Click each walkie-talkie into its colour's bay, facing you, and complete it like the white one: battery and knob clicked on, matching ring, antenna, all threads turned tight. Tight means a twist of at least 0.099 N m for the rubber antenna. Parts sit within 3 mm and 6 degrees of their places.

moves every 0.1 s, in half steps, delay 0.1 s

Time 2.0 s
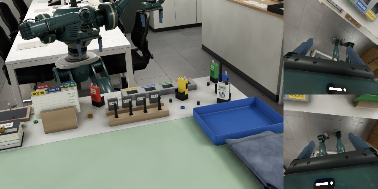C525 R418640688499600500415499448110e346597669 L507616732500600499414500448110e498564807

hold
B501501500
B502503500
B504506500
B506509500
B509512500
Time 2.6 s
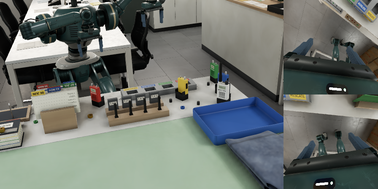C525 R420640688499600500415499448110e348597669 L508616732500600499414500448110e499564807

B511515500
B513517500
B514520500
B516523500
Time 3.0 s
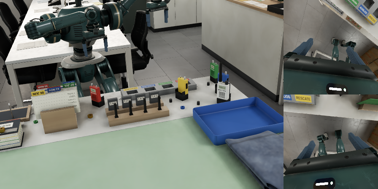C525 R428640687499600500415499448110e355597668 L516616731500600499414500448110e507564806

B518525500
B520527499
B521529499
B522531500
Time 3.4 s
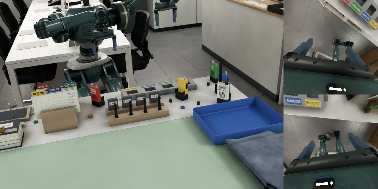C525 R440640686499600500415499448110e368597667 L529616730500600499414500448110e520564805

B524534500
B525535500
B526536500
B526537500
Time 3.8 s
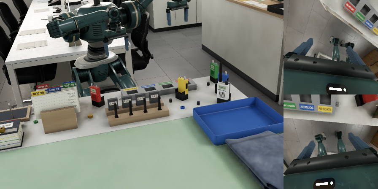C525 R458640685499600500414499448110e386597666 L546616729500600499414500449110e537564803

B527539499
B528539499
B529539500
B529540500
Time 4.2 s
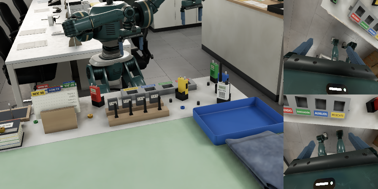C525 R478640683499600500414499448110e406597664 L566616727500600499414499449110e557564802

B528540500
B528540500
B528539500
B528538499
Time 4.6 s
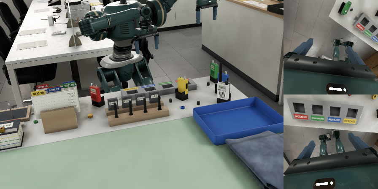C525 R499640681499600500414499448110e427597663 L588616725500600499414500449110e579564800

B527538499
B527537500
B525535500
B525534500
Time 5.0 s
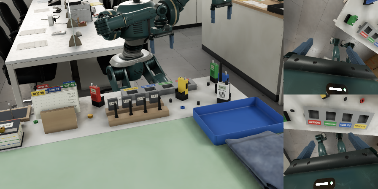C525 R519640680499600500414499448110e447597661 L608616723500600499414499449110e599564798

B523533500
B522531500
B520529500
B519527500
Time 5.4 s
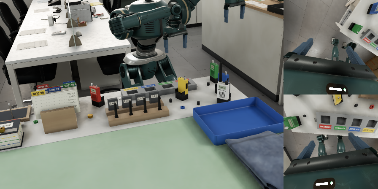C525 R537640678499600500414499448110e464597659 L625616722500600499414499449110e616564796

B517524500
B516522499
B514519499
B512517500
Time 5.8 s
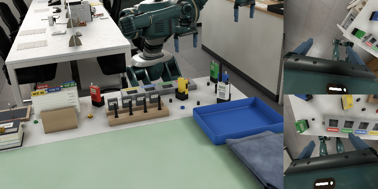C525 R550640677499600500414499448110e477597658 L638616721500600499414499449110e630564795

B510514500
B508511500
B506508500
B504505500
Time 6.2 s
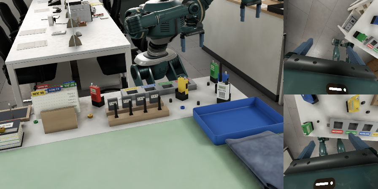C525 R558640676499600500414499449110e485597658 L646616720500600499414499449110e637564794

hold
hold
hold
R499480497500504500500
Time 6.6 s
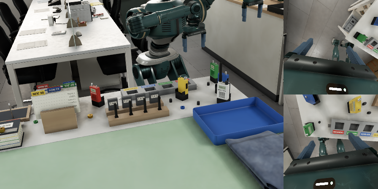C525 R559640676499600500414499449110e487597657 L648616720500600499414500449110e639564794

R495460492500512500466
R483450474500536500500
R469454454500560500500
R463476441500574500500
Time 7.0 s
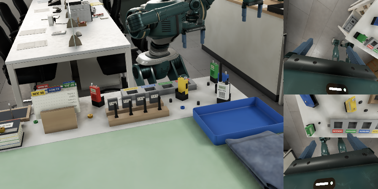C525 R558634674499600500408499460098e485594658 L648616720500600499414499449110e639564794

R462506438500580500500
R462540435500582500500e453514497
R462566435500582500500e453524497
R461578437500582500500e455534497
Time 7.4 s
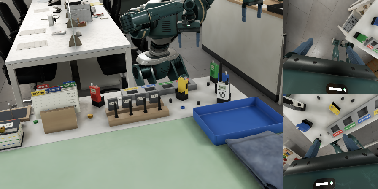C525 R550634660499600500401499517076e475594658 L648616720500600499414499449110e639564794

R462580438500582500500e462532498
R467572446500570500500
R473562456500558500500
R483548474500536500500
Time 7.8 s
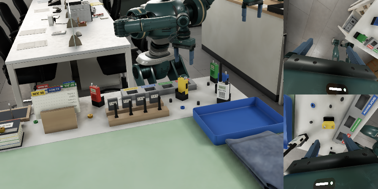C525 R542650647499600501427499568076e467601658 L648616720500600499414500449110e639564794

R491538488500516500500
R498524496500506500500
R498514499
R500506500
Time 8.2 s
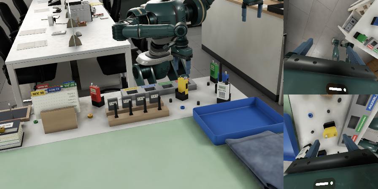C525 R539659644500600501440499580076e465604658 L648616720500600499414500449110e639564794

hold
hold
hold
hold
R502512501
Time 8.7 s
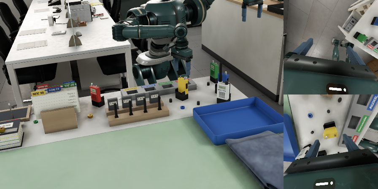C525 R539660644500600501440499580076e465605658 L648616720500600499414500449110e639564794

R502528501497500501500
R502542501
R503546499
R501538498
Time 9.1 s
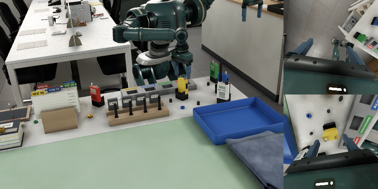C525 R540666644499600500440500580076e465607657 L648616720500600499414500449110e639564794

R500528500500500500469
R500516500
R500508500
R500504500
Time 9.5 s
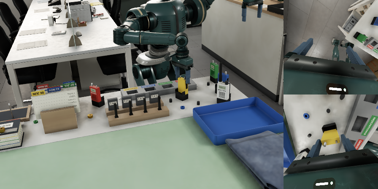C525 R540671644499600500440500580060e466609657 L648616720500600499414500449110e639564794

R500502500
hold
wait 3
R497480501
R492458502500496500500
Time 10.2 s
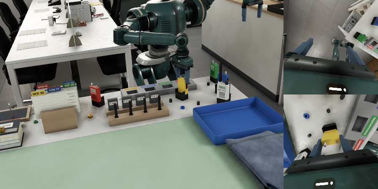C525 R540671644499600500440500580055e466610657 L648616720500600499414500449110e639564794

R471440506500484500500
R441438514500472500500
R409448520500456500500
R388464524500446500500
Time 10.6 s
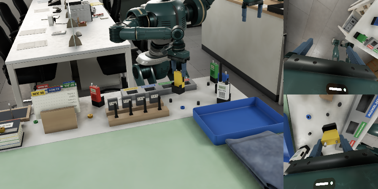C525 R533661645499600499432500573055e459606659 L648616720500600499414499449110e639564794

R378474525500440500500
R378476525502438501500
R377478527502438501500
R377478527500440500500
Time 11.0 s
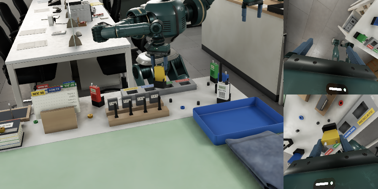C525 R508654650500600499407500538055e435608670 L648616720500600499414499449110e639564794

R381480524499442502500
R389488522501444503500
R406512521501452503500
R425536516500464500500
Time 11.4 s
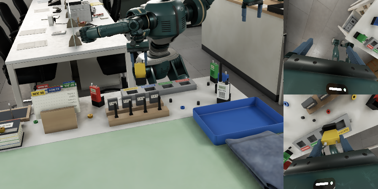C525 R483650655500600499400500496055e417612689 L648616720500600499414499449110e639564794

R455544508500478500500
R479540504502490501500e490512524
R496526500e499510506
R498514499
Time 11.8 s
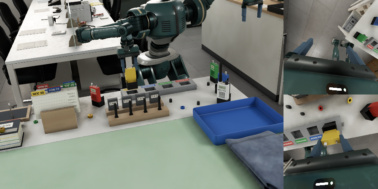C525 R472658658500600500403500477055e411616700 L648616720500600499414500449110e639564794

hold
hold
hold
hold
R501508498
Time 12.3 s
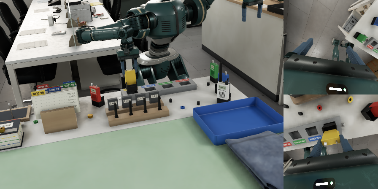C525 R472660657500600500403500477055e410617700 L648616720500600499414500449110e639564794

R502518497
R499524497
R498526499
R500524500
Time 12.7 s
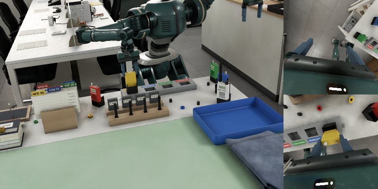C525 R472663657500600500403500477055e410617700 L648616720500600499414500449110e639564794

R500520500
R500516500
R500510500
hold
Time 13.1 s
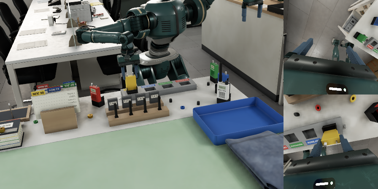C525 R472668657500600500403500477055e410616701 L648616720500600499414500449110e639564794

hold
R500510500
R500518500
R500526500500498500500
R498534499
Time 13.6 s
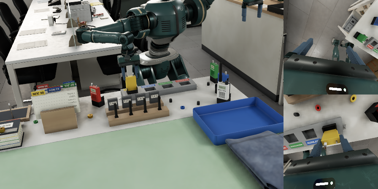C525 R472669657499600500403499477055e410616701 L648616720500600499414499449110e639564794

hold
R498532499
R498522499
R498512499
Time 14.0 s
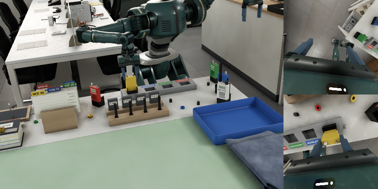C525 R472669657499600500403499477055e410616700 L648616720500600499414499449110e639564794

R498504499
R500498500
R501496498
hold
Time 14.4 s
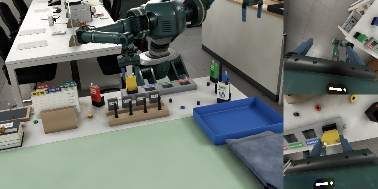C525 R472669657499600500403499477055e410616701 L648616720500600499414500449110e639564794

hold
hold
R498496499500498500517
hold
R500498500
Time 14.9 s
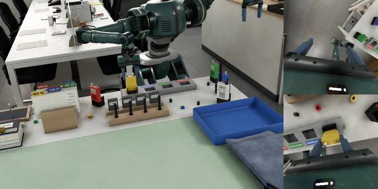C525 R472669657499600500403499477059e410616701 L648616720500600499414500449110e639564794

hold
hold
hold
R500478500
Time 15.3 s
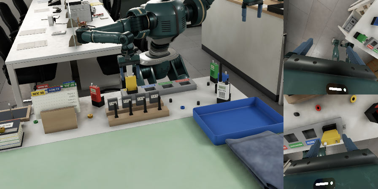C525 R472668657499600500403499476072e410616701 L648616720500600499414500449110e639564794

R503456502500502500500
R518434506501506498500
R538428511501512498504
R569446518500524500500
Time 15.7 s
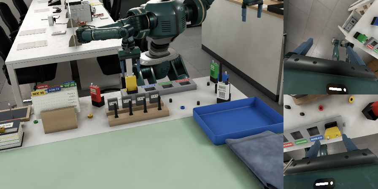C525 R474658658500600500402500480072e411616699 L648616720500600499414500449110e639564794

R595470524500534500500
R613486530502540501500
R622494533502544501500e580462408
R626496535501546498500
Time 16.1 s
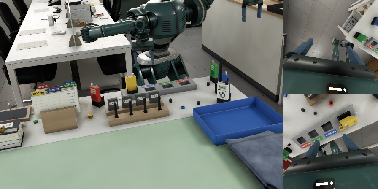C525 R495651663499600500400499505076e421611684 L648616720500600499414500449110e639564794

R626496535501546498500
R624496534501544498500
R623496532500544500500
R625496533500546500500e628464453
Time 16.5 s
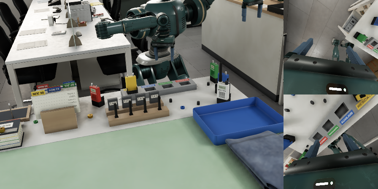C525 R522651671499600500407499537076e444603666 L648616720500600499414500449110e639564794

R627496534499546497500
R625496533499546497500
R625496533501546498500
R625496533501546498500
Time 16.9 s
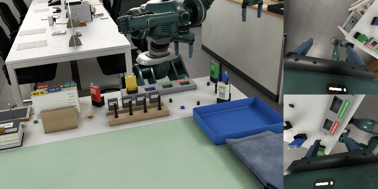C525 R549650678499600500425499566076e472596658 L648616720500600499414500449110e639564794

R623496532499544497500e624478518
R622496531498544499500
R616500527498542499500
R598520523499536497500
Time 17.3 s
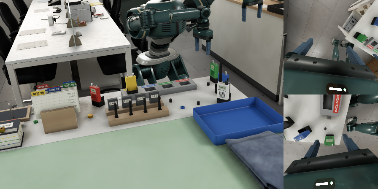C525 R575649686498600500450500587076e500592661 L648616720500600499414500449110e639564794

R574540516499528497500
R544546508501516498500
R521540501499508497500
R507526497
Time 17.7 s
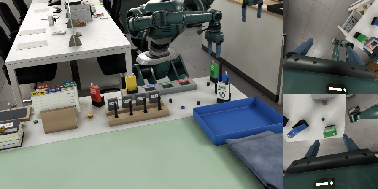C525 R588657690499600500465500594076e516595667 L648616720500600499414500449110e639564794

R501514498500500500500
R501506498
R500502500500500500500
hold
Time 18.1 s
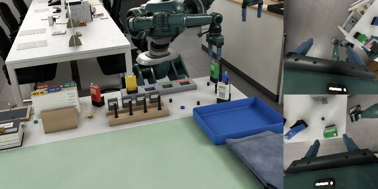C525 R589660689499600500466500594076e517597666 L648616720500600499414500449110e639564794

hold
R499514497
R498530499500502500500
R500544500
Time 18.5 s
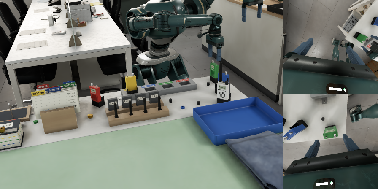C525 R589662689499600500466500594076e517598666 L648616720500600499414500449110e639564794

R500546500
R500540500
R500528500500500500469
R500516500
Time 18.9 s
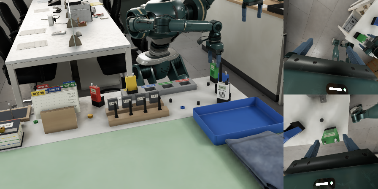C525 R589670689499600500467500594076e518602666 L648616720500600499414500449110e639564794

R500510500
hold
hold
hold
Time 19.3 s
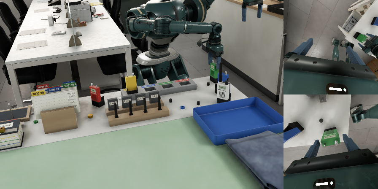C525 R589672689499600500467500594072e518604666 L648616720500600499414500449110e639564794

hold
hold
hold
R498478499500502500500
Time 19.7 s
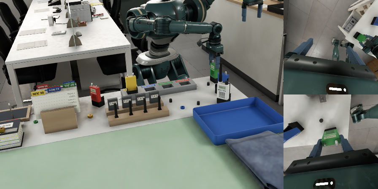C525 R589672689499600500467500594055e518604666 L648616720500600499414500449110e639564794

R492454498500506500500
R468440490501522498500
R440440483500542500500
R410452475500562500500e410456475
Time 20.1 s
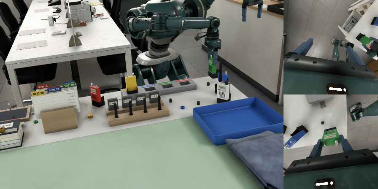C525 R584663688500600500478500598055e514599664 L648616720500600499414499449110e639564794

R388468468500578500500
R377476464502586501500
R375478463502586501500
R377478464502586501500
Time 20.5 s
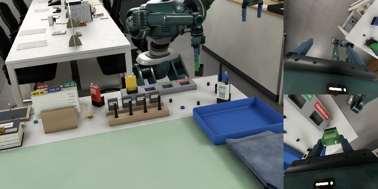C525 R560656681500600500535500594055e492592659 L648616720500600499414499449110e639564794

R379478465502586501500e367488512
R382478464502584501500
R385484466501582503500
R401510471501570503500
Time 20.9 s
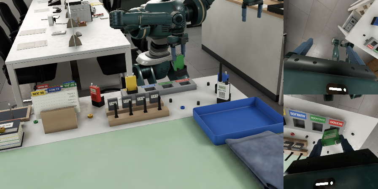C525 R535651673500600500584500555055e463590661 L648616720500600499414499449110e639564794

R426536477502552501500
R454546484502532501500
R476542493501516503500
R492528498
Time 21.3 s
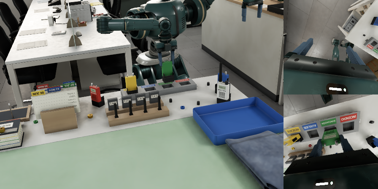C525 R521658669500600501597500524055e446596666 L648616720500600499414500449110e639564794

R498514499
R500506500
hold
hold
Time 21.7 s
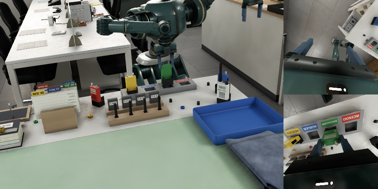C525 R520661669499600500597501523055e445598666 L648616720500600499414500449110e639564794

hold
R501508498498500499500
R503518499
R500524500e501502498
R499524502
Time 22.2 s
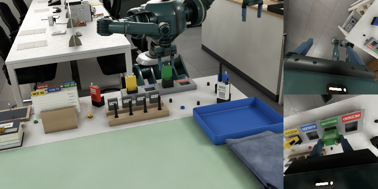C525 R520664669500600500597501523055e445599666 L648616720500600499414500449110e639564794

R500524500
R500522500
R500516500
R500508500
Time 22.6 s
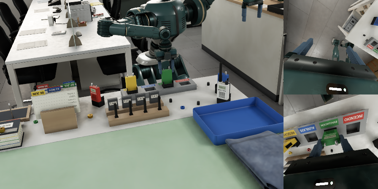C525 R520669669500600500597500523055e446600665 L648616720500600499414500449110e639564794

R500504500
hold
hold
R500510500
R500518500
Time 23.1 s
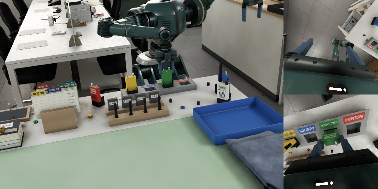C525 R520669669499600500597501523055e446600665 L648616720500600499414500449110e639564794

R500526500
R501532498
R501532498
hold
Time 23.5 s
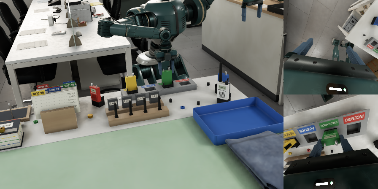C525 R520670669499600499597501523055e447600665 L648616720500600499414499449110e639564794

R498520499
R498510499
R500502500
R501496498
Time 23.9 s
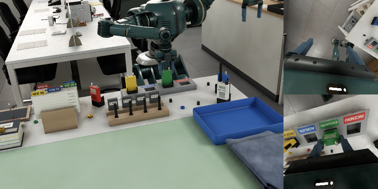C525 R520670669499600499597501523055e446601665 L648617720500600499414499449110e639564794

R501494498
hold
hold
R501494498501500498517
hold
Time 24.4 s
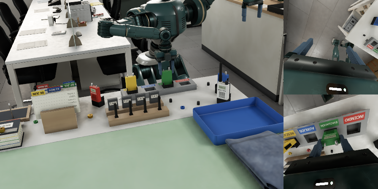C525 R520670669499600499597501523055e446601665 L648616720500600499414500449110e639564794

hold
hold
hold
hold
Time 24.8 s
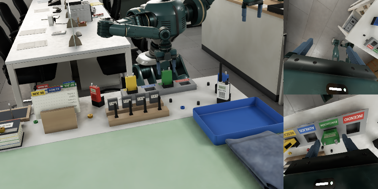C525 R521669669500600500597500523072e446601665 L648616720500600499414500449110e639564794

R499482502
R502460501
R514438497500490500500e508470502
R530428492500476500504e525462496
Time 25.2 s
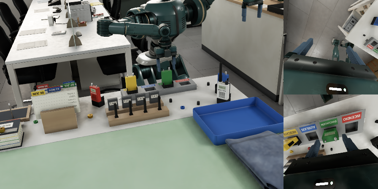C525 R521663669500600500597500524072e445599665 L648616720500600499414500449110e639564794

R558442485500454500500e553466485
R580466480500436500500e577476476
R593482474500426500500e593486474
R598490472498422499500e597490478
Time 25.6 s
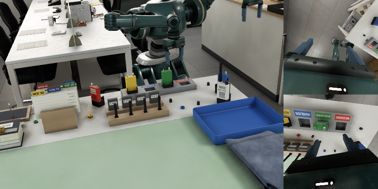C525 R534652665500600500581500558076e456592663 L648616720500600499414500449110e639564794

R597494474498420499500
R599492475498420499500
R600492473498418499500
R601494472498418499500
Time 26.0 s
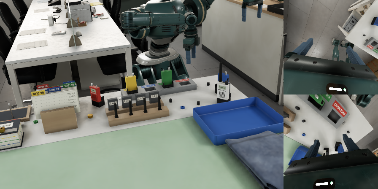C525 R556650660500600500535500594076e477591659 L648616720500600499414500449110e639564794

R598494472498420499500
R598494472498420499500
R598496472498420499500
R595504473498424499500
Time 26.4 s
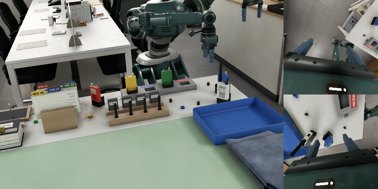C525 R577649654499600501476499597076e499594660 L648616720500600499414500449110e639564794

R577522476497438498500
R557540483496452500500
R533544487497472501500
R516536493498488499500
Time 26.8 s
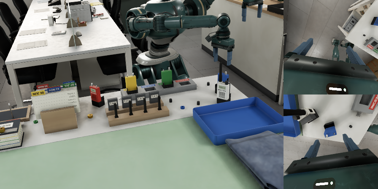C525 R592654651499600500438499578076e517600666 L648616720500600499414500449110e639564794

R502524497
R498514499
R500506500500500500500
hold
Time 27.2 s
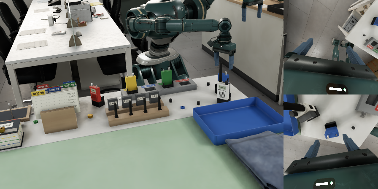C525 R593659650500600500436500577076e519603666 L648616720500600499414500449110e639564794

hold
hold
R499514502
R500530504
R500544507
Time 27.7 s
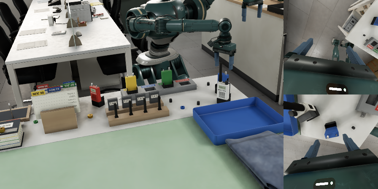C525 R593660650500600500436500577076e519604666 L648616720500600499414500449110e639564794

R501548505
R499542502
R500530500502498501469
R500518500
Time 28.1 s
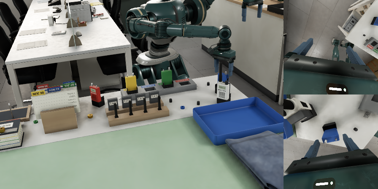C525 R593669651500600500436500577076e519608666 L648616720500600499414500449110e639564794

R500510500500500500500
hold
hold
R500502500
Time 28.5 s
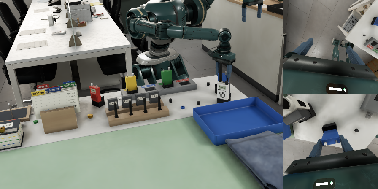C525 R593672651499600500435499576056e520610666 L648616720500600499414500449110e639564794

hold
R500498500
R497482501
R492460502500498500500
R470442503500490500500
R444434508500482500500e438454475
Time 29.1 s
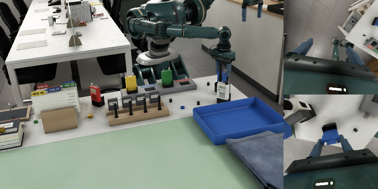C525 R593668651499600500435499576055e519608666 L648616720500600499414500449110e639564794

R414436512501472498500e406452467
R394444514501466498500
R387448514502464501500
R387448514502462501500
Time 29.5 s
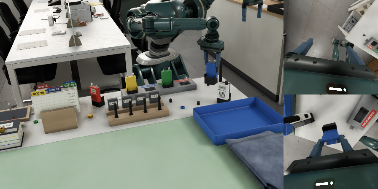C525 R576655653501600500422501562055e500598659 L648616720500600499414499449110e639564794

R389448515502462501500
R386448516502464501500
R386446516502462501500
R387450514500462500500
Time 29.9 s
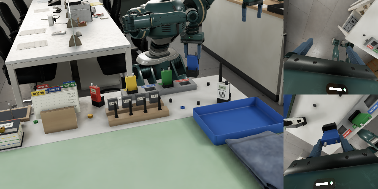C525 R551644656500600500408500539055e475595658 L648616720500600499414499449110e639564794

R384458515499462502500
R380464514501462503500
R380478514502460501500e392518540
R380492514500460500500e391528549
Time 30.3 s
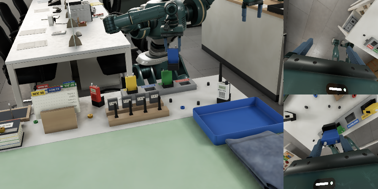C525 R526634659500600500401500512055e452596663 L648616720500600499414499449110e639564794

R386508516500462500500e402532556
R400522512502466501500
R425548509501476503500
R455574506499486502500
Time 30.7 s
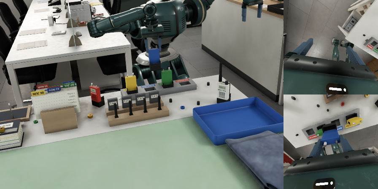C525 R502636662500600500401500484055e431603675 L648616720500600499414499449110e639564794

R480590502500492500500
R493590500
R498570499
R500544500
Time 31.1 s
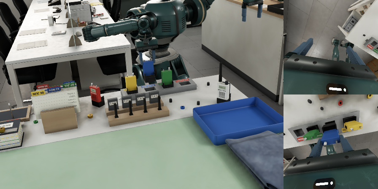C525 R496654663500600501403500477055e423610681 L648616720500600499414499449110e639564794

R502524501
R502512501
R500504500
hold
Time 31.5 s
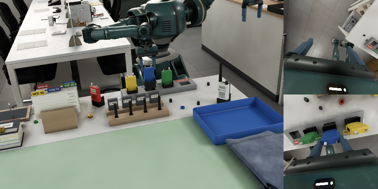C525 R496660663500600501403500477055e423611681 L648616720500600499414500449110e639564794

hold
hold
R500508500499500502500
R500518500
R499524502
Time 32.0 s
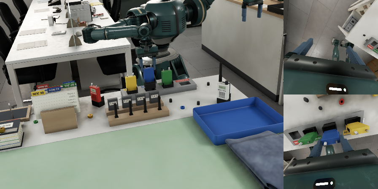C525 R496661663500600500403500477055e423611681 L648616720500600499414500449110e639564794

R499524502
R500522500
R500520500
R500516500
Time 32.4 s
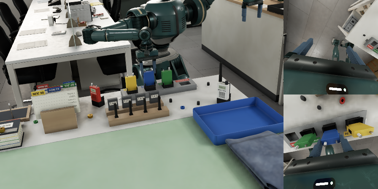C525 R496666663499600500403499477055e423612681 L648616720500600499414500449110e639564794

R500508500
R500502500499500502500
hold
hold
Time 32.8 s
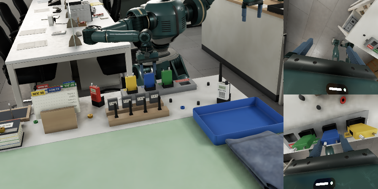C525 R496669663499600500403499477055e423613681 L648616720500600499414500449110e639564794

hold
R498510499
R498518499
R498526499
R498532499
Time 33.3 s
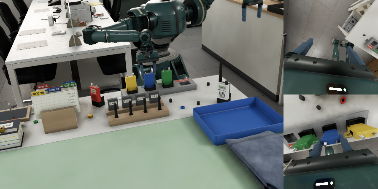C525 R496669663499600500403499477055e423613681 L648616720500600499414499449110e639564794

R498532499
hold
R498522499
R498510499
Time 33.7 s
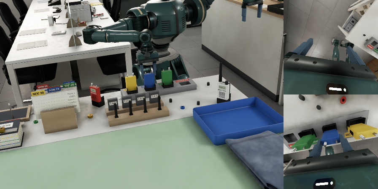C525 R496669663499600500403499477055e423613681 L648616720500600499414499449110e639564794

R498502499
R498496499
R498494499
hold
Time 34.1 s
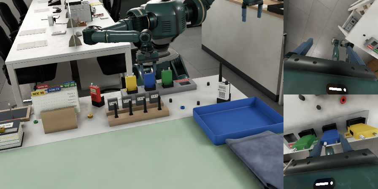C525 R496669663499600500403499477055e423613681 L648616720500600499414500449110e639564794

hold
R498494499502500501517
hold
hold
R500500500
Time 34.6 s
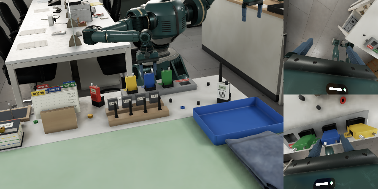C525 R496668663499600500403499477064e423613681 L648616720500600499414500449110e639564794

hold
hold
hold
R500478500
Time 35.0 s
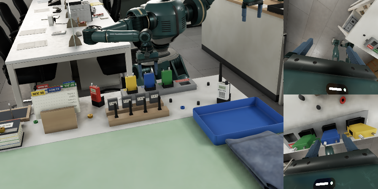C525 R496668663499600500403499477072e423613681 L648616720500600499414500449110e639564794

R498454499500504500500
R487436495500526500500
R472430488500548500504
R460446485500568500500
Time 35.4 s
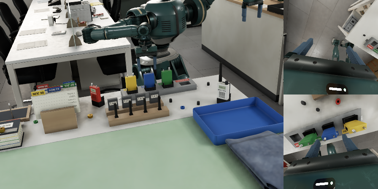C525 R494658662499600500401499490072e423612682 L648616720500600499414500449110e639564794

R452472483500580500500
R448488481500586500500
R448494481500584500500
R448498481500584500500
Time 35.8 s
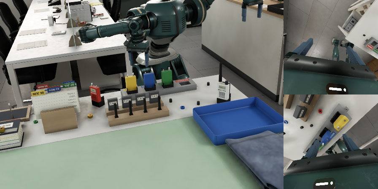C525 R484652658499600500412499547076e417612688 L648616720500600499414500449110e639564794

R450498482500584500500
R448496481500586500500e483514529 Le500500500
R448496481500586500500
R448496481500586500500
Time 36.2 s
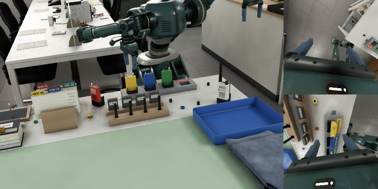C525 R473651654500600500457500590076e413615695 L648616720500600499414499449110e639564794

R450498482502584501500
R448496481499586502500
R448496481499586502500
R448496481500584500500e494512518
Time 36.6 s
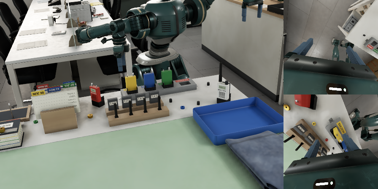C525 R462650650500600500520500598076e410616701 L648616720500600499414500449110e639564794

R448496481500586500500
R448498481499584502500
R448498481501584503500
R448496481500586500500
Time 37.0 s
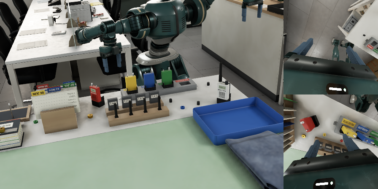C525 R451649646499600500574501567076e409618704 L648616720500600499414500449110e639564794

R448496481500586500500
R448496481500586500500e499508506
R448498481499584502500
R448500481499586502500
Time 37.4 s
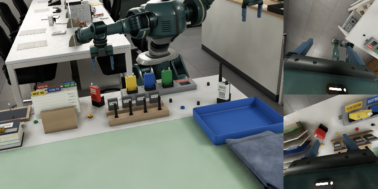C525 R439648642500600500600500509076e408618706 L648616720500600499414500449110e639564794

R450508482502584501500
R452522483500580500500
R458536484500570500500e498506508
R471540490500548500500e498508508
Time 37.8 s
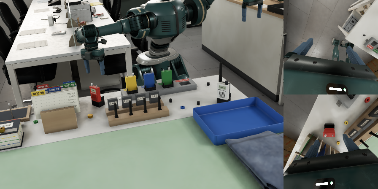C525 R429651638499600500587501451076e408618707 L648616720500600499414500449110e639564794

R485536494499524502500e498504508
R494526499499508502500e498502508
R499516502
R500506500500500500500
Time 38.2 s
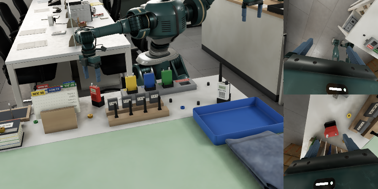C525 R426658637499600500577501436076e407619708 L648616720500600499414500449110e639564794

hold
hold
hold
R503514499
R504530498
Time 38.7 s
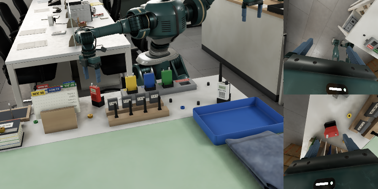C525 R426659637499600500577501436076e407619709 L648616720500600499414500449110e639564794

R503542499
R501546498
R501538498
R500528500500500500469
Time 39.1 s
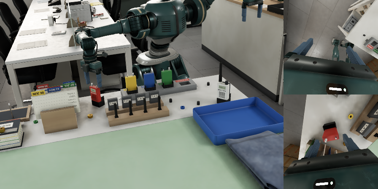C525 R426667636499600501577501436076e407619709 L648616720500600499414500449110e639564794

R500518500
R500510500
hold
hold
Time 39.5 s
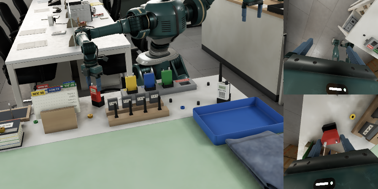C525 R427671636499600501577501436057e407619709 L648616720500600499414500449110e639564794

hold
hold
R502480501500498500500
R508458502500492500500
R530436508498472499500e502508497
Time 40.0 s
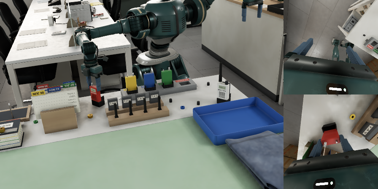C525 R427670636499600501577501437055e407619709 L648616720500600499414500449110e639564794

R554422516499450497500
R569416520500432500500
R579414524500422500500
R584412527500418500500
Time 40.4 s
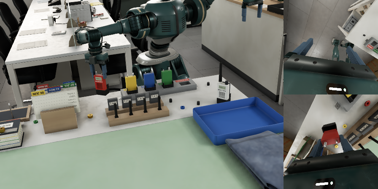C525 R436654639499600500594501466055e408619707 L648616720500600499414500449110e639564794

R582416526501420498500
R567440521501436498500
R552462515500450500500e512478477 Le499500502
R541474513500458500500e509478482
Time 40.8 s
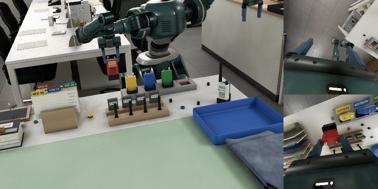C525 R453638645499600500598501521055e411615699 L648616720500600499414500449110e639564794

R538478514500462500500e508478486 Le498496499
R530484508500472500500e508486491
R522494506500480500500e507494492
R517494503500484500500e506498494
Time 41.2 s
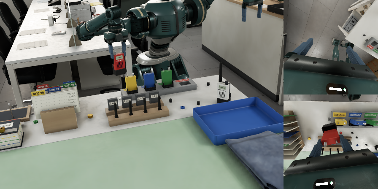C525 R461634648499600500588501547055e413611696 L648616720500600499414500449110e639564794

R516496505500484500500e504498493
R516496505500484500500e506498494
R516494505500486500500e506496494
R516494505500486500500e506496494
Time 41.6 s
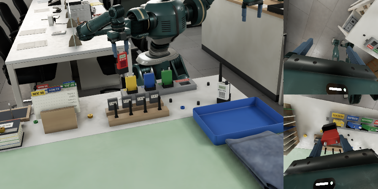C525 R465633648500600500582500558055e414611694 L648616720500600499414500449110e639564794

R516496505500484500500e507498492
R516496505500484500500e509504489
R518496506500484500500e511506486
R515496506500486500500e508506491
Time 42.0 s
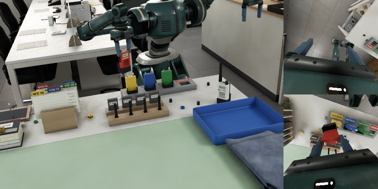C525 R468632650500600500574500567055e415610692 L648616720500600499414500449110e639564794

R516498505500486500500e507504492
R519498504499484502500e505506491
R519498504499484502500e507508492
R516498505500484500500e506510494
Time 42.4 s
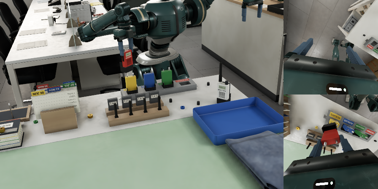C525 R471631651500600499566501575055e416611690 L648616720500600499414500449110e639563794

R516498505502484501500e491398539 Le498502499
R516498505502486501500e492384542
R526492504500480504500e499376532
R543484502496470507500e511378516
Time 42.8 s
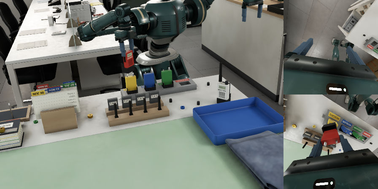C525 R472633652502600501562498578055e415610692 L648616720500600499414500449110e638564794

R556486503496464507500
R561490504499462506500
R570494511500448504500
R581498520499430502500
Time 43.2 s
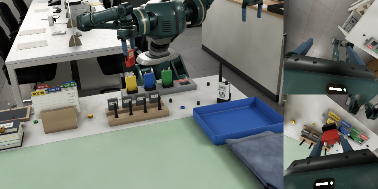C525 R475632653500600500552500585055e416595695 L648616720500600499414500449110e638564794

R584500527500420500500
R583500529501418498500
R584500527501418498500
R584500527501418498500
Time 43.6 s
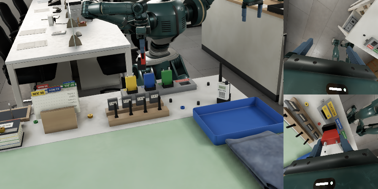C525 R493632658499600500499500600055e426580690 L648616720500600499414500449110e638564794

R583500529500418500500
R581500528500418500500
R583500529500416500500
R581498528502418501500
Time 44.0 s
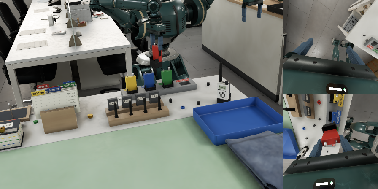C525 R511632664500600500442500581055e440569684 L648616720500600499414500449110e638564794

R584498527502418501500
R582500526500418500500e574490470
R580508527501420498500e571512459
R578522526501422498500e573518460
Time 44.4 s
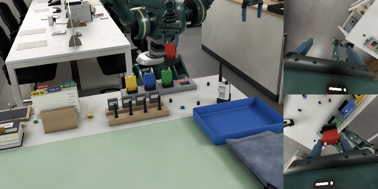C525 R529632669499600500406499533055e456565678 L648616720500600499414500449110e638564794

R568546522500432500500e572518466
R553572517500446500500
R532588510500468500500
R512594503500486500500e531534475
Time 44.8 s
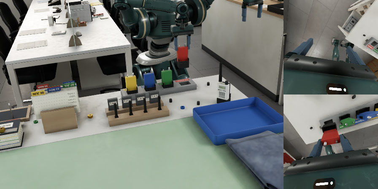C525 R543641674499600500402499483055e472569670 L648616720500600499414500449110e638564794

R500578500e514538476
R497556501e507532481
R498530499e504520489
R498516499
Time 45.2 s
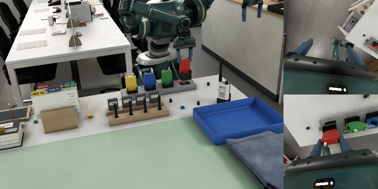C525 R545658675499600500403499476055e477576665 L648616720500600499414500449110e638564794

R500506500
R500502500
hold
hold
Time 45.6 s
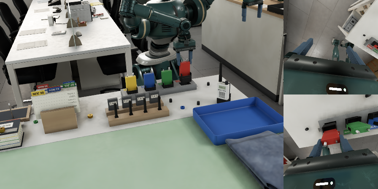C525 R545661675499600500403499477055e477578664 L648616720500600499414500449110e638564794

R497506498501504498500
R493514496
R493522496501504498500
R497526498
R498526499
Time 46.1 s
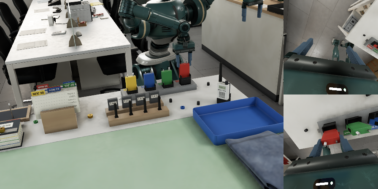C525 R544663674500600501402500479055e476579664 L648616720500600499414500449110e638564794

R500522500
R500516500
R500508500
R500504500
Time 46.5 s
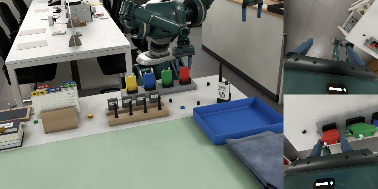C525 R544668674500600501402500480055e478581663 L648616720500600499414500449110e638564794

hold
hold
R501510498
R500518500e501512494
R498526499e505522491
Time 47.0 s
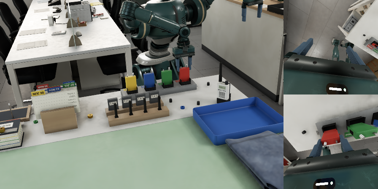C525 R544669674500600501402500480055e478581663 L648616720500600499414500449110e638564794

R498534499e503522490
R499534497e505520491
hold
R498522499
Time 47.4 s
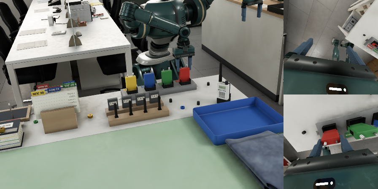C525 R544669674500600500402500480055e478582662 L647616720500600499414500449110e639563794

R498510499
R500502500
R500496500
R500494500
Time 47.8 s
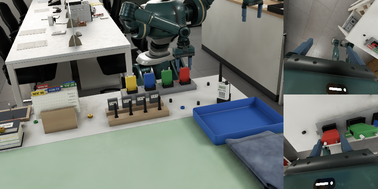C525 R544669674500600500402500480055e478582662 L648616720500600499414500449110e639564794

hold
hold
R500494500502500501517
hold
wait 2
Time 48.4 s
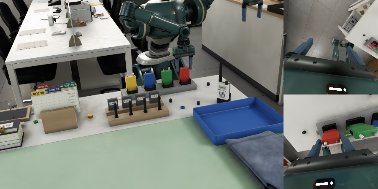C525 R544668674500600500402500480068e478581662 L648616720500600499414500449110e638563794

hold
R500502500
hold
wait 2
R500478500
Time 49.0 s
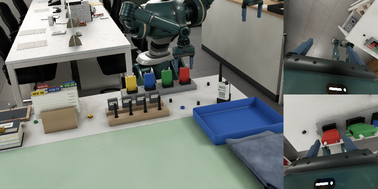C525 R544668674500600501402500480072e477582662 L648616720500600499414500449110e638564794

R498454499500500500487
R488434486
R474428470e445486514
R455450447e432506508
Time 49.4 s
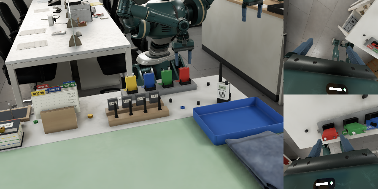C525 R542658672500600501402500480059e474578664 L648616720500600499414499449110e638564794

R437480425500500500500
R428504410
R420514404
R417518401e441520514
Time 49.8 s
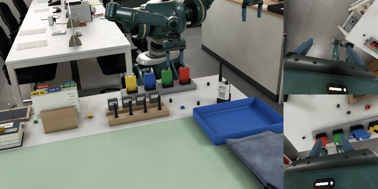C525 R528654655500600501402501479059e458581666 L648616720500600499414499449110e638564794

R417520401
R417520401
R419522405
R431532417e485514502
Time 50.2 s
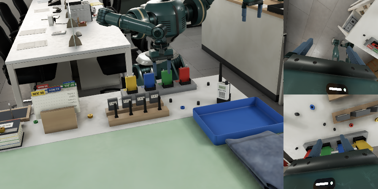C525 R510658635501600502402501479059e447587669 L648616720500600499414499449110e638564794

R447542436497500501500e497510498
R468544460
R485540482e506508494
R497528493e512496496
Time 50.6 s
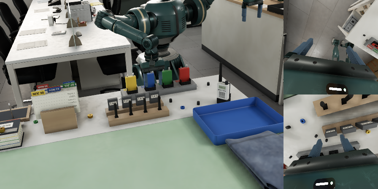C525 R500667623500600501402501480059e445590668 L648616720500600499414500449110e638564794

R501514498e511490497
hold
R500502500
R500502500
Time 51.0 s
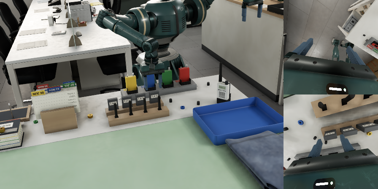C525 R500670623500600501402500480059e446589668 L648616720500600499414500449110e638564794

hold
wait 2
R502516501
R503534502500498500500
R501542503e514504492
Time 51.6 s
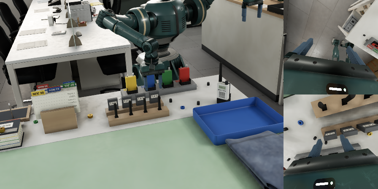C525 R500671623500600501402501480059e447590668 L648616720500600499414500449110e638564794

R499540502e519496492
R500526500
R501514498
hold
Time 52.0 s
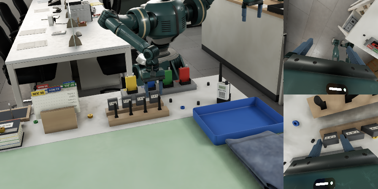C525 R500679623500600501402500479059e450590666 L648616720500600499414500449110e638564794

R500502500
R500500500500500500479
hold
hold
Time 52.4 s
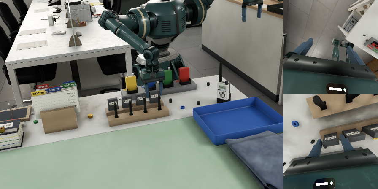C525 R500680623500600501402500479056e450590666 L648616720500600499414500449110e638564794

hold
hold
hold
R499480502
R501456503
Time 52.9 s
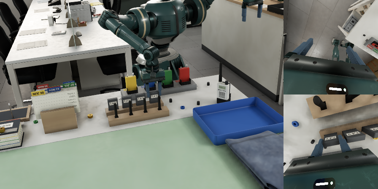C525 R500680623500600501402500479048e450590666 L648616720500600499414500449110e638564794

R510432511
R523422523
R547434547
R569454567
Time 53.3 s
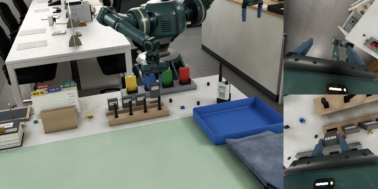C525 R503667626501600501402501479048e448585669 L648616720500600499414500449110e638564794

R583466580
R587468584
R588470587
R589472588e558476497
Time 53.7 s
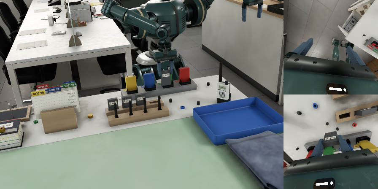C525 R519659641500600500402500479048e456576670 L648616720500600499414500449110e638564794

R587476584e555492491
R579484578e554506483
R568510566e557510483
R551538551e556516484
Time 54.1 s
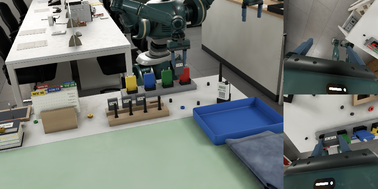C525 R538653659500600500402500479048e468573668 L648616720500600499414500449110e638564794

R531546530e538524483
R515538514e519528483
R504526505e506520490
R500514500e503510495
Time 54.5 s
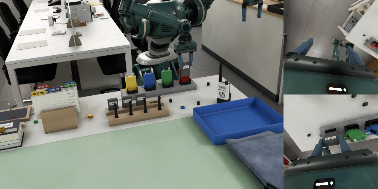C525 R545661666500600500402500479048e477577665 L648616720500600499414500449110e638564794

Re501504498
R500500500
hold
hold
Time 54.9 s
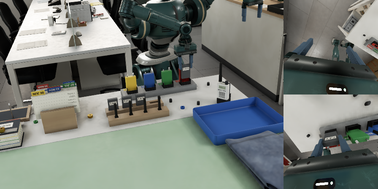C525 R545663667500600500402500479048e477579664 L648616720500600499414500449110e638564794

R499506506
R497514512
R497520510502502501500e504512493
R498524503e503518490
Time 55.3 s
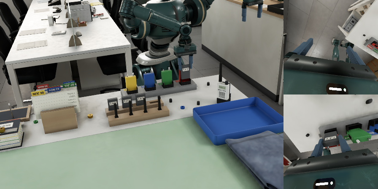C525 R545665668500600500402500479048e477579664 L648616720500600499414500449110e638564794

R500524500e503520490
R500524500e504518493
R500518500e503512495
R500514500
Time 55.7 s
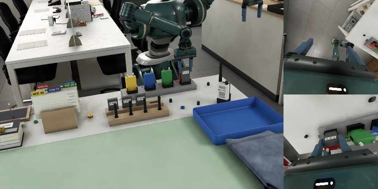C525 R545669668500600501402500480048e478582662 L648616720500600499414500449110e638564794

hold
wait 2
R499516502
R499526502
R499530502e507520492
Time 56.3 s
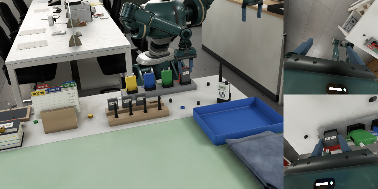C525 R545670668500600501402500480048e478583662 L648616720500600499414500449110e638564794

R499532502e503524490
hold
hold
R499522502
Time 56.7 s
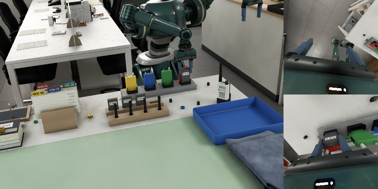C525 R545671668500600500402500480048e478585661 L647616720500600499414500449110e638564794

R499510502
R499502502
R500496500
hold
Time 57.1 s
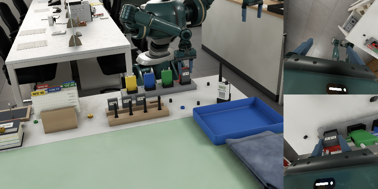C525 R545671668500600501402500480048e478585661 L648616720500600499414500449110e638564794

hold
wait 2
R499496502500498500512
hold
R500496500500500500500
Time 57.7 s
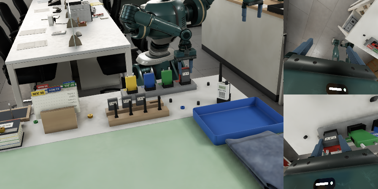C525 R545671668500600501402500479052e478584661 L648616720500600499414500449110e638564794

R500500500
hold
hold
R500480500
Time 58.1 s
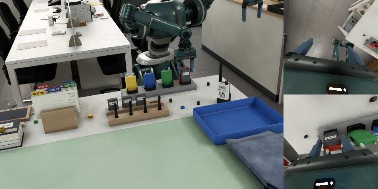C525 R545670668500600501402500479060e478584661 L648616720500600499414500449110e638564794

R498454499
R489430491
R476420481e456478516
R454438461e439494513
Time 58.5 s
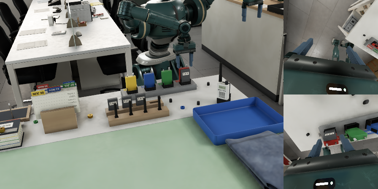C525 R543659667500600501402500479060e475580663 L648616720500600499414499449110e638564794

R432468443e424512511
R415494428e415526510
R403510421e416526515
R398516418e422522521
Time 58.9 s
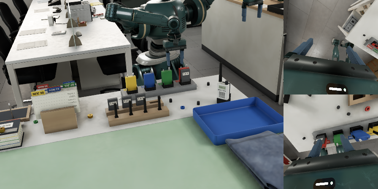C525 R528653654500600501402501479060e458582666 L648616720500600499414499449110e638564794

R399516419
R400516417
R399516416
R398516418
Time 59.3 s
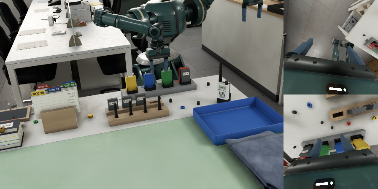C525 R506657637501600501402501479060e442588671 L648616720500600499414499449110e638564794

R401518420
R417528432
R437542446
R464546467
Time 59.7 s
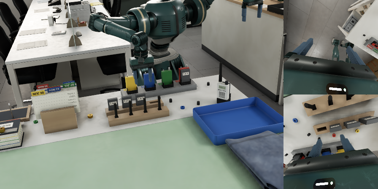C525 R487662622501600502402501479060e435594674 L648616720500600499414499449110e638564794

R483540485
R494526494
R498514499
hold
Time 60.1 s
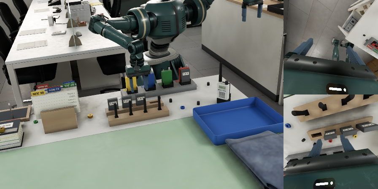C525 R483670619500600501402501479060e435596673 L648616720500600499414500449110e638564794

hold
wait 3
R503500499
hold
hold
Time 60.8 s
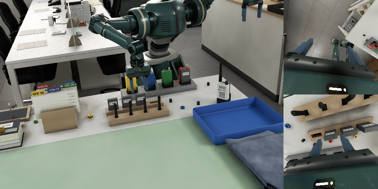C525 R483670619500600501402501479060e435597673 L648616720500600499414500449110e638564794

hold
R499518502499500502500
R501536503
R501544503e510496494
R500538500e513490494
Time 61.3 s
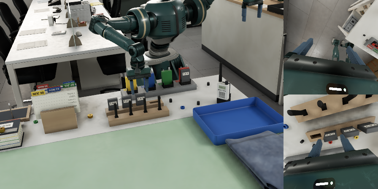C525 R483674619499600501402500479060e436597672 L648616720500600499414500449110e638564794

R500526500e510494494
R500516500
hold
hold
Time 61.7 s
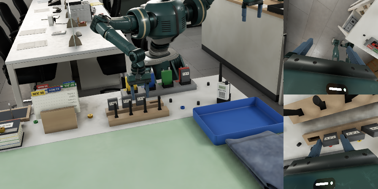C525 R483680619499600501402500479060e438596671 L648616720500600499414500449110e638564794

R500500500498500499478
hold
R500500500500500500500
hold
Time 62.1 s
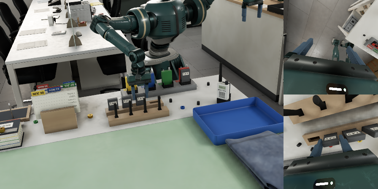C525 R483680619500600500402500479049e438596671 L648616720500600499414500449110e638564794

hold
hold
R500480500
R502458501
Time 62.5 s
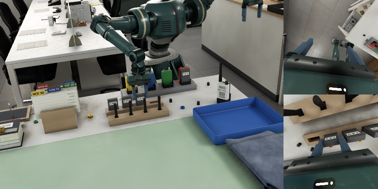C525 R483680619500600501402500479048e438596671 L648616720500600499414500449110e638564794

R508436510
R517424522
R537434543
R557452564
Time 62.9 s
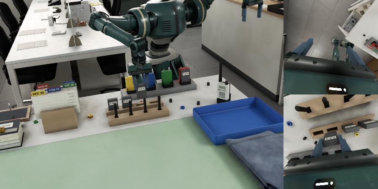C525 R486666622500600500402500479048e436593673 L648616720500600499414500449110e638564794

R570464579
R574468586e514476499
R578468588
R576470587
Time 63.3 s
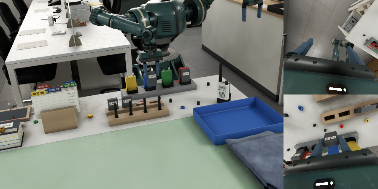C525 R501658640499600500402499479048e437587675 L648616720500600499414500449110e638564794

R574478583
R568490578
R556516562
R542540546
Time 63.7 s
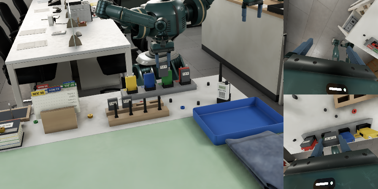C525 R516654656499600499402499479048e446578673 L648616720500600499414500449110e638564794

R526546527
R512536512
R502522504
R500512500
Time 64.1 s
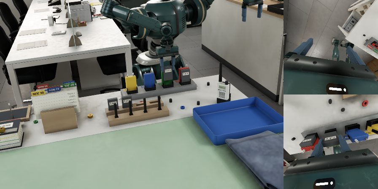C525 R521663662499600500402499479048e454577670 L648616720500600499414500449110e638564794

hold
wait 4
R498500499
hold
hold
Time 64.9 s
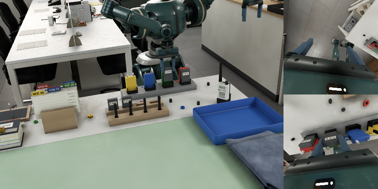C525 R521664661500600500402500479048e454578670 L648616720500600499414500449110e638564794

hold
R499506506
R497512512501500498500
R498520511
R500522504
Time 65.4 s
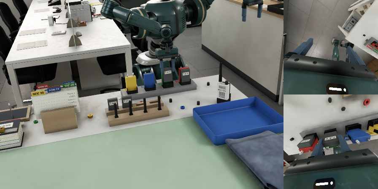C525 R521665663500600500402500479048e454578669 L648616720500600499414500449110e638564794

R500524500e505514491
R500522500
R498518499
R500514500
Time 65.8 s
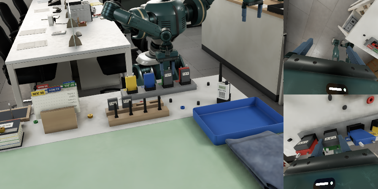C525 R521669663500600500402500479048e454581668 L648616720500600499414500449110e638564794

hold
hold
R497516501
R497524501
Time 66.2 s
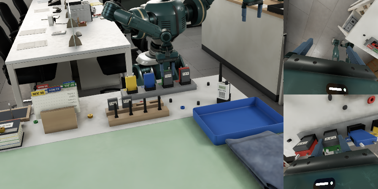C525 R521670663500600500402500479048e455581668 L648616720500600499414500449110e638564794

R499530502
R497532501
R497534501
R497532501
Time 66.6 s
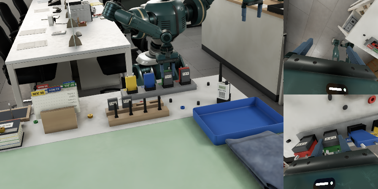C525 R521671663500600500402500479048e456581667 L648616720500600499414499449110e638564794

R497522501
R497512501
R497504501
R497496501
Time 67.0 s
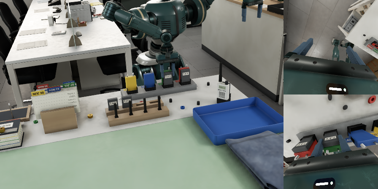C525 R521671663500600500402500479048e455581668 L648616720500600499414499449110e638564794

hold
hold
hold
hold
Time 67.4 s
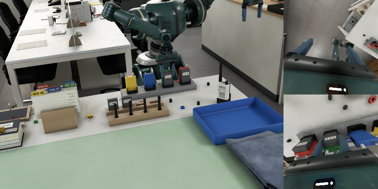C525 R521671663501600500402501479048e455581668 L648616720500600499414500449110e638564794

R499496502500500500512
hold
hold
hold
hold
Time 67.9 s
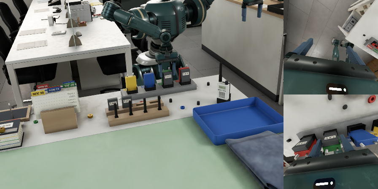C525 R521671663501600500402501479060e454581668 L648616720500600499414500449110e638564794

hold
R500480500
R499458497
R492432493
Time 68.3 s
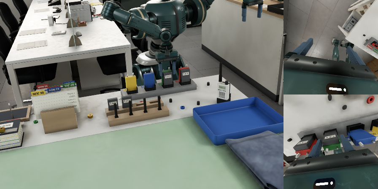C525 R521668663501600500402501479060e454580668 L648616720500600499414500449110e638564794

R481422484
R460436465
R440464448501498503500
R423490431e437544516
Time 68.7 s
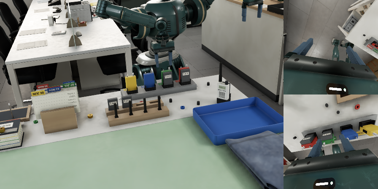C525 R515654658501600500402501479060e446578674 L648616720500600499414499449110e638564794

R412508422
R406518419
R407518417500498500500
R407516417
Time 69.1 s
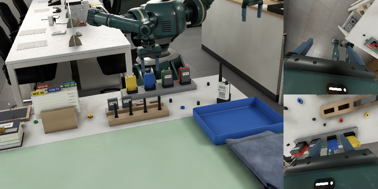C525 R496656642501600501402501478060e433588678 L648616720500600499414499449110e638564794

R406518416
R407518417
R412520422498498503500
R426532433
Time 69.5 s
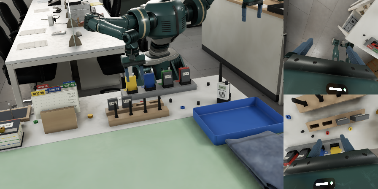C525 R476659624501600502403502477060e427595680 L648616720500600499414499449110e638564794

R445544448
R469546470
R488538486
R496524495
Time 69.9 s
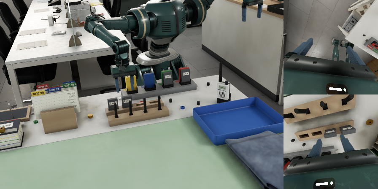C525 R466668616500600501403501477060e429597678 L648616720500600499414500449110e638564794

R498512499
R501506498
hold
hold
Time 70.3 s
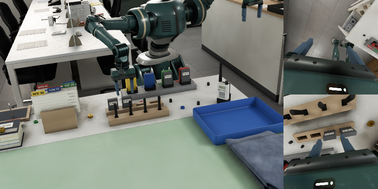C525 R466671615500600501403500477060e429597677 L648616720500600499414500449110e638564794

hold
R503516502500502500500
R507532504501504498500e500514496
R505542503
R502540501
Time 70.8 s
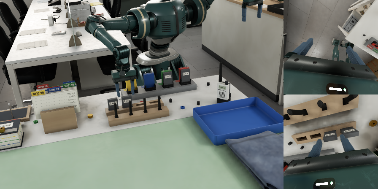C525 R466674615501600501402501478060e430598677 L648616720500600499414500449110e638564794

R502528501
R500514500
hold
hold
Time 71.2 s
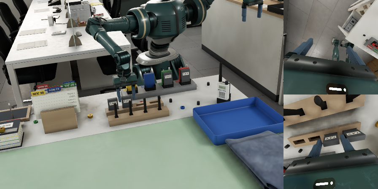C525 R467680616501600501402501478060e431600675 L648616720500600499414500449110e638564794

R500500500500500500478
hold
hold
hold
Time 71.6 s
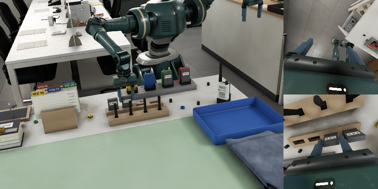C525 R467680616501600501402501478049e431600675 L648616720500600499414500449110e638564794

hold
hold
R500480500
R501454503
R511430513
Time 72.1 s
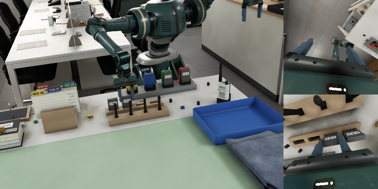C525 R467679616501600501402501478048e430599676 L648616720500600499414500449110e638564794

R522420529
R541430557
R559448581
R568458597e479508520
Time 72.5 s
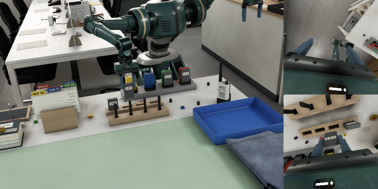C525 R472664622501600501402501478048e426598680 L648616720500600499414500449110e638564794

R571458600e488504512
R570464598
R567474591
R558504579
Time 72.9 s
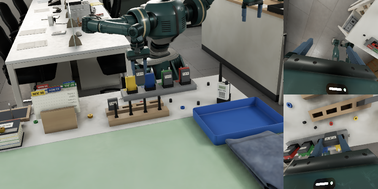C525 R486655642500600500402500478048e424598683 L648616720500600499414500449110e638564794

R547534565
R529546541
R515542518
R506528506
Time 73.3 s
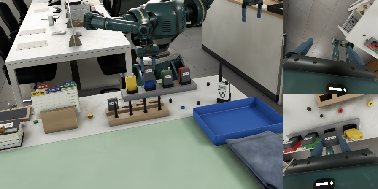C525 R496659656500600500402500478048e427594681 L648616720500600499414500449110e638564794

R502516501
hold
R500502500
hold
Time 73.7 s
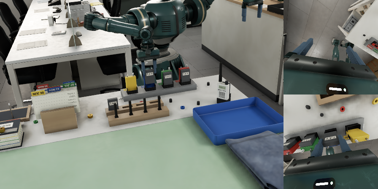C525 R497663656500600501402501478048e427594680 L648616720500600499414500449110e638564794

hold
R500508504
R499516509
R499522506
R498524503
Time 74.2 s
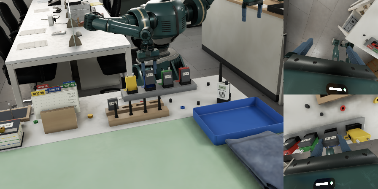C525 R497665657501600501402501478048e427594680 L648616720500600499414500449110e638564794

R499524502
R500522500
R500518500
R499514502
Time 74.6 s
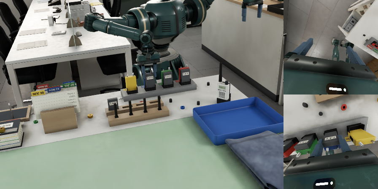C525 R497669658501600501402501478048e428595679 L648616720500600499414500449110e638564794

R499510502
hold
hold
R500516500
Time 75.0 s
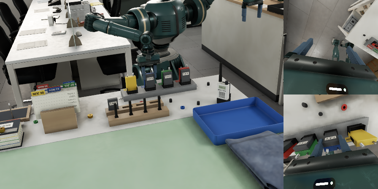C525 R497670658501600500402501478048e428595679 L648616720500600499414500449110e638564794

R499524502
R499528502
R499532502
R499534502
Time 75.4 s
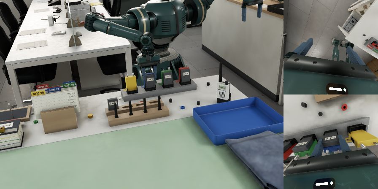C525 R497671658501600500402501478048e428595679 L648616720500600499414499449110e638564794

R499532502
R499522502
R499512502
R499504502
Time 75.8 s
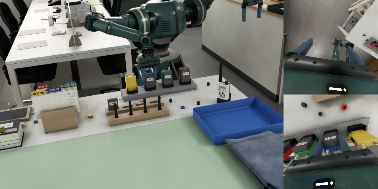C525 R497671658500600501402501478048e428595679 L648616720500600499414499449110e638564794

R499496502
Re497506501
hold
hold
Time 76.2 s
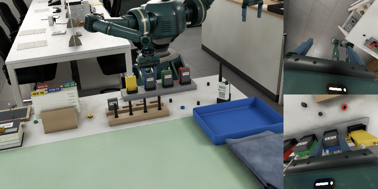C525 R497671658501600501402501478048e428596679 L648616720500600499414500449110e638564794

hold
R500496500502502501512
hold
hold
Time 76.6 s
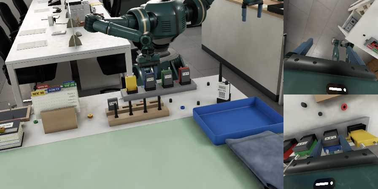C525 R497671658500600501402501479058e428596679 L648616720500600499414500449110e638564794

R500500500
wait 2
R500480500
R498458499500502500500
R492434493500514500500
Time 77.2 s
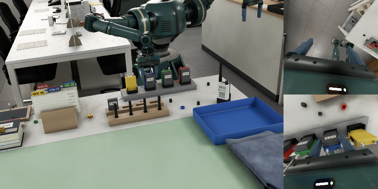C525 R497669658500600501402500479060e428595679 L648616720500600499414500449110e638564794

R484422484500530500500
R472434472500552500500
R463460464500572500500
R457486458500582500500e482532510
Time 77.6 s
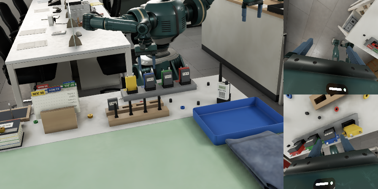C525 R493655654501600501400501501060e424595683 L648616720500600499414499449110e638564794

R456502457499582502500e483532509
R456508457499582502500
R458508457499580502500
R457510458500580500500
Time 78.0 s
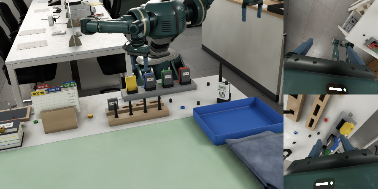C525 R484654645501600501419500558060e421601685 L648616720500600499414500449110e638564794

R456510457498582499500
R456510457499582502500
R457508458499580502500
R457508458499580502500
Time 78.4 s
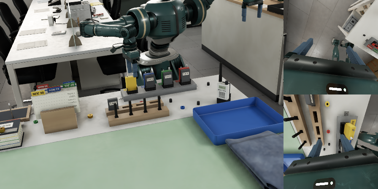C525 R475656636501600501467500594060e419604686 L648616720500600499414500449110e638564794

R457508458500582500500
R457510458500582500500e501502498
R459510459500580500500
R457510458499582502500
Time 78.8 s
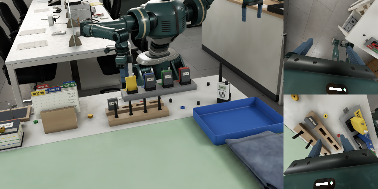C525 R465658627500600501527499596060e420604686 L648616720500600499414500449110e638564794

R458508457499582502500
R458510457500582500500
R459514459498578499500
R461528463498572499500
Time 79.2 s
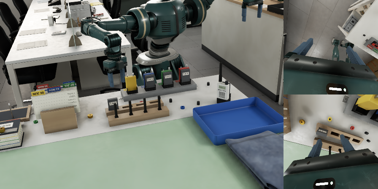C525 R456660619500600502577499564060e422601684 L648616720500600499414500449110e638564794

R468540467500562500500
R480540479500540500500
R492534490499518502500
R498522496
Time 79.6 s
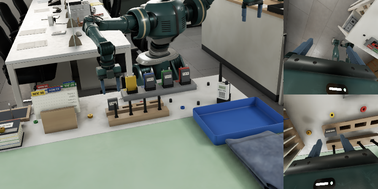C525 R449667612501600502597499524060e425599681 L648616720500600499414500449110e638564794

R499512497
R500506500498500499500
hold
hold
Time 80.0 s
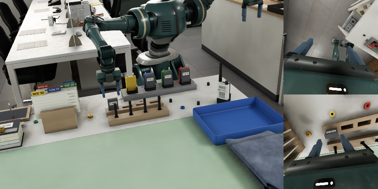C525 R449671611500600501598499521060e426599680 L648616720500600499414500449110e638564794

hold
R504516500
R507534500
R504540500
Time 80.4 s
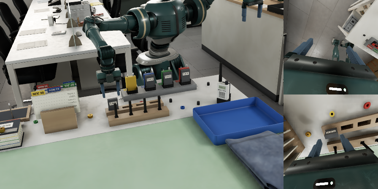C525 R449672612501600501598499521060e426599680 L648616720500600499414500449110e638564794

R500538500
R500528500
R500516500
hold
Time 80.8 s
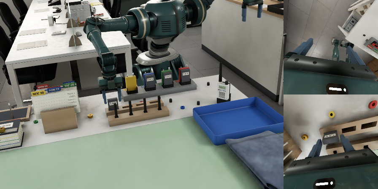C525 R450680612500600501598499521060e427600678 L648616720500600499414500449110e638564794

hold
R500500500502500501478
hold
hold
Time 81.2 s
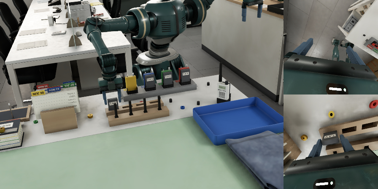C525 R450680612500600501598499521054e428600678 L648616720500600499414500449110e638564794

R500500500
hold
hold
R500480500e490508508
R501458503e487500513
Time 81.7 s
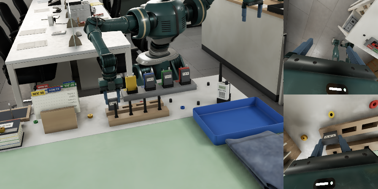C525 R450680612500600502598500521048e428600678 L648616720500600499414500449110e638564794

R507434511e482498519
R515422525e474502529
R528430554
R545444580
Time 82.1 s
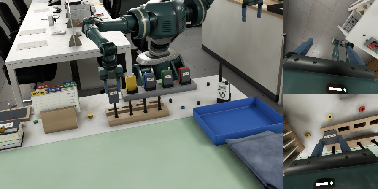C525 R452666615500600501598500521048e424601682 L648616720500600499414500449110e638564794

R555452596
R557456597503500499500
R555466596
R552480589e492542514
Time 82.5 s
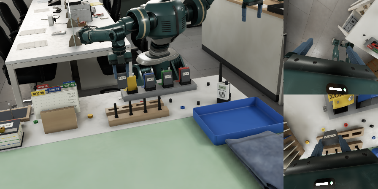C525 R464655635500600501598500522048e416614690 L648616720500600499414500449110e638564794

R544510575
R534538560
R521548536
R509540517
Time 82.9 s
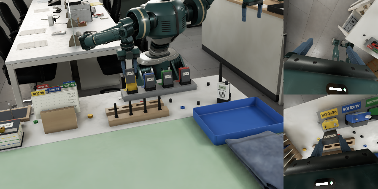C525 R472659649500600501598500521048e416623692 L648616720500600499414500449110e638564794

R503524507
R501514503
hold
hold
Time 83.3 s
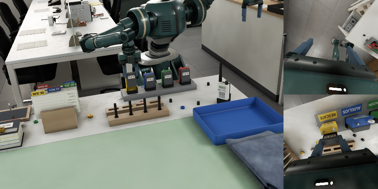C525 R473664651500600501598500521048e415627693 L648616720500600499414500449110e638564794

hold
R500506504
R498514508
R498522508
R498526503
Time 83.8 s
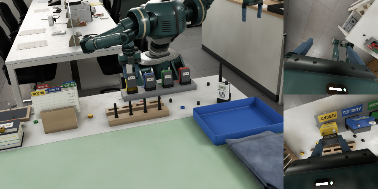C525 R473665651500600501598500521048e415629694 L648616720500600499414500449110e638564794

R500524500
R500524500
R500518500
R500516500501500498500
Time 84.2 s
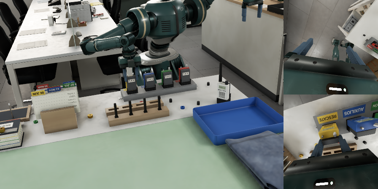C525 R473670652500600501598500521048e415631696 L648616720500600499414499449110e638564794

hold
hold
hold
R500518500
R500526500
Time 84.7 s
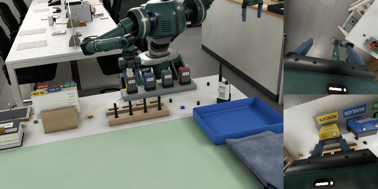C525 R473670652500600501598499521048e415632696 L648616720500600499414499449110e638564794

R500532500
R500532500
R500534500
R500532500
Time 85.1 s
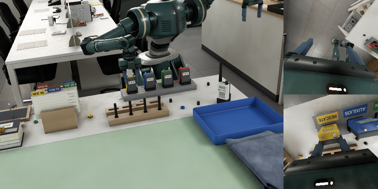C525 R473672652500600501598500522048e415632696 L648616720500600499414499449110e639564794

R500522500
R500512500
R500504500
R500498500
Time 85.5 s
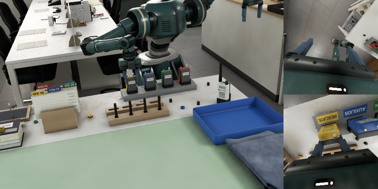C525 R473672652500600501598500522048e415632696 L648616720500600499414499449110e639564794

R500496500
hold
hold
hold
R500496500500500500512
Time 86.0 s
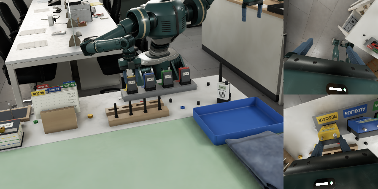C525 R473671652500600502598499521048e415633696 L648616720500600499414500449110e638564794

hold
hold
hold
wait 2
R500480500
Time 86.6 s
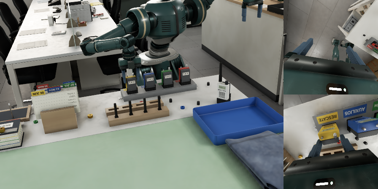C525 R473671652500600501598499522060e415632696 L648616720500600499414500449110e638564794

R503458499500500500471
R511432497500498500500
R523420493500496500500
R549436485500490500500
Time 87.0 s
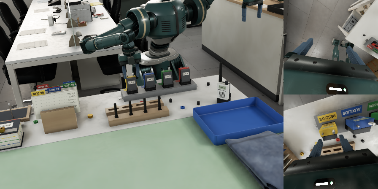C525 R474663652501600501598499522051e415628693 L648616720500600499414500449110e638564794

R569466478500484500500e532334461
R578510474500482500500
R583552475499482497500
R581580474499482497500
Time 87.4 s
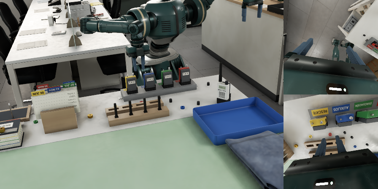C525 R486655647500600501595500532031e422596685 L648616720500600499414500449110e638564794

R577594476499484497500
R568594480498486499500
R556584484498486499500
R534564490
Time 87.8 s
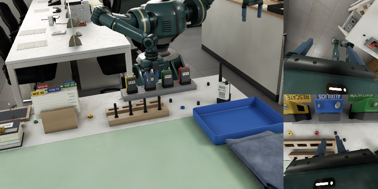C525 R502673642499600501591500542031e442586672 L648616720500600499414500449110e638564794

R516546496499496497500
R505528499
R501516498
hold
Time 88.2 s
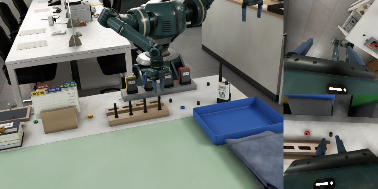C525 R507683641500600501589499546031e450588667 L648616720500600499414500449110e638564794

R500502500
hold
hold
R500520500
R500538500
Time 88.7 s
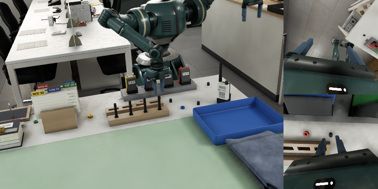C525 R507684641500600501589499546031e450589667 L648616720500600499414500449110e638564794

R500542500e526504488
R500536500e525500489
R500526500
R500516500
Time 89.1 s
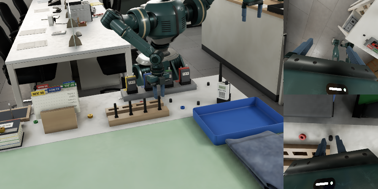C525 R507692641500600501589499546031e454590664 L648616720500600499414500449110e638564794

hold
hold
R500498500500500500469
R500500500
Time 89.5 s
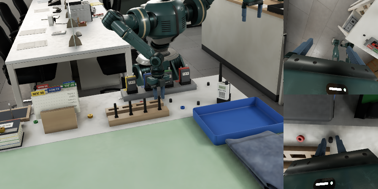C525 R507694641500600501589499546031e455590664 L648616720500600499414500449110e638564794

hold
hold
hold
hold
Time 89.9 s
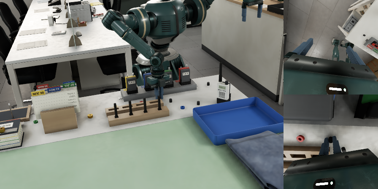C525 R507694641500600501589499546014e455590664 L648616720500600499414500449110e638564794

R500482500
R497460501500498500500
R488432504500486500500
R476414509500470500500
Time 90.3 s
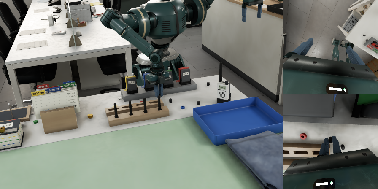C525 R507688641500600501588499547014e453589665 L648616720500600499414500449110e638564794

R459406515499448502500
R446406521501432503500e412504554
R440416522501424503500
R437426523502422501500
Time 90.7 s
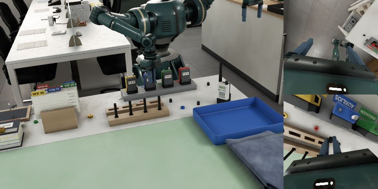C525 R498668644501600500562500579014e438586675 L648616720500600499414499449110e638564794

R436430525502420501500
R436434525501420503500
R439444524501420503500
R439456524501420503500
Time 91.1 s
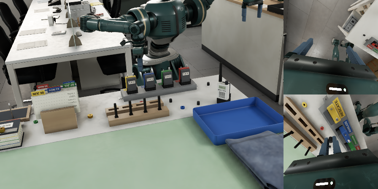C525 R485653650501600500507500600014e421598686 L648616720500600499414499449110e638564794

R437478523501420503500e482636519
R440502522502422501500e489616526
R446526521502432501500e490576536
R455540517501444503500e483546544
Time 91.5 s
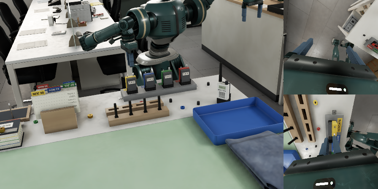C525 R472650654502600500451501587014e416624692 L648616720500600499414499449110e638564794

R471542510501464503500e486524536
R486536503501482503500e488508523
R497524501e493498512
R500512500e493496508
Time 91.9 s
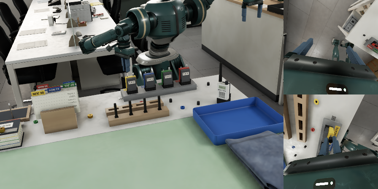C525 R467658657500600501432499574014e413631699 L648616720500600499414500449110e638564794

R500504500
R500502500
hold
hold
R500508500
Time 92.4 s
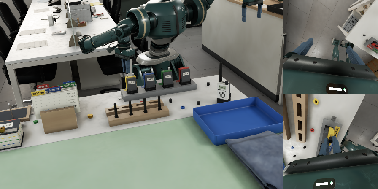C525 R467659657500600501433499574014e412630700 L648616720500600499414500449110e638564794

R500516500499500497500e497500510
R500520500e497498510
R500518500500500500500e496496507
R500514500
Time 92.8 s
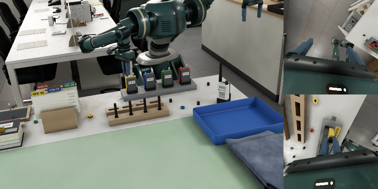C525 R467662657501600501433500574014e412630701 L648616720500600499414500449110e638564794

R500508500
hold
hold
R500512500
R500520500
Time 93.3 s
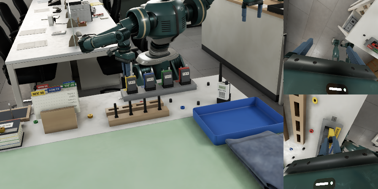C525 R467664657501600501433500574014e412630702 L648616720500600499414500449110e638564794

R500528500
R500534500
R498534499
R498532499
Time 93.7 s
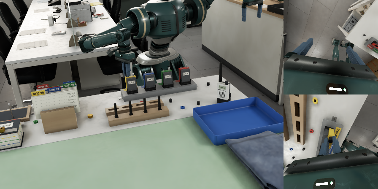C525 R467664657500600499433501574014e412630702 L648616720500600499414499449110e639563794

R498520499
R500508500
R500502500
R500496500
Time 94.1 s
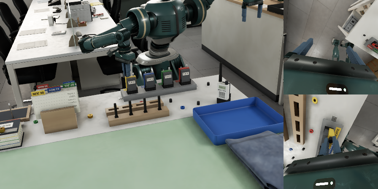C525 R467664657500600500433500574014e412631702 L648616720500600499414499449110e639564794

hold
hold
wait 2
R498494499500500500512
hold
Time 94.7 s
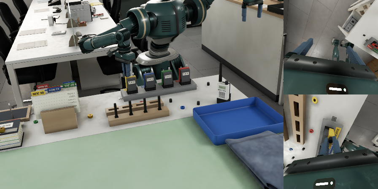C525 R467664657501600501433500574014e412631702 L648616720500600499414500449110e638564794

R500496500
hold
hold
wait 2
R500480500
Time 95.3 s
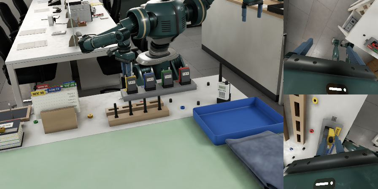C525 R467664657501600500433500574026e412630702 L648616720500600499414500449110e638564794

R503456499500500500506
R519436492
R537432485
R559456475
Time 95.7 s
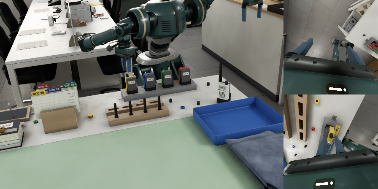C525 R468655656501600500433500574026e413626698 L648616720500600499414500449110e638564794

R578490467
R591528461
R597554458e565416434
R600566457
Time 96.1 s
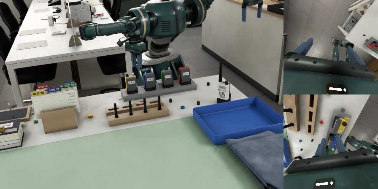C525 R484652649500600501433500574032e420606686 L648616720500600499414500449110e638564794

R602570458
R602572458e613438435
R598574461e629438444
R585570462e623462454
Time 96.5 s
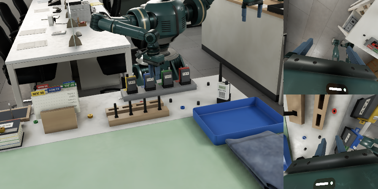C525 R505666640500600501433499574032e441591670 L648616720500600499414500449110e638564794

R571566468
R545556480
R520544491
R507528497
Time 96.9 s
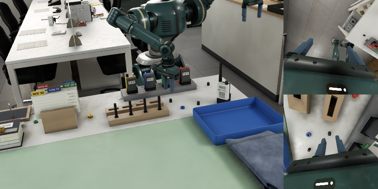C525 R520680633500600501433499574032e462588662 L648616720500600499414500449110e638564794

R501516498
hold
hold
hold
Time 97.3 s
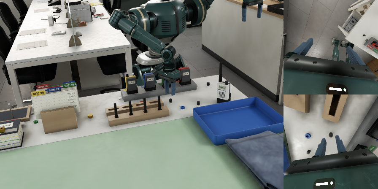C525 R521684633500600501433500574032e464590661 L648616720500600499414500449110e638564794

R501520503
R502538504499502502500
R501544503
R500538500
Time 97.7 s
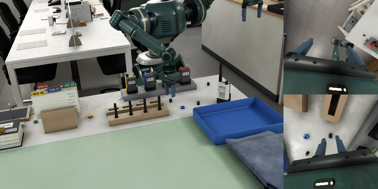C525 R521688633500600501433500574032e465591660 L648616720500600499414500449110e638564794

R500528500
R500514500
Re507498500
hold
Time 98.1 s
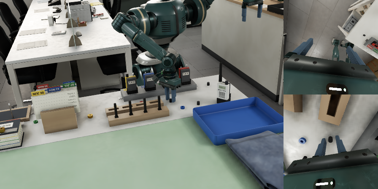C525 R521694633500600500434499575032e467594659 L648616720500600499414500449110e638564794

R500500500
R499502502500500500469
hold
R500500500
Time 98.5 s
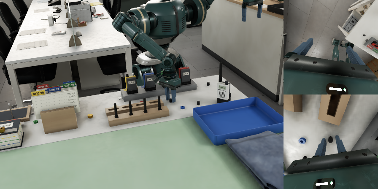C525 R521694634500600500433500575027e468593659 L648616720500600499414500449110e638564794

hold
hold
hold
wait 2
R498478503500498500500
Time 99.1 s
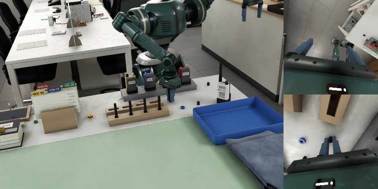C525 R521694634500600500433500575014e468593659 L648616720500600499414500449110e638564794

R493454508500492500500
R475424522500476500500
R459404538500460500500
R449390546500452500500
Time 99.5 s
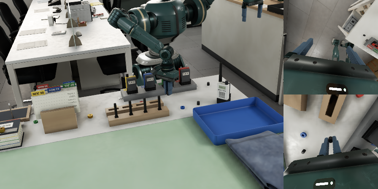C525 R518682637500600500425500566014e462589662 L648616720500600499414500449110e638564794

R447388550502450501500
R447390550502448504500
R447396550501448503500e418504551
R445420553502444501500e419528547
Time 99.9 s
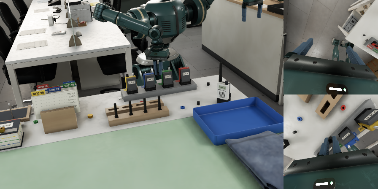C525 R507658647500600500406500533014e443582673 L648616720500600499414499449110e638564794

R440452557502440501500
R439496555501440503500
R445530549501446503500
R464544532502464501500
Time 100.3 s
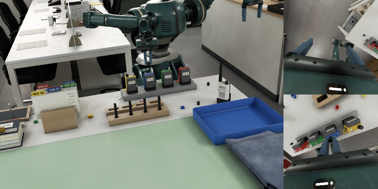C525 R495651659500600500400500491014e426592683 L648616720500600499414499449110e638564794

R483542518502484501500
R494528506
R499516502500498500500
hold
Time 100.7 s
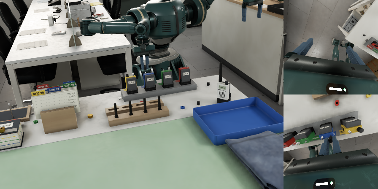C525 R491659662500600500402500479014e420602686 L648616720500600499414499449110e638564794

R500502500
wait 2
R500508500
R501518498
R500520500
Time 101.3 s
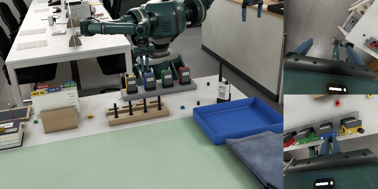C525 R492660662501600500402501479014e420603686 L648616720500600499414500449110e638564794

R500518500
R500514500
R500508500
hold
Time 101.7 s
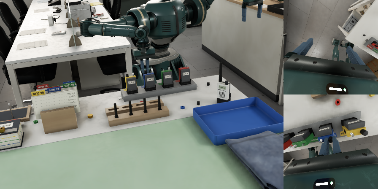C525 R492664662500600500402501479014e420603685 L648616720500600499414500449110e638564794

R500504500
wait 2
R500512500
R500520500
R498528499
R500534500
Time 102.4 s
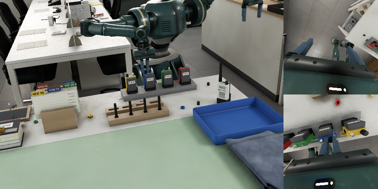C525 R492664662500600500402500479014e420603685 L648616720500600499414499449110e638564794

R500536500
R500532500
R500518500
R500506500
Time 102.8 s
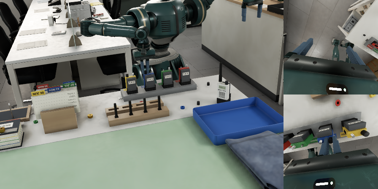C525 R492665662500600499402500479014e420603685 L648616720500600499414499449110e638564794

R500498500
R500494500
R500492500
hold
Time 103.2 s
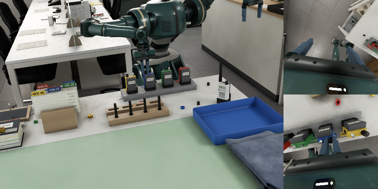C525 R492665662500600500402501479013e420604685 L648616720500600499414500449110e638564794

hold
R500492500500500500512
hold
hold
hold
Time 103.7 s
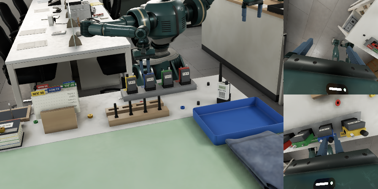C525 R492664662501600500402501479025e420603686 L648616720500600499414500449110e638564794

hold
hold
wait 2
R500482500
R504458500
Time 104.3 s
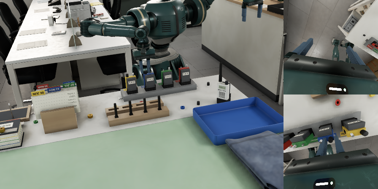C525 R491663662501600500402501479025e420603686 L648616720500600499414500449110e638564794

R520430498500496500500e520454491
R539412493500490500500e535424484
R555404491502484501500e553404481
R565404488500480500500
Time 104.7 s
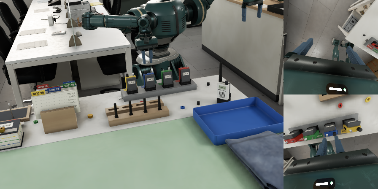C525 R497647661500600500403500474025e424594684 L648616720500600499414500449110e638564794

R573420487500480500500
R575444487500478500500
R578488486500478500500
R575522487500478500500
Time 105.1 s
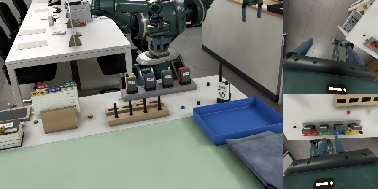C525 R513632658500600500409500459025e439575680 L648616720500600499414500449110e638564794

R553542490501484498500
R529544494501492498500
R509514496
R501478498
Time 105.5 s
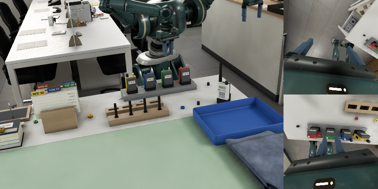C525 R522640656500600501413500450025e451572675 L648616720500600499414500449110e638564794

R500460500
R499464502
R500476500
R500486500
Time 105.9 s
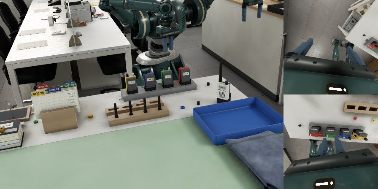C525 R522633656500600501413501451025e451570676 L648616720500600499414500449110e638564794

hold
hold
hold
B500499497
B500494489
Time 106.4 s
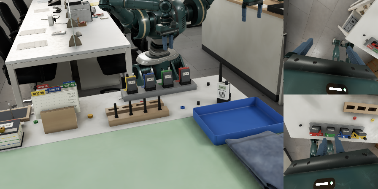C525 R522632656500600501413501451025e451570676 L648616720500600499414500449110e638564794

B499486478
B497479466
B496474456
B496470450
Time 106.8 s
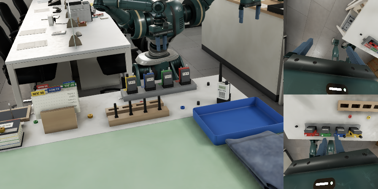C525 R511632655500600501410500456025e441570679 L640616710500600499411499454110e635564785

B495468446
B495467444
B495467444
B496469449
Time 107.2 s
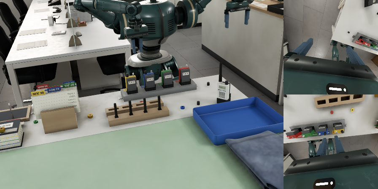C525 R479632653500600501404501471025e414570689 L615616688500600500405500469110e623564762

B496474456
B497480465
B498486476
B499493488
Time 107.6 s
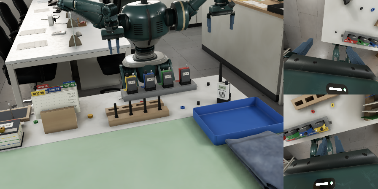C525 R452632656501600501401501484025e392570700 L591616672500600500402500482110e609564745

B501496493
B502493488
B504486475
B506478462
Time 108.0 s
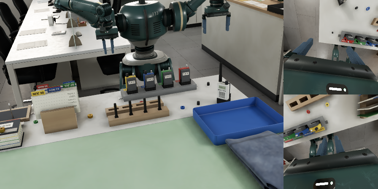C525 R446631657500600501401500488025e387570703 L586616668499600499401499486110e605564740

B507472453
B508468447
B508466443
B508466442
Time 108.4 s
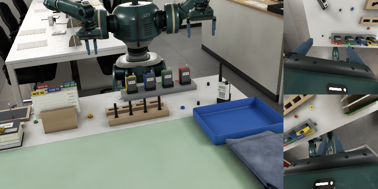C525 R421632660500600501400500501025e369570713 L561616652499600500400499499110e591564721

B507468445
B507471450
B506477458
B505483469
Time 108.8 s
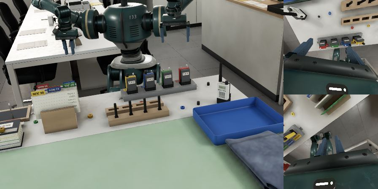C525 R391632668501600501402501517025e349570729 L528616637500600500401500516110e568564700

B503489481
hold
hold
hold
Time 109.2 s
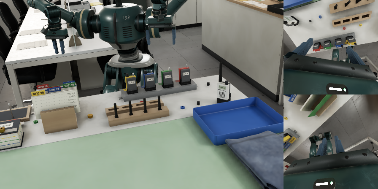C525 R380632673501600501403501524025e342570736 L514616633500600500402500522110e559564693

hold
hold
hold
hold
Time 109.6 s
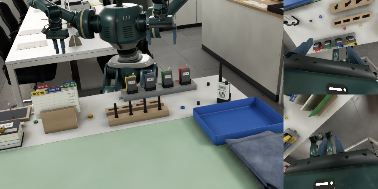C525 R381632673501600501403501523025e342570736 L515616633500600500402500522110e560564694

L503482499
L509462496500496500460
L532450489500490500460
L555452482500484500460
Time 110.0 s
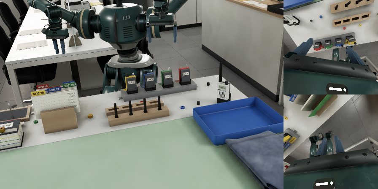C525 R381632673501600501403501524025e342570736 L516612633499600500402499521106e559563694

L572478477500478500460
L574516477500476500460
L563558480501480498460
L547590484501484498461
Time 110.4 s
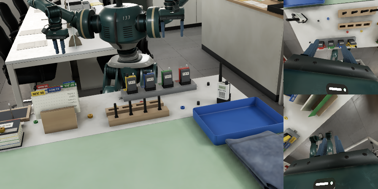C525 R381632673501600501403501524025e342570736 L530608628499600499400499506070e562564696

L539606486498488499500
L538612488498488499500
L537616489500488500500
L537616489500488500500
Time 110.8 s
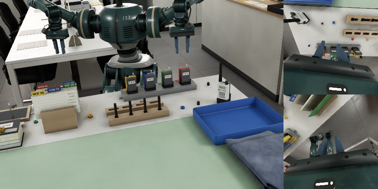C525 R381632673501600501403501524025e342570736 L539629625500600500400500495034e568573694

L537614489500488500500
L537614489499488502500
L535614488499490502500
L535614488498490499500
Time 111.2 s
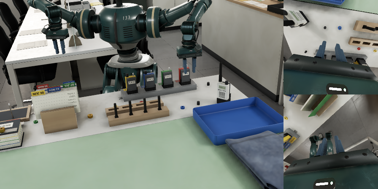C525 R381632673501600501403501524025e342570736 L547655623499600500401499486031e572582691

L532602489498490499500
L527586493500490500500
L519562495
L509540496
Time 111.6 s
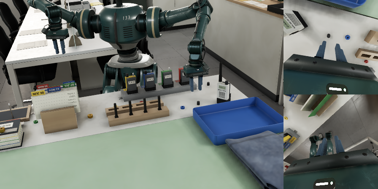C525 R381632673501600501403501524025e342570736 L554677620500600500402500479031e572590686

L502522497498498499500
L500512500
L500504500500500500500
L500502500
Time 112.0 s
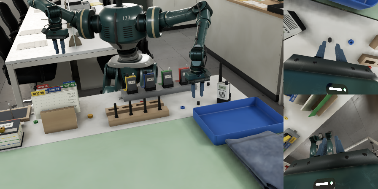C525 R381632673501600501403501524025e342570736 L556683620500600499403500477031e572592684

L500500500
hold
L500502500
L503518502
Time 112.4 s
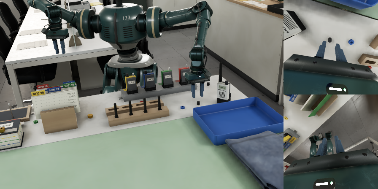C525 R381632673501600501403501524025e342570736 L556683620500600500403500478031e572593684

L504534500
L504540500
L502538501
L501526503
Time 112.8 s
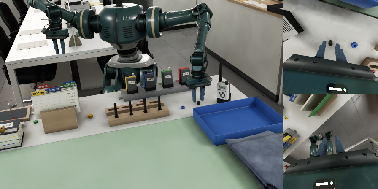C525 R381632673501600501403500523025e342570736 L556690620500600500403500478031e571595682

L500514500
hold
hold
L500500500499500502469
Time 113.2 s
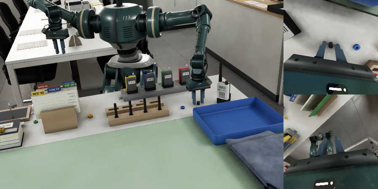C525 R381632673501600501403501523025e342570736 L556693620500600500403500478031e570597681

hold
hold
hold
hold
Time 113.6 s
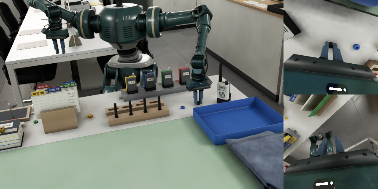C525 R381632673501600501403501524025e342570736 L556693620499600499403499478014e571597681

hold
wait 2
L498480503
L492456509
L474434529
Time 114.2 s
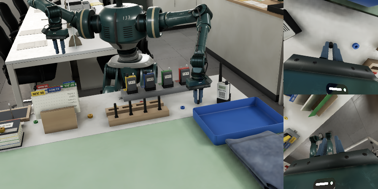C525 R381632673501600501403500524025e342570736 L556690620499600499403499478014e571596682

L456424551
L444418567
L436416576e520462556
L435416578
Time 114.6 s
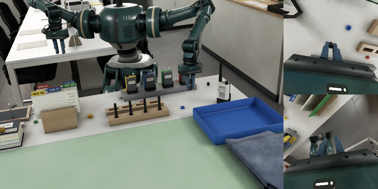C525 R381632673501600501403501524025e342570736 L546674632499600499403499478014e576589692

L435416578501500498500
L435418578
L435420578
L436434576
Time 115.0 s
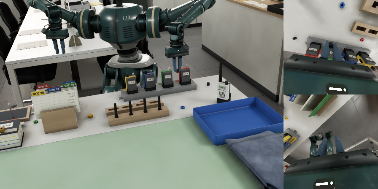C525 R381632673501600501403501524025e342570736 L532656648500600498403500478014e579582703

L438456573
L444494567
L452530557
L466544538
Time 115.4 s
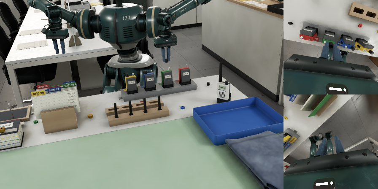C525 R381632673501600501403500524025e342570736 L519650663500600498403500478014e578576708

L482540519
L494528506
L499516502
L500506500
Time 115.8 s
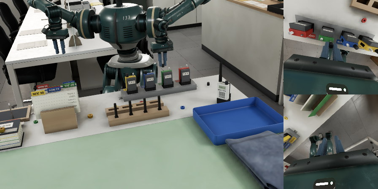C525 R381632673501600501403500523025e342570736 L516658667500600499403500478014e576575704

hold
hold
L501508498
L503516499502500501500
L503522499
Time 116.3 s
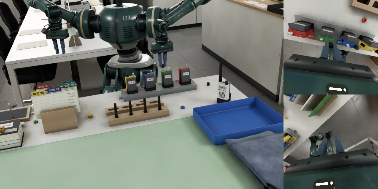C525 R381632673501600501403501523025e342570736 L516659667500600499403500478014e576575703

L501520498
L500516500
L500508500
L500504500
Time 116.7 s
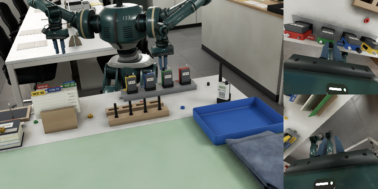C525 R381632673501600501403501524025e342570736 L516663667499600500403499478014e575577701

hold
hold
L500510500
L500518500
L500526500
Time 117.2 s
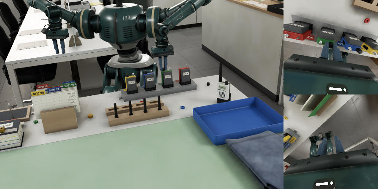C525 R381632673501600501403501524025e342570736 L516663667500600499403500478014e575577701

L500532500
L500534500
L500530500
L500516500
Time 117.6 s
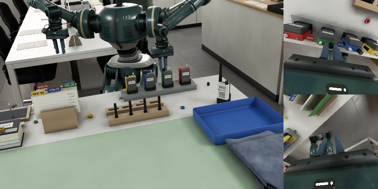C525 R381632673501600500403501523025e342570736 L516664667500600499403500477014e575576700

L500504500
L500496500
L500492500
L500490500
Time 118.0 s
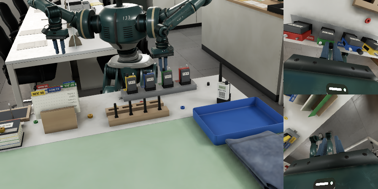C525 R381632673501600501403500524025e342570736 L516664667500600500403499477013e575577701

hold
hold
L500490500500500500512
hold
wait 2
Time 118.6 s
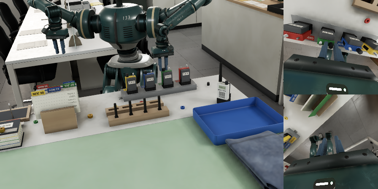C525 R381631673501600501403501523025e342570736 L516663667499600499403499478024e575577701

hold
hold
hold
L500480500
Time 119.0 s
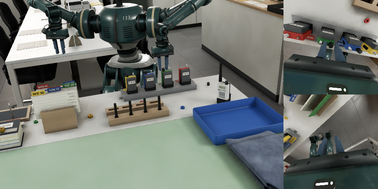C525 R381632673501600501403500523025e342570736 L516663667499600500403499478025e575577702

L503458499500500500506
L518440501
L538434506
L560452508501500498500
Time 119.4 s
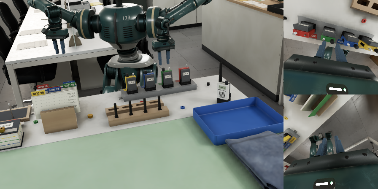C525 R381632673501600501403501524025e342570736 L519653667499600499403499478031e578577707

L573480511e531526570
L583502512e514494583
L591514515e499474588
L599522517e492474584
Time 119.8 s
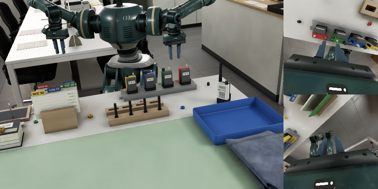C525 R381632673501600501403501524025e342570736 L535649669499600500402499478031e584581722

L611524517e488478579
L615526518
L608532518
L597542516
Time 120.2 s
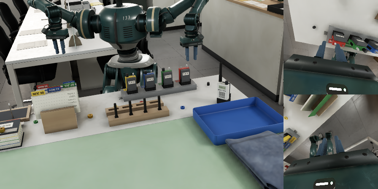C525 R381632673501600501403501524025e342570736 L558655673499600500403499478031e582577739

L577568511
L562590509
L550594509
L542582508
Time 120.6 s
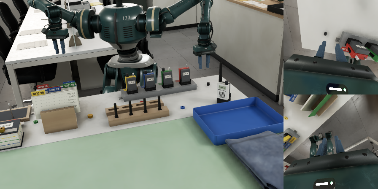C525 R381632673501600501403501524025e342570736 L574671676499600500403499478031e583579741

L526560504
L512540503
L504524500
L500512500
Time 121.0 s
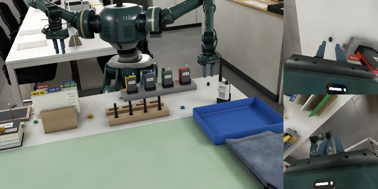C525 R381632673501600501403501524025e342570736 L579683676500600500403500478031e586583737

hold
hold
L500502500
L500518500
L500536500
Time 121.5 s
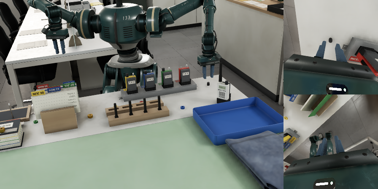C525 R381632673501600501403501524025e342570736 L579684676500600500403500478031e586584736

L500542500
L500538500
L499526502
L500514500
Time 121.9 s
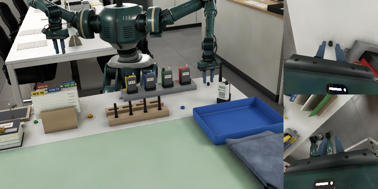C525 R381632673501600501403500523025e342570736 L579692677500600500403500478031e587587732

hold
hold
L500500500500500500469
hold
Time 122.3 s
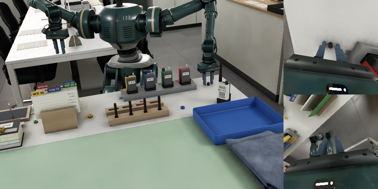C525 R381632673501600501403501524025e342570736 L579694677500600500403500478031e588588731

hold
hold
hold
hold
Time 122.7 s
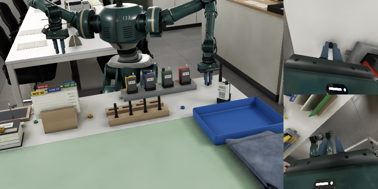C525 R381632673501600501403501524025e342570736 L579694677500600500403500478014e588588731

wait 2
L500478500
L497452501
L482422499
L464402495
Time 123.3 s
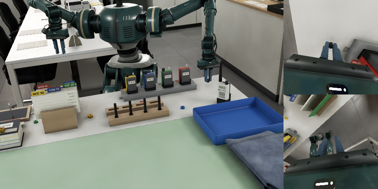C525 R381632673501600501403500524025e342570736 L578687677500600500403500478014e587585734

L448390494
L437388493
L431392491
L426400491
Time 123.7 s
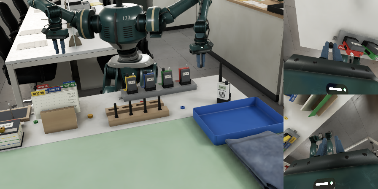C525 R381632673501600501403500524025e342570736 L567663675500600500403500478014e583578741

L420420490
L417450490
L418494489
L427532489
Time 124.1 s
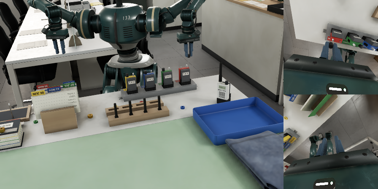C525 R381632673501600501403500524025e342570736 L550648673500600500403500478014e582576740

L452546495
L476540497
L491526499
L498516499
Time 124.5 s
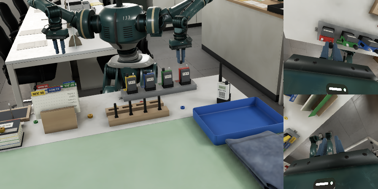C525 R381632673501600501403500523025e342570736 L541657672500600500403500478014e584579729

hold
L500502500
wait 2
L500508500
L502516501
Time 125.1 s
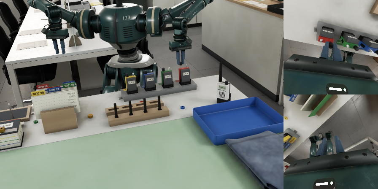C525 R381632673501600501403501524025e342570736 L541658672500600500403500478014e584580728

L502520501
L499520502
L500514500
L500508500
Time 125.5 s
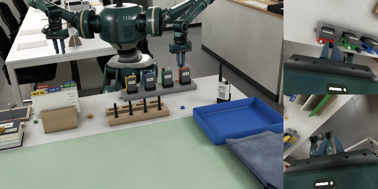C525 R381632673501600501403501524025e342570736 L541662672500600500403500478014e585581727

L500504500
hold
hold
L500510500
L500518500
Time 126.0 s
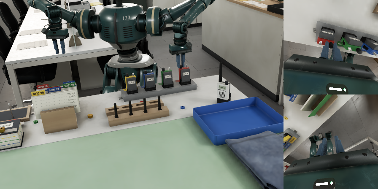C525 R381632673501600501403501524025e342570736 L541663672500600500403500478014e585581727

L500526500
L500534500
hold
hold
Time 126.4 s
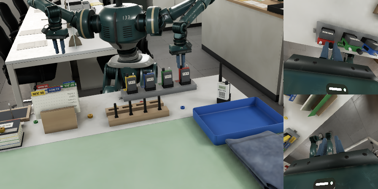C525 R380632673501600500403501523025e342570736 L541664672501600499403500477014e585581726

L500518500
L500506500
L500500500
L500496500
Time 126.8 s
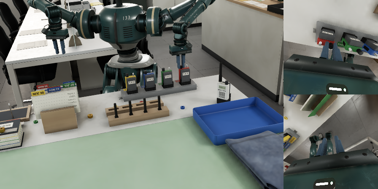C525 R381632673501600501403501524025e342570736 L541664672500600500403500478014e585582726

hold
hold
L498496499500500500512
hold
hold
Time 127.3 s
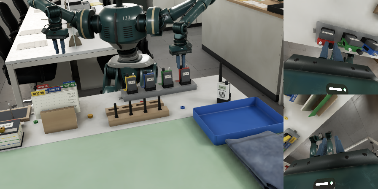C525 R381632673501600501403501524025e342570736 L541664672500600500403500478021e585582726

hold
hold
hold
L502480501
L498458499
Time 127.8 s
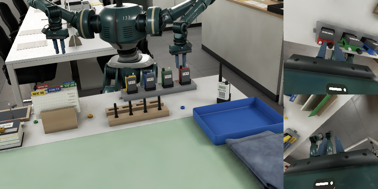C525 R381632673501600501403500523025e342570736 L541663672500600500403500478026e585581726

L483438490500504500500
L468430479500510500500
L456440472500514500500e509534450
L448454467500516500500e503524432
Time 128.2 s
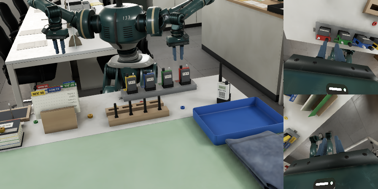C525 R381632673501600501403500524025e342570736 L536650669500600499402500483026e585581726

L445462463500516500500e475470436
L433456456500520500500e445422439
L417446448500524500500e427412435
L410444444499526502500e421424434
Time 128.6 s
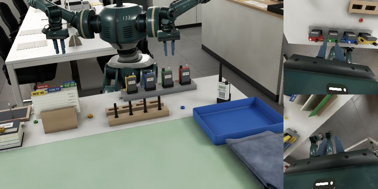C525 R381632673501600501403500524025e342570736 L523640661501600500400501496026e579576713

L412450445501526503500
L419478449501524503500e433468437
L425512453499522502500e451502426
L447536464499516502500e470520438
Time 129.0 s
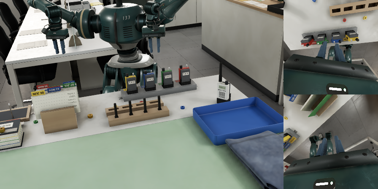C525 R381632673501600501403500524025e342570736 L504632650500600500401500515026e562563698

L471546478499510502500e487524455
L487522490e503524476
L495486497e508512495
L499464497
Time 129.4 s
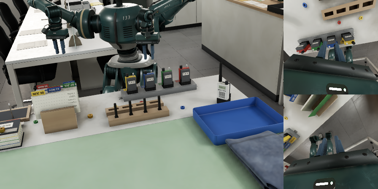C525 R381632673501600501403500523025e342570736 L498638646500600500402500521026e558567688

L501462498
L500472500
L500484500
L500494500
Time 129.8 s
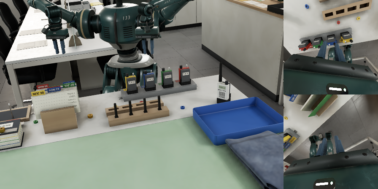C525 R381632673501600501403501524025e342570736 L498631645499600500402499521026e559567689

hold
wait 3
B497504492
B493512476
B489520460
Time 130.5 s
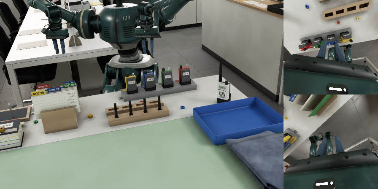C525 R380632673501600501403501524025e343570737 L498631645500600500402500522026e559566689

B487524453
B488522457
B491515470
hold
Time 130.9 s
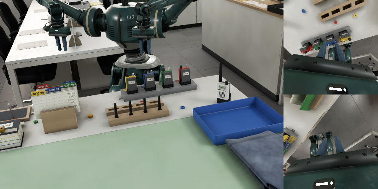C525 R381632687501600501407501536025e351570755 L494631645499600500406500534026e559566680

hold
hold
hold
hold
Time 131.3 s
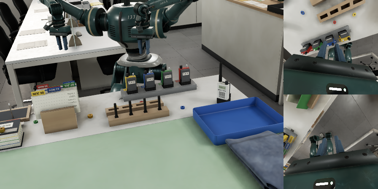C525 R381632689501600501408501538025e353570758 L493631644500600500407500536026e559566679

hold
hold
L504480498
L510460492500502500510
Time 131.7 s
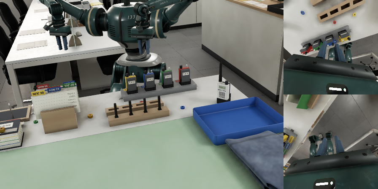C525 R381632689501600501408501538025e353570758 L493630644500600500407500536026e559566679

L528448477500510500500
L548454463500516500500
L561484452500518500500
L565524450500520500500
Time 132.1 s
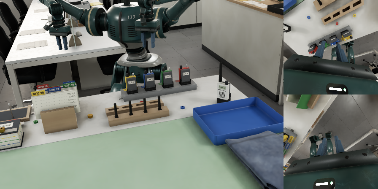C525 R381632689501600501408501538025e353570758 L501620639499600500410499543036e562567681

L561564452499518497500
L555592458499516497500
L551606461500516500500
L551608461500518500500
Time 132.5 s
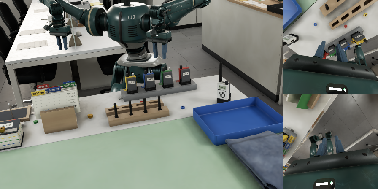C525 R381632689501600501408501538025e353570758 L513636629500600500416500555036e569575679

L552608459498516499500
L552608459498516499500
L551606461499516502500
L550604462500516500500
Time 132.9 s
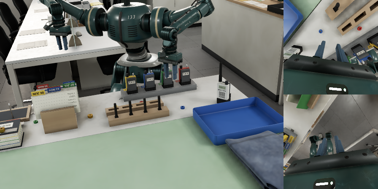C525 R381632689501600501408501538025e353570758 L525659620500600500424500565036e572585675

L548598463500514500500
L542584469498512499500
L526562480497508501500
L512544491e490506489
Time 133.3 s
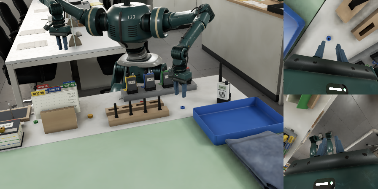C525 R381632689501600501408501538025e353570758 L534679613500600500431500572036e571594671

L503526495500502500500
L499512497
hold
L500500500
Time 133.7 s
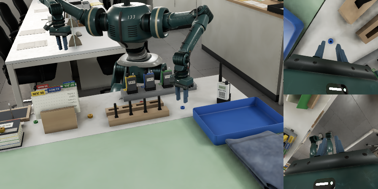C525 R381632689501600501408501538025e353570758 L535684612500600500432500573036e569595669

hold
hold
L501518503
L504536505500498500500e492504493
L504544505e486502489
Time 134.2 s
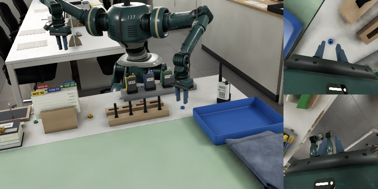C525 R381632689501600501408501538025e353570758 L535687612500600500432500573036e569595669

L502538504e487502490
L501526503
L500514500
hold
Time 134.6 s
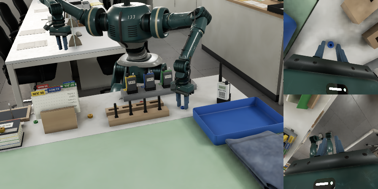C525 R381632689501600501408500538025e353570758 L536694613500600500431500573036e567596666

L500502500
L500500500500500500481
hold
hold
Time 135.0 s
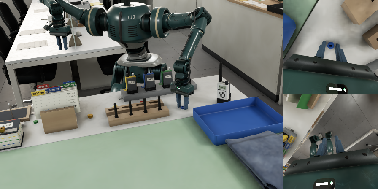C525 R381632689501600501408500538025e353570758 L536694613500600500431500573027e566597666

hold
hold
hold
L498478503500500500496
L492454509
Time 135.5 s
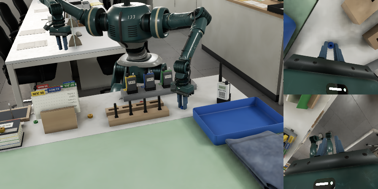C525 R381632689501600501408501538025e353570758 L536694613500600500431500573020e566597666

L476434532
L460424555500500500500
L448416571
L444414578
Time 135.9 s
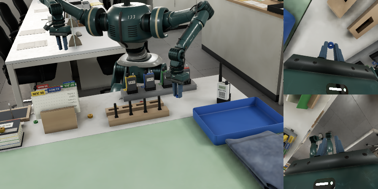C525 R381632689501600501408501538025e353570758 L530679621500600499431501573020e571590672

L442414582
L442416582
L442416582
L442418582
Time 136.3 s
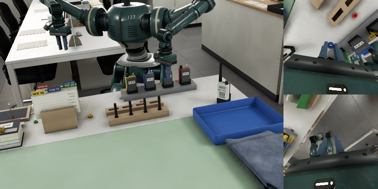C525 R381632689501600501408500538025e353570758 L517661638500600499431501573020e574581680

L443430580
L445452577
L448494571
L453530563
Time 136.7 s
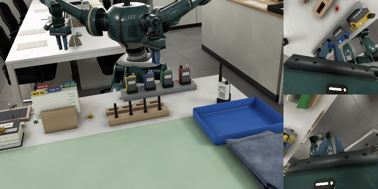C525 R381632689501600501408500538025e353570758 L505648655500600499431501573020e572573684

L469544540
L484540519
L496528507
L499516502
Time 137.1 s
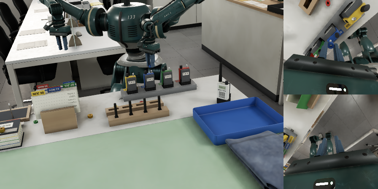C525 R381632689501600501408500538025e353570758 L500656663500600500431500573020e565569681

L498508499
L500502500
hold
hold
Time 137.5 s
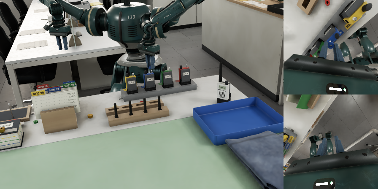C525 R381632689501600501408501538025e353570758 L499658663500600500431500573020e565570680

L502510501
L504520500
L503526499
L500526500
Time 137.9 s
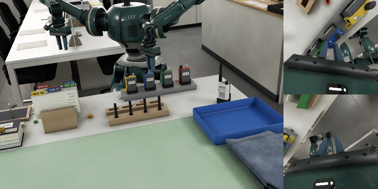C525 R381632689501600501408501538025e353570758 L500660663500600500431500573020e564570679

L500520500
L500512500
hold
hold
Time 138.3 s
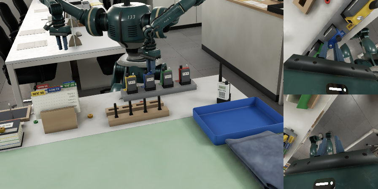C525 R381632689501600501408501538025e353570758 L500664663500600500431500573020e563571677

hold
L500500500500500500510
L500500500500500500507
hold
hold
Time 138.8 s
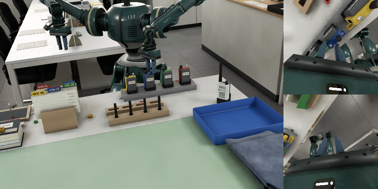C525 R381632689501600501408501538025e353570758 L500664663500600500431500573027e563571677

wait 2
L500480500
L501456498
L501424498
L499398497
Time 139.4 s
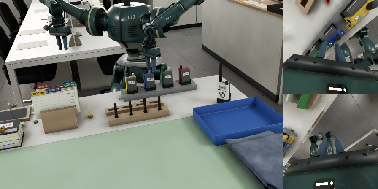C525 R381632689501600501408501538025e353570758 L500660663500600500431500573027e565570679

L497392493501496498500
L495400485501490498500
L486424461500474500500
L478452440500458500500e464482486
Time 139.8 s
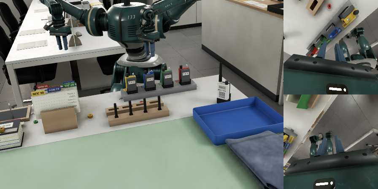C525 R381632689501600501408501538025e353570758 L500638661500600500429500570027e568566687

L472492430500452500500e462502459
L475526432500454500500e468520448
L482544452500466500500e476520458
L491542476499482502500
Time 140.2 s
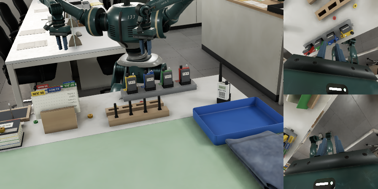C525 R381632689501600501408500538025e353570758 L494634648500600500410500544027e560565681

L496508491
L499474497
L500460500498500499500
L500464500
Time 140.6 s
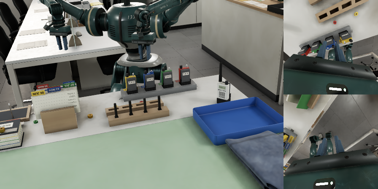C525 R381632689501600501408500538025e353570758 L493636644499600500407499536027e559566678

L500476500
L500486500
L500494500
hold
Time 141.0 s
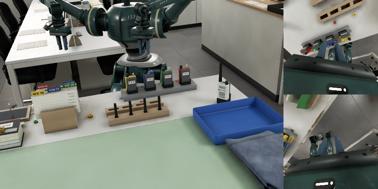C525 R381632689501600501408501538025e353570758 L493631644500600499407500536027e559565680

hold
hold
B500501504
B498505514
B495511528
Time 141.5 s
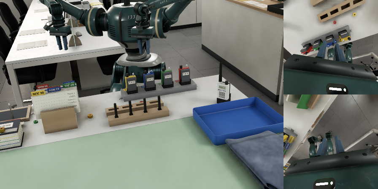C525 R381632689501600501407501538025e353570757 L494630644500600499407500536027e559565680

B492517542
B489522554
B487526564
B486528571
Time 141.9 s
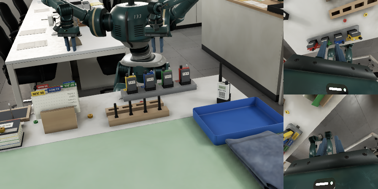C525 R397632679501600501404501527025e361570744 L514631648500600499403500525027e575565691

B486528573
B486527571
B486526568
B488524561
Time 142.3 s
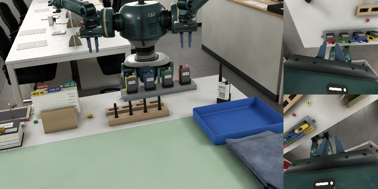C525 R430632667500600501400500505025e381570722 L551631661500600499400500503027e601565717

B490520552
B493515539
B496510524
B498504511
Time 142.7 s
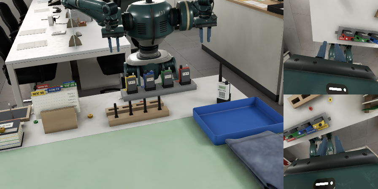C525 R456632662500600501401500490025e398570709 L576631676500600499401500488027e616565738

B500503509
B503508519
B504515535
B505521549
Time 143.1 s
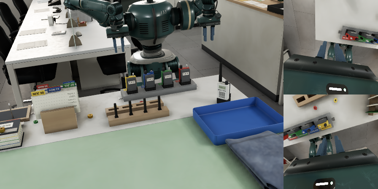C525 R462632661501600501401501485025e403570705 L581630680500600499401500483027e619564744

B505525560
B506528567
B506531572
B506531573
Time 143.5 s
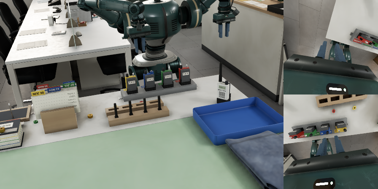C525 R492632655500600501405501469025e426570688 L606630694500600499406500467027e633565763

B506530572
B506528568
B505524559
B504520548
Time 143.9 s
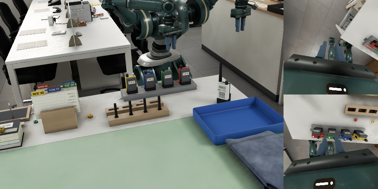C525 R530632655500600501414500449025e458570673 L633631717500600499415500447027e644565791

B503515536
B502509521
hold
hold
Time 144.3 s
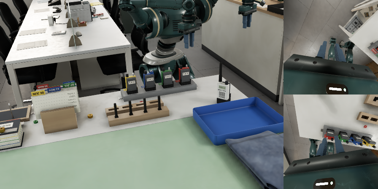C525 R550632658499600501420500440025e477570668 L646631732500600499422500438027e648565806

hold
hold
hold
hold
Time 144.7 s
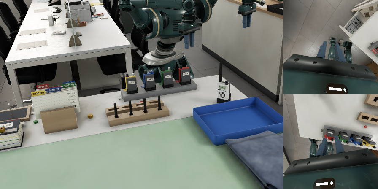C525 R550632658500600501420500440025e476570668 L645631732500600499421500438027e648565806

hold
R498480499
R490462497500502500510
R469450489500506500500
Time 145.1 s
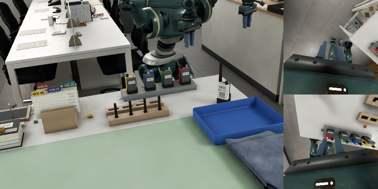C525 R549629658500600501420501440025e476569669 L645631732500600499422500438027e648565806

R445452479500510500500
R429480474500514500500
R421516472500514500500
R420554471500514500500
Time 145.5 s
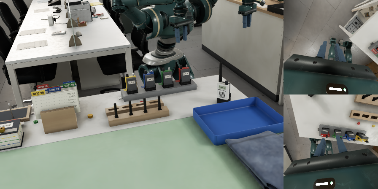C525 R537623653500600501416501446035e467571672 L645631732500600499422500438027e648565806

R422578470499514502500
R424588471499516502500
R423590473500516500500e439602505
R421590472500514500500e439616513
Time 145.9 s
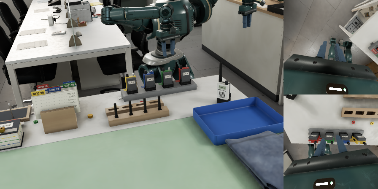C525 R520639647501600501410501456035e452587672 L645631732500600499422500438027e648565806

R421590472501514503500e449618519
R421592472499514502500
R422590470499514502500
R422590470499514502500
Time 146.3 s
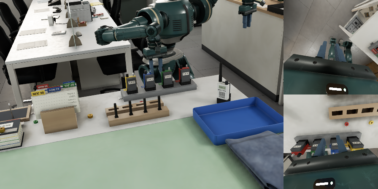C525 R504659642501600501406501466035e440614677 L645631732500600499422500438027e648565806

R424588471499514502500e484594546
R431580475499512502500e485564545
R442570480499510502500
R464554486499506502500
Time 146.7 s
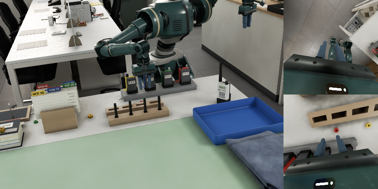C525 R489677636501600501403501475035e436635686 L645631732500600499422500438027e648565806

R484538493
R495522497
R498512499500502500500
hold
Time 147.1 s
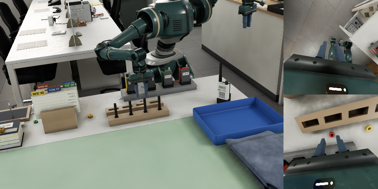C525 R485685635500600501403500477035e435638690 L645631732500600499422500438027e648565806

R500502500
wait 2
R497518501
R495536501
R495542501500502500500
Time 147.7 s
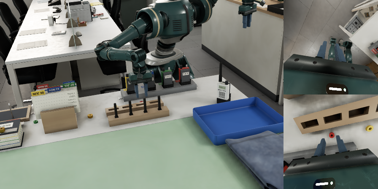C525 R485686635500600501403501478035e435639690 L645631732500600499422500438027e648565806

R497538501
R497526501
R500514500
R500506500
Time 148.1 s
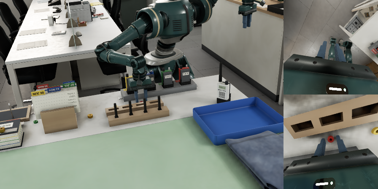C525 R484694635500600501402500478035e435641691 L645631732500600499422500438027e648565806

hold
hold
R500500500500500500481
hold
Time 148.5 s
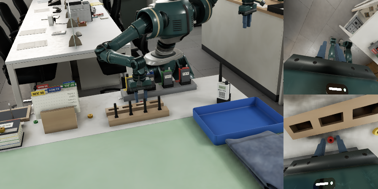C525 R484695635500600501402501478035e435641692 L645631732500600499422500438027e648565806

hold
hold
hold
hold
R500478500500500500496
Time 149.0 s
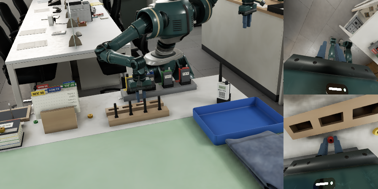C525 R484695635500600501402501478020e435641692 L645631732500600499422500438027e648565806

R505452503500498500500
R523432516500490500500
R544420528500480500500
R564414541502470501500
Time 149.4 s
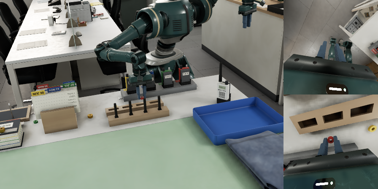C525 R486686637500600500403501476020e435639691 L645631732500600499422500438027e648565806

R578412549502464501500
R580416553500462500500
R585418553501460498500
R592432557503458499500
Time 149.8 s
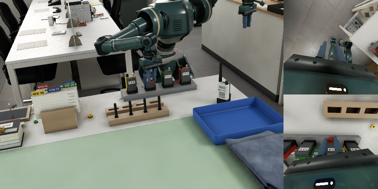C525 R501667646500600500412499452020e438627682 L645631732500600499422500438027e648565806

R600444562503454499500
R603452566501452498500
R605454565501450498500e592366471
R605460565501452498500e601394474
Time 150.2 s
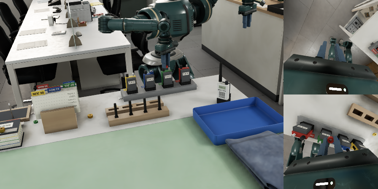C525 R522654659499600500433499426020e449593672 L645631732500600500422500438027e648564806

R600472562502456497500
R587500554502460497500
R569532541501468498500
R545544527501480498500
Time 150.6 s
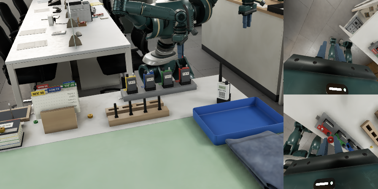C525 R542649671499600500460499408020e470575667 L645631732500600499422500438027e648564806

R523542512502490497500
R508530502
R503516499
R501506498500500500500
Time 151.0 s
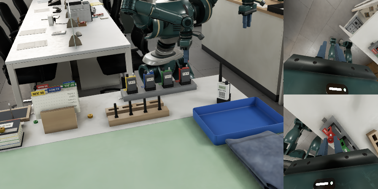C525 R548657675500600501470501405020e479574664 L645631732500600499422500438027e648564806

hold
hold
R500510500
R500522500
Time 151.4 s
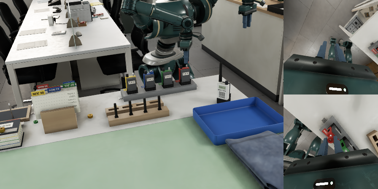C525 R548658675500600501470501405020e480574664 L645631732500600499422500438027e648565806

R499528502
R500526500
R500520500
R500512500
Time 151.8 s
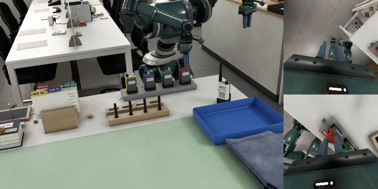C525 R548663675500600501470501405020e482576663 L645631732500600499422500438027e648565806

hold
R500502500
hold
hold
R500500500500500500510
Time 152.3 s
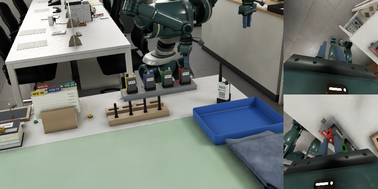C525 R548665675500600501470501405020e482576662 L645631732500600499422500438027e648564806

R500500500500500500508
hold
hold
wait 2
R500482500
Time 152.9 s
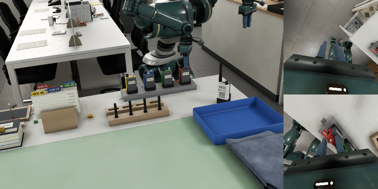C525 R548665675500600501470501405028e482576662 L645631732500600499422500438027e648565806

R500458500
R500424500
R500400500
R500394496500506500500
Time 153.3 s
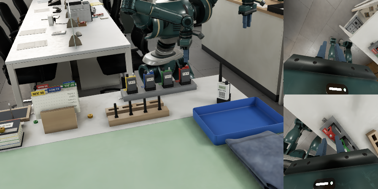C525 R548653675500600501470501405028e479573665 L645631732500600499422500438027e648565806

R501404487502514501500
R505428464502536501500
R508458444499558502500
R508492435499566502500e511498497
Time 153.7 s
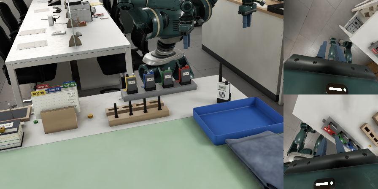C525 R548635670500600501452501412028e475568670 L645631732500600499422500438027e648565806

R506522439500562500500
R503538455500544500500
R503536476498524499500
R501504491498510499500
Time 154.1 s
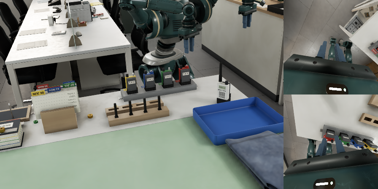C525 R549639659500600501422501437028e477569669 L645631732500600499422500438027e648565806

R499470497
R500458500
R502464501
R502476501
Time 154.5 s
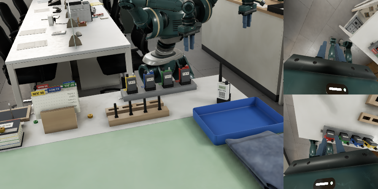C525 R550634658500600501421501439028e477568670 L645631732500600499422500438027e648565806

R500486500
hold
hold
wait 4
R499502502
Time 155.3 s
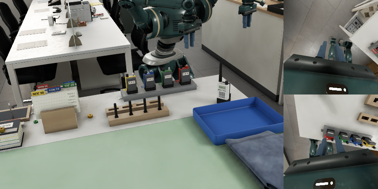C525 R550632658500600501421501439028e477567671 L645631732500600499422500438027e648565806

hold
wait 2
B499499500
B497497502
B495493505
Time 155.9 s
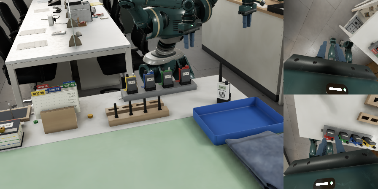C525 R549632658500600501421501439028e476567671 L645631732500600499422500438027e648565806

B492489508
B488485511
B485482514
B483479516
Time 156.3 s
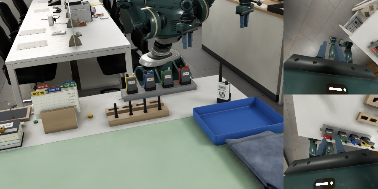C525 R547632658500600501422501437028e473567669 L641631734500600500423500436027e641565809

B481475518
B479472520
R498500499 B477470522
B475468523
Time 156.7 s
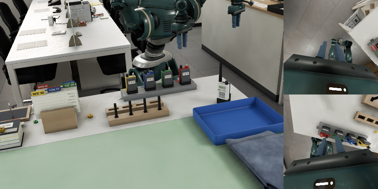C525 R540632659500600501426501433028e466567666 L629631740500600499426500432027e626565814

B473465525
B472463527
B471462528
B471462528
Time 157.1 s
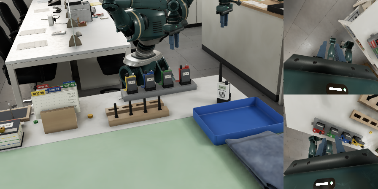C525 R529632659500600501431501428028e455567660 L613631746500600499432500427027e604565820

B470461528
B470460529
B470460530
B470461529
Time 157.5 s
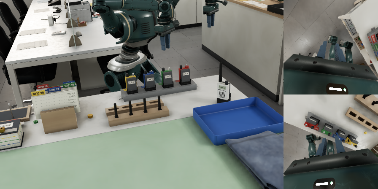C525 R518632658500600501437501422028e444567653 L594631753500600499438500421027e579565825

B470462528
B471463527
B473464526
B474465525
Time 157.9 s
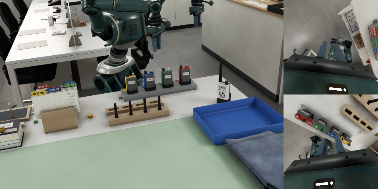C525 R507632657500600501444501417028e434567645 L574630757501600499445500416027e553565828

B476468523
B477471521
B479473520
B481476518
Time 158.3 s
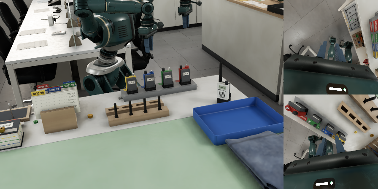C525 R497632654500600501450501413028e425567638 L557631759501600500451500413027e531565829

B484480515
B487483513
B490486510
B492490507
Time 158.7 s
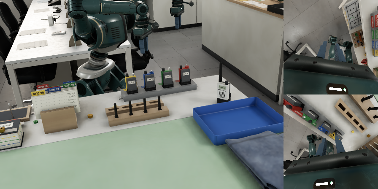C525 R491632653500600501454501411028e420567633 L546630760501600500456500410027e517565828

B494494505
hold
hold
hold
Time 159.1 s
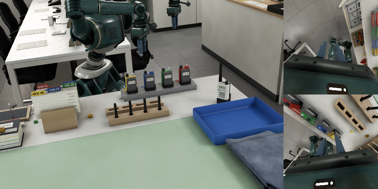C525 R489632652500600501456501410028e418567631 L542630761501600500457500410027e512565828

hold
hold
R497480498500504500500
R490460494500510500508
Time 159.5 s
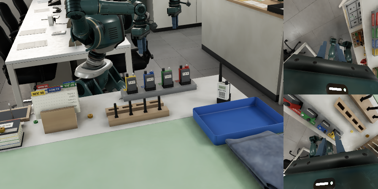C525 R490632652500600501456501410028e419567631 L543631761501600500457500410027e512565828

R469448482500532500500
R447452468500554500500
R434484458500568500500
R429524455500574500500
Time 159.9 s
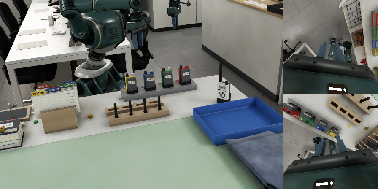C525 R483622648500600501437501423036e410566632 L543631761501600500457500410027e512565828

R429562455499574502500
R432588457499570502500
R434600458500568500500e432592469
R433598460500566500500e432614469
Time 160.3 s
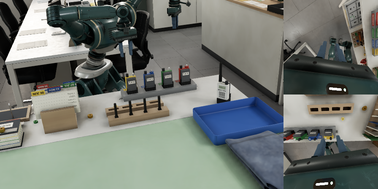C525 R468634639500600501406500466036e394576627 L543631761501600500457500410027e512565828

R450574470500552500500e452604479
R467550481499536502500e470582487
R474538485499526502500e476556497
R474536485499524502500e473510510
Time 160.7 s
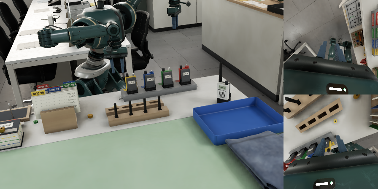C525 R458650633500600501400500504036e383598622 L543631760501600500457500410027e512564828

R475536483500524500500e473462521
R474552485500524500500e479452523
R474578485500524500500e489470514
R481596489500518500500e503500499
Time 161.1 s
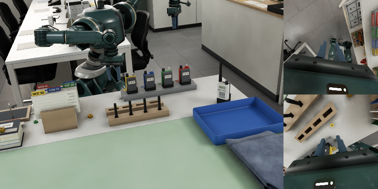C525 R453659630500600501402500522036e378595626 L543631761501600500457500410027e512565828

R491600495e513528487
R498584499e516534484
R501560498
R500534500
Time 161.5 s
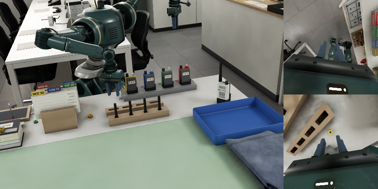C525 R450680629500600501404500530036e380598624 L543631760501600500457500410027e512565828

R500518500
R498508499
hold
hold
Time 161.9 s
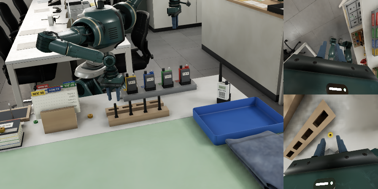C525 R450685629500600501404500529036e380601623 L543631760501600500457500410027e512565828

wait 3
R502498501
hold
hold
R500504500
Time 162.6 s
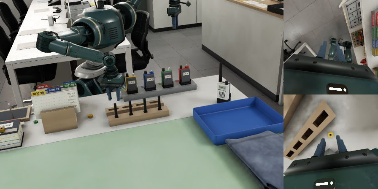C525 R450685629500600501404500529036e380601623 L543631760501600500457500410027e512565828

R502518501
R502536501501500503500
R503542499
R500540500
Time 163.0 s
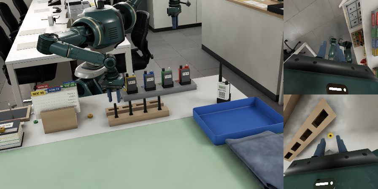C525 R451688629500600501404499529036e381605622 L543631761501600500457500410027e512565828

R500528500
R500514500
R500506500
hold
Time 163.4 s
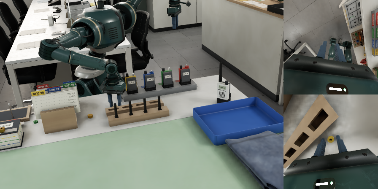C525 R451695629499600501404499530036e382610621 L543631760501600500457500410027e512565828

hold
R500500500500500500481
hold
hold
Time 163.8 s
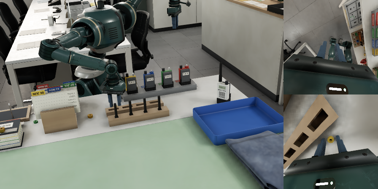C525 R451695629499600501404499530029e382610621 L543631760501600500457500410027e512565828

hold
hold
hold
R502478504500502500496
R507452509500504500500
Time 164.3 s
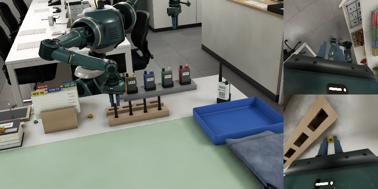C525 R451695629499600501405499530020e382610621 L543631760501600500457500410027e512565828

R518420520500512500500
R529396534500518500500
R534384541500520500500
R533386543500520500500
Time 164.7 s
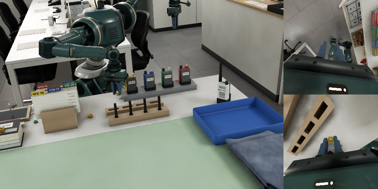C525 R455676634500600501408499539020e382608621 L543631761501600500457500410027e512565828

R527408537502518501500e556606484
R524432530502516501500e574588488
R525442529502516501500e581560490
R527448533500518500500e574516488
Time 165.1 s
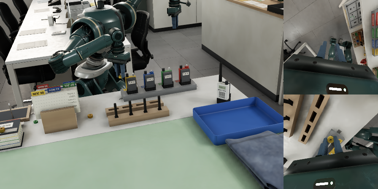C525 R461657641500600501414499550020e392626619 L543631760501600500457500410027e512565828

R532458540500520500500e568482487
R539466549500524500500e570470488
R544490552502528501500e565474492
R546522555502530501500e562482497
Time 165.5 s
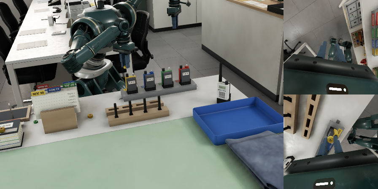C525 R469648650499600500423499564020e408626616 L543630760501600500457500410027e512565828

R536542545500524500500e542488500
R521544524501512498500e513498501
R507532509501504498500e497504501
R501522503
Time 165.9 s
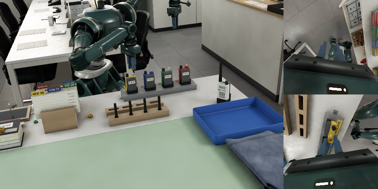C525 R475656658499600501432499574020e417624615 L543630761501600500457500410027e512565828

hold
R500504500
hold
hold
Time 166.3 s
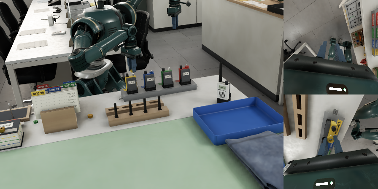C525 R475658658499600501432499574020e416624616 L543631761501600500457500410027e512565828

hold
R502508501
R503518502498500499500
R503524502
R502524501
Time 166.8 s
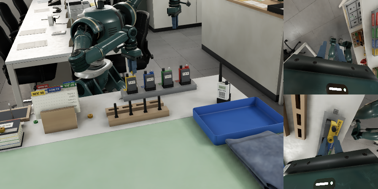C525 R475661658499600500432500574020e416625616 L543631760501600500457500410027e512565828

R500520500
R500512500
R500506500
hold
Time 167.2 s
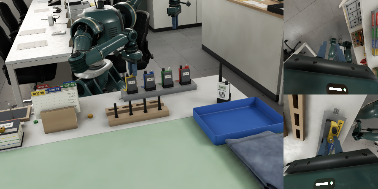C525 R476664659500600500432500574020e416627616 L543631760501600500457500410027e512565828

hold
R500500500500500500510
R500500500500500500508
hold
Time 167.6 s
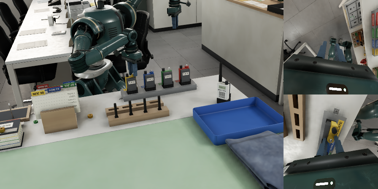C525 R476664659500600500432500574028e416627616 L543631760501600500457500410027e512565828

hold
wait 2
R500478500500502500500
R494456499500506500500
R476440490499520502500e482464494
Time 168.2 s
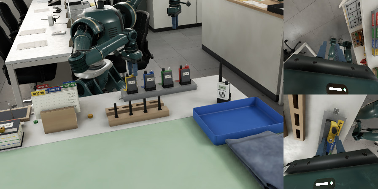C525 R476663659500600500433500574027e416626616 L543631760501600500457500410027e512565828

R451438478498538503508e452452495
R423452466496560507500
R403472459497578510500
R396484456498584511500
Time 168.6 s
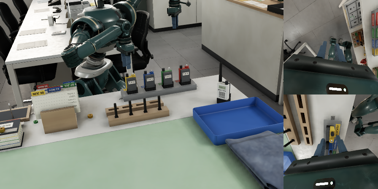C525 R465651654497600498456500590035e406618615 L543631760501600500457500410027e513564828

R394486455498584511500
R394484455500586512500e371472549
R393484457502586513500
R394484455504586512500
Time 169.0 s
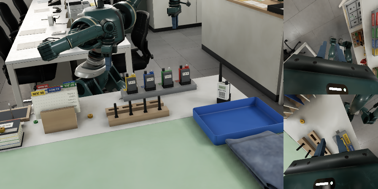C525 R443647644489599502517500598035e378610623 L543631761501600500457500410027e512564828

R393484457506586510500e387440600
R396486459507584509500e404412615
R397482457507584509500e428398620
R398482456508584507500e453422607
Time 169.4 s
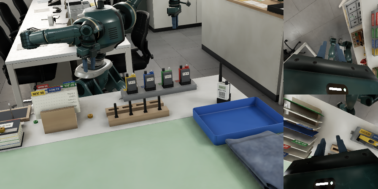C525 R420644636487598515573499568035e354599644 L543630760501600500457500410027e512564828

R399484454509586505500e466456589
R400484457510586503500e475478569
R400484457511584502500
R401484455510584499500
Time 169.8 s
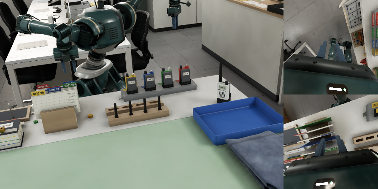C525 R399641626497596528600500510035e346587664 L543631761501600500457500410027e512565828

R404486454510584499500
R404486454511584497500
R403486452509584496500e496502511
R401492451508584495500
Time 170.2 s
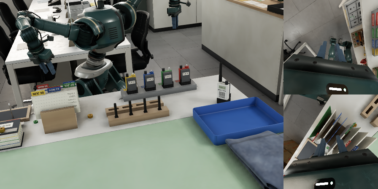C525 R378637616518593531586500449035e344584671 L543631761501600500457500410027e512564828

R406502451507582492500
R415520454505574491500
R429542460502562492500
R455574473502540497500
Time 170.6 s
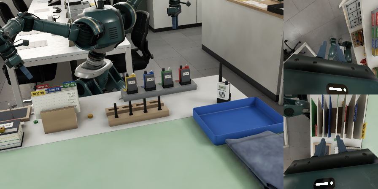C525 R358638606539590519541501409035e343587671 L543631761501600500457500410027e512564828

R479604485500520500500e486550496
R494624494e485560494
R500628500
R502622501
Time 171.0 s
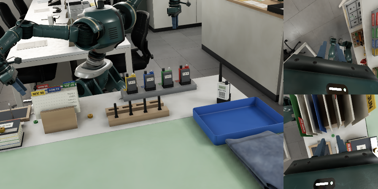C525 R351658602544589511522501402035e340597670 L543631761501600500457500410027e512565828

R502606501
R500578500
R500552500502500501500
R500528500
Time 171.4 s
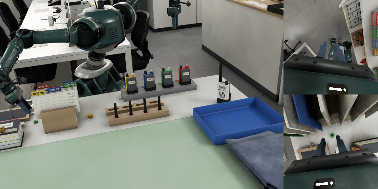C525 R351680602544589511523501403035e339607667 L543631760501600500457500410027e512565828

R501514498
R500506500
hold
hold
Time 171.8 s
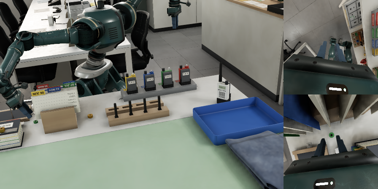C525 R351684602543589511523502403035e340609666 L543631760501600500457500410027e512565828

hold
R509516501
R519532500498500499500e499518502
R523538500e499522502
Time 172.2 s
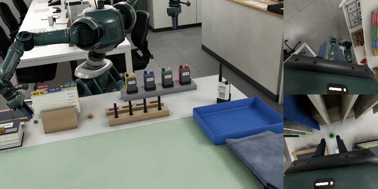C525 R353687602543589511523501403035e340609666 L543631761501600500457500410027e512565828

R518534501e500516500
R512522503499500502500e499510497
R506512501
R502506501
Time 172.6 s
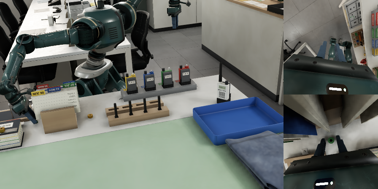C525 R356693602543590511523501403035e340613666 L543631760501600500457500410027e512564828

hold
R500500500
R500500500500500500482
hold
hold
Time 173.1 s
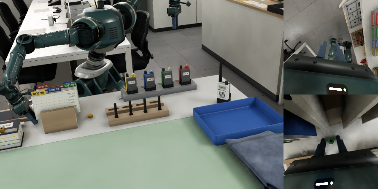C525 R356693602543590510523500403035e340613666 L543631760501600500457500410027e512564828

hold
R500500500500500500495
hold
hold
R492486498
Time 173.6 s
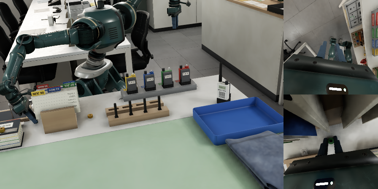C525 R356693602543590510523500403020e340613666 L543631761501600500457500410027e512564828

R486472496
R484466495
R488470497
R490478497
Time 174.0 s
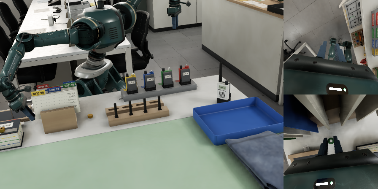C525 R354688602543590510523500403020e340611666 L543631761501600500457500410027e512564828

R494488499
R498496499
hold
hold
R500478500
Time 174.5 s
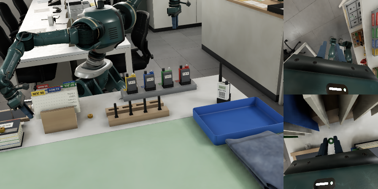C525 R353685601543590510523500403020e340610666 L543631760501600500457500410027e512564828

R500452500
R499416502e498464515
R500388500e500454519
R500374500
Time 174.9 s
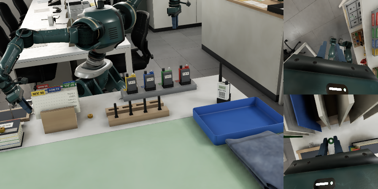C525 R353675601543590510523500403020e339605668 L543631760501600500457500410027e512564828

R502372501
R509378505
R521392508501498498500e511456513
R545416518501494498500
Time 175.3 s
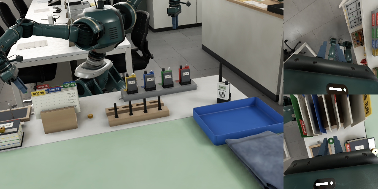C525 R353649602543590510523501403020e341592671 L543631760501600500457500410027e512564828

R573442530501490498500e497486528
R596472538501488498500e480538530
R607496543501486498500e475566518
R613506544501484498500e484552507
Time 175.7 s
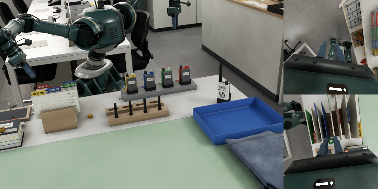C525 R367636608542590513529501404020e340591676 L543631761501600500457500410027e512564828

R618508545501484498500e494526499
R623510548501484498500e499512490
R623510548501484498500e500524477
R621510547501484498500e505526461
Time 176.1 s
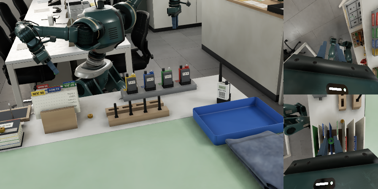C525 R392637618540590518540501408020e338598676 L543631761501600500457500410027e512564828

R623510548501484498500e512514449
R623508548501484498500e520498440
R621508547501484498500e529494429
R623508548501484498500e540488417
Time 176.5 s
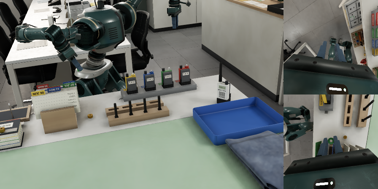C525 R417639628537590522550501413020e341600666 L543630760501600500457500410027e512564828

R621508547501486498500e553484411
R621510547501486498500e567498400
R623510548501484498500e587516389
R623510548501484498500e605536386
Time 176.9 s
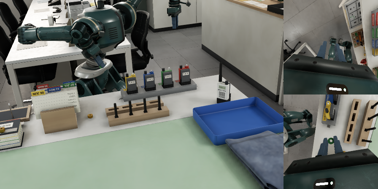C525 R443641639534590526559501420020e352598647 L543631761501600500457500410027e512564828

R623510548501484498500
R623510548501484498500
R620510548501484498500
R620510548500486500500e669576447
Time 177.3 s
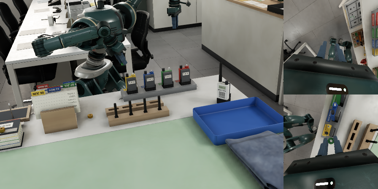C525 R469643649531590531569501428020e378610623 L543631760501600500457500410027e512565828

R620508548500486500500
R620508548498484499500
R618510547498484499500
R618510547501484498500
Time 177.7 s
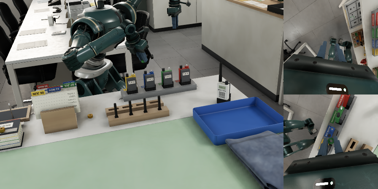C525 R494645659527590534577501436020e414624615 L543631760501600500457500410027e512564828

R616512548501484498500
R599526541498488499500
R576542529498490499500
R546548516
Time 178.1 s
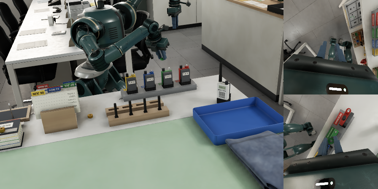C525 R518648669523590536583501445020e441628622 L543631761501600500457500410027e512564828

R522544506501498498500
R507530500
R501516498
hold
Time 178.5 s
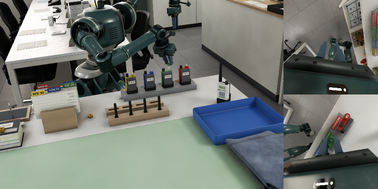C525 R525656672523590537585501447020e446631624 L543631760501600500457500410027e512564828

R498502499
hold
hold
R500510500
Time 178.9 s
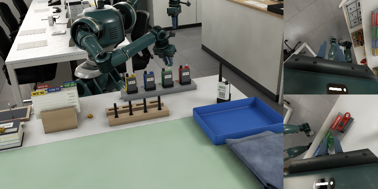C525 R525657671523590537585500447020e445632624 L543631760501600500457500410027e512564828

R499522502
R499526502
R500524500
R500518500
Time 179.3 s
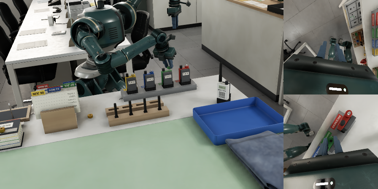C525 R525661671523590537585500447020e444633624 L543631760501600500457500410027e512564828

R500512500
R500506500
hold
hold
R500502500500500500510
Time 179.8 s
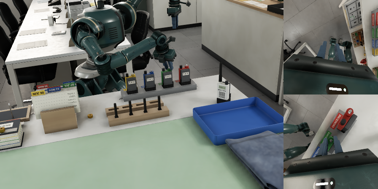C525 R525663671523590537585500447020e444634624 L543631761501600500457500410027e512564828

R500502500500500500508
hold
hold
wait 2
R500478500
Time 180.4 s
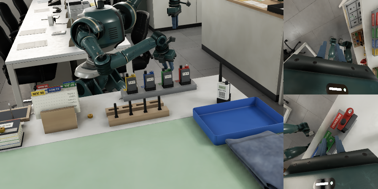C525 R525664671523590537585500447028e444635624 L543631761501600500457500410027e512564828

R499454495500494500508
R491438476496476502500
R484440453492454505500
R479462434488434504500
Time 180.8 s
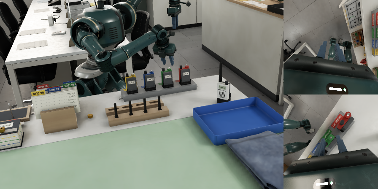C525 R523654668517591538591500458036e446631624 L543631761501600500457500410027e512564828

R473488421485420502500
R472504414484414500500e503450495
R473508412483416497500e494434490
R474510407482416494500e492440490
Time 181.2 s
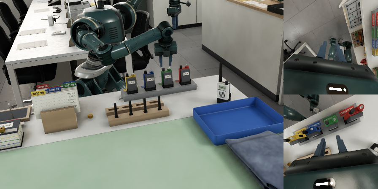C525 R518651651495595532599500515036e448622624 L543631760501600500457500410027e512565828

R475512408484414493500e491456495 Le501500498
R477510410485414491500e490474494
R479510411486414489500e482488491
R481510412489414487500
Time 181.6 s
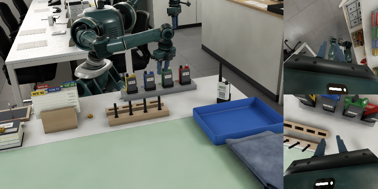C525 R513654631486598514572500570036e446612622 L543631761501600500457500410027e512565828

R483510411490414485500
R483512411493414484500
R485514416495416485500
R485526428498426487500
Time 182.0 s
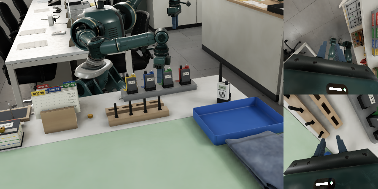C525 R509656612492600502516499599036e440612620 L543631760501600500457500410027e512565828

R488540442500438488500
R493544461500462493500
R497538482500482496500
R500526496501492498500
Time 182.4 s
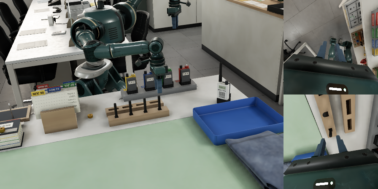C525 R507664601499600500479500598036e434615618 L543631760501600500457500410027e512565828

R500514500500498500500
hold
hold
R500500500
hold
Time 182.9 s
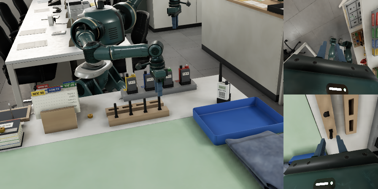C525 R507667601499600500477499597036e434616618 L543631761501600500457500410027e512565828

R500502500
R501514503
R502528504
R502538504
R502542501
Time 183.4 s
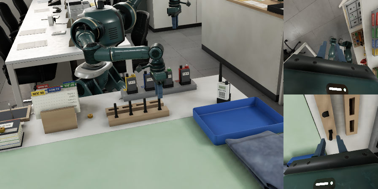C525 R507671602499600501477499597036e434618618 L543631761501600500457500410027e512565828

R500538500
R500530500498500499472
R500520500
R498510499
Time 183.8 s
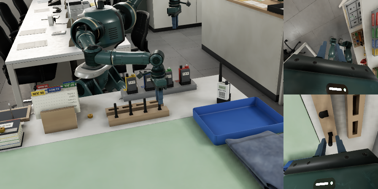C525 R508678602499600500477500597027e434621618 L543631760501600500457500410027e512565828

R500504500
hold
hold
R500480500
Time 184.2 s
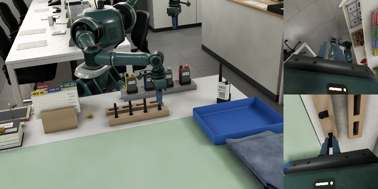C525 R507679602500600500477500597011e433621618 L543631761501600500457500410027e512565828

R501456503502498501496
R507428511500488500500
R513416524500474500500
R526426546500450500500
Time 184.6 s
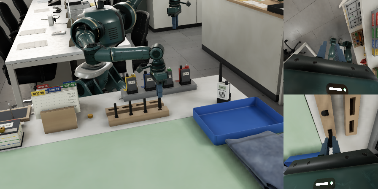C525 R508668603500600500471500596011e434618618 L543631760501600500457500410027e512565828

R537448564500430500500
R542460574500418500500
R541464576500416500500
R543464577500416500500
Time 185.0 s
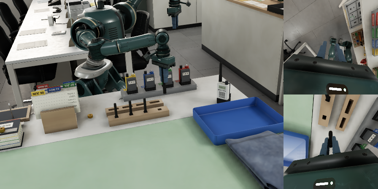C525 R516656617500600500427500568011e440614620 L543631760501600500457500410027e512565828

R542464574502416501500e545476522
R541462576502416501500
R541464576500416500500
R542466574500416500500
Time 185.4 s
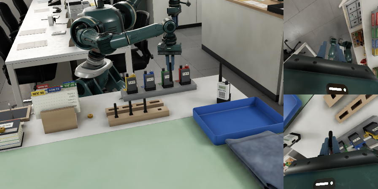C525 R525649634499600500401499512011e450609624 L543631760501600500457500410027e512564828

R544464575500416500500
R543464577501416498500
R541464576501416498500
R541464576500416500500
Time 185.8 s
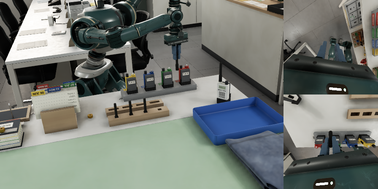C525 R534641650500600500413500451011e461605632 L543631761501600500457500410027e512564828

R542464574500416500500
R542472574500414500500
R540484573498416499500
R536512565498426499500
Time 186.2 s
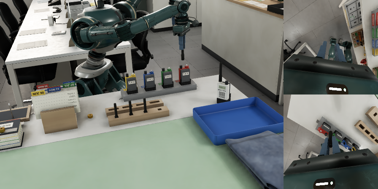C525 R543634666499600500459500409011e472600644 L543631761501600500457500410027e512564828

R531536553500438500500
R520544533500462500500
R510538515500482500500
R502526504
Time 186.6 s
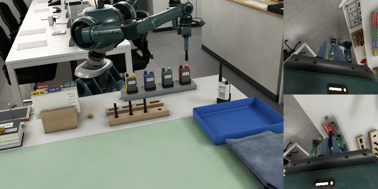C525 R548641676499600499496499400011e478602653 L543631761501600500457500410027e512564828

R499516502
R500506500500500500500
hold
hold
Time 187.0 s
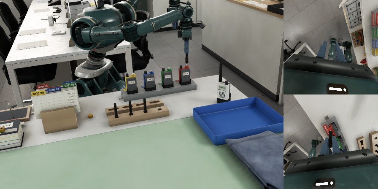C525 R548644676499600500498500400011e478604652 L543631760501600500457500410027e512564828

hold
R498510499
R497518501
R498520499
R500514500
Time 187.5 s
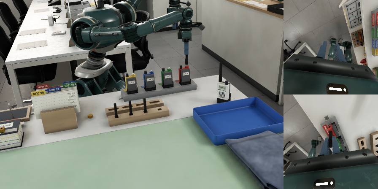C525 R548646676499600500498500400011e478605652 L543631760501600500457500410027e512564828

hold
hold
hold
R500504500500546500500
R500504500500592500500
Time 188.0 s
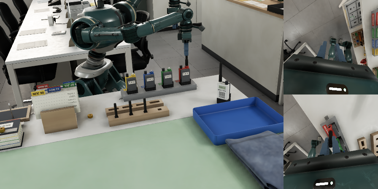C525 R548647676499600500498500400011e478606651 L543631761501600500457500410027e512564828

R500504500502612501500
R500504500502612501500
R500504500500614500500
R500504500502614501500
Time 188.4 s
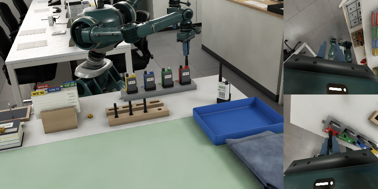C525 R548647677499600500431500427011e478606651 L543631761501600500457500410027e512564828

R500504500502614501500
R500504500502614501500
R498504499502614501500
R498504499502614501500
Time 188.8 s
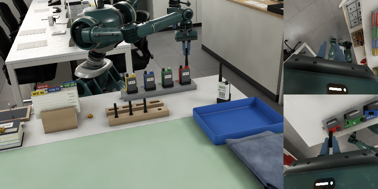C525 R548647677499600500400499502011e478606652 L543631761501600500457500410027e512564828

R498504499503614499500
R498504499501614498500
R498504499500614500500
R498504499503614499500
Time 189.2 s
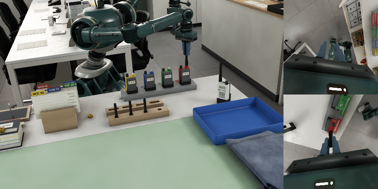C525 R548647677500600500434500575011e478606651 L543631761501600500457500410027e512564828

R497504501501614498500
R499504502500614500500
R499504502501614498500
R497504501501614498500
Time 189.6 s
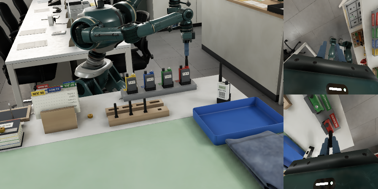C525 R549647676500600500512500599011e478606652 L543631760501600500457500410027e512564828

R499504502501614498500
R499504502500614500500
R499504502500614500500
R499504502500612500500
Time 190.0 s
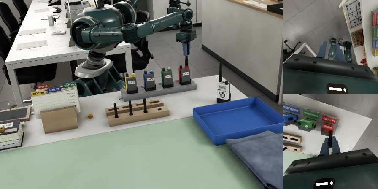C525 R548647676500600500582500557011e478606652 L543631760501600500457500410027e512564828

R499504502500612500500
R499504502500614500500
R499504502500614500500
R499504502500606500500
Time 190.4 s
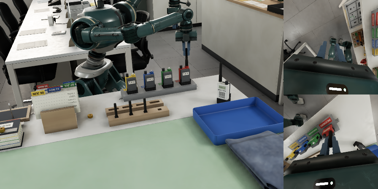C525 R548647676499600500598500478011e478606652 L543631760501600500457500410027e512564828

R501504503500568500500
R502504501
hold
hold
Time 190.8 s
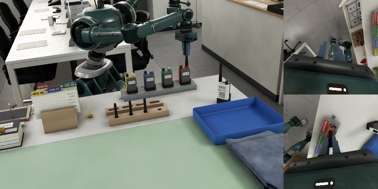C525 R548647676499600500575500434011e478606652 L543630760501600500457500410027e512564828

R502504501500502500511
hold
hold
hold
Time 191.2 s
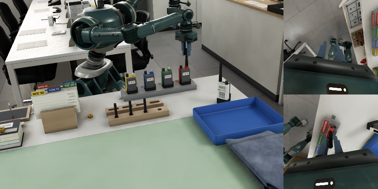C525 R548648676499600500574500433022e478606652 L543631761501600500457500410027e512564828

R500498500498474499500
R500500500498430499500
R500500500500400500500
R500500500500390500500
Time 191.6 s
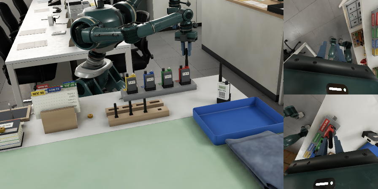C525 R548648676500600499592500461022e478606652 L543631761501600500457500410027e512564828

R500500500500388500500
R499500502500388500500
R499500502500386500500
R500500500500386500500
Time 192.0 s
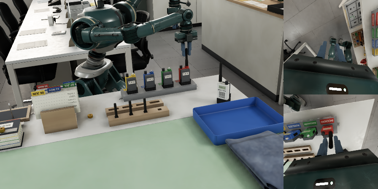C525 R548648676500600500591500542022e478606651 L543631760501600500457500410027e512564828

R500500500500388500500
R502500501498388499500
R502500501498388499500
R500500500500388500500
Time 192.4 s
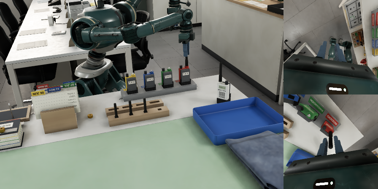C525 R548648677500600500530500595022e478606651 L543631760501600500457500410027e512564828

R500500500500386500500
R500500500500388500500
R499500502500388500500
R497500501500388500500
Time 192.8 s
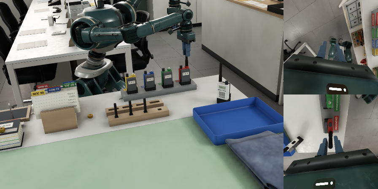C525 R548648677500600500449500586022e478606651 L543631760501600500457500410027e512564828

R498500499500388500500
R501500498500388500500
R500500500500388500500
R500500500500388500500
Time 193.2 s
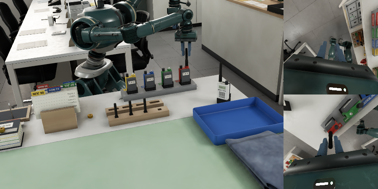C525 R548648676500600501402499521022e478606651 L543631760501600500457500410027e512564828

R500500500500388500500
R500500500500386500500
R500500500500386500500
R500500500500388500500
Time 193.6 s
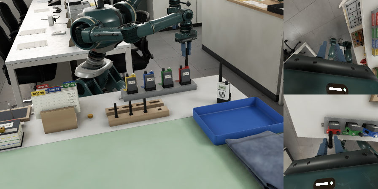C525 R548648676499600501419500441022e478606651 L543631761501600500457500410027e512564828

R500500500498412499486
R500500500498456499500
hold
hold
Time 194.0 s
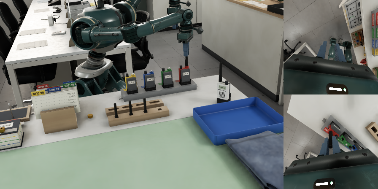C525 R548648676499600500458500409011e478606651 L543631761501600500457500410027e512564828

hold
R500500500500500500496
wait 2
R500500500500548500500
R500500500502594501500
R500500500502610501500
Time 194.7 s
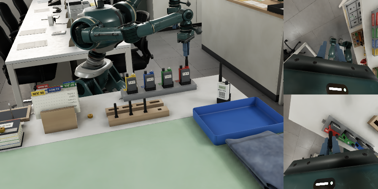C525 R548648677499600500438500422011e478606651 L543631761501600500457500410027e512564828

R500500500500612500500
R500500500502612501500
R498500499502612501500
R500500500500612500500
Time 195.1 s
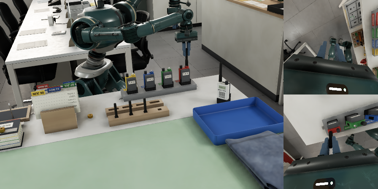C525 R548648677499600500400499492011e478606651 L543631761501600500457500410027e512564828

R500500500502614501500
R500500500501612498500
R497500501501612498500
R500500500503612499500
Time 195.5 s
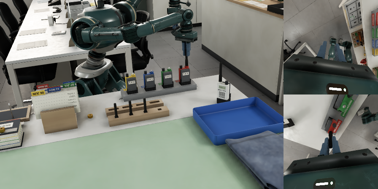C525 R548648677500600500427500569011e478606651 L543631761501600500457500410027e512564828

R499500502501614498500
R499500502501612498500
R500500500501612498500
R499500502501612498500
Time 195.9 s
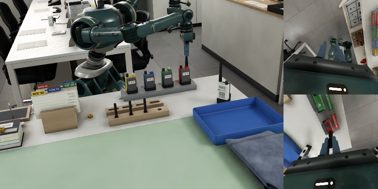C525 R548648676500600500502500600011e478606651 L543631760501600500457500410027e512564828

R499500502501612498500
R499500502501614498500
R499500502501612498500e499508497
R499500502500612500500
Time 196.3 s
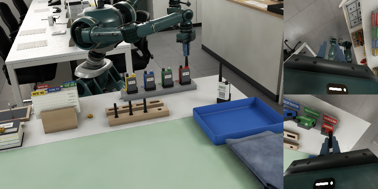C525 R548648676500600500576500565011e478606651 L543631760501600500457500410027e512564828

R499500502500612500500
R499500502498612499500
R500500500500612500500
R500500500500612500500
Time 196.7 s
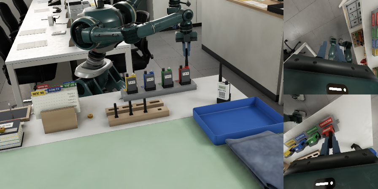C525 R548648676499600499599501488011e478607651 L543631760501600500457500410027e512564828

R500500500498606499500
R500500500498566499500
R500500500500526500500
hold
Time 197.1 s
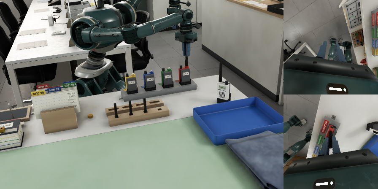C525 R548648676499600500575500434011e478607651 L543631760501600500457500410027e512564828

hold
R500500500500498500511
hold
hold
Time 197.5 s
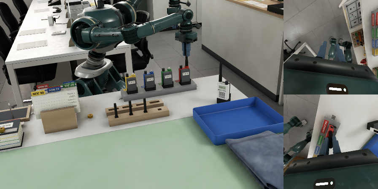C525 R548648676499600500575500433017e478607651 L543631760501600500457500410027e512564828

hold
R500500500498492499500
R502500501498454499500
R502500501500412500500
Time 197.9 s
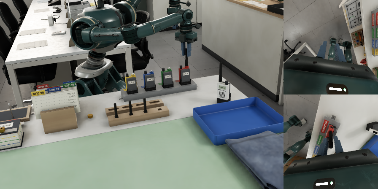C525 R548648676500600499579500438022e478607651 L543631760501600500457500410027e512564828

R500500500500392500500
R500500500500388500500
R500500500500388500500
R502500501500388500500
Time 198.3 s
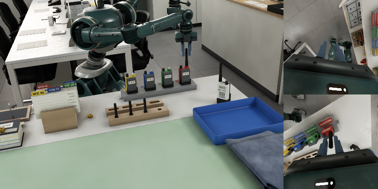C525 R548648676500600500599500512022e478607651 L543631760501600500457500410027e512564828

R500500500498388499500
R500500500498386499500
R500500500500386500500
R500500500500388500500
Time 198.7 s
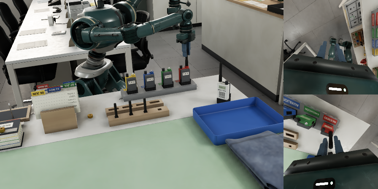C525 R548648676500600500557500582022e478606651 L543631760501600500457500410027e512564828

R499500502500388500500
R499500502500386500500
R500498500500386500500
R500498500500388500500
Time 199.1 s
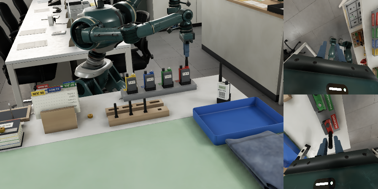C525 R548648677500600500478500598022e478606651 L543631760501600500457500410027e512564828

R500500500500388500500
R500502500500388500500
R500500500500388500500
R500500500500386500500
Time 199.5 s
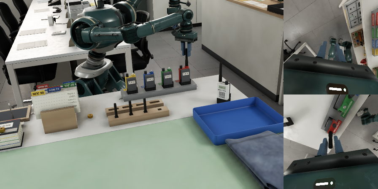C525 R548648677499600501413499550022e478606651 L543631760501600500457500410027e512564828

R500500500500388500500
R498500499500388500500
R498500499500388500500
R500500500500388500500
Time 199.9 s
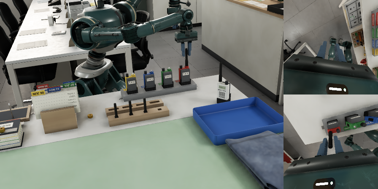C525 R548648676499600500405499468022e478606651 L543631761501600500457500410027e512564828

R500500500500388500500
R500500500500396500486
R501500498500436500500
R501500498500476500500
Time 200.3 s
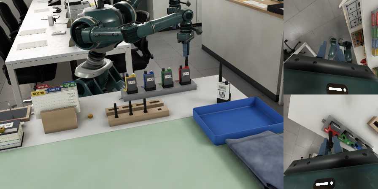C525 R548648676499600500454499411013e478606651 L543631761501600500457500410027e512564828

R500500500500496500500
hold
R500500500500500500496
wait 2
R500500500500546500500
R500500500500594500500
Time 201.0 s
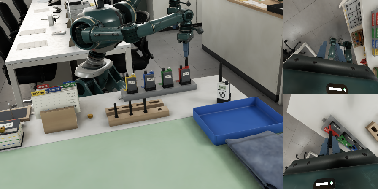C525 R548648676499600500458500409011e478606651 L543631761501600500457500410027e512564828

R500500500500612500500
R500500500500612500500
R500500500500612500500
R500500500500612500500
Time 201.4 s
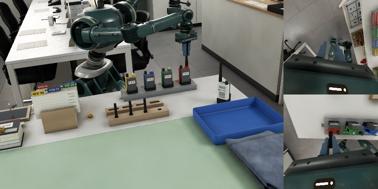C525 R548648677499600501407499462011e478606651 L543631761501600500457500410027e512564828

R498500499500612500500
R498500499500612500500
R500500500500612500500
R500500500500612500500
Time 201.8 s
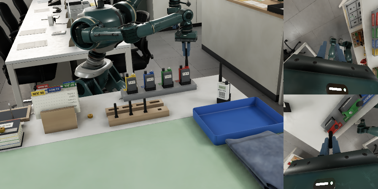C525 R548648677500600501410499543011e478606651 L543631761501600500457500410027e512564828

R500500500500612500500
R497500501500612500500
R497500501500612500500
R499500502500612500500
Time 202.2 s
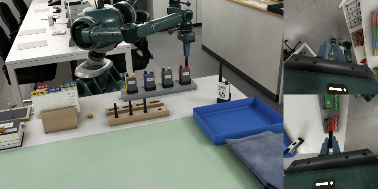C525 R548648676500600500471500596011e478606651 L543631760501600500457500410027e512564828

R499500502500614500500
R499500502500614500500
R499500502500612500500
R499500502501612498500e498508499
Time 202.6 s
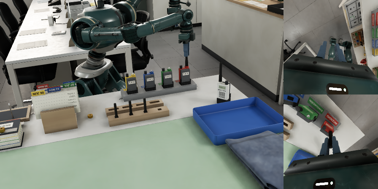C525 R548649676500600499552500585011e478606651 L543631760501600500457500410027e512564828

R499500502501612498500
R499500502500612500500
R499500502500612500500
R499500502501614498500
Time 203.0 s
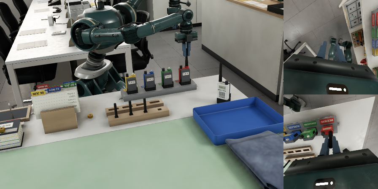C525 R548649676500600499598501519011e478607652 L543630760501600500457500410027e512565828

R500500500500614500500
R500500500500604500500
R500500500500566500500
R502500501500524500500
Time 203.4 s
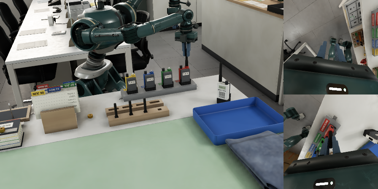C525 R548649676499600499581500442011e478607652 L543631760501600500457500410027e512565828

hold
hold
R500500500501500498511
hold
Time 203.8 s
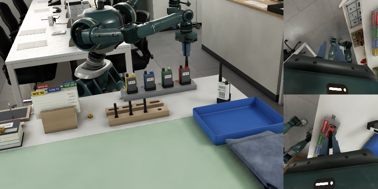C525 R548649676499600499574500433011e478607652 L543631760501600500457500410027e512565828

hold
hold
R500500500500474500500
R500500500499430502500
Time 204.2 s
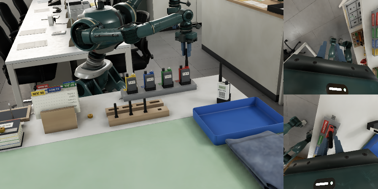C525 R548649676500600500576500435022e478607651 L543631761501600500457500410027e512565828

R502500501498398499500
R502500501498388499500
R500500500500388500500
R500500500500390500500
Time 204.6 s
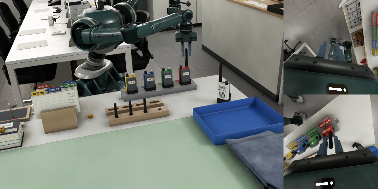C525 R548649676500600499600500502022e478607651 L543631761501600500457500410027e512565828

R500500500500388500500
R500500500500386500500
R500500500500388500500
R499500502500388500500
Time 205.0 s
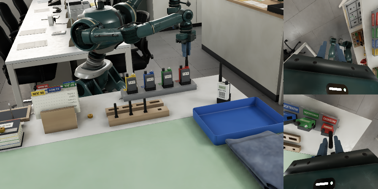C525 R548649676500600500566500575022e478607651 L543631760501600500457500410027e512565828

R499500502498388499500
R500500500498388499500
R500500500500388500500
R500500500500388500500
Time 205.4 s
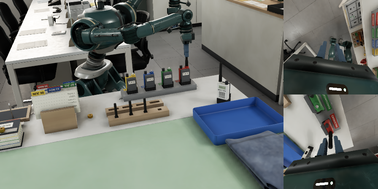C525 R548649676500600500489500599022e478607651 L543631761501600500457500410027e512565828

R500500500500386500500
R500500500500388500500
R500500500500386500500
R500500500500388500500
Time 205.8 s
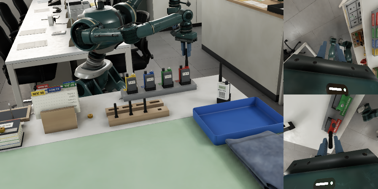C525 R548649677500600501419500558022e478607651 L543631760501600500457500410027e512565828

R500500500500388500500
R500500500500388500500
R498500499500388500500
R498500499498388499500
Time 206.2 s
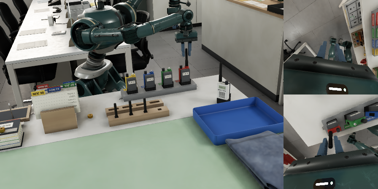C525 R548649677499600501402499479022e478607651 L543631761501600500457500410027e512565828

R500500500498412499486
R500500500500456500500
R500500500
hold
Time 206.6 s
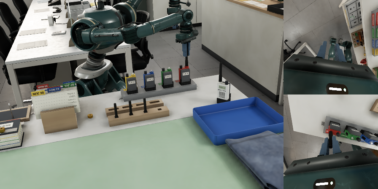C525 R548649677499600500425500434012e478607651 L543631761501600500457500410027e512565828

hold
R500500500500500500496
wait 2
R498500499500548500500
R500500500500594500500
R500500500502610501500
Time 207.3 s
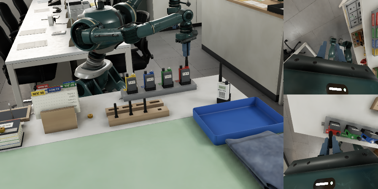C525 R548649677500600500417500445011e478607651 L543631761501600500457500410027e512565828

R500500500500612500500
R500500500500612500500
R498500499502612501500
R498500499502614501500
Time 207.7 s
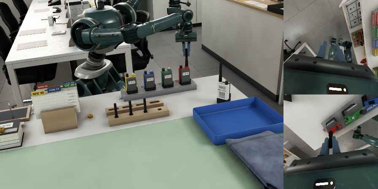C525 R548649677500600500403500523011e478607651 L543631761501600500457500410027e512565828

R499500502500612500500
R499500502500612500500
R500500500501612498500
R499500502501612498500
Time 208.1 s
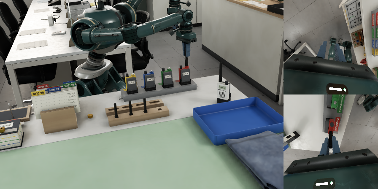C525 R548649676500600500453500588011e478606651 L543631760501600500457500410027e512565828

R500500500501612498500
R499500502501612498500
R499500502501614498500
R500500500501612498500
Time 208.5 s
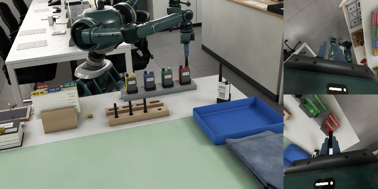C525 R548649676500600500533500594011e478606651 L543631760501600500457500410027e512565828

R499500502500612500500
R500500500500612500500
R500500500501614498500
R500500500498614499500
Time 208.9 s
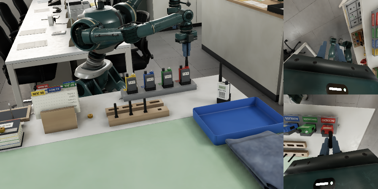C525 R548649676499600500592501540011e478606652 L543631760501600500457500410027e512565828

R500500500500614500500
R501500498501614498500
R499502497501606498500
R499502497500568500500
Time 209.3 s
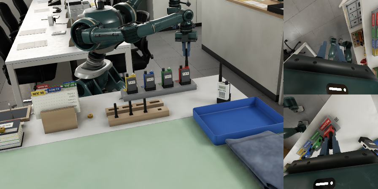C525 R548649677499600499591500459012e478606652 L543631761501600500457500410027e512565828

R498502499500528500500
hold
hold
R500502500500500500511
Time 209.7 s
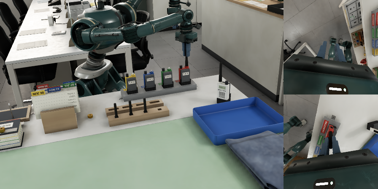C525 R548649676499600499575500433011e478606652 L543631761501600500457500410027e512565828

hold
hold
hold
hold
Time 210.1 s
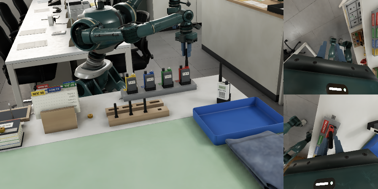C525 R548649676499600499575500433022e478606652 L543631760501600500457500410027e512565828

hold
R500478500
R498452499
R498422496500496500500
R492408490500486500513
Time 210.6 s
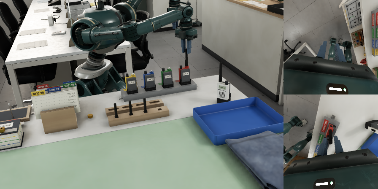C525 R548642676499600499575500433022e478604652 L543631760501600500457500410027e512565828

R476418470500464500500e477450484
R460448446500442500500e456458453
R449484430500426500500e447482433
R446516426500420500500
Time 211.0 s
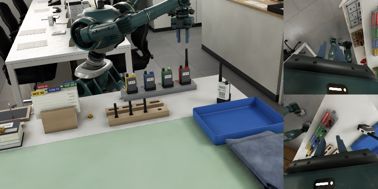C525 R542628668500600499592500460035e474594649 L543630760501600500457500410027e512565828

R446532426500416500500
R445534425500416500500
R443536424500414500500
R443536424500414500500
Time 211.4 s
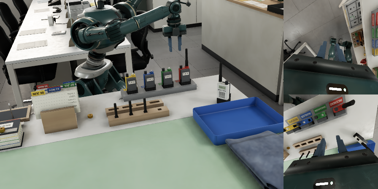C525 R530634652501600499598500521035e461598634 L543631761501600500457500410027e512565828

R445536425498416499500
R445534425498416499500
R445534425499414502500
R446534426499416502500
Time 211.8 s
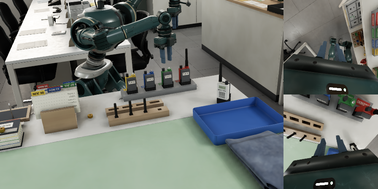C525 R518641635501600500566499575035e446604623 L543631760501600500457500410027e512565828

R444536427500416500500
R442536426500414500500
R443536424499414502500
R446534426497416501500
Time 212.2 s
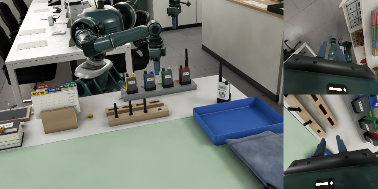C525 R506649619501600501510499600035e433609618 L543631760501600500457500410027e512565828

R445534425498416499500
R445536425500418500500e449506493
R451542434499426502500
R463544448497440501500
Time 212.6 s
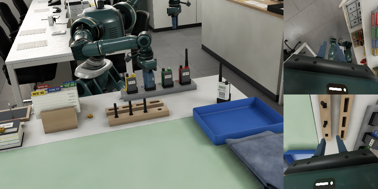C525 R494657603500600501451499587035e421611615 L543630760501600500457500410027e512565828

R476544470497462501500
R488538486500482500500
R496526495
R499514497
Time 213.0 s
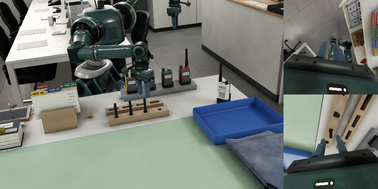C525 R490666597500600500431500573035e416614615 L543631761501600500457500410027e512565828

hold
hold
hold
R502514504
R503528507
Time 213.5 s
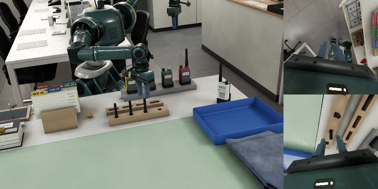C525 R490667597500600500431500573035e416614615 L543631760501600500457500410027e512565828

R501538505499500502500
R502542501
R500538500
R500528500500500500473
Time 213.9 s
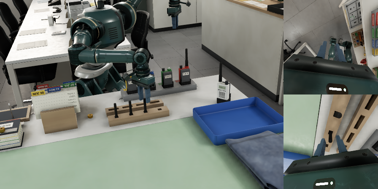C525 R490674598499600500431499573035e417617615 L543631761501600500457500410027e512565828

R500518500
R500512500
hold
hold
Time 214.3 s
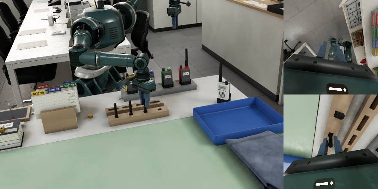C525 R490679598499600500431499573015e417618615 L543631760501600500457500410027e512565828

hold
hold
R500500500500500500496
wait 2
R502478501
R502452501
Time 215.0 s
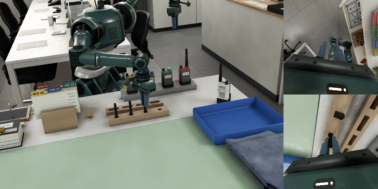C525 R490679598499600500431499573011e417618615 L543631760501600500457500410027e512565828

R506426510501490498500
R510414522500478500500
R521422547500452500500
R535442570500430500500
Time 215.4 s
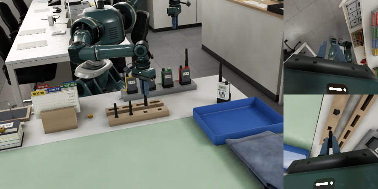C525 R492663601500600500423500564011e417614615 L543631760501600500457500410027e512565828

R540456582500418500500e535480504
R539460584502416501500
R539460584502414501500
R539462584500414500500
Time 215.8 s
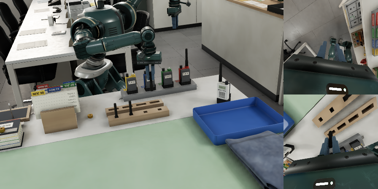C525 R500653619500600500400500508011e424610616 L543631761501600500457500410027e512564828

R540460582500414500500
R539460584500414500500
R539460584500416500500
R540460582500414500500
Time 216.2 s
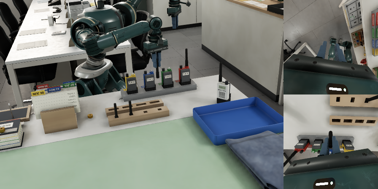C525 R508644637499600500416499446011e435607618 L543631761501600500457500410027e512564828

R540460582500414500500e560470529
R539462584500416500500e555458533
R539466584501414498500e553460536
R540478582501416498500
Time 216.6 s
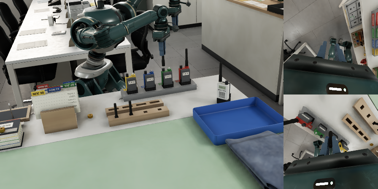C525 R517636655500600499464499407011e448601624 L543631760501600500457500410027e512564828

R536508573500424500500
R528536559500438500500
R517546538500460500500
R508540519500480500500
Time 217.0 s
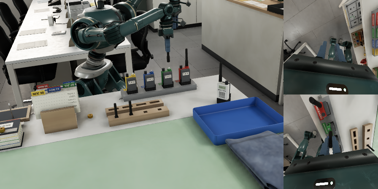C525 R523639669500600499516500401011e459600632 L543631761501600500457500410027e512565828

R503526507
R502514501
R500506500500500500500
hold
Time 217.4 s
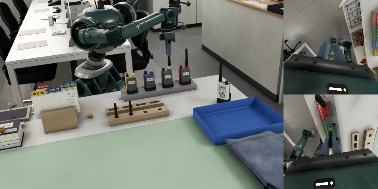C525 R524644671500600499521500402011e460603632 L543631760501600500457500410027e512565828

hold
R499510497
R498520496
R497520498
R498512499
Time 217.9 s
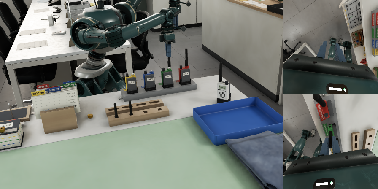C525 R524646670500600499521500402011e460604632 L543631761501600500457500410027e512565828

R500506500
hold
hold
R500504500500546500500
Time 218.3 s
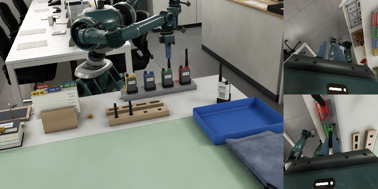C525 R524647670500600500521500402011e460605631 L543631761501600500457500410027e512565828

R500504500500592500500
R500504500502612501500
R500504500502614501500
R500504500500614500500e497488501
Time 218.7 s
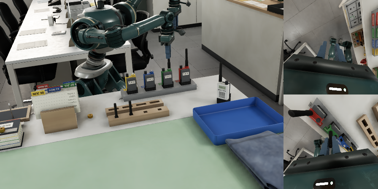C525 R524647670499600500458500409011e460604631 L543631761501600500457500410027e512565828

R498504499502612501500
R499504497502614501500
R499504497502614501500
R498504499502614501500
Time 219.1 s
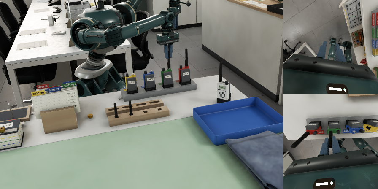C525 R524648671499600500405499469011e459603632 L543631761501600500457500410027e512565828

R498504499502614501500
R498504499502616501500
R498504499502614501500
R498504499502612501500
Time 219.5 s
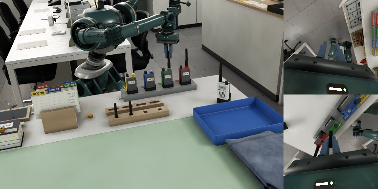C525 R524648671500600500414500550011e459602632 L543631761501600500457500410027e512565828

R498504499502614501500e497490498
R498504499502614501500
R498504499500614500500
R498504499500614500500
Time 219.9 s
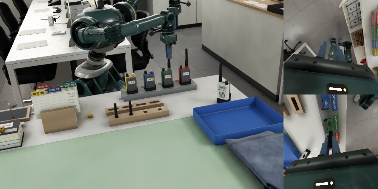C525 R524648670500600500479500598011e459599632 L543631761501600500457500410027e512564828

R498504499502614501500
R498504499500614500500e495484501
R497504501500612500500
R497504501500614500500
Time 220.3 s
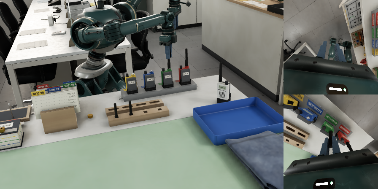C525 R524648670500600499558501581011e459597632 L543631761501600500457500410027e512565828

R498504499500614500500
R498504499500614500500
R498504499500614500500
R499502502500614500500
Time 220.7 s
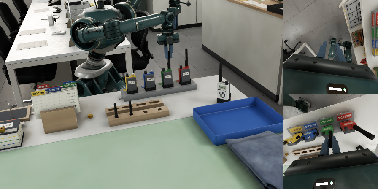C525 R524648670500600499599501512011e458595632 L543631761501600500457500410027e512565828

R500502500500606500500
R500502500500568500500
R500502500500524500500
hold
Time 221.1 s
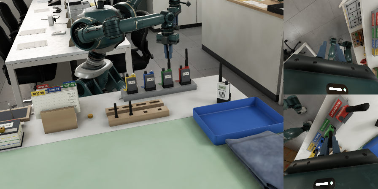C525 R524648670499600499588500453011e458594633 L543631761501600500457500410027e512565828

hold
R500502500500500500511
hold
hold
hold
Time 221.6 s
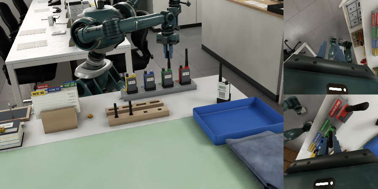C525 R524648670499600499588500452020e458594633 L543631761501600500457500410027e512565828

R500500500500474500500
R500500500500430500500
R500500500500400500500
R500500500500390500500e499506497
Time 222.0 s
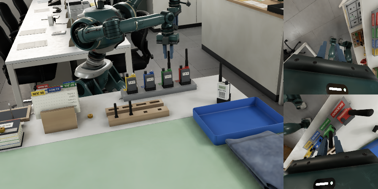C525 R524648670499600499597501474022e458595633 L543631761501600500457500410027e512565828

R500500500501388498500
R500500500501388498500
R500500500500388500500
R502500501498388499500
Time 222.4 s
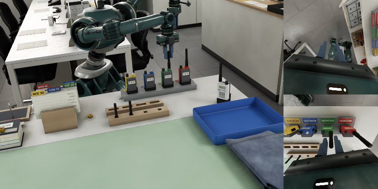C525 R524648670500600500584500554022e458597632 L543631760501600500457500410027e512565828

R501500503500388500500
R499500502500388500500
R500502500500388500500e500502500
R500502500500388500500
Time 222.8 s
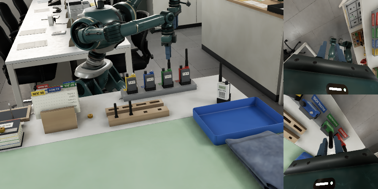C525 R524648670500600500517500598022e459599632 L543631761501600500457500410027e512565828

R500500500501388498500
R500500500501388498500
R500500500500388500500
R500500500498388499500
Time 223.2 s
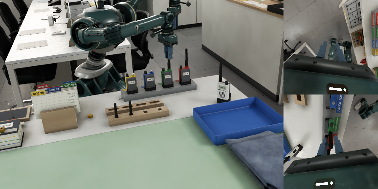C525 R524648670500600501438499579022e459601631 L543631760501600500457500410027e512565828

R500500500500388500500
R498500499500388500500
R500500500500388500500
R500500500500388500500e500502500
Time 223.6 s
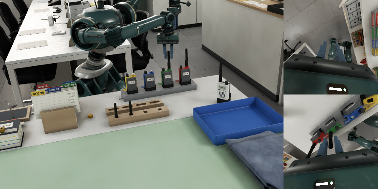C525 R524648670499600500400499508022e459603631 L543631760501600500457500410027e512565828

R500500500500388500500
R500500500500388500500
R500500500500388500500
R500500500500388500500
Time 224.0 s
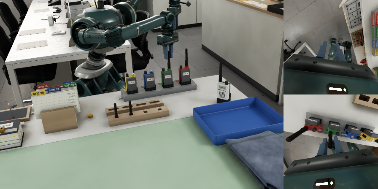C525 R524648670499600500427499431022e460604632 L543631761501600500457500410027e512565828

R498500499500412500486
R498500499500458500500
R500500500500488500500
hold
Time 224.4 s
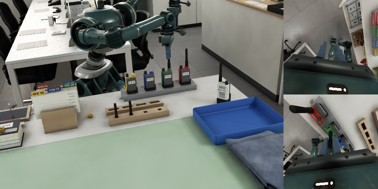C525 R524648670499600500479500402012e460605631 L543631761501600500457500410027e512565828

hold
R501500498500502500496
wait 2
R500500500500546500500
R500500500500592500500e497492498
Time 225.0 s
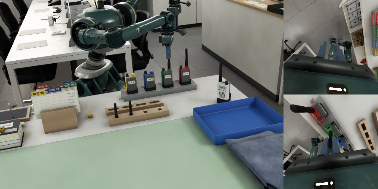C525 R524648670499600500480500402011e460605632 L543631761501600500457500410027e512565828

R498500499500610500500
R498500499500612500500
R499500497500612500500
R499500497500614500500e496488500
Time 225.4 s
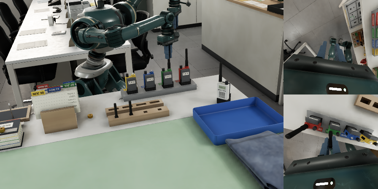C525 R524648671499600500419500442011e460604631 L543631761501600500457500410027e512564828

R499500497499614502500
R498500499499612502500
R498500499500614500500
R498500499500614500500
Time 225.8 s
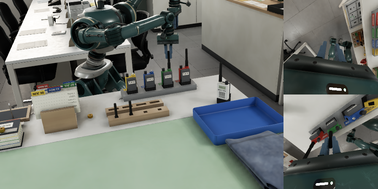C525 R524648671500600500402500521011e459602632 L543631761501600500457500410027e512565828

R498500499501612503500
R497500498502612501500
R497500498500612500500e496486500
R498500499501612503500
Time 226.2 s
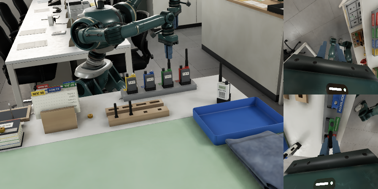C525 R524648670500600500450500587011e459601631 L543631761501600500457500410027e512565828

R497500501502612501500
R497500501502612501500
R497500501502612501500
R497500501502612501500
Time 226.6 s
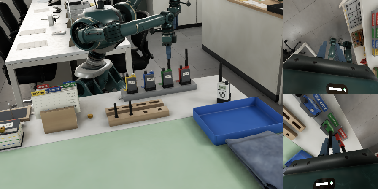C525 R524648670500600500530500595011e459599632 L543631760501600500457500410027e512565828

R497500501502612501500
R497500501502612501500e496482502
R497500501502614501500
R497500501502612501500
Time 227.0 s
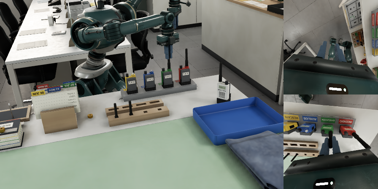C525 R524648670500600499591500541011e458596632 L543631760501600500457500410027e512565828

R499500502502612501500
R499500502500604500500
R499500502500566500500
R500500500501524498500
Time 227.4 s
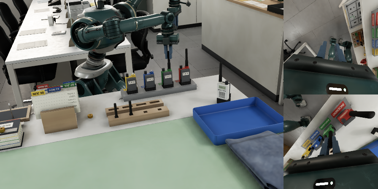C525 R524648670499600499592500462011e458594633 L543631760501600500457500410027e512565828

hold
hold
R500500500500500500511
hold
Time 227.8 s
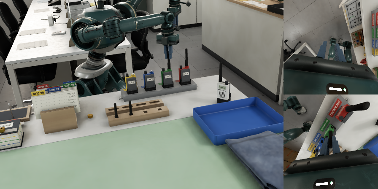C525 R524648670499600499588500452011e458593633 L543631761501600500457500410027e512565828

hold
hold
R500500500501492498500
R500500500501454498500
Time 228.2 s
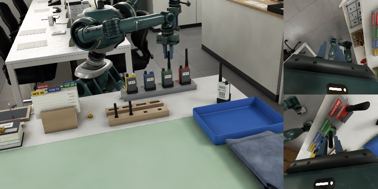C525 R524648670499600499588500452022e458593633 L543631760501600500457500410027e512565828

R500500500500412500500
R502500501500390500500
R502500501500388500500
R500500500500388500500
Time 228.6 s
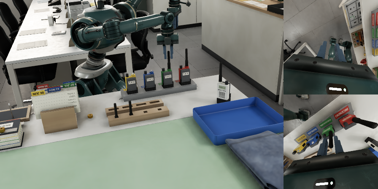C525 R524648670500600500600500504022e458596632 L543631760501600500457500410027e512565828

R500500500500388500500
R499502502500386500500e501506498
R499500502498388499500
R500500500499388497500
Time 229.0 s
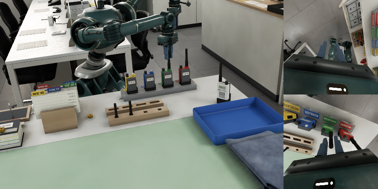C525 R524648670499600500564500577022e459598632 L543630760501600500457500410027e512564828

R500500500500386500500
R500500500500386500500
R500500500500388500500
R500500500500388500500
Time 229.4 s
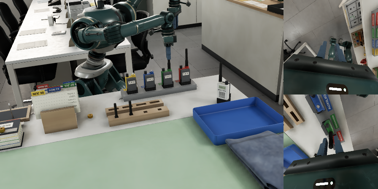C525 R524648670500600500486500599022e459600631 L543631760501600500457500410027e512564828

R500500500500388500500
R499500502500388500500e500502500
R499500502500388500500
R500500500500388500500
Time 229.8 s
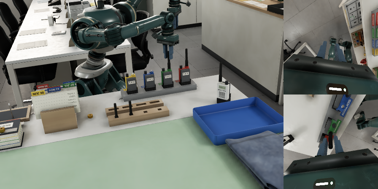C525 R524648670499600500417499556022e459602631 L543631760501600500457500410027e512564828

R500500500500388500500
R500500500500388500500
R500500500500388500500
R500500500500386500500
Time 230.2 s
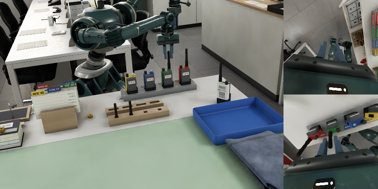C525 R524648671499600500403499477022e460603631 L543631760501600500457500410027e512564828

R498502499500388500500
R498502499500388500500e498500499
R501500498500394500486
R501498498500434500500
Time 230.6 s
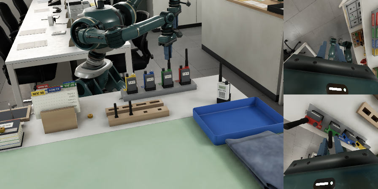C525 R523649670499600500452499412022e460604631 L543631760501600500457500410027e512565828

R500500500500476500500
hold
hold
R500500500500500500496
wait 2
R500500500500546500500
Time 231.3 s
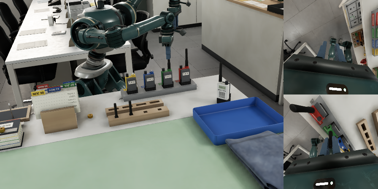C525 R524648670499600500480499402011e460605631 L543631761501600500457500410027e512565828

R498500499500594500500
R498500499500610500500
R498500499500612500500
R498500499500612500500
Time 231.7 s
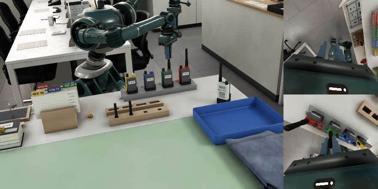C525 R524648671499600500432499427011e460604631 L543631761501600500457500410027e512565828

R498500499500612500500e497486501
R498500499500612500500
R498500499500614500500
R498500499502612501500
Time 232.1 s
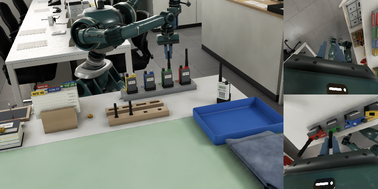C525 R524649671500600500400500501011e459602631 L543631761500600500457500410027e512565828

R498500499502612501500
R498500499500612500500
R498500499502612501500
R498500499502612501500
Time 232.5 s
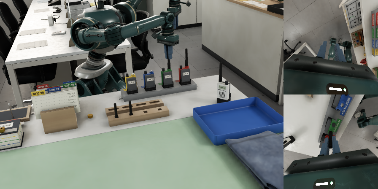C525 R524649671500600500433500574011e459601632 L543631761501600500457500410027e512565828

R497500501502612501500e497486501
R497500501502612501500
R497500501502612501500
R497500501502614501500
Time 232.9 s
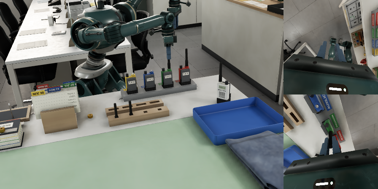C525 R524649670500600500510500600011e459599632 L543631760501600500457500410027e512565828

R497500501502612501500
R497500501502612501500
R497500501502612501500
R497500501502612501500
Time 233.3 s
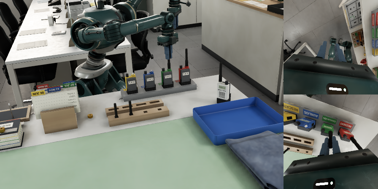C525 R524649670500600499581500559011e458598632 L543631760501600500457500410027e512565828

R497500501500612500500e496482502
R497500501500614500500
R499500502502606501500
R499500502500568500500
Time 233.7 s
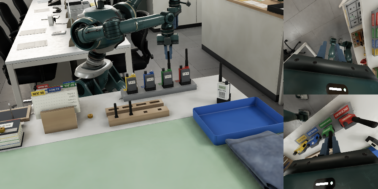C525 R524649670500600499598500481011e458595633 L543631760501600500457500410027e512565828

hold
hold
hold
R500500500500500500511
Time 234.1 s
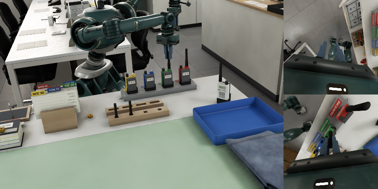C525 R524649670499600499588500452011e458594633 L543631760501600500457500410027e512565828

hold
hold
hold
R500500500501474498500
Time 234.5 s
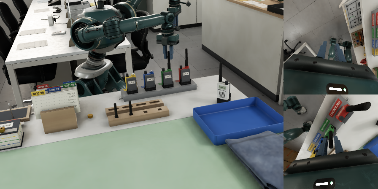C525 R524649670499600499588500452022e458594633 L543631761501600500457500410027e512565828

R500500500501430498500
R500500500500400500500
R500500500500390500500
R502500501500388500500
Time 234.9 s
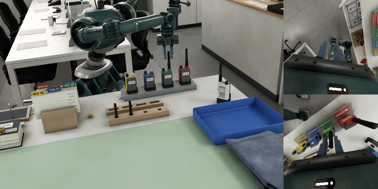C525 R524649670500600500600500504022e458596632 L543631760501600500457500410027e512565828

R500500500500388500500
R499500502500388500500
R500500500498388499500e500502500
R500500500498388499500
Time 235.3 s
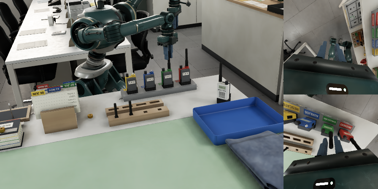C525 R524649670500600500564500577022e458598632 L543631760501600500457500410027e512565828

R499500502500386500500
R500500500500388500500
R500500500500388500500
R500500500500390500500
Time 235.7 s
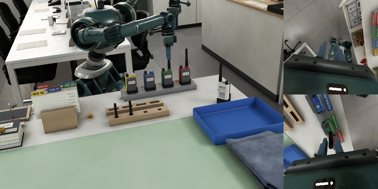C525 R524649670500600500486500599022e459600632 L543631760501600500457500410027e512565828

R500500500500388500500
R500500500500386500500
R500502500500386500500e500500500
R500500500500388500500
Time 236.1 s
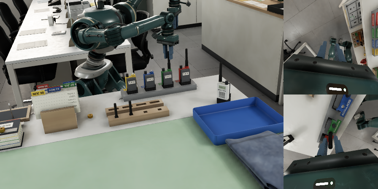C525 R524649670499600500417499556022e459602631 L543631760501600500457500410027e512565828

R499498502500388500500
R499500502500390500500
R500500500500388500500
R499502497500388500500
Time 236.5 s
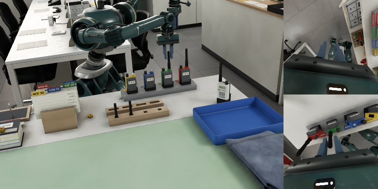C525 R524649671499600500403499477022e459603631 L543631760501600500457500410027e512565828

R501500498500388500500
R500500500500412500486
R499500502500456500500
hold
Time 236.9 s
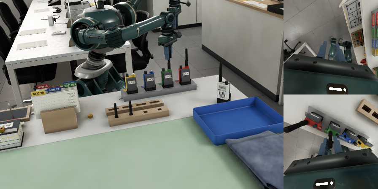C525 R523649670499600500441499420014e460605631 L543631760501600500457500410027e512565828

hold
hold
R498500499500500500496
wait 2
R500500500500548500500
R500500500500594500500
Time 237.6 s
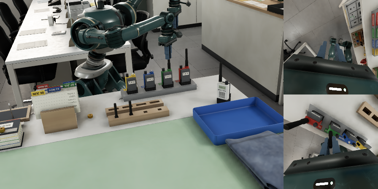C525 R524649671499600500442500418011e460605631 L543631761501600500457500410027e512565828

R498500499500612500500e498490499
R498500499502612501500
R498500499502614501500
R498500499500614500500
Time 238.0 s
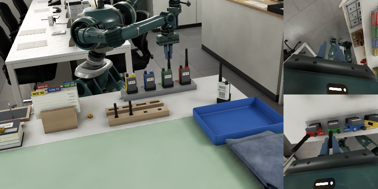C525 R524649671500600500402500479011e459603631 L543631761501600500457500410027e512564828

R498500499502612501500e497488501
R498500499502614501500
R497500498502614501500
R497500498502612501500
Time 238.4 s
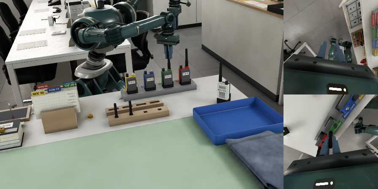C525 R524649671500600500419500559011e459602632 L543631761501600500457500410027e512565828

R496500500502612501500
R496500500502614501500
R496500500502614501500
R497500501502614501500e497488501
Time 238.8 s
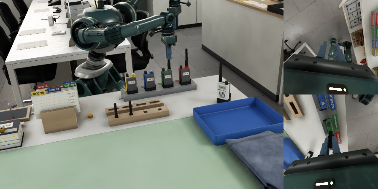C525 R524649670500600500489500599011e459600632 L543631760501600500457500410027e512565828

R497500501502614501500
R496500502502614501500
R496500502502614501500
R496500502502612501500
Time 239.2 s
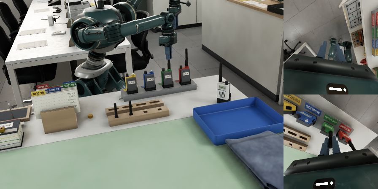C525 R524649670500600499567501575011e459598632 L543631760501600500457500410027e512564828

R497500501500614500500e496484502
R498500499500614500500
R498500499500614500500
R499500497500608500500
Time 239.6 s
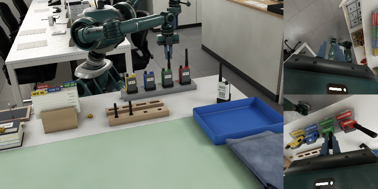C525 R524649671499600499600501502012e458596633 L543631761501600500457500410027e512565828

R499500495500570500500
R496500495
R498500496500506500500
hold
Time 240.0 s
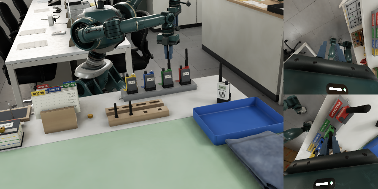C525 R524649671499600499588500453011e458594633 L543631761501600500457500410027e512565828

R498500496500502500511
hold
R498500499
hold
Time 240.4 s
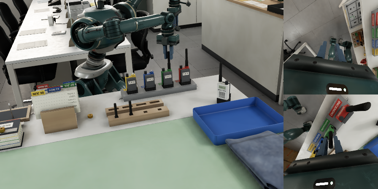C525 R524649670499600499588500452022e458594633 L543631760501600500457500410027e512565828

R500500500
hold
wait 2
R500480500
R500456500
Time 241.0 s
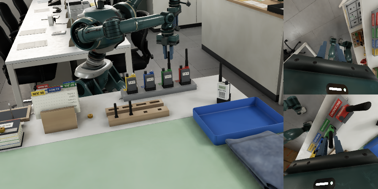C525 R524649670499600499588500452022e458594633 L543631760501600500457500410027e512565828

R497428498500496500500
R491412492500490500513
R477418472501470498500
R460444453501450498500
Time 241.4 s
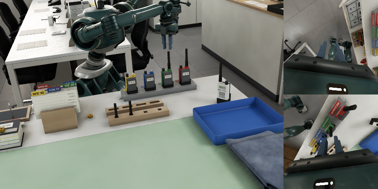C525 R522633669500600499591500458027e457589634 L543631761501600500457500410027e512565828

R447480436500434500500
R441508430498424499500
R439524426498418499500
R437526425500418500500e424528459
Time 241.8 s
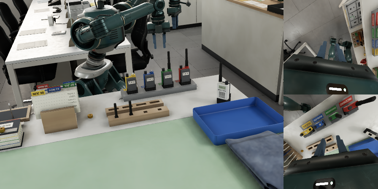C525 R511629655501600500600499507035e445590626 L543631760501600500457500410027e512565828

R437528425499418502500
R436530427498416499500
R438530428498418499500
R437528425500418500500
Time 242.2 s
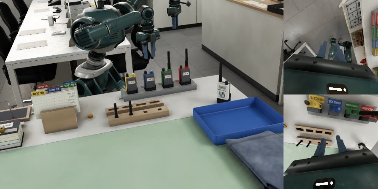C525 R497636639501600500577499563035e428597618 L543631760501600500457500410027e512564828

R437526425499418502500
R437528425499418502500
R437528425498418499500
R437528425498418499500
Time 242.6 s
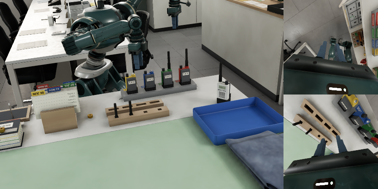C525 R484641623500600501528499596035e412604615 L543631761501600500457500410027e512564828

R436528427498416499500
R436528427499418502500
R437526425499418502500
R437528425500418500500
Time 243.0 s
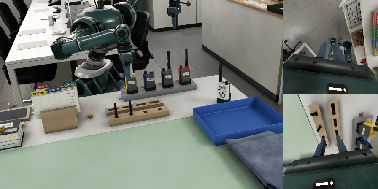C525 R470647607500600501468499595035e398609616 L543631761501600500457500410027e512564828

R440530429498420499500
R442536433497424501500
R456550448497442501500
R473564467500462500500
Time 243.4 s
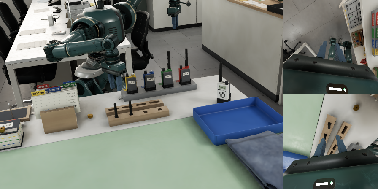C525 R458655592500600501422499563035e389612618 L543631761501600500457500410027e512564828

R488556486500480500500
R496540495
R500524500
R502514501
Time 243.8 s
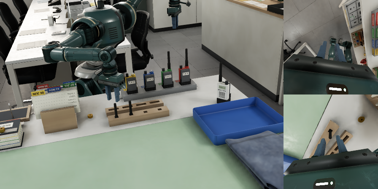C525 R455666589499600501415499552035e386613619 L543631761501600500457500410027e512564828

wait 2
R500500500
hold
R500502500
R503512502
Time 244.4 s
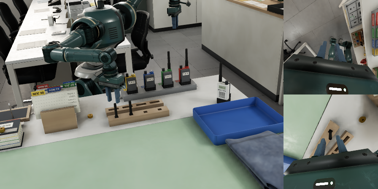C525 R455667589500600501415499552035e386614619 L543631760501600500457500410027e512564828

R505524503
R505536503
R502544501499500502500
R500538500
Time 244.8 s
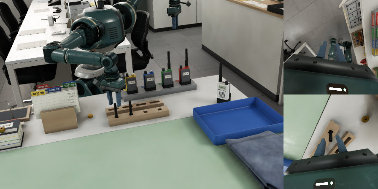C525 R456673590499600501415499552035e387614619 L543631761501600500457500410027e512564828

R498530499498500499473
R498520499
R500510500
hold
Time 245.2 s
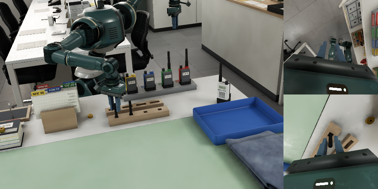C525 R456679589499600500415500552019e387615619 L543631760501600500457500410027e512564828

R500500500
hold
hold
R500500500500500500496
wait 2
R500480500
R500454500
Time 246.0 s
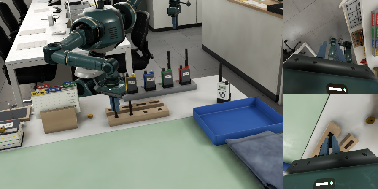C525 R456679589500600500415500552011e387615619 L543631761501600500457500410027e512564828

R502422504500498500500
R503402511502492501500
R510410534502468501500
R517432557500442500500
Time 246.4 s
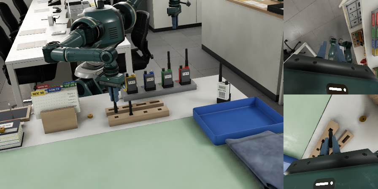C525 R456664590499600500414500550011e386613619 L543631760501600500457500410027e512564828

R523450572500426500500
R525460580502418501500
R524464584502416501500
R524464584500416500500
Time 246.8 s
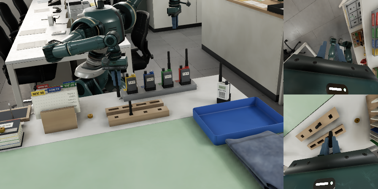C525 R461651605499600500400499501011e388612619 L543631761501600500457500410027e512564828

R523464583500416500500
R524466582502416501500
R525464583502416501500e539482493
R524464584502416501500
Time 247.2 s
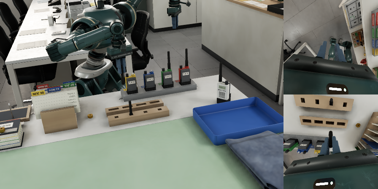C525 R465644623499600499419499442011e393611617 L543631761501600500457500410027e512564828

R523464583501416498500
R523466583503416499500
R524472582502416501500
R524484582500416500500
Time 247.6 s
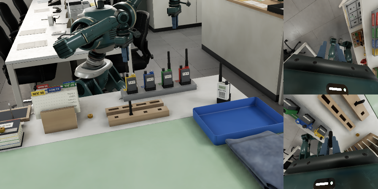C525 R470636641500600499469499405011e404607616 L543631760501600500457500410027e512564828

R521512573500426500500
R518536560500440500500e539498500
R511544537500462500500
R503538518501482498500
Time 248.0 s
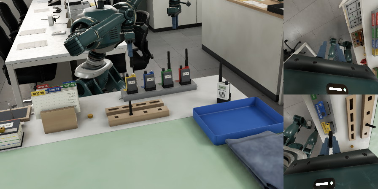C525 R475638656499600499524499403011e416605615 L543630761501600500457500410027e512564828

R500528507
R500514500500498500500
hold
R500502500
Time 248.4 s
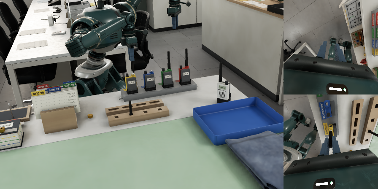C525 R475644659500600499532499405011e416607615 L543631760501600500457500410027e512564828

hold
hold
R501510498
R501520498502500501500
R500518500
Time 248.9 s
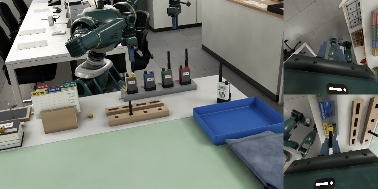C525 R475645659500600499532499405011e416607615 L543631761501600500457500410027e512564828

R500512500
hold
hold
hold
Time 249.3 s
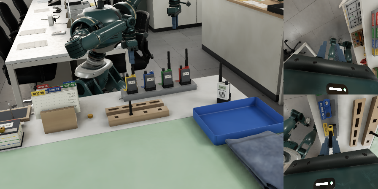C525 R475647658500600500532500405011e416608615 L543630760501600500457500410027e512564828

R500504500500548500500
R500504500500594500500
R500504500500612500500e499494502
R501504498500612500500
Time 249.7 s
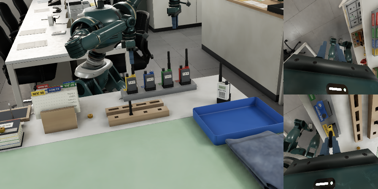C525 R475647658500600500500500400011e415608615 L543631761501600500457500410027e512564828

R501504498502612501500
R501504498502614501500
R500504500500614500500e497494501
R500504500502614501500
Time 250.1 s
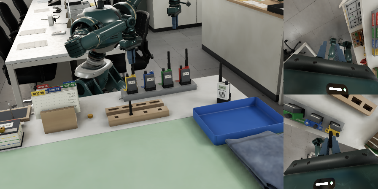C525 R475647659500600500426500433011e415607615 L543631761501600500457500410027e512564828

R501504498502614501500
R501504498502616501500e497494501
R501504498502614501500
R500504500502614501500
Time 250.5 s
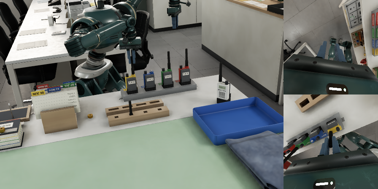C525 R475647659500600499400500510011e415606615 L543630761501600500457500410027e512564828

R498504499502614501500
R498504499502614501500e495492501
R498504499502614501500
R498504499500616500500
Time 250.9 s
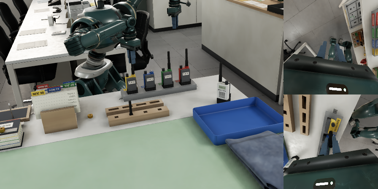C525 R475647659500600499440500580011e415605615 L543631761501600500457500410027e512564828

R498504499500614500500
R498504499502614501500e496490502
R498504499500614500500
R498504499500612500500
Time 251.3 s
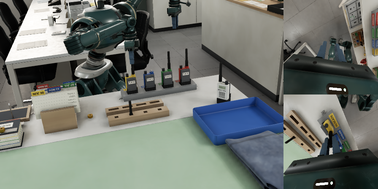C525 R475647658499600499520501598011e414603615 L543631761501600500457500410027e512565828

R500504500500612500500
R499504502500614500500
R500504500500616500500
R500504500500614500500e496492500
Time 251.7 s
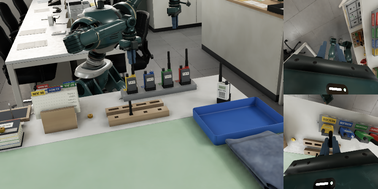C525 R475647658499600499585501552011e414603616 L543631760501600500457500410027e512565828

R500504500500614500500
R500504500500606500500
R500504500500568500500
hold
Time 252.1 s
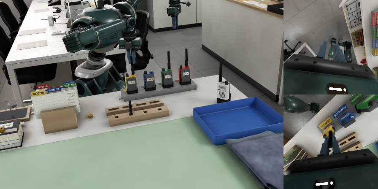C525 R475647658499600499596500473011e414601616 L543631761501600500457500410027e512564828

hold
hold
R500504500500500500511
hold
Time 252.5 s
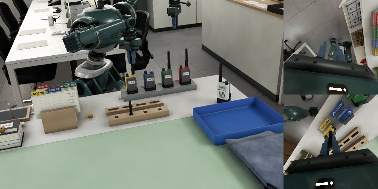C525 R475647658499600499593500463011e414601616 L543631761501600500457500410027e512564828

hold
hold
R500498500500476500500
R500500500500432500500
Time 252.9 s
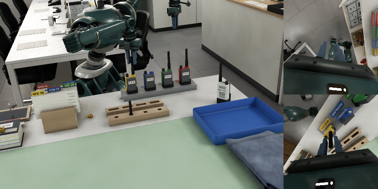C525 R475648658499600499593500465022e414602616 L543631761501600500457500410027e512564828

R500500500500400500500e500502500
R500500500500390500500
R500498500500388500500
R500500500500388500500
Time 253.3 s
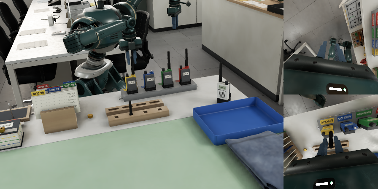C525 R475648658499600499594501535022e414602616 L543631761501600500457500410027e512564828

R500502500500388500500e500502500
R500500500500388500500
R500498500500388500500
R500500500500386500500
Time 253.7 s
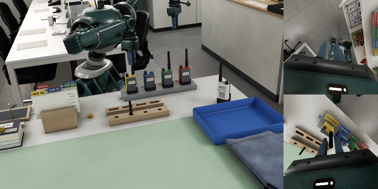C525 R475648658499600499537501593022e414603615 L543631761501600500457500410027e512565828

R500502500501386498500e497500501
R500500500503388499500
R500500500500388500500
R500500500500388500500
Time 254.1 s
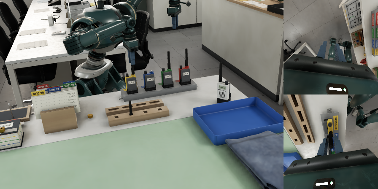C525 R475648658499600500456500590022e414604615 L543630761501600500457500410027e512564828

R499500502500388500500
R500500500500388500500
R500500500500388500500e498498499
R500500500500388500500
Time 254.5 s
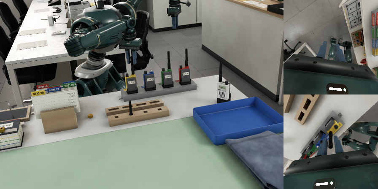C525 R475648658499600500404499527022e415606615 L543631760501600500457500410027e512564828

R500500500500388500500
R500502500500388500500
R500500500501388498500
R500500500500388500500
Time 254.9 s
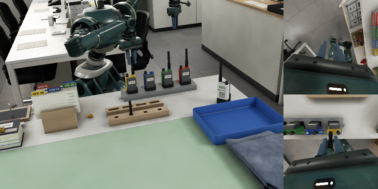C525 R475648658499600500415499447022e415607615 L543631760501600500457500410027e512564828

R500500500500388500500e500498500
R500500500500388500500
R500500500500412500486
R500500500500456500500
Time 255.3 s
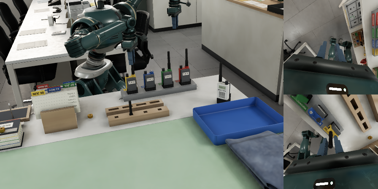C525 R475648658499600500480499402022e415607615 L543631761501600500457500410027e512565828

hold
hold
hold
R500500500500502500496
hold
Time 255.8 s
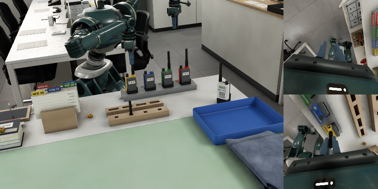C525 R475648658499600500491500400011e415608615 L543631760501600500457500410027e512565828

hold
R500500500500546500500
R500500500500592500500
R500500500500612500500
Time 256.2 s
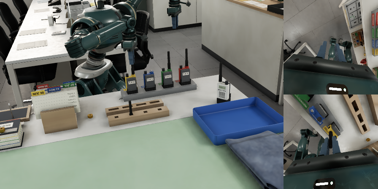C525 R475648658499600500468499405011e415608615 L543631760501600500457500410027e512565828

R500500500500612500500e497492501
R500500500500612500500
R500500500500612500500
R500500500500612500500
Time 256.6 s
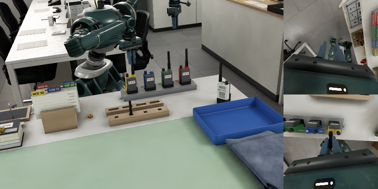C525 R475648659500600500409500459011e415607615 L543631761501600500457500410027e512564828

R498500499500614500500e499494502
R498500499502612501500
R498500499501612503500
R498500499501614503500e499488502
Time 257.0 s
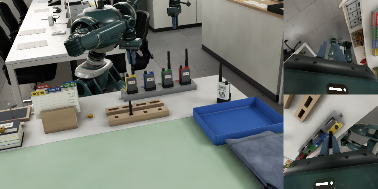C525 R475648659500600500408500540011e414606615 L543631761501600500457500410027e512564828

R498500499500612500500
R498500499500612500500
R498500499502612501500
R498500499502614501500
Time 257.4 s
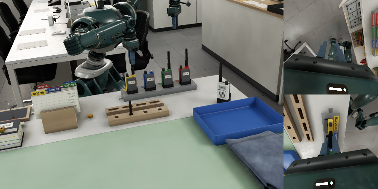C525 R475648658500600499468500595011e414604615 L543631761501600500457500410027e512564828

R498500499499614502500
R498500499499612502500e497488501
R498500499502612501500
R498500499502612501500
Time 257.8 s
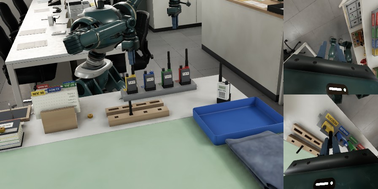C525 R475648658500600499549501587011e414603615 L543631761501600500457500410027e512564828

R498500499500612500500
R499500502500612500500
R500500500502612501500e499490502
R500500500502612501500
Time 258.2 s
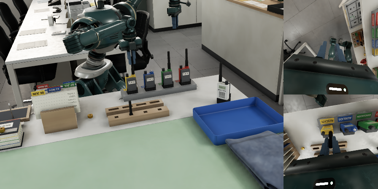C525 R475648658500600499597501522011e414603616 L543631760501600500457500410027e512565828

R500500500500606500500
R500500500500566500500
R500500500502524501500
hold
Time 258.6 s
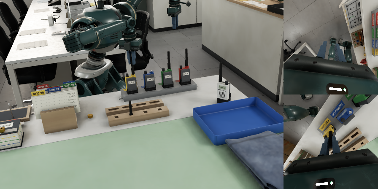C525 R475648658499600499593500463011e414601616 L543631760501600500457500410027e512564828

hold
R500500500500500500511
hold
hold
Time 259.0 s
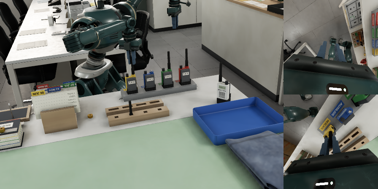C525 R475648658499600499593500462016e414601616 L543631761501600500457500410027e512564828

hold
R500500500502492501500
R500500500500454500500
R500500500500412500500
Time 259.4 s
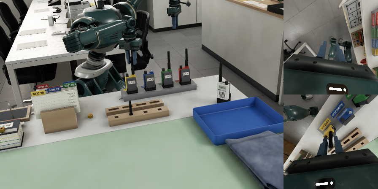C525 R475648658499600499595501468022e414602616 L543631761501600500457500410027e512564828

R500500500500392500500
R500500500500388500500e498500499
R500500500500388500500
R499500502501388498500
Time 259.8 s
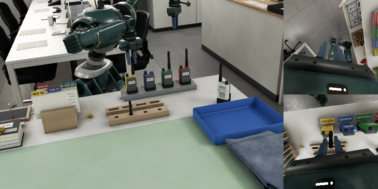C525 R475648658499600499589501545022e414603616 L543631760501600500457500410027e512564828

R500500500501388498500
R500500500500388500500
R500500500500388500500e500500500
R500500500500388500500
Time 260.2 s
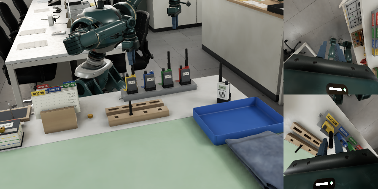C525 R475648658499600499527501596022e414604615 L543631760501600500457500410027e512564828

R500500500500388500500
R500502500500386500500
R500500500501386498500
R500500500500388500500e498500499
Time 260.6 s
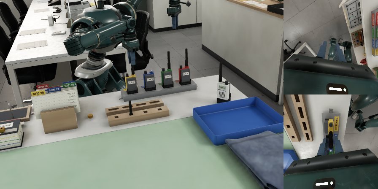C525 R475648658499600500446500584022e414605615 L543631760501600500457500410027e512564828

R500500500500388500500
R500500500500388500500
R500500500500388500500
R500500500500388500500
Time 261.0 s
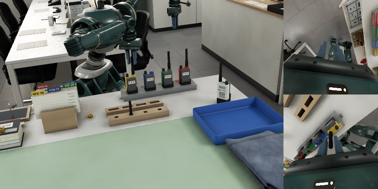C525 R475648658499600500402499518022e415606615 L543631761501600500457500410027e512565828

R500500500500386500500e500498500
R500500500500388500500
R500500500500388500500
R500500500500388500500
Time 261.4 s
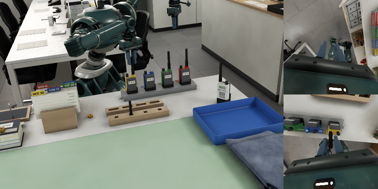C525 R475648658499600499421499439022e415606615 L543631761501600500457500410027e512564828

R500500500501388498500
R500500500500396500486
R498500499500434500500
R500500500500476500500
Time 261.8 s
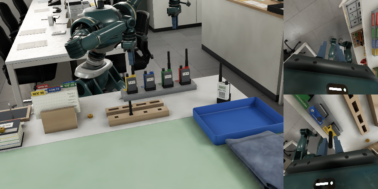C525 R475648658499600499486499401017e415608615 L543631760501600500457500410027e512564828

R500500500500496500500
hold
hold
R500500500500546500496e497490501
R498500499500592500500
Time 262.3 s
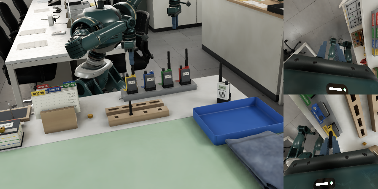C525 R475648658500600500491500400011e415609615 L543631761501600500457500410027e512564828

R498500499500610500500
R500500500501612503500
R500500500501612503500
R498500499500614500500e496488502
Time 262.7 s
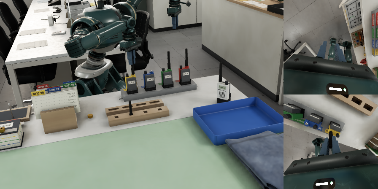C525 R475648658499600500426499433011e415607615 L543631761501600500457500410027e512564828

R498500499500612500500
R498500499502612501500
R498500499502614501500
R498500499501614503500
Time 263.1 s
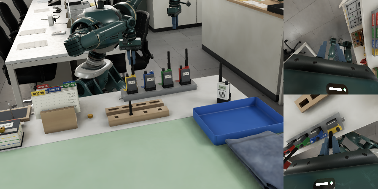C525 R475648658500600500400500510011e414606615 L543631761501600500457500410027e512565828

R498500499501612503500
R498500499500612500500e499492502
R498500499500612500500
R498500499502612501500
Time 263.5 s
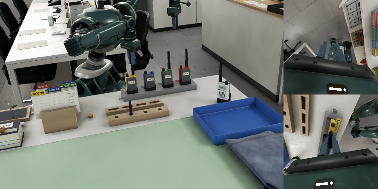C525 R475648658500600499441500581011e414605615 L543631760501600500457500410027e512564828

R498500499502612501500e499494502
R498500499500612500500
R498500499500612500500
R498500499502612501500
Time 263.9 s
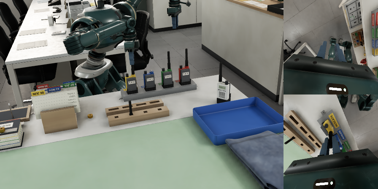C525 R475648658500600499520501598011e414604615 L543631761501600500457500410027e512564828

R498500499502614501500e496490502
R498500499500614500500
R498500499500612500500
R498500499502612501500
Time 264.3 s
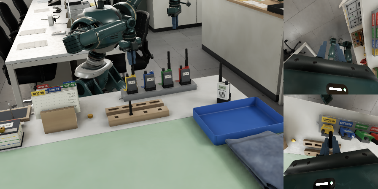C525 R475648658500600499586501551011e414603616 L543631761501600500457500410027e512565828

R498500499500612500500
R498500499500606500500e499494502
R498500499502566501500
R498500499500526500500
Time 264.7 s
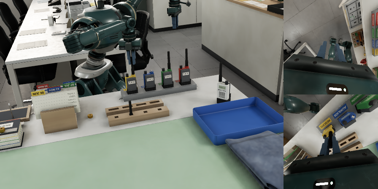C525 R475648658500600499596500473011e413602616 L543631761501600500457500410027e512564828

hold
hold
R500500500500498500511
hold
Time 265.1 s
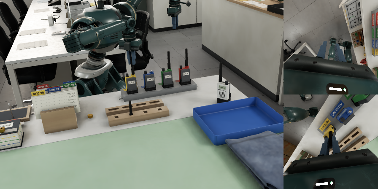C525 R475648658500600499592500462011e413602616 L543631761501600500457500410027e512564828

hold
hold
R500500500500492500500
R500500500500454500500
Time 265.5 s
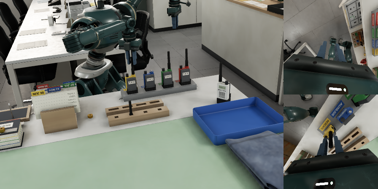C525 R475648658500600499593500462022e413602616 L543631760501600500457500410027e512564828

R500500500500412500500
R500500500500392500500e500500500
R500500500500388500500
R500500500500388500500
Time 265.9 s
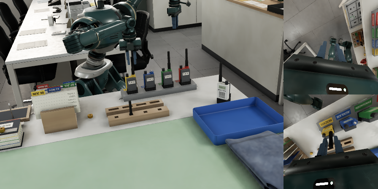C525 R475648658499600499599501516022e414602616 L543631760501600500457500410027e512564828

R500500500500388500500
R500500500500388500500
R500500500500388500500e500500500
R500502500500388500500
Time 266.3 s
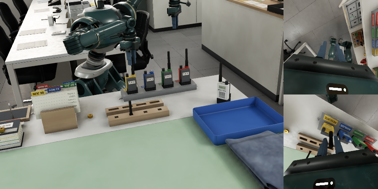C525 R475648658499600499555501584022e414604615 L543631760501600500457500410027e512564828

R500500500500388500500
R500500500500388500500
R500500500501388498500
R500500500501388498500e497500501
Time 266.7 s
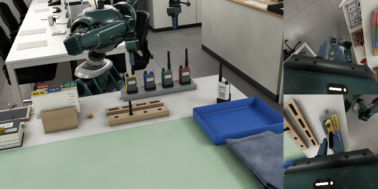C525 R475648658499600499475501597022e414605615 L543631760501600500457500410027e512564828

R500500500500388500500
R500500500500388500500
R500500500500388500500
R500500500500388500500
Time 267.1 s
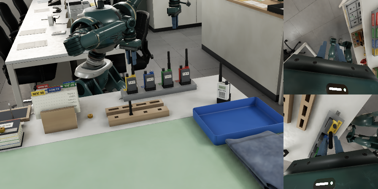C525 R475648658500600500412500547022e414606615 L543631761501600500457500410027e512564828

R500500500500388500500e500498500
R500500500500388500500
R500500500500386500500
R500500500500388500500
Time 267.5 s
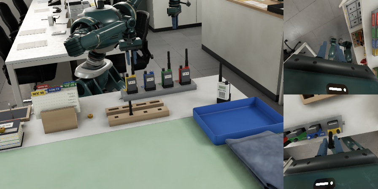C525 R475648658499600500406499466022e414606615 L543631761501600500457500410027e512565828

R500500500500396500486
R500500500500434500500
R500500500500476500500
R500500500500496500500
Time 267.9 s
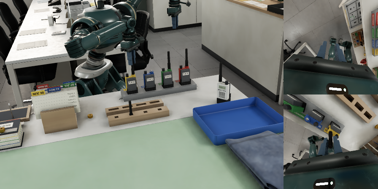C525 R475648658499600500450499414013e415608615 L543631760501600500457500410027e512564828

hold
hold
R498500499500548500496
R498500499500594500500e497494501
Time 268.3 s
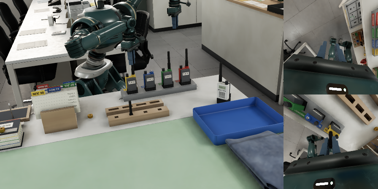C525 R475648658499600500448499414011e415608615 L543631761501600500457500410027e512564828

R498500499500612500500
R498500499500612500500
R498500499500612500500e496490502
R498500499499614502500
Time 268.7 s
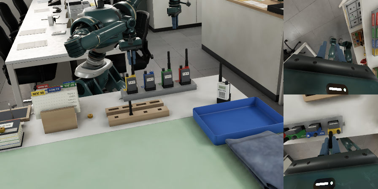C525 R475649659500600500402500479011e415607615 L543631761501600500457500410027e512564828

R498500499499614502500
R498500499500614500500
R498500499500614500500
R498500499499614502500e500492500
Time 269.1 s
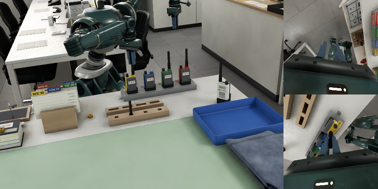C525 R475649658500600500419500558011e414606615 L543631761501600500457500410027e512565828

R498500499501612503500
R498500499500612500500
R498500499499614502500
R498500499501614503500e499488502
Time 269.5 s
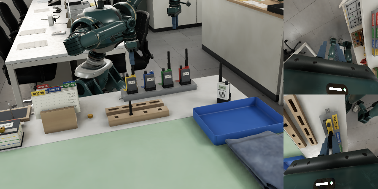C525 R475649658500600499488501599011e414605615 L543631761501600500457500410027e512564828

R498500499502612501500
R498500499500612500500
R498500499501612503500
R498500499502612501500
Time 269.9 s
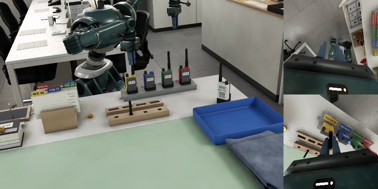C525 R475649658500600499566501575011e414603615 L543631761501600500457500410027e512564828

R498500499500612500500e499494502
R498500499500614500500
R499500497500616500500
R500500496500608500500
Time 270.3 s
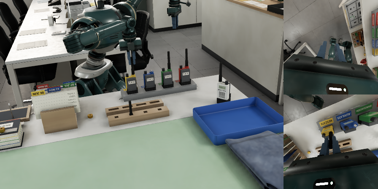C525 R475649659499600499600501503012e414603616 L543631761501600500457500410027e512564828

R498502496500568500500e496490502
R498502499502526501500
hold
hold
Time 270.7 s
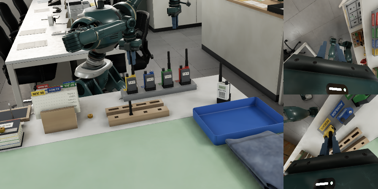C525 R475649658499600499593500462011e413601616 L543631761501600500457500410027e512564828

R498500499500500500511
hold
R500500500
hold
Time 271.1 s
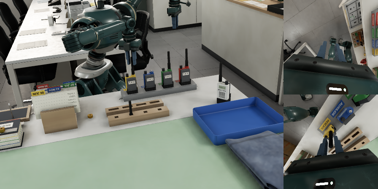C525 R475649658499600499593500462022e413601616 L543631760501600500457500410027e512564828

hold
hold
R500478500
R500454500500498500500
R500426496500494500500
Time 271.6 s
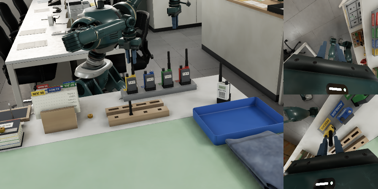C525 R475645658499600499593500462022e413601616 L543631760501600500457500410027e512564828

R499408486500484500513
R497420461500458500500
R497448438500434500500
R497486424500422500500
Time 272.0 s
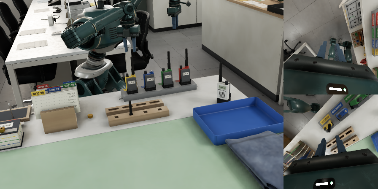C525 R475629652500600499599500484035e413597617 L543631761501600500457500410027e512564828

R497516419498416499500
R497534419499412497500
R496542421499414497500
R496544421498414499500
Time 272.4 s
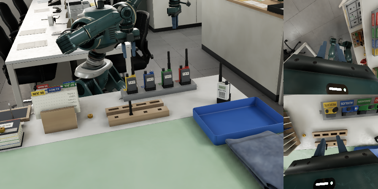C525 R474632635500600500590500544035e406602616 L543631761501600500457500410027e512564828

R496544421498412499500e471516501
R496544421498412499500
R496544421498414499500
R496544421498414499500
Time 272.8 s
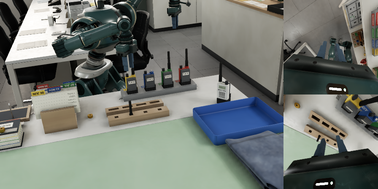C525 R473642618500600501546499589035e401607616 L543631761501600500457500410027e512564828

R496544421498414499500
R496544421498412499500
R496544425497416501500
R497556435497428501500
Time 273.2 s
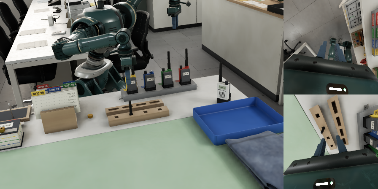C525 R473651601500600501484499599035e399610616 L543631760501600500457500410027e512564828

R498566452498446499500
R499558474498470499500
R498544492
R500528500500498500500
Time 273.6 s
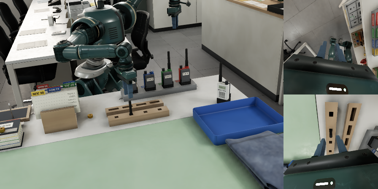C525 R472664593499600500453499588035e400612616 L543631760501600500457500410027e512564828

R500514500
R502506501
hold
hold
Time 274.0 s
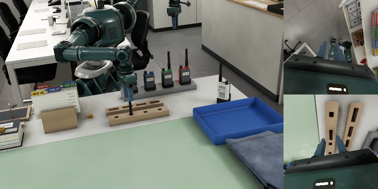C525 R472667593499600501453499588035e400613616 L543631760501600500457500410027e512564828

hold
R503510502
R507524504
R505538503e505500499
R502542501
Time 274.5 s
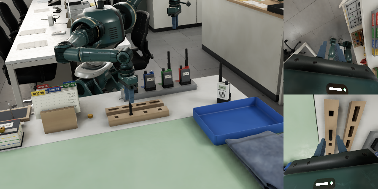C525 R473670594499600501453499588035e401613616 L543631760501600500457500410027e512564828

R498538499
R498530499498500499473
R500518500
R500510500
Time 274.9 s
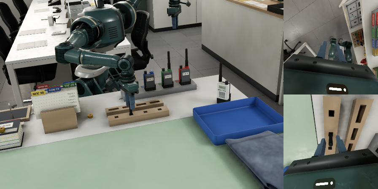C525 R473678593500600500453500588030e401614616 L543631760501600500457500410027e513564828

R500506500
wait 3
R500500500500500500496
hold
hold
R500480500
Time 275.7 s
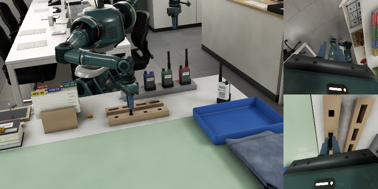C525 R473679594500600500453500588011e401614616 L543631760501600500457500410027e513564828

R499456502
R501426503502498501500
R504406509502492501500
R513414529500468500500
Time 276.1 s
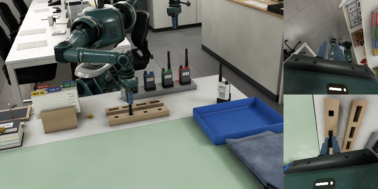C525 R473670594500600500452500588011e401613616 L543631760501600500457500410027e513564828

R520432549500444500500
R522454560500428500500
R527466565500420500500e516484500
R527472567500418500500
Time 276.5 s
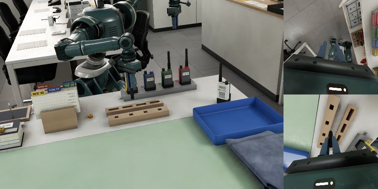C525 R477654603500600500424500565011e403610615 L543631761501600500457500410027e513564828

R526470566500420500500
R525472568502420501500
R526472569502418501500
R527472567500418500500
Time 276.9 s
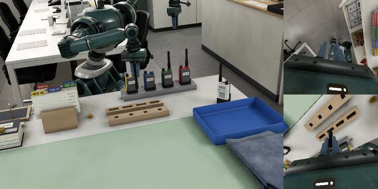C525 R482648617500600500400500509011e408607615 L543630760501600500457500410027e512564828

R526470566500420500500
R525470568500418500500e542478504
R526472566502418501500
R527472567500418500500
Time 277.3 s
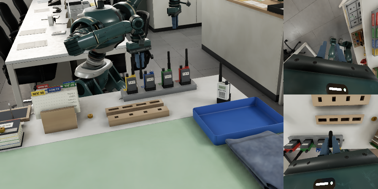C525 R487642632499600499413499451011e416604615 L543631760501600500457500410027e512564828

R526472566500420500500
R525470568500420500500
R525472568502418501500
R526484566502418501500e552486515
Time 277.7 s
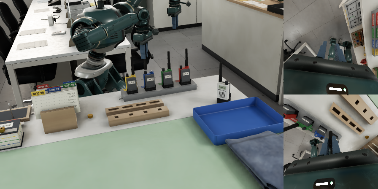C525 R493636646499600499457499410011e427601617 L543631760501600500457500410027e512564828

R526498566500420500500e551490516
R523520558500430500500e543498514
R518538548500442500500e534514509
R510542529500464500500e520520502
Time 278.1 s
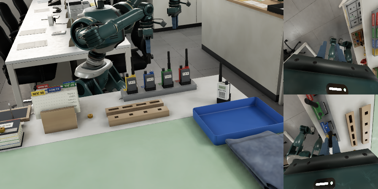C525 R498635660499600499514499401011e437599620 L543631761501600500457500410027e512564828

R505536515501482498500e507518500
R501526503e498508499
R500514500e498504499
R500504500
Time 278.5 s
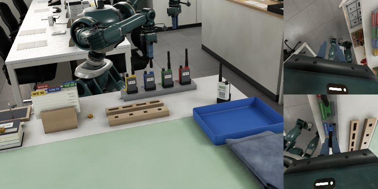C525 R500643664499600499532499405011e440602621 L543631761501600500457500410027e512564828

hold
hold
hold
R499510497
R499520497499500502500
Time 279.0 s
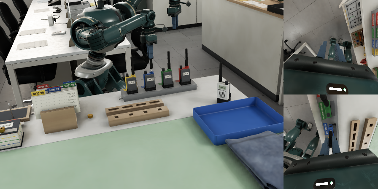C525 R500644665499600499531499405011e440602621 L543631760501600500457500410027e512564828

R498520499
R500514500
hold
hold
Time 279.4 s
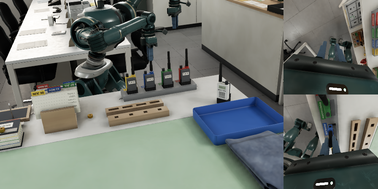C525 R499647664499600499531499405011e440604620 L543631761501600500457500410027e512564828

hold
R500502500500546500500
R500504500500592500500
R501504498500612500500e497490501
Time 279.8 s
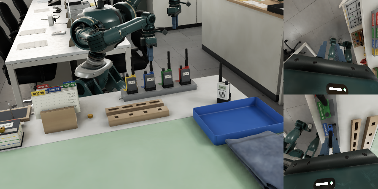C525 R499647664499600499519499402011e440604620 L543631761501600500457500410027e512564828

R501504498500614500500
R501504498500616500500
R501504498500614500500
R501504498500614500500e496492500
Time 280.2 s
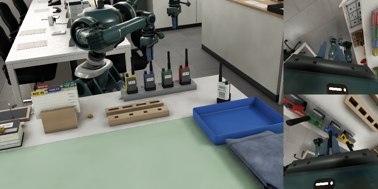C525 R499647664499600500441499419011e439602620 L543631761501600500457500410027e512564828

R501504498500614500500
R501504498500614500500
R499504497500614500500e496492500
R499504497500616500500
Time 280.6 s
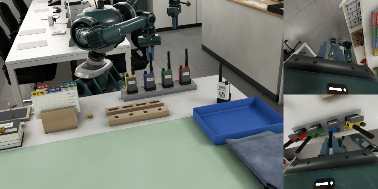C525 R500647665499600500401499489011e439601620 L543631761501600500457500410027e512564828

R499504497500614500500
R499504497500614500500e495488501
R499504497500616500500
R498504499500614500500
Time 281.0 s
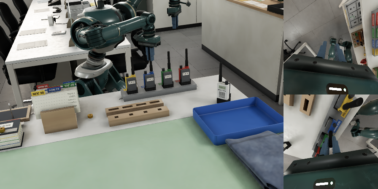C525 R500647665500600500425500566011e438599621 L543631761501600500457500410027e512564828

R498502499500614500500
R498502499500614500500e496484502
R498502499500614500500
R498502499500614500500
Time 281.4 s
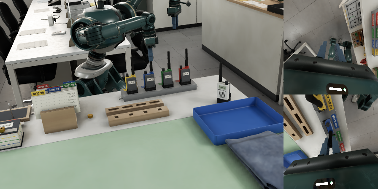C525 R500647664500600499499501600011e438596621 L543631760501600500457500410027e512565828

R498502499500614500500
R498502499500612500500
R500502500500612500500e500484504
R500502500499612502500
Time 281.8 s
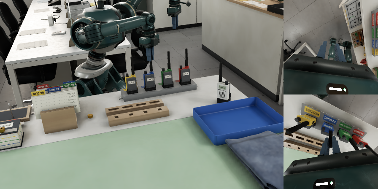C525 R500647664500600499574501567011e437594621 L543631761501600500457500410027e512565828

R499502502499614502500
R500502500500612500500
R500502500500606500500
R500502500500566500500
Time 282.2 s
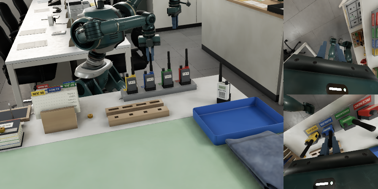C525 R500647664499600499600501491011e437592622 L543631760501600500457500410027e512564828

R500502500500524500500
hold
hold
R500502500500500500511
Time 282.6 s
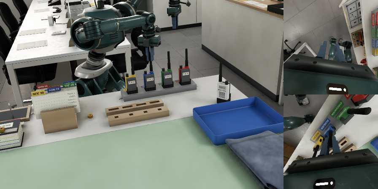C525 R499647664499600499592500462011e437591622 L543631761501600500457500410027e512564828

hold
hold
hold
R500500500500490500500
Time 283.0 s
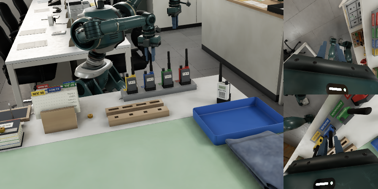C525 R499648664499600499592500461022e437591622 L543631761501600500457500410027e512564828

R502500501500452500500e502498501
R502500501500412500500
R500500500500392500500
R498500499500388500500
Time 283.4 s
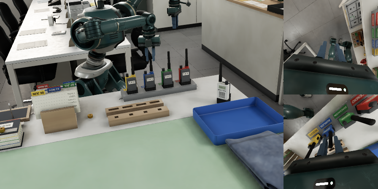C525 R500648664499600499600501494022e437591622 L543630760501600500457500410027e512564828

R500500500500388500500
R500500500500388500500e501508498
R500500500500388500500
R500500500500388500500
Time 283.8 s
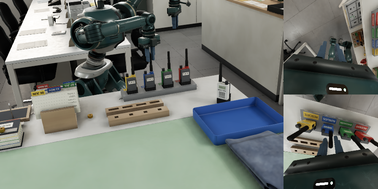C525 R500648664499600499571501570022e437594621 L543631760501600500457500410027e512564828

R500500500500388500500
R500500500500388500500e499508497
R500500500500388500500
R500502500500388500500
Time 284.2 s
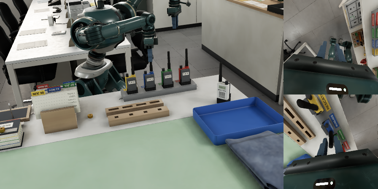C525 R500648664500600499496501600022e438597621 L543631760501600500457500410027e512564828

R500502500500388500500
R500500500502388501500e501508498
R499500502502388501500
R500500500500388500500
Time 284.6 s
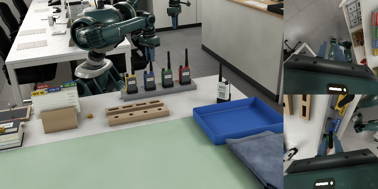C525 R500648664499600500423500564022e438599620 L543631760501600500457500410027e512564828

R500500500500388500500e502504501
R500500500500388500500
R500498500500388500500
R500500500500386500500
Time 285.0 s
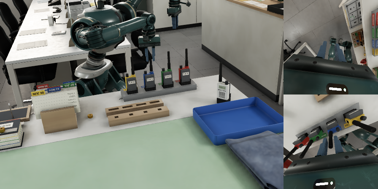C525 R500648664499600500401499487022e438601620 L543631761501600500457500410027e512565828

R500502500502388501500
R500502500502388501500e503506499
R501500498500388500500
R500500500500394500486
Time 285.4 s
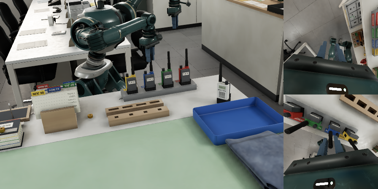C525 R499648664498600500443499418022e439603620 L543630760501600500457500410027e512564828

R500500500500434500500
R500500500500476500500
hold
hold
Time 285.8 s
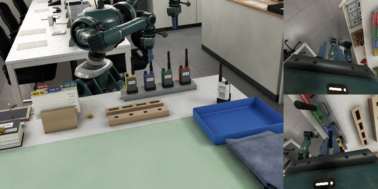C525 R500648664498600500490499400011e440604620 L543631761501600500457500410027e512564828

R500500500500502500496
hold
hold
R500500500500546500500
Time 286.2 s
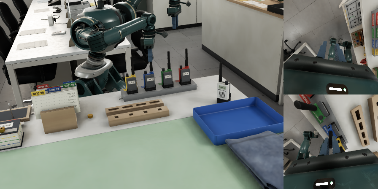C525 R500648664498600500490499401011e440604620 L543631761501600500457500410027e512564828

R500500500500592500500e496490500
R500500500500610500500
R500500500498612499500
R500500500498612499500e496490500
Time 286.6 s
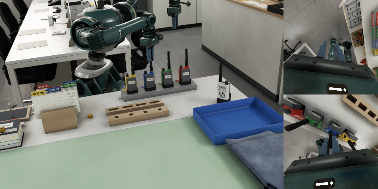C525 R500648664498600500433499426011e439603620 L543631761501600500457500410027e512564828

R501500498500614500500
R500500500500612500500
R500500500500612500500e496486502
R500500500499612502500
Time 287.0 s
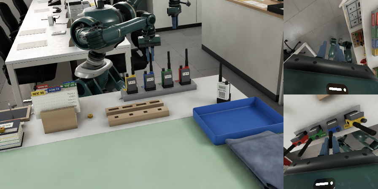C525 R500648664499600501400499500011e438601620 L543631760501600500457500410027e512564828

R500500500499614502500
R500500500499612502500
R500500500499612502500
R500500500499612502500e499486502
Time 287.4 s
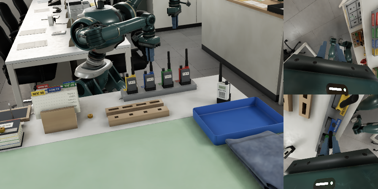C525 R500648664500600500433500574011e438599620 L543630760501600500457500410027e512565828

R500500500499614502500
R500500500499614502500
R500500500499612502500
R500500500499610502500e501488503
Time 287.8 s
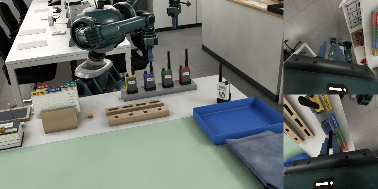C525 R500648664500600499510501599011e438597621 L543631760501600500457500410027e512564828

R500500500500612500500
R500500500500612500500
R500500500502612501500e501484505
R500500500502612501500
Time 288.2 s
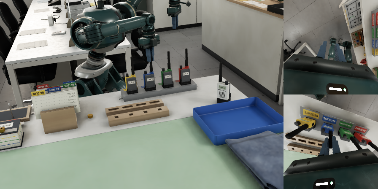C525 R500648664500600498580501559011e437595621 L543631760501600500457500410027e512564828

R500500500500612500500
R502500501500612500500
R502500501502606501500
R500500500500568500500e498488503
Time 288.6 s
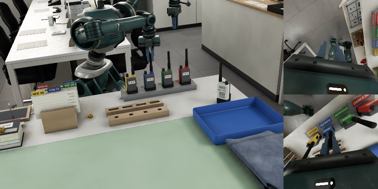C525 R500648664499600498598501481011e438592622 L543631760501600500457500410027e512564828

R500500500500524500500
hold
hold
R502500501500500500511
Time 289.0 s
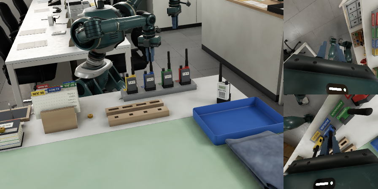C525 R499648664499600498592500462011e437590623 L543631760501600500457500410027e512564828

hold
hold
hold
R500500500500474500500
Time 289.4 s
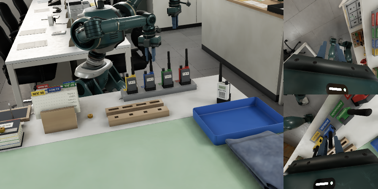C525 R500648664499600498592500462022e438590623 L543631761501600500457500410027e512564828

R500500500502430501500
R498500499502400501500
R499500497500390500500
R500500500500388500500e499508497
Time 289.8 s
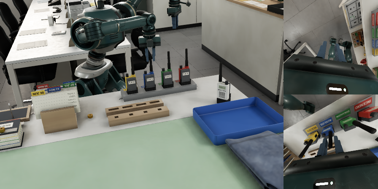C525 R500648664499600499599501515022e438592622 L543631760501600500457500410027e512564828

R502500501500388500500
R500500500500386500500
R500500500500388500500
R499500502501388498500e499510497
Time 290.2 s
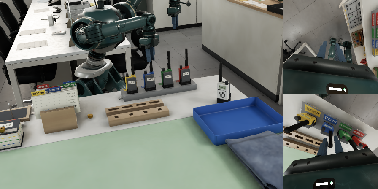C525 R500648664500600499555502583022e438595621 L543631761501600500457500410027e512565828

R499500502500388500500
R500500500500388500500
R500500500500386500500
R500500500500388500500e499508497
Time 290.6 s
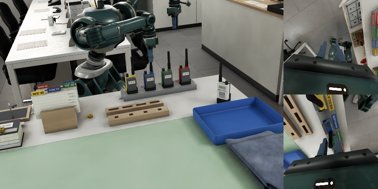C525 R500648664500600499475501597022e438597621 L543631761501600500457500410027e512564828

R500500500500388500500
R500500500502390501500
R500500500502388501500e500504500
R500500500500388500500
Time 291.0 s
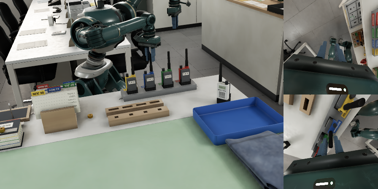C525 R500648664499600500412499548022e438600620 L543631761501600500457500410027e512564828

R500500500500386500500
R500500500500388500500
R500502500500388500500
R500500500500388500500e503506499
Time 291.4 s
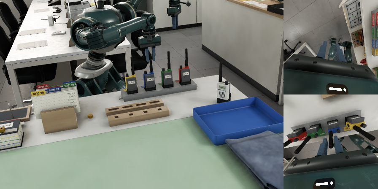C525 R500648664499600500406499467022e439601620 L543631760501600500457500410027e512565828

R500500500500386500500
R501500498500388500500
R500502500500388500500
R500500500500414500486e502500501
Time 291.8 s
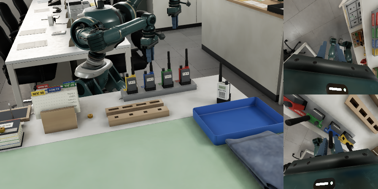C525 R500648664499600500462499408022e440603620 L543631760501600500457500410027e512564828

R500500500500456500500
hold
hold
hold
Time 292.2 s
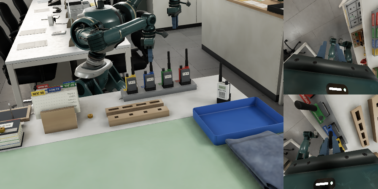C525 R500648664499600499491499400011e440604620 L543631761501600500457500410027e512564828

R500500500500502500496
hold
hold
R500500500500546500500
R500500500500592500500
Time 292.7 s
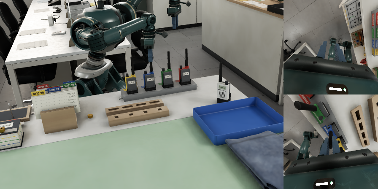C525 R500648664499600499486499401011e440604620 L543631760501600500457500410027e512564828

R500500500500612500500
R500500500500612500500e497490501
R500500500500612500500
R500500500500612500500
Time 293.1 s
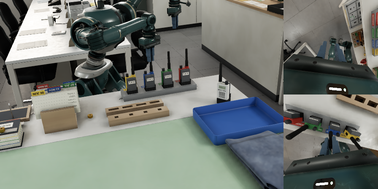C525 R500648664499600500419499442011e439602620 L543631760501600500457500410027e512564828

R502500501500612500500e497488501
R501500503500612500500
R501500503500612500500
R502500501500612500500
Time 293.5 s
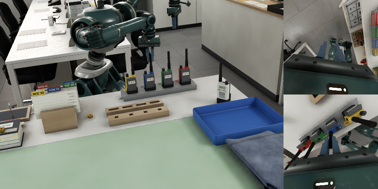C525 R500648664499600500402499521011e438600620 L543631760501600500457500410027e512564828

R502500501500614500500e497490501
R502500501500612500500
R502500501500612500500
R502500501500612500500e500484504
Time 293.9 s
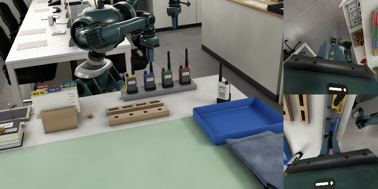C525 R500648664500600500450500587011e438599620 L543631760501600500457500410027e512564828

R502500501500612500500
R503500502500612500500
R503500502500612500500
R503500499500612500500
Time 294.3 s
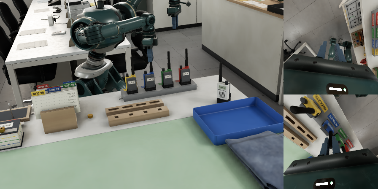C525 R500648664500600499531501595011e438596621 L543630760501600500457500410027e512564828

R503500499500612500500e500484504
R503500499500612500500
R503500499500612500500
R503500499500612500500
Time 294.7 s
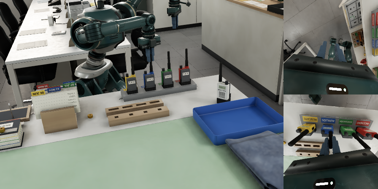C525 R500648664500600499591501542011e437594622 L543631761501600500457500410027e512565828

R503500499500614500500
R503500499500606500500e501484505
R503500499500568500500
hold
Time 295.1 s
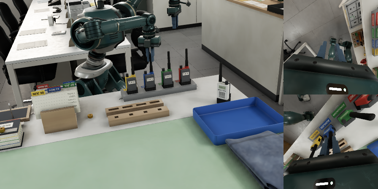C525 R500648664499600498594501466011e438591622 L543630760501600500457500410027e512564828

hold
hold
R503500499500500500511
hold
hold
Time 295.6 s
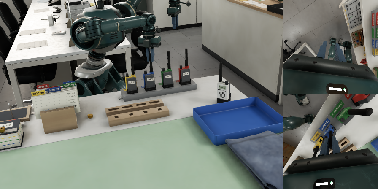C525 R500648664499600498592501461012e438591623 L543631761501600500457500410027e512564828

R500500500
R497500501500474500500
R500500500500430500500
R500500500500398500500
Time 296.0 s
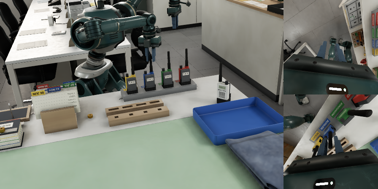C525 R500648664499600498595501468022e438591623 L543631761501600500457500410027e512564828

R500500500500390500500
R500500500500388500500e499508497
R500500500500388500500
R500500500500386500500
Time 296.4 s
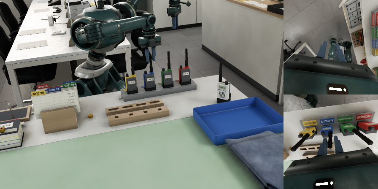C525 R500648664500600499590501544022e438594622 L543631760501600500457500410027e512564828

R500500500500388500500
R500500500500388500500
R499500502500386500500e499508497
R499500502500388500500
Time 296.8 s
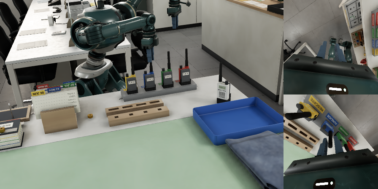C525 R500648664500600499527501596022e438597621 L543631760501600500457500410027e512564828

R500500500500390500500
R500502500500388500500e501510498
R500500500500388500500
R500500500500388500500
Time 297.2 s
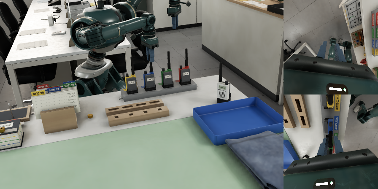C525 R500648665500600500447500585022e438599621 L543631760501600500457500410027e512564828

R500500500500388500500e501508498
R500500500502388501500
R500500500500388500500
R500500500500388500500e502504501
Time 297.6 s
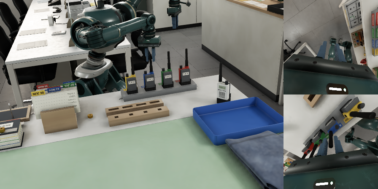C525 R500648665499600500402499518022e439601620 L543631760501600500457500410027e512564828

R498500499500388500500
R501500498500388500500
R501500498500386500500
R500500500500412500486
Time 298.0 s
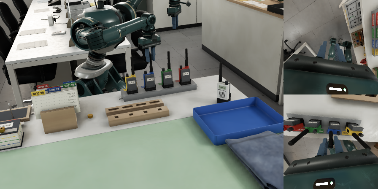C525 R500648664499600500420499439022e439602620 L543631761501600500457500410027e512565828

R500500500500456500500
hold
hold
hold
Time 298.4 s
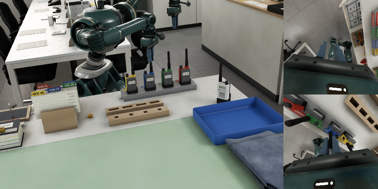C525 R500648664499600500451499413011e439604620 L543631760501600500457500410027e512565828

hold
R500500500500500500496
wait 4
R502500501500548500500e499488502
R502500501500594500500
R501500503500610500500
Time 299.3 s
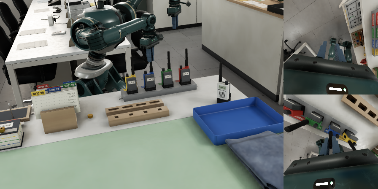C525 R500648664499600500432499427011e439603620 L543631760501600500457500410027e512565828

R501500503500612500500
R501500503500612500500
R501500503500612500500e497488501
R501500503500612500500
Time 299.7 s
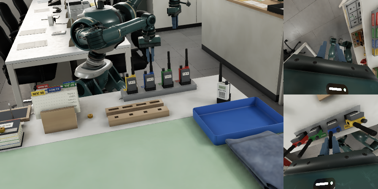C525 R500648664499600500400499500011e439602620 L543630760501600500457500410027e512565828

R502500501500612500500
R503500502500612500500
R503500502500614500500e499488502
R503500502500612500500
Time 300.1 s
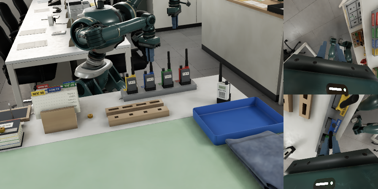C525 R500648664500600500433500574011e438600620 L543630760501600500457500410027e512565828

R503500502500612500500
R503500502500612500500
R503500502500612500500e501486503
R503500502500612500500
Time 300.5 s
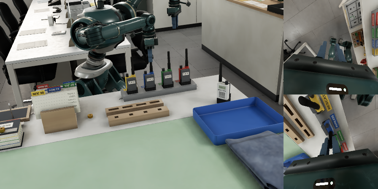C525 R499648664500600499510501599011e438598621 L543630760501600500457500410027e512564828

R504500500500612500500
R504500500500612500500e500484504
R504500500500612500500
R504500500500614500500
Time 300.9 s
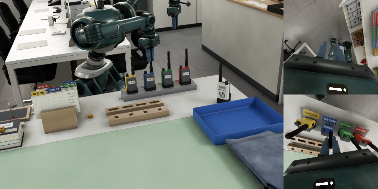C525 R500649664500600499580501560011e438595621 L543631761501600500457500410027e512564828

R502500501500612500500
R502500504500614500500
R502500504500606500500e503484507
R503500502500568500500
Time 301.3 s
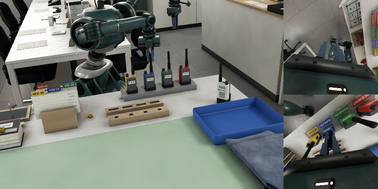C525 R499649664499600498598501481012e437593622 L543630760501600500457500410027e512564828

R503500502500526500500
hold
hold
R503500499500500500511
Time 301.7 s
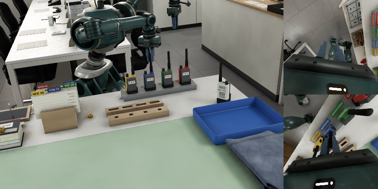C525 R500649664499600499593501462011e438591623 L543630760501600500457500410027e512564828

hold
hold
hold
hold
hold
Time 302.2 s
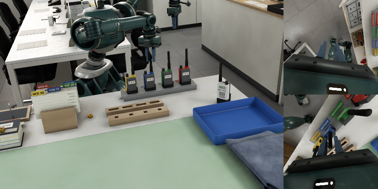C525 R500649664499600499592501462022e438591623 L543631761501600500457500410027e512564828

R500482500
R499458502
R500430504
R498414511500500500540
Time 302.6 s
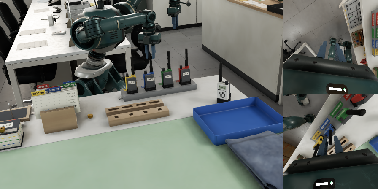C525 R500643664499600499593501462022e437589623 L543631760501600500457500410027e512564828

R492422533500500500540
R488444556499500502540
R485484568499500502540
R484518570499498502536
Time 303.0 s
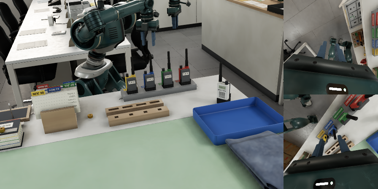C525 R498628673498600498592501462049e439582626 L543631761501600500457500410027e512564828

R486538550
R493540528
R497510512
R500476504
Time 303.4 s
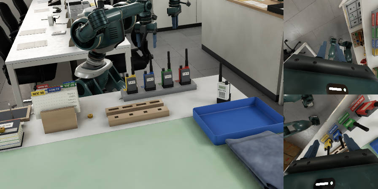C525 R496635682498600497593501463080e444582629 L543631760501600500457500410027e512564828

R500460500e493478508
R500466500
R500476500
R500488500
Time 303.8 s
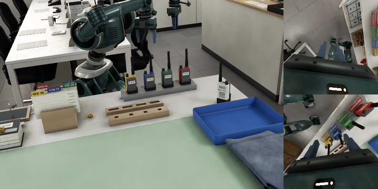C525 R496628682498600498593501463080e443579630 L543631761501600500457500410027e512564828

R501494498
hold
R500500500
hold
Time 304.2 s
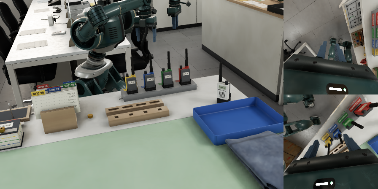C525 R496627682498600498593501463080e443578630 L543631760501600500457500410027e512564828

hold
hold
hold
hold
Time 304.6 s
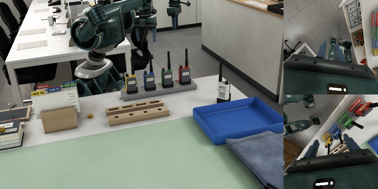C525 R496627682498600498593501463080e443578630 L543631760501600500457500410027e512564828

hold
hold
hold
hold
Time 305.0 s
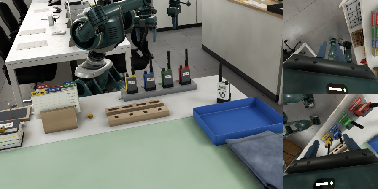C525 R496627682498600498593501463080e443578630 L543631761501600500457500410027e512564828

done
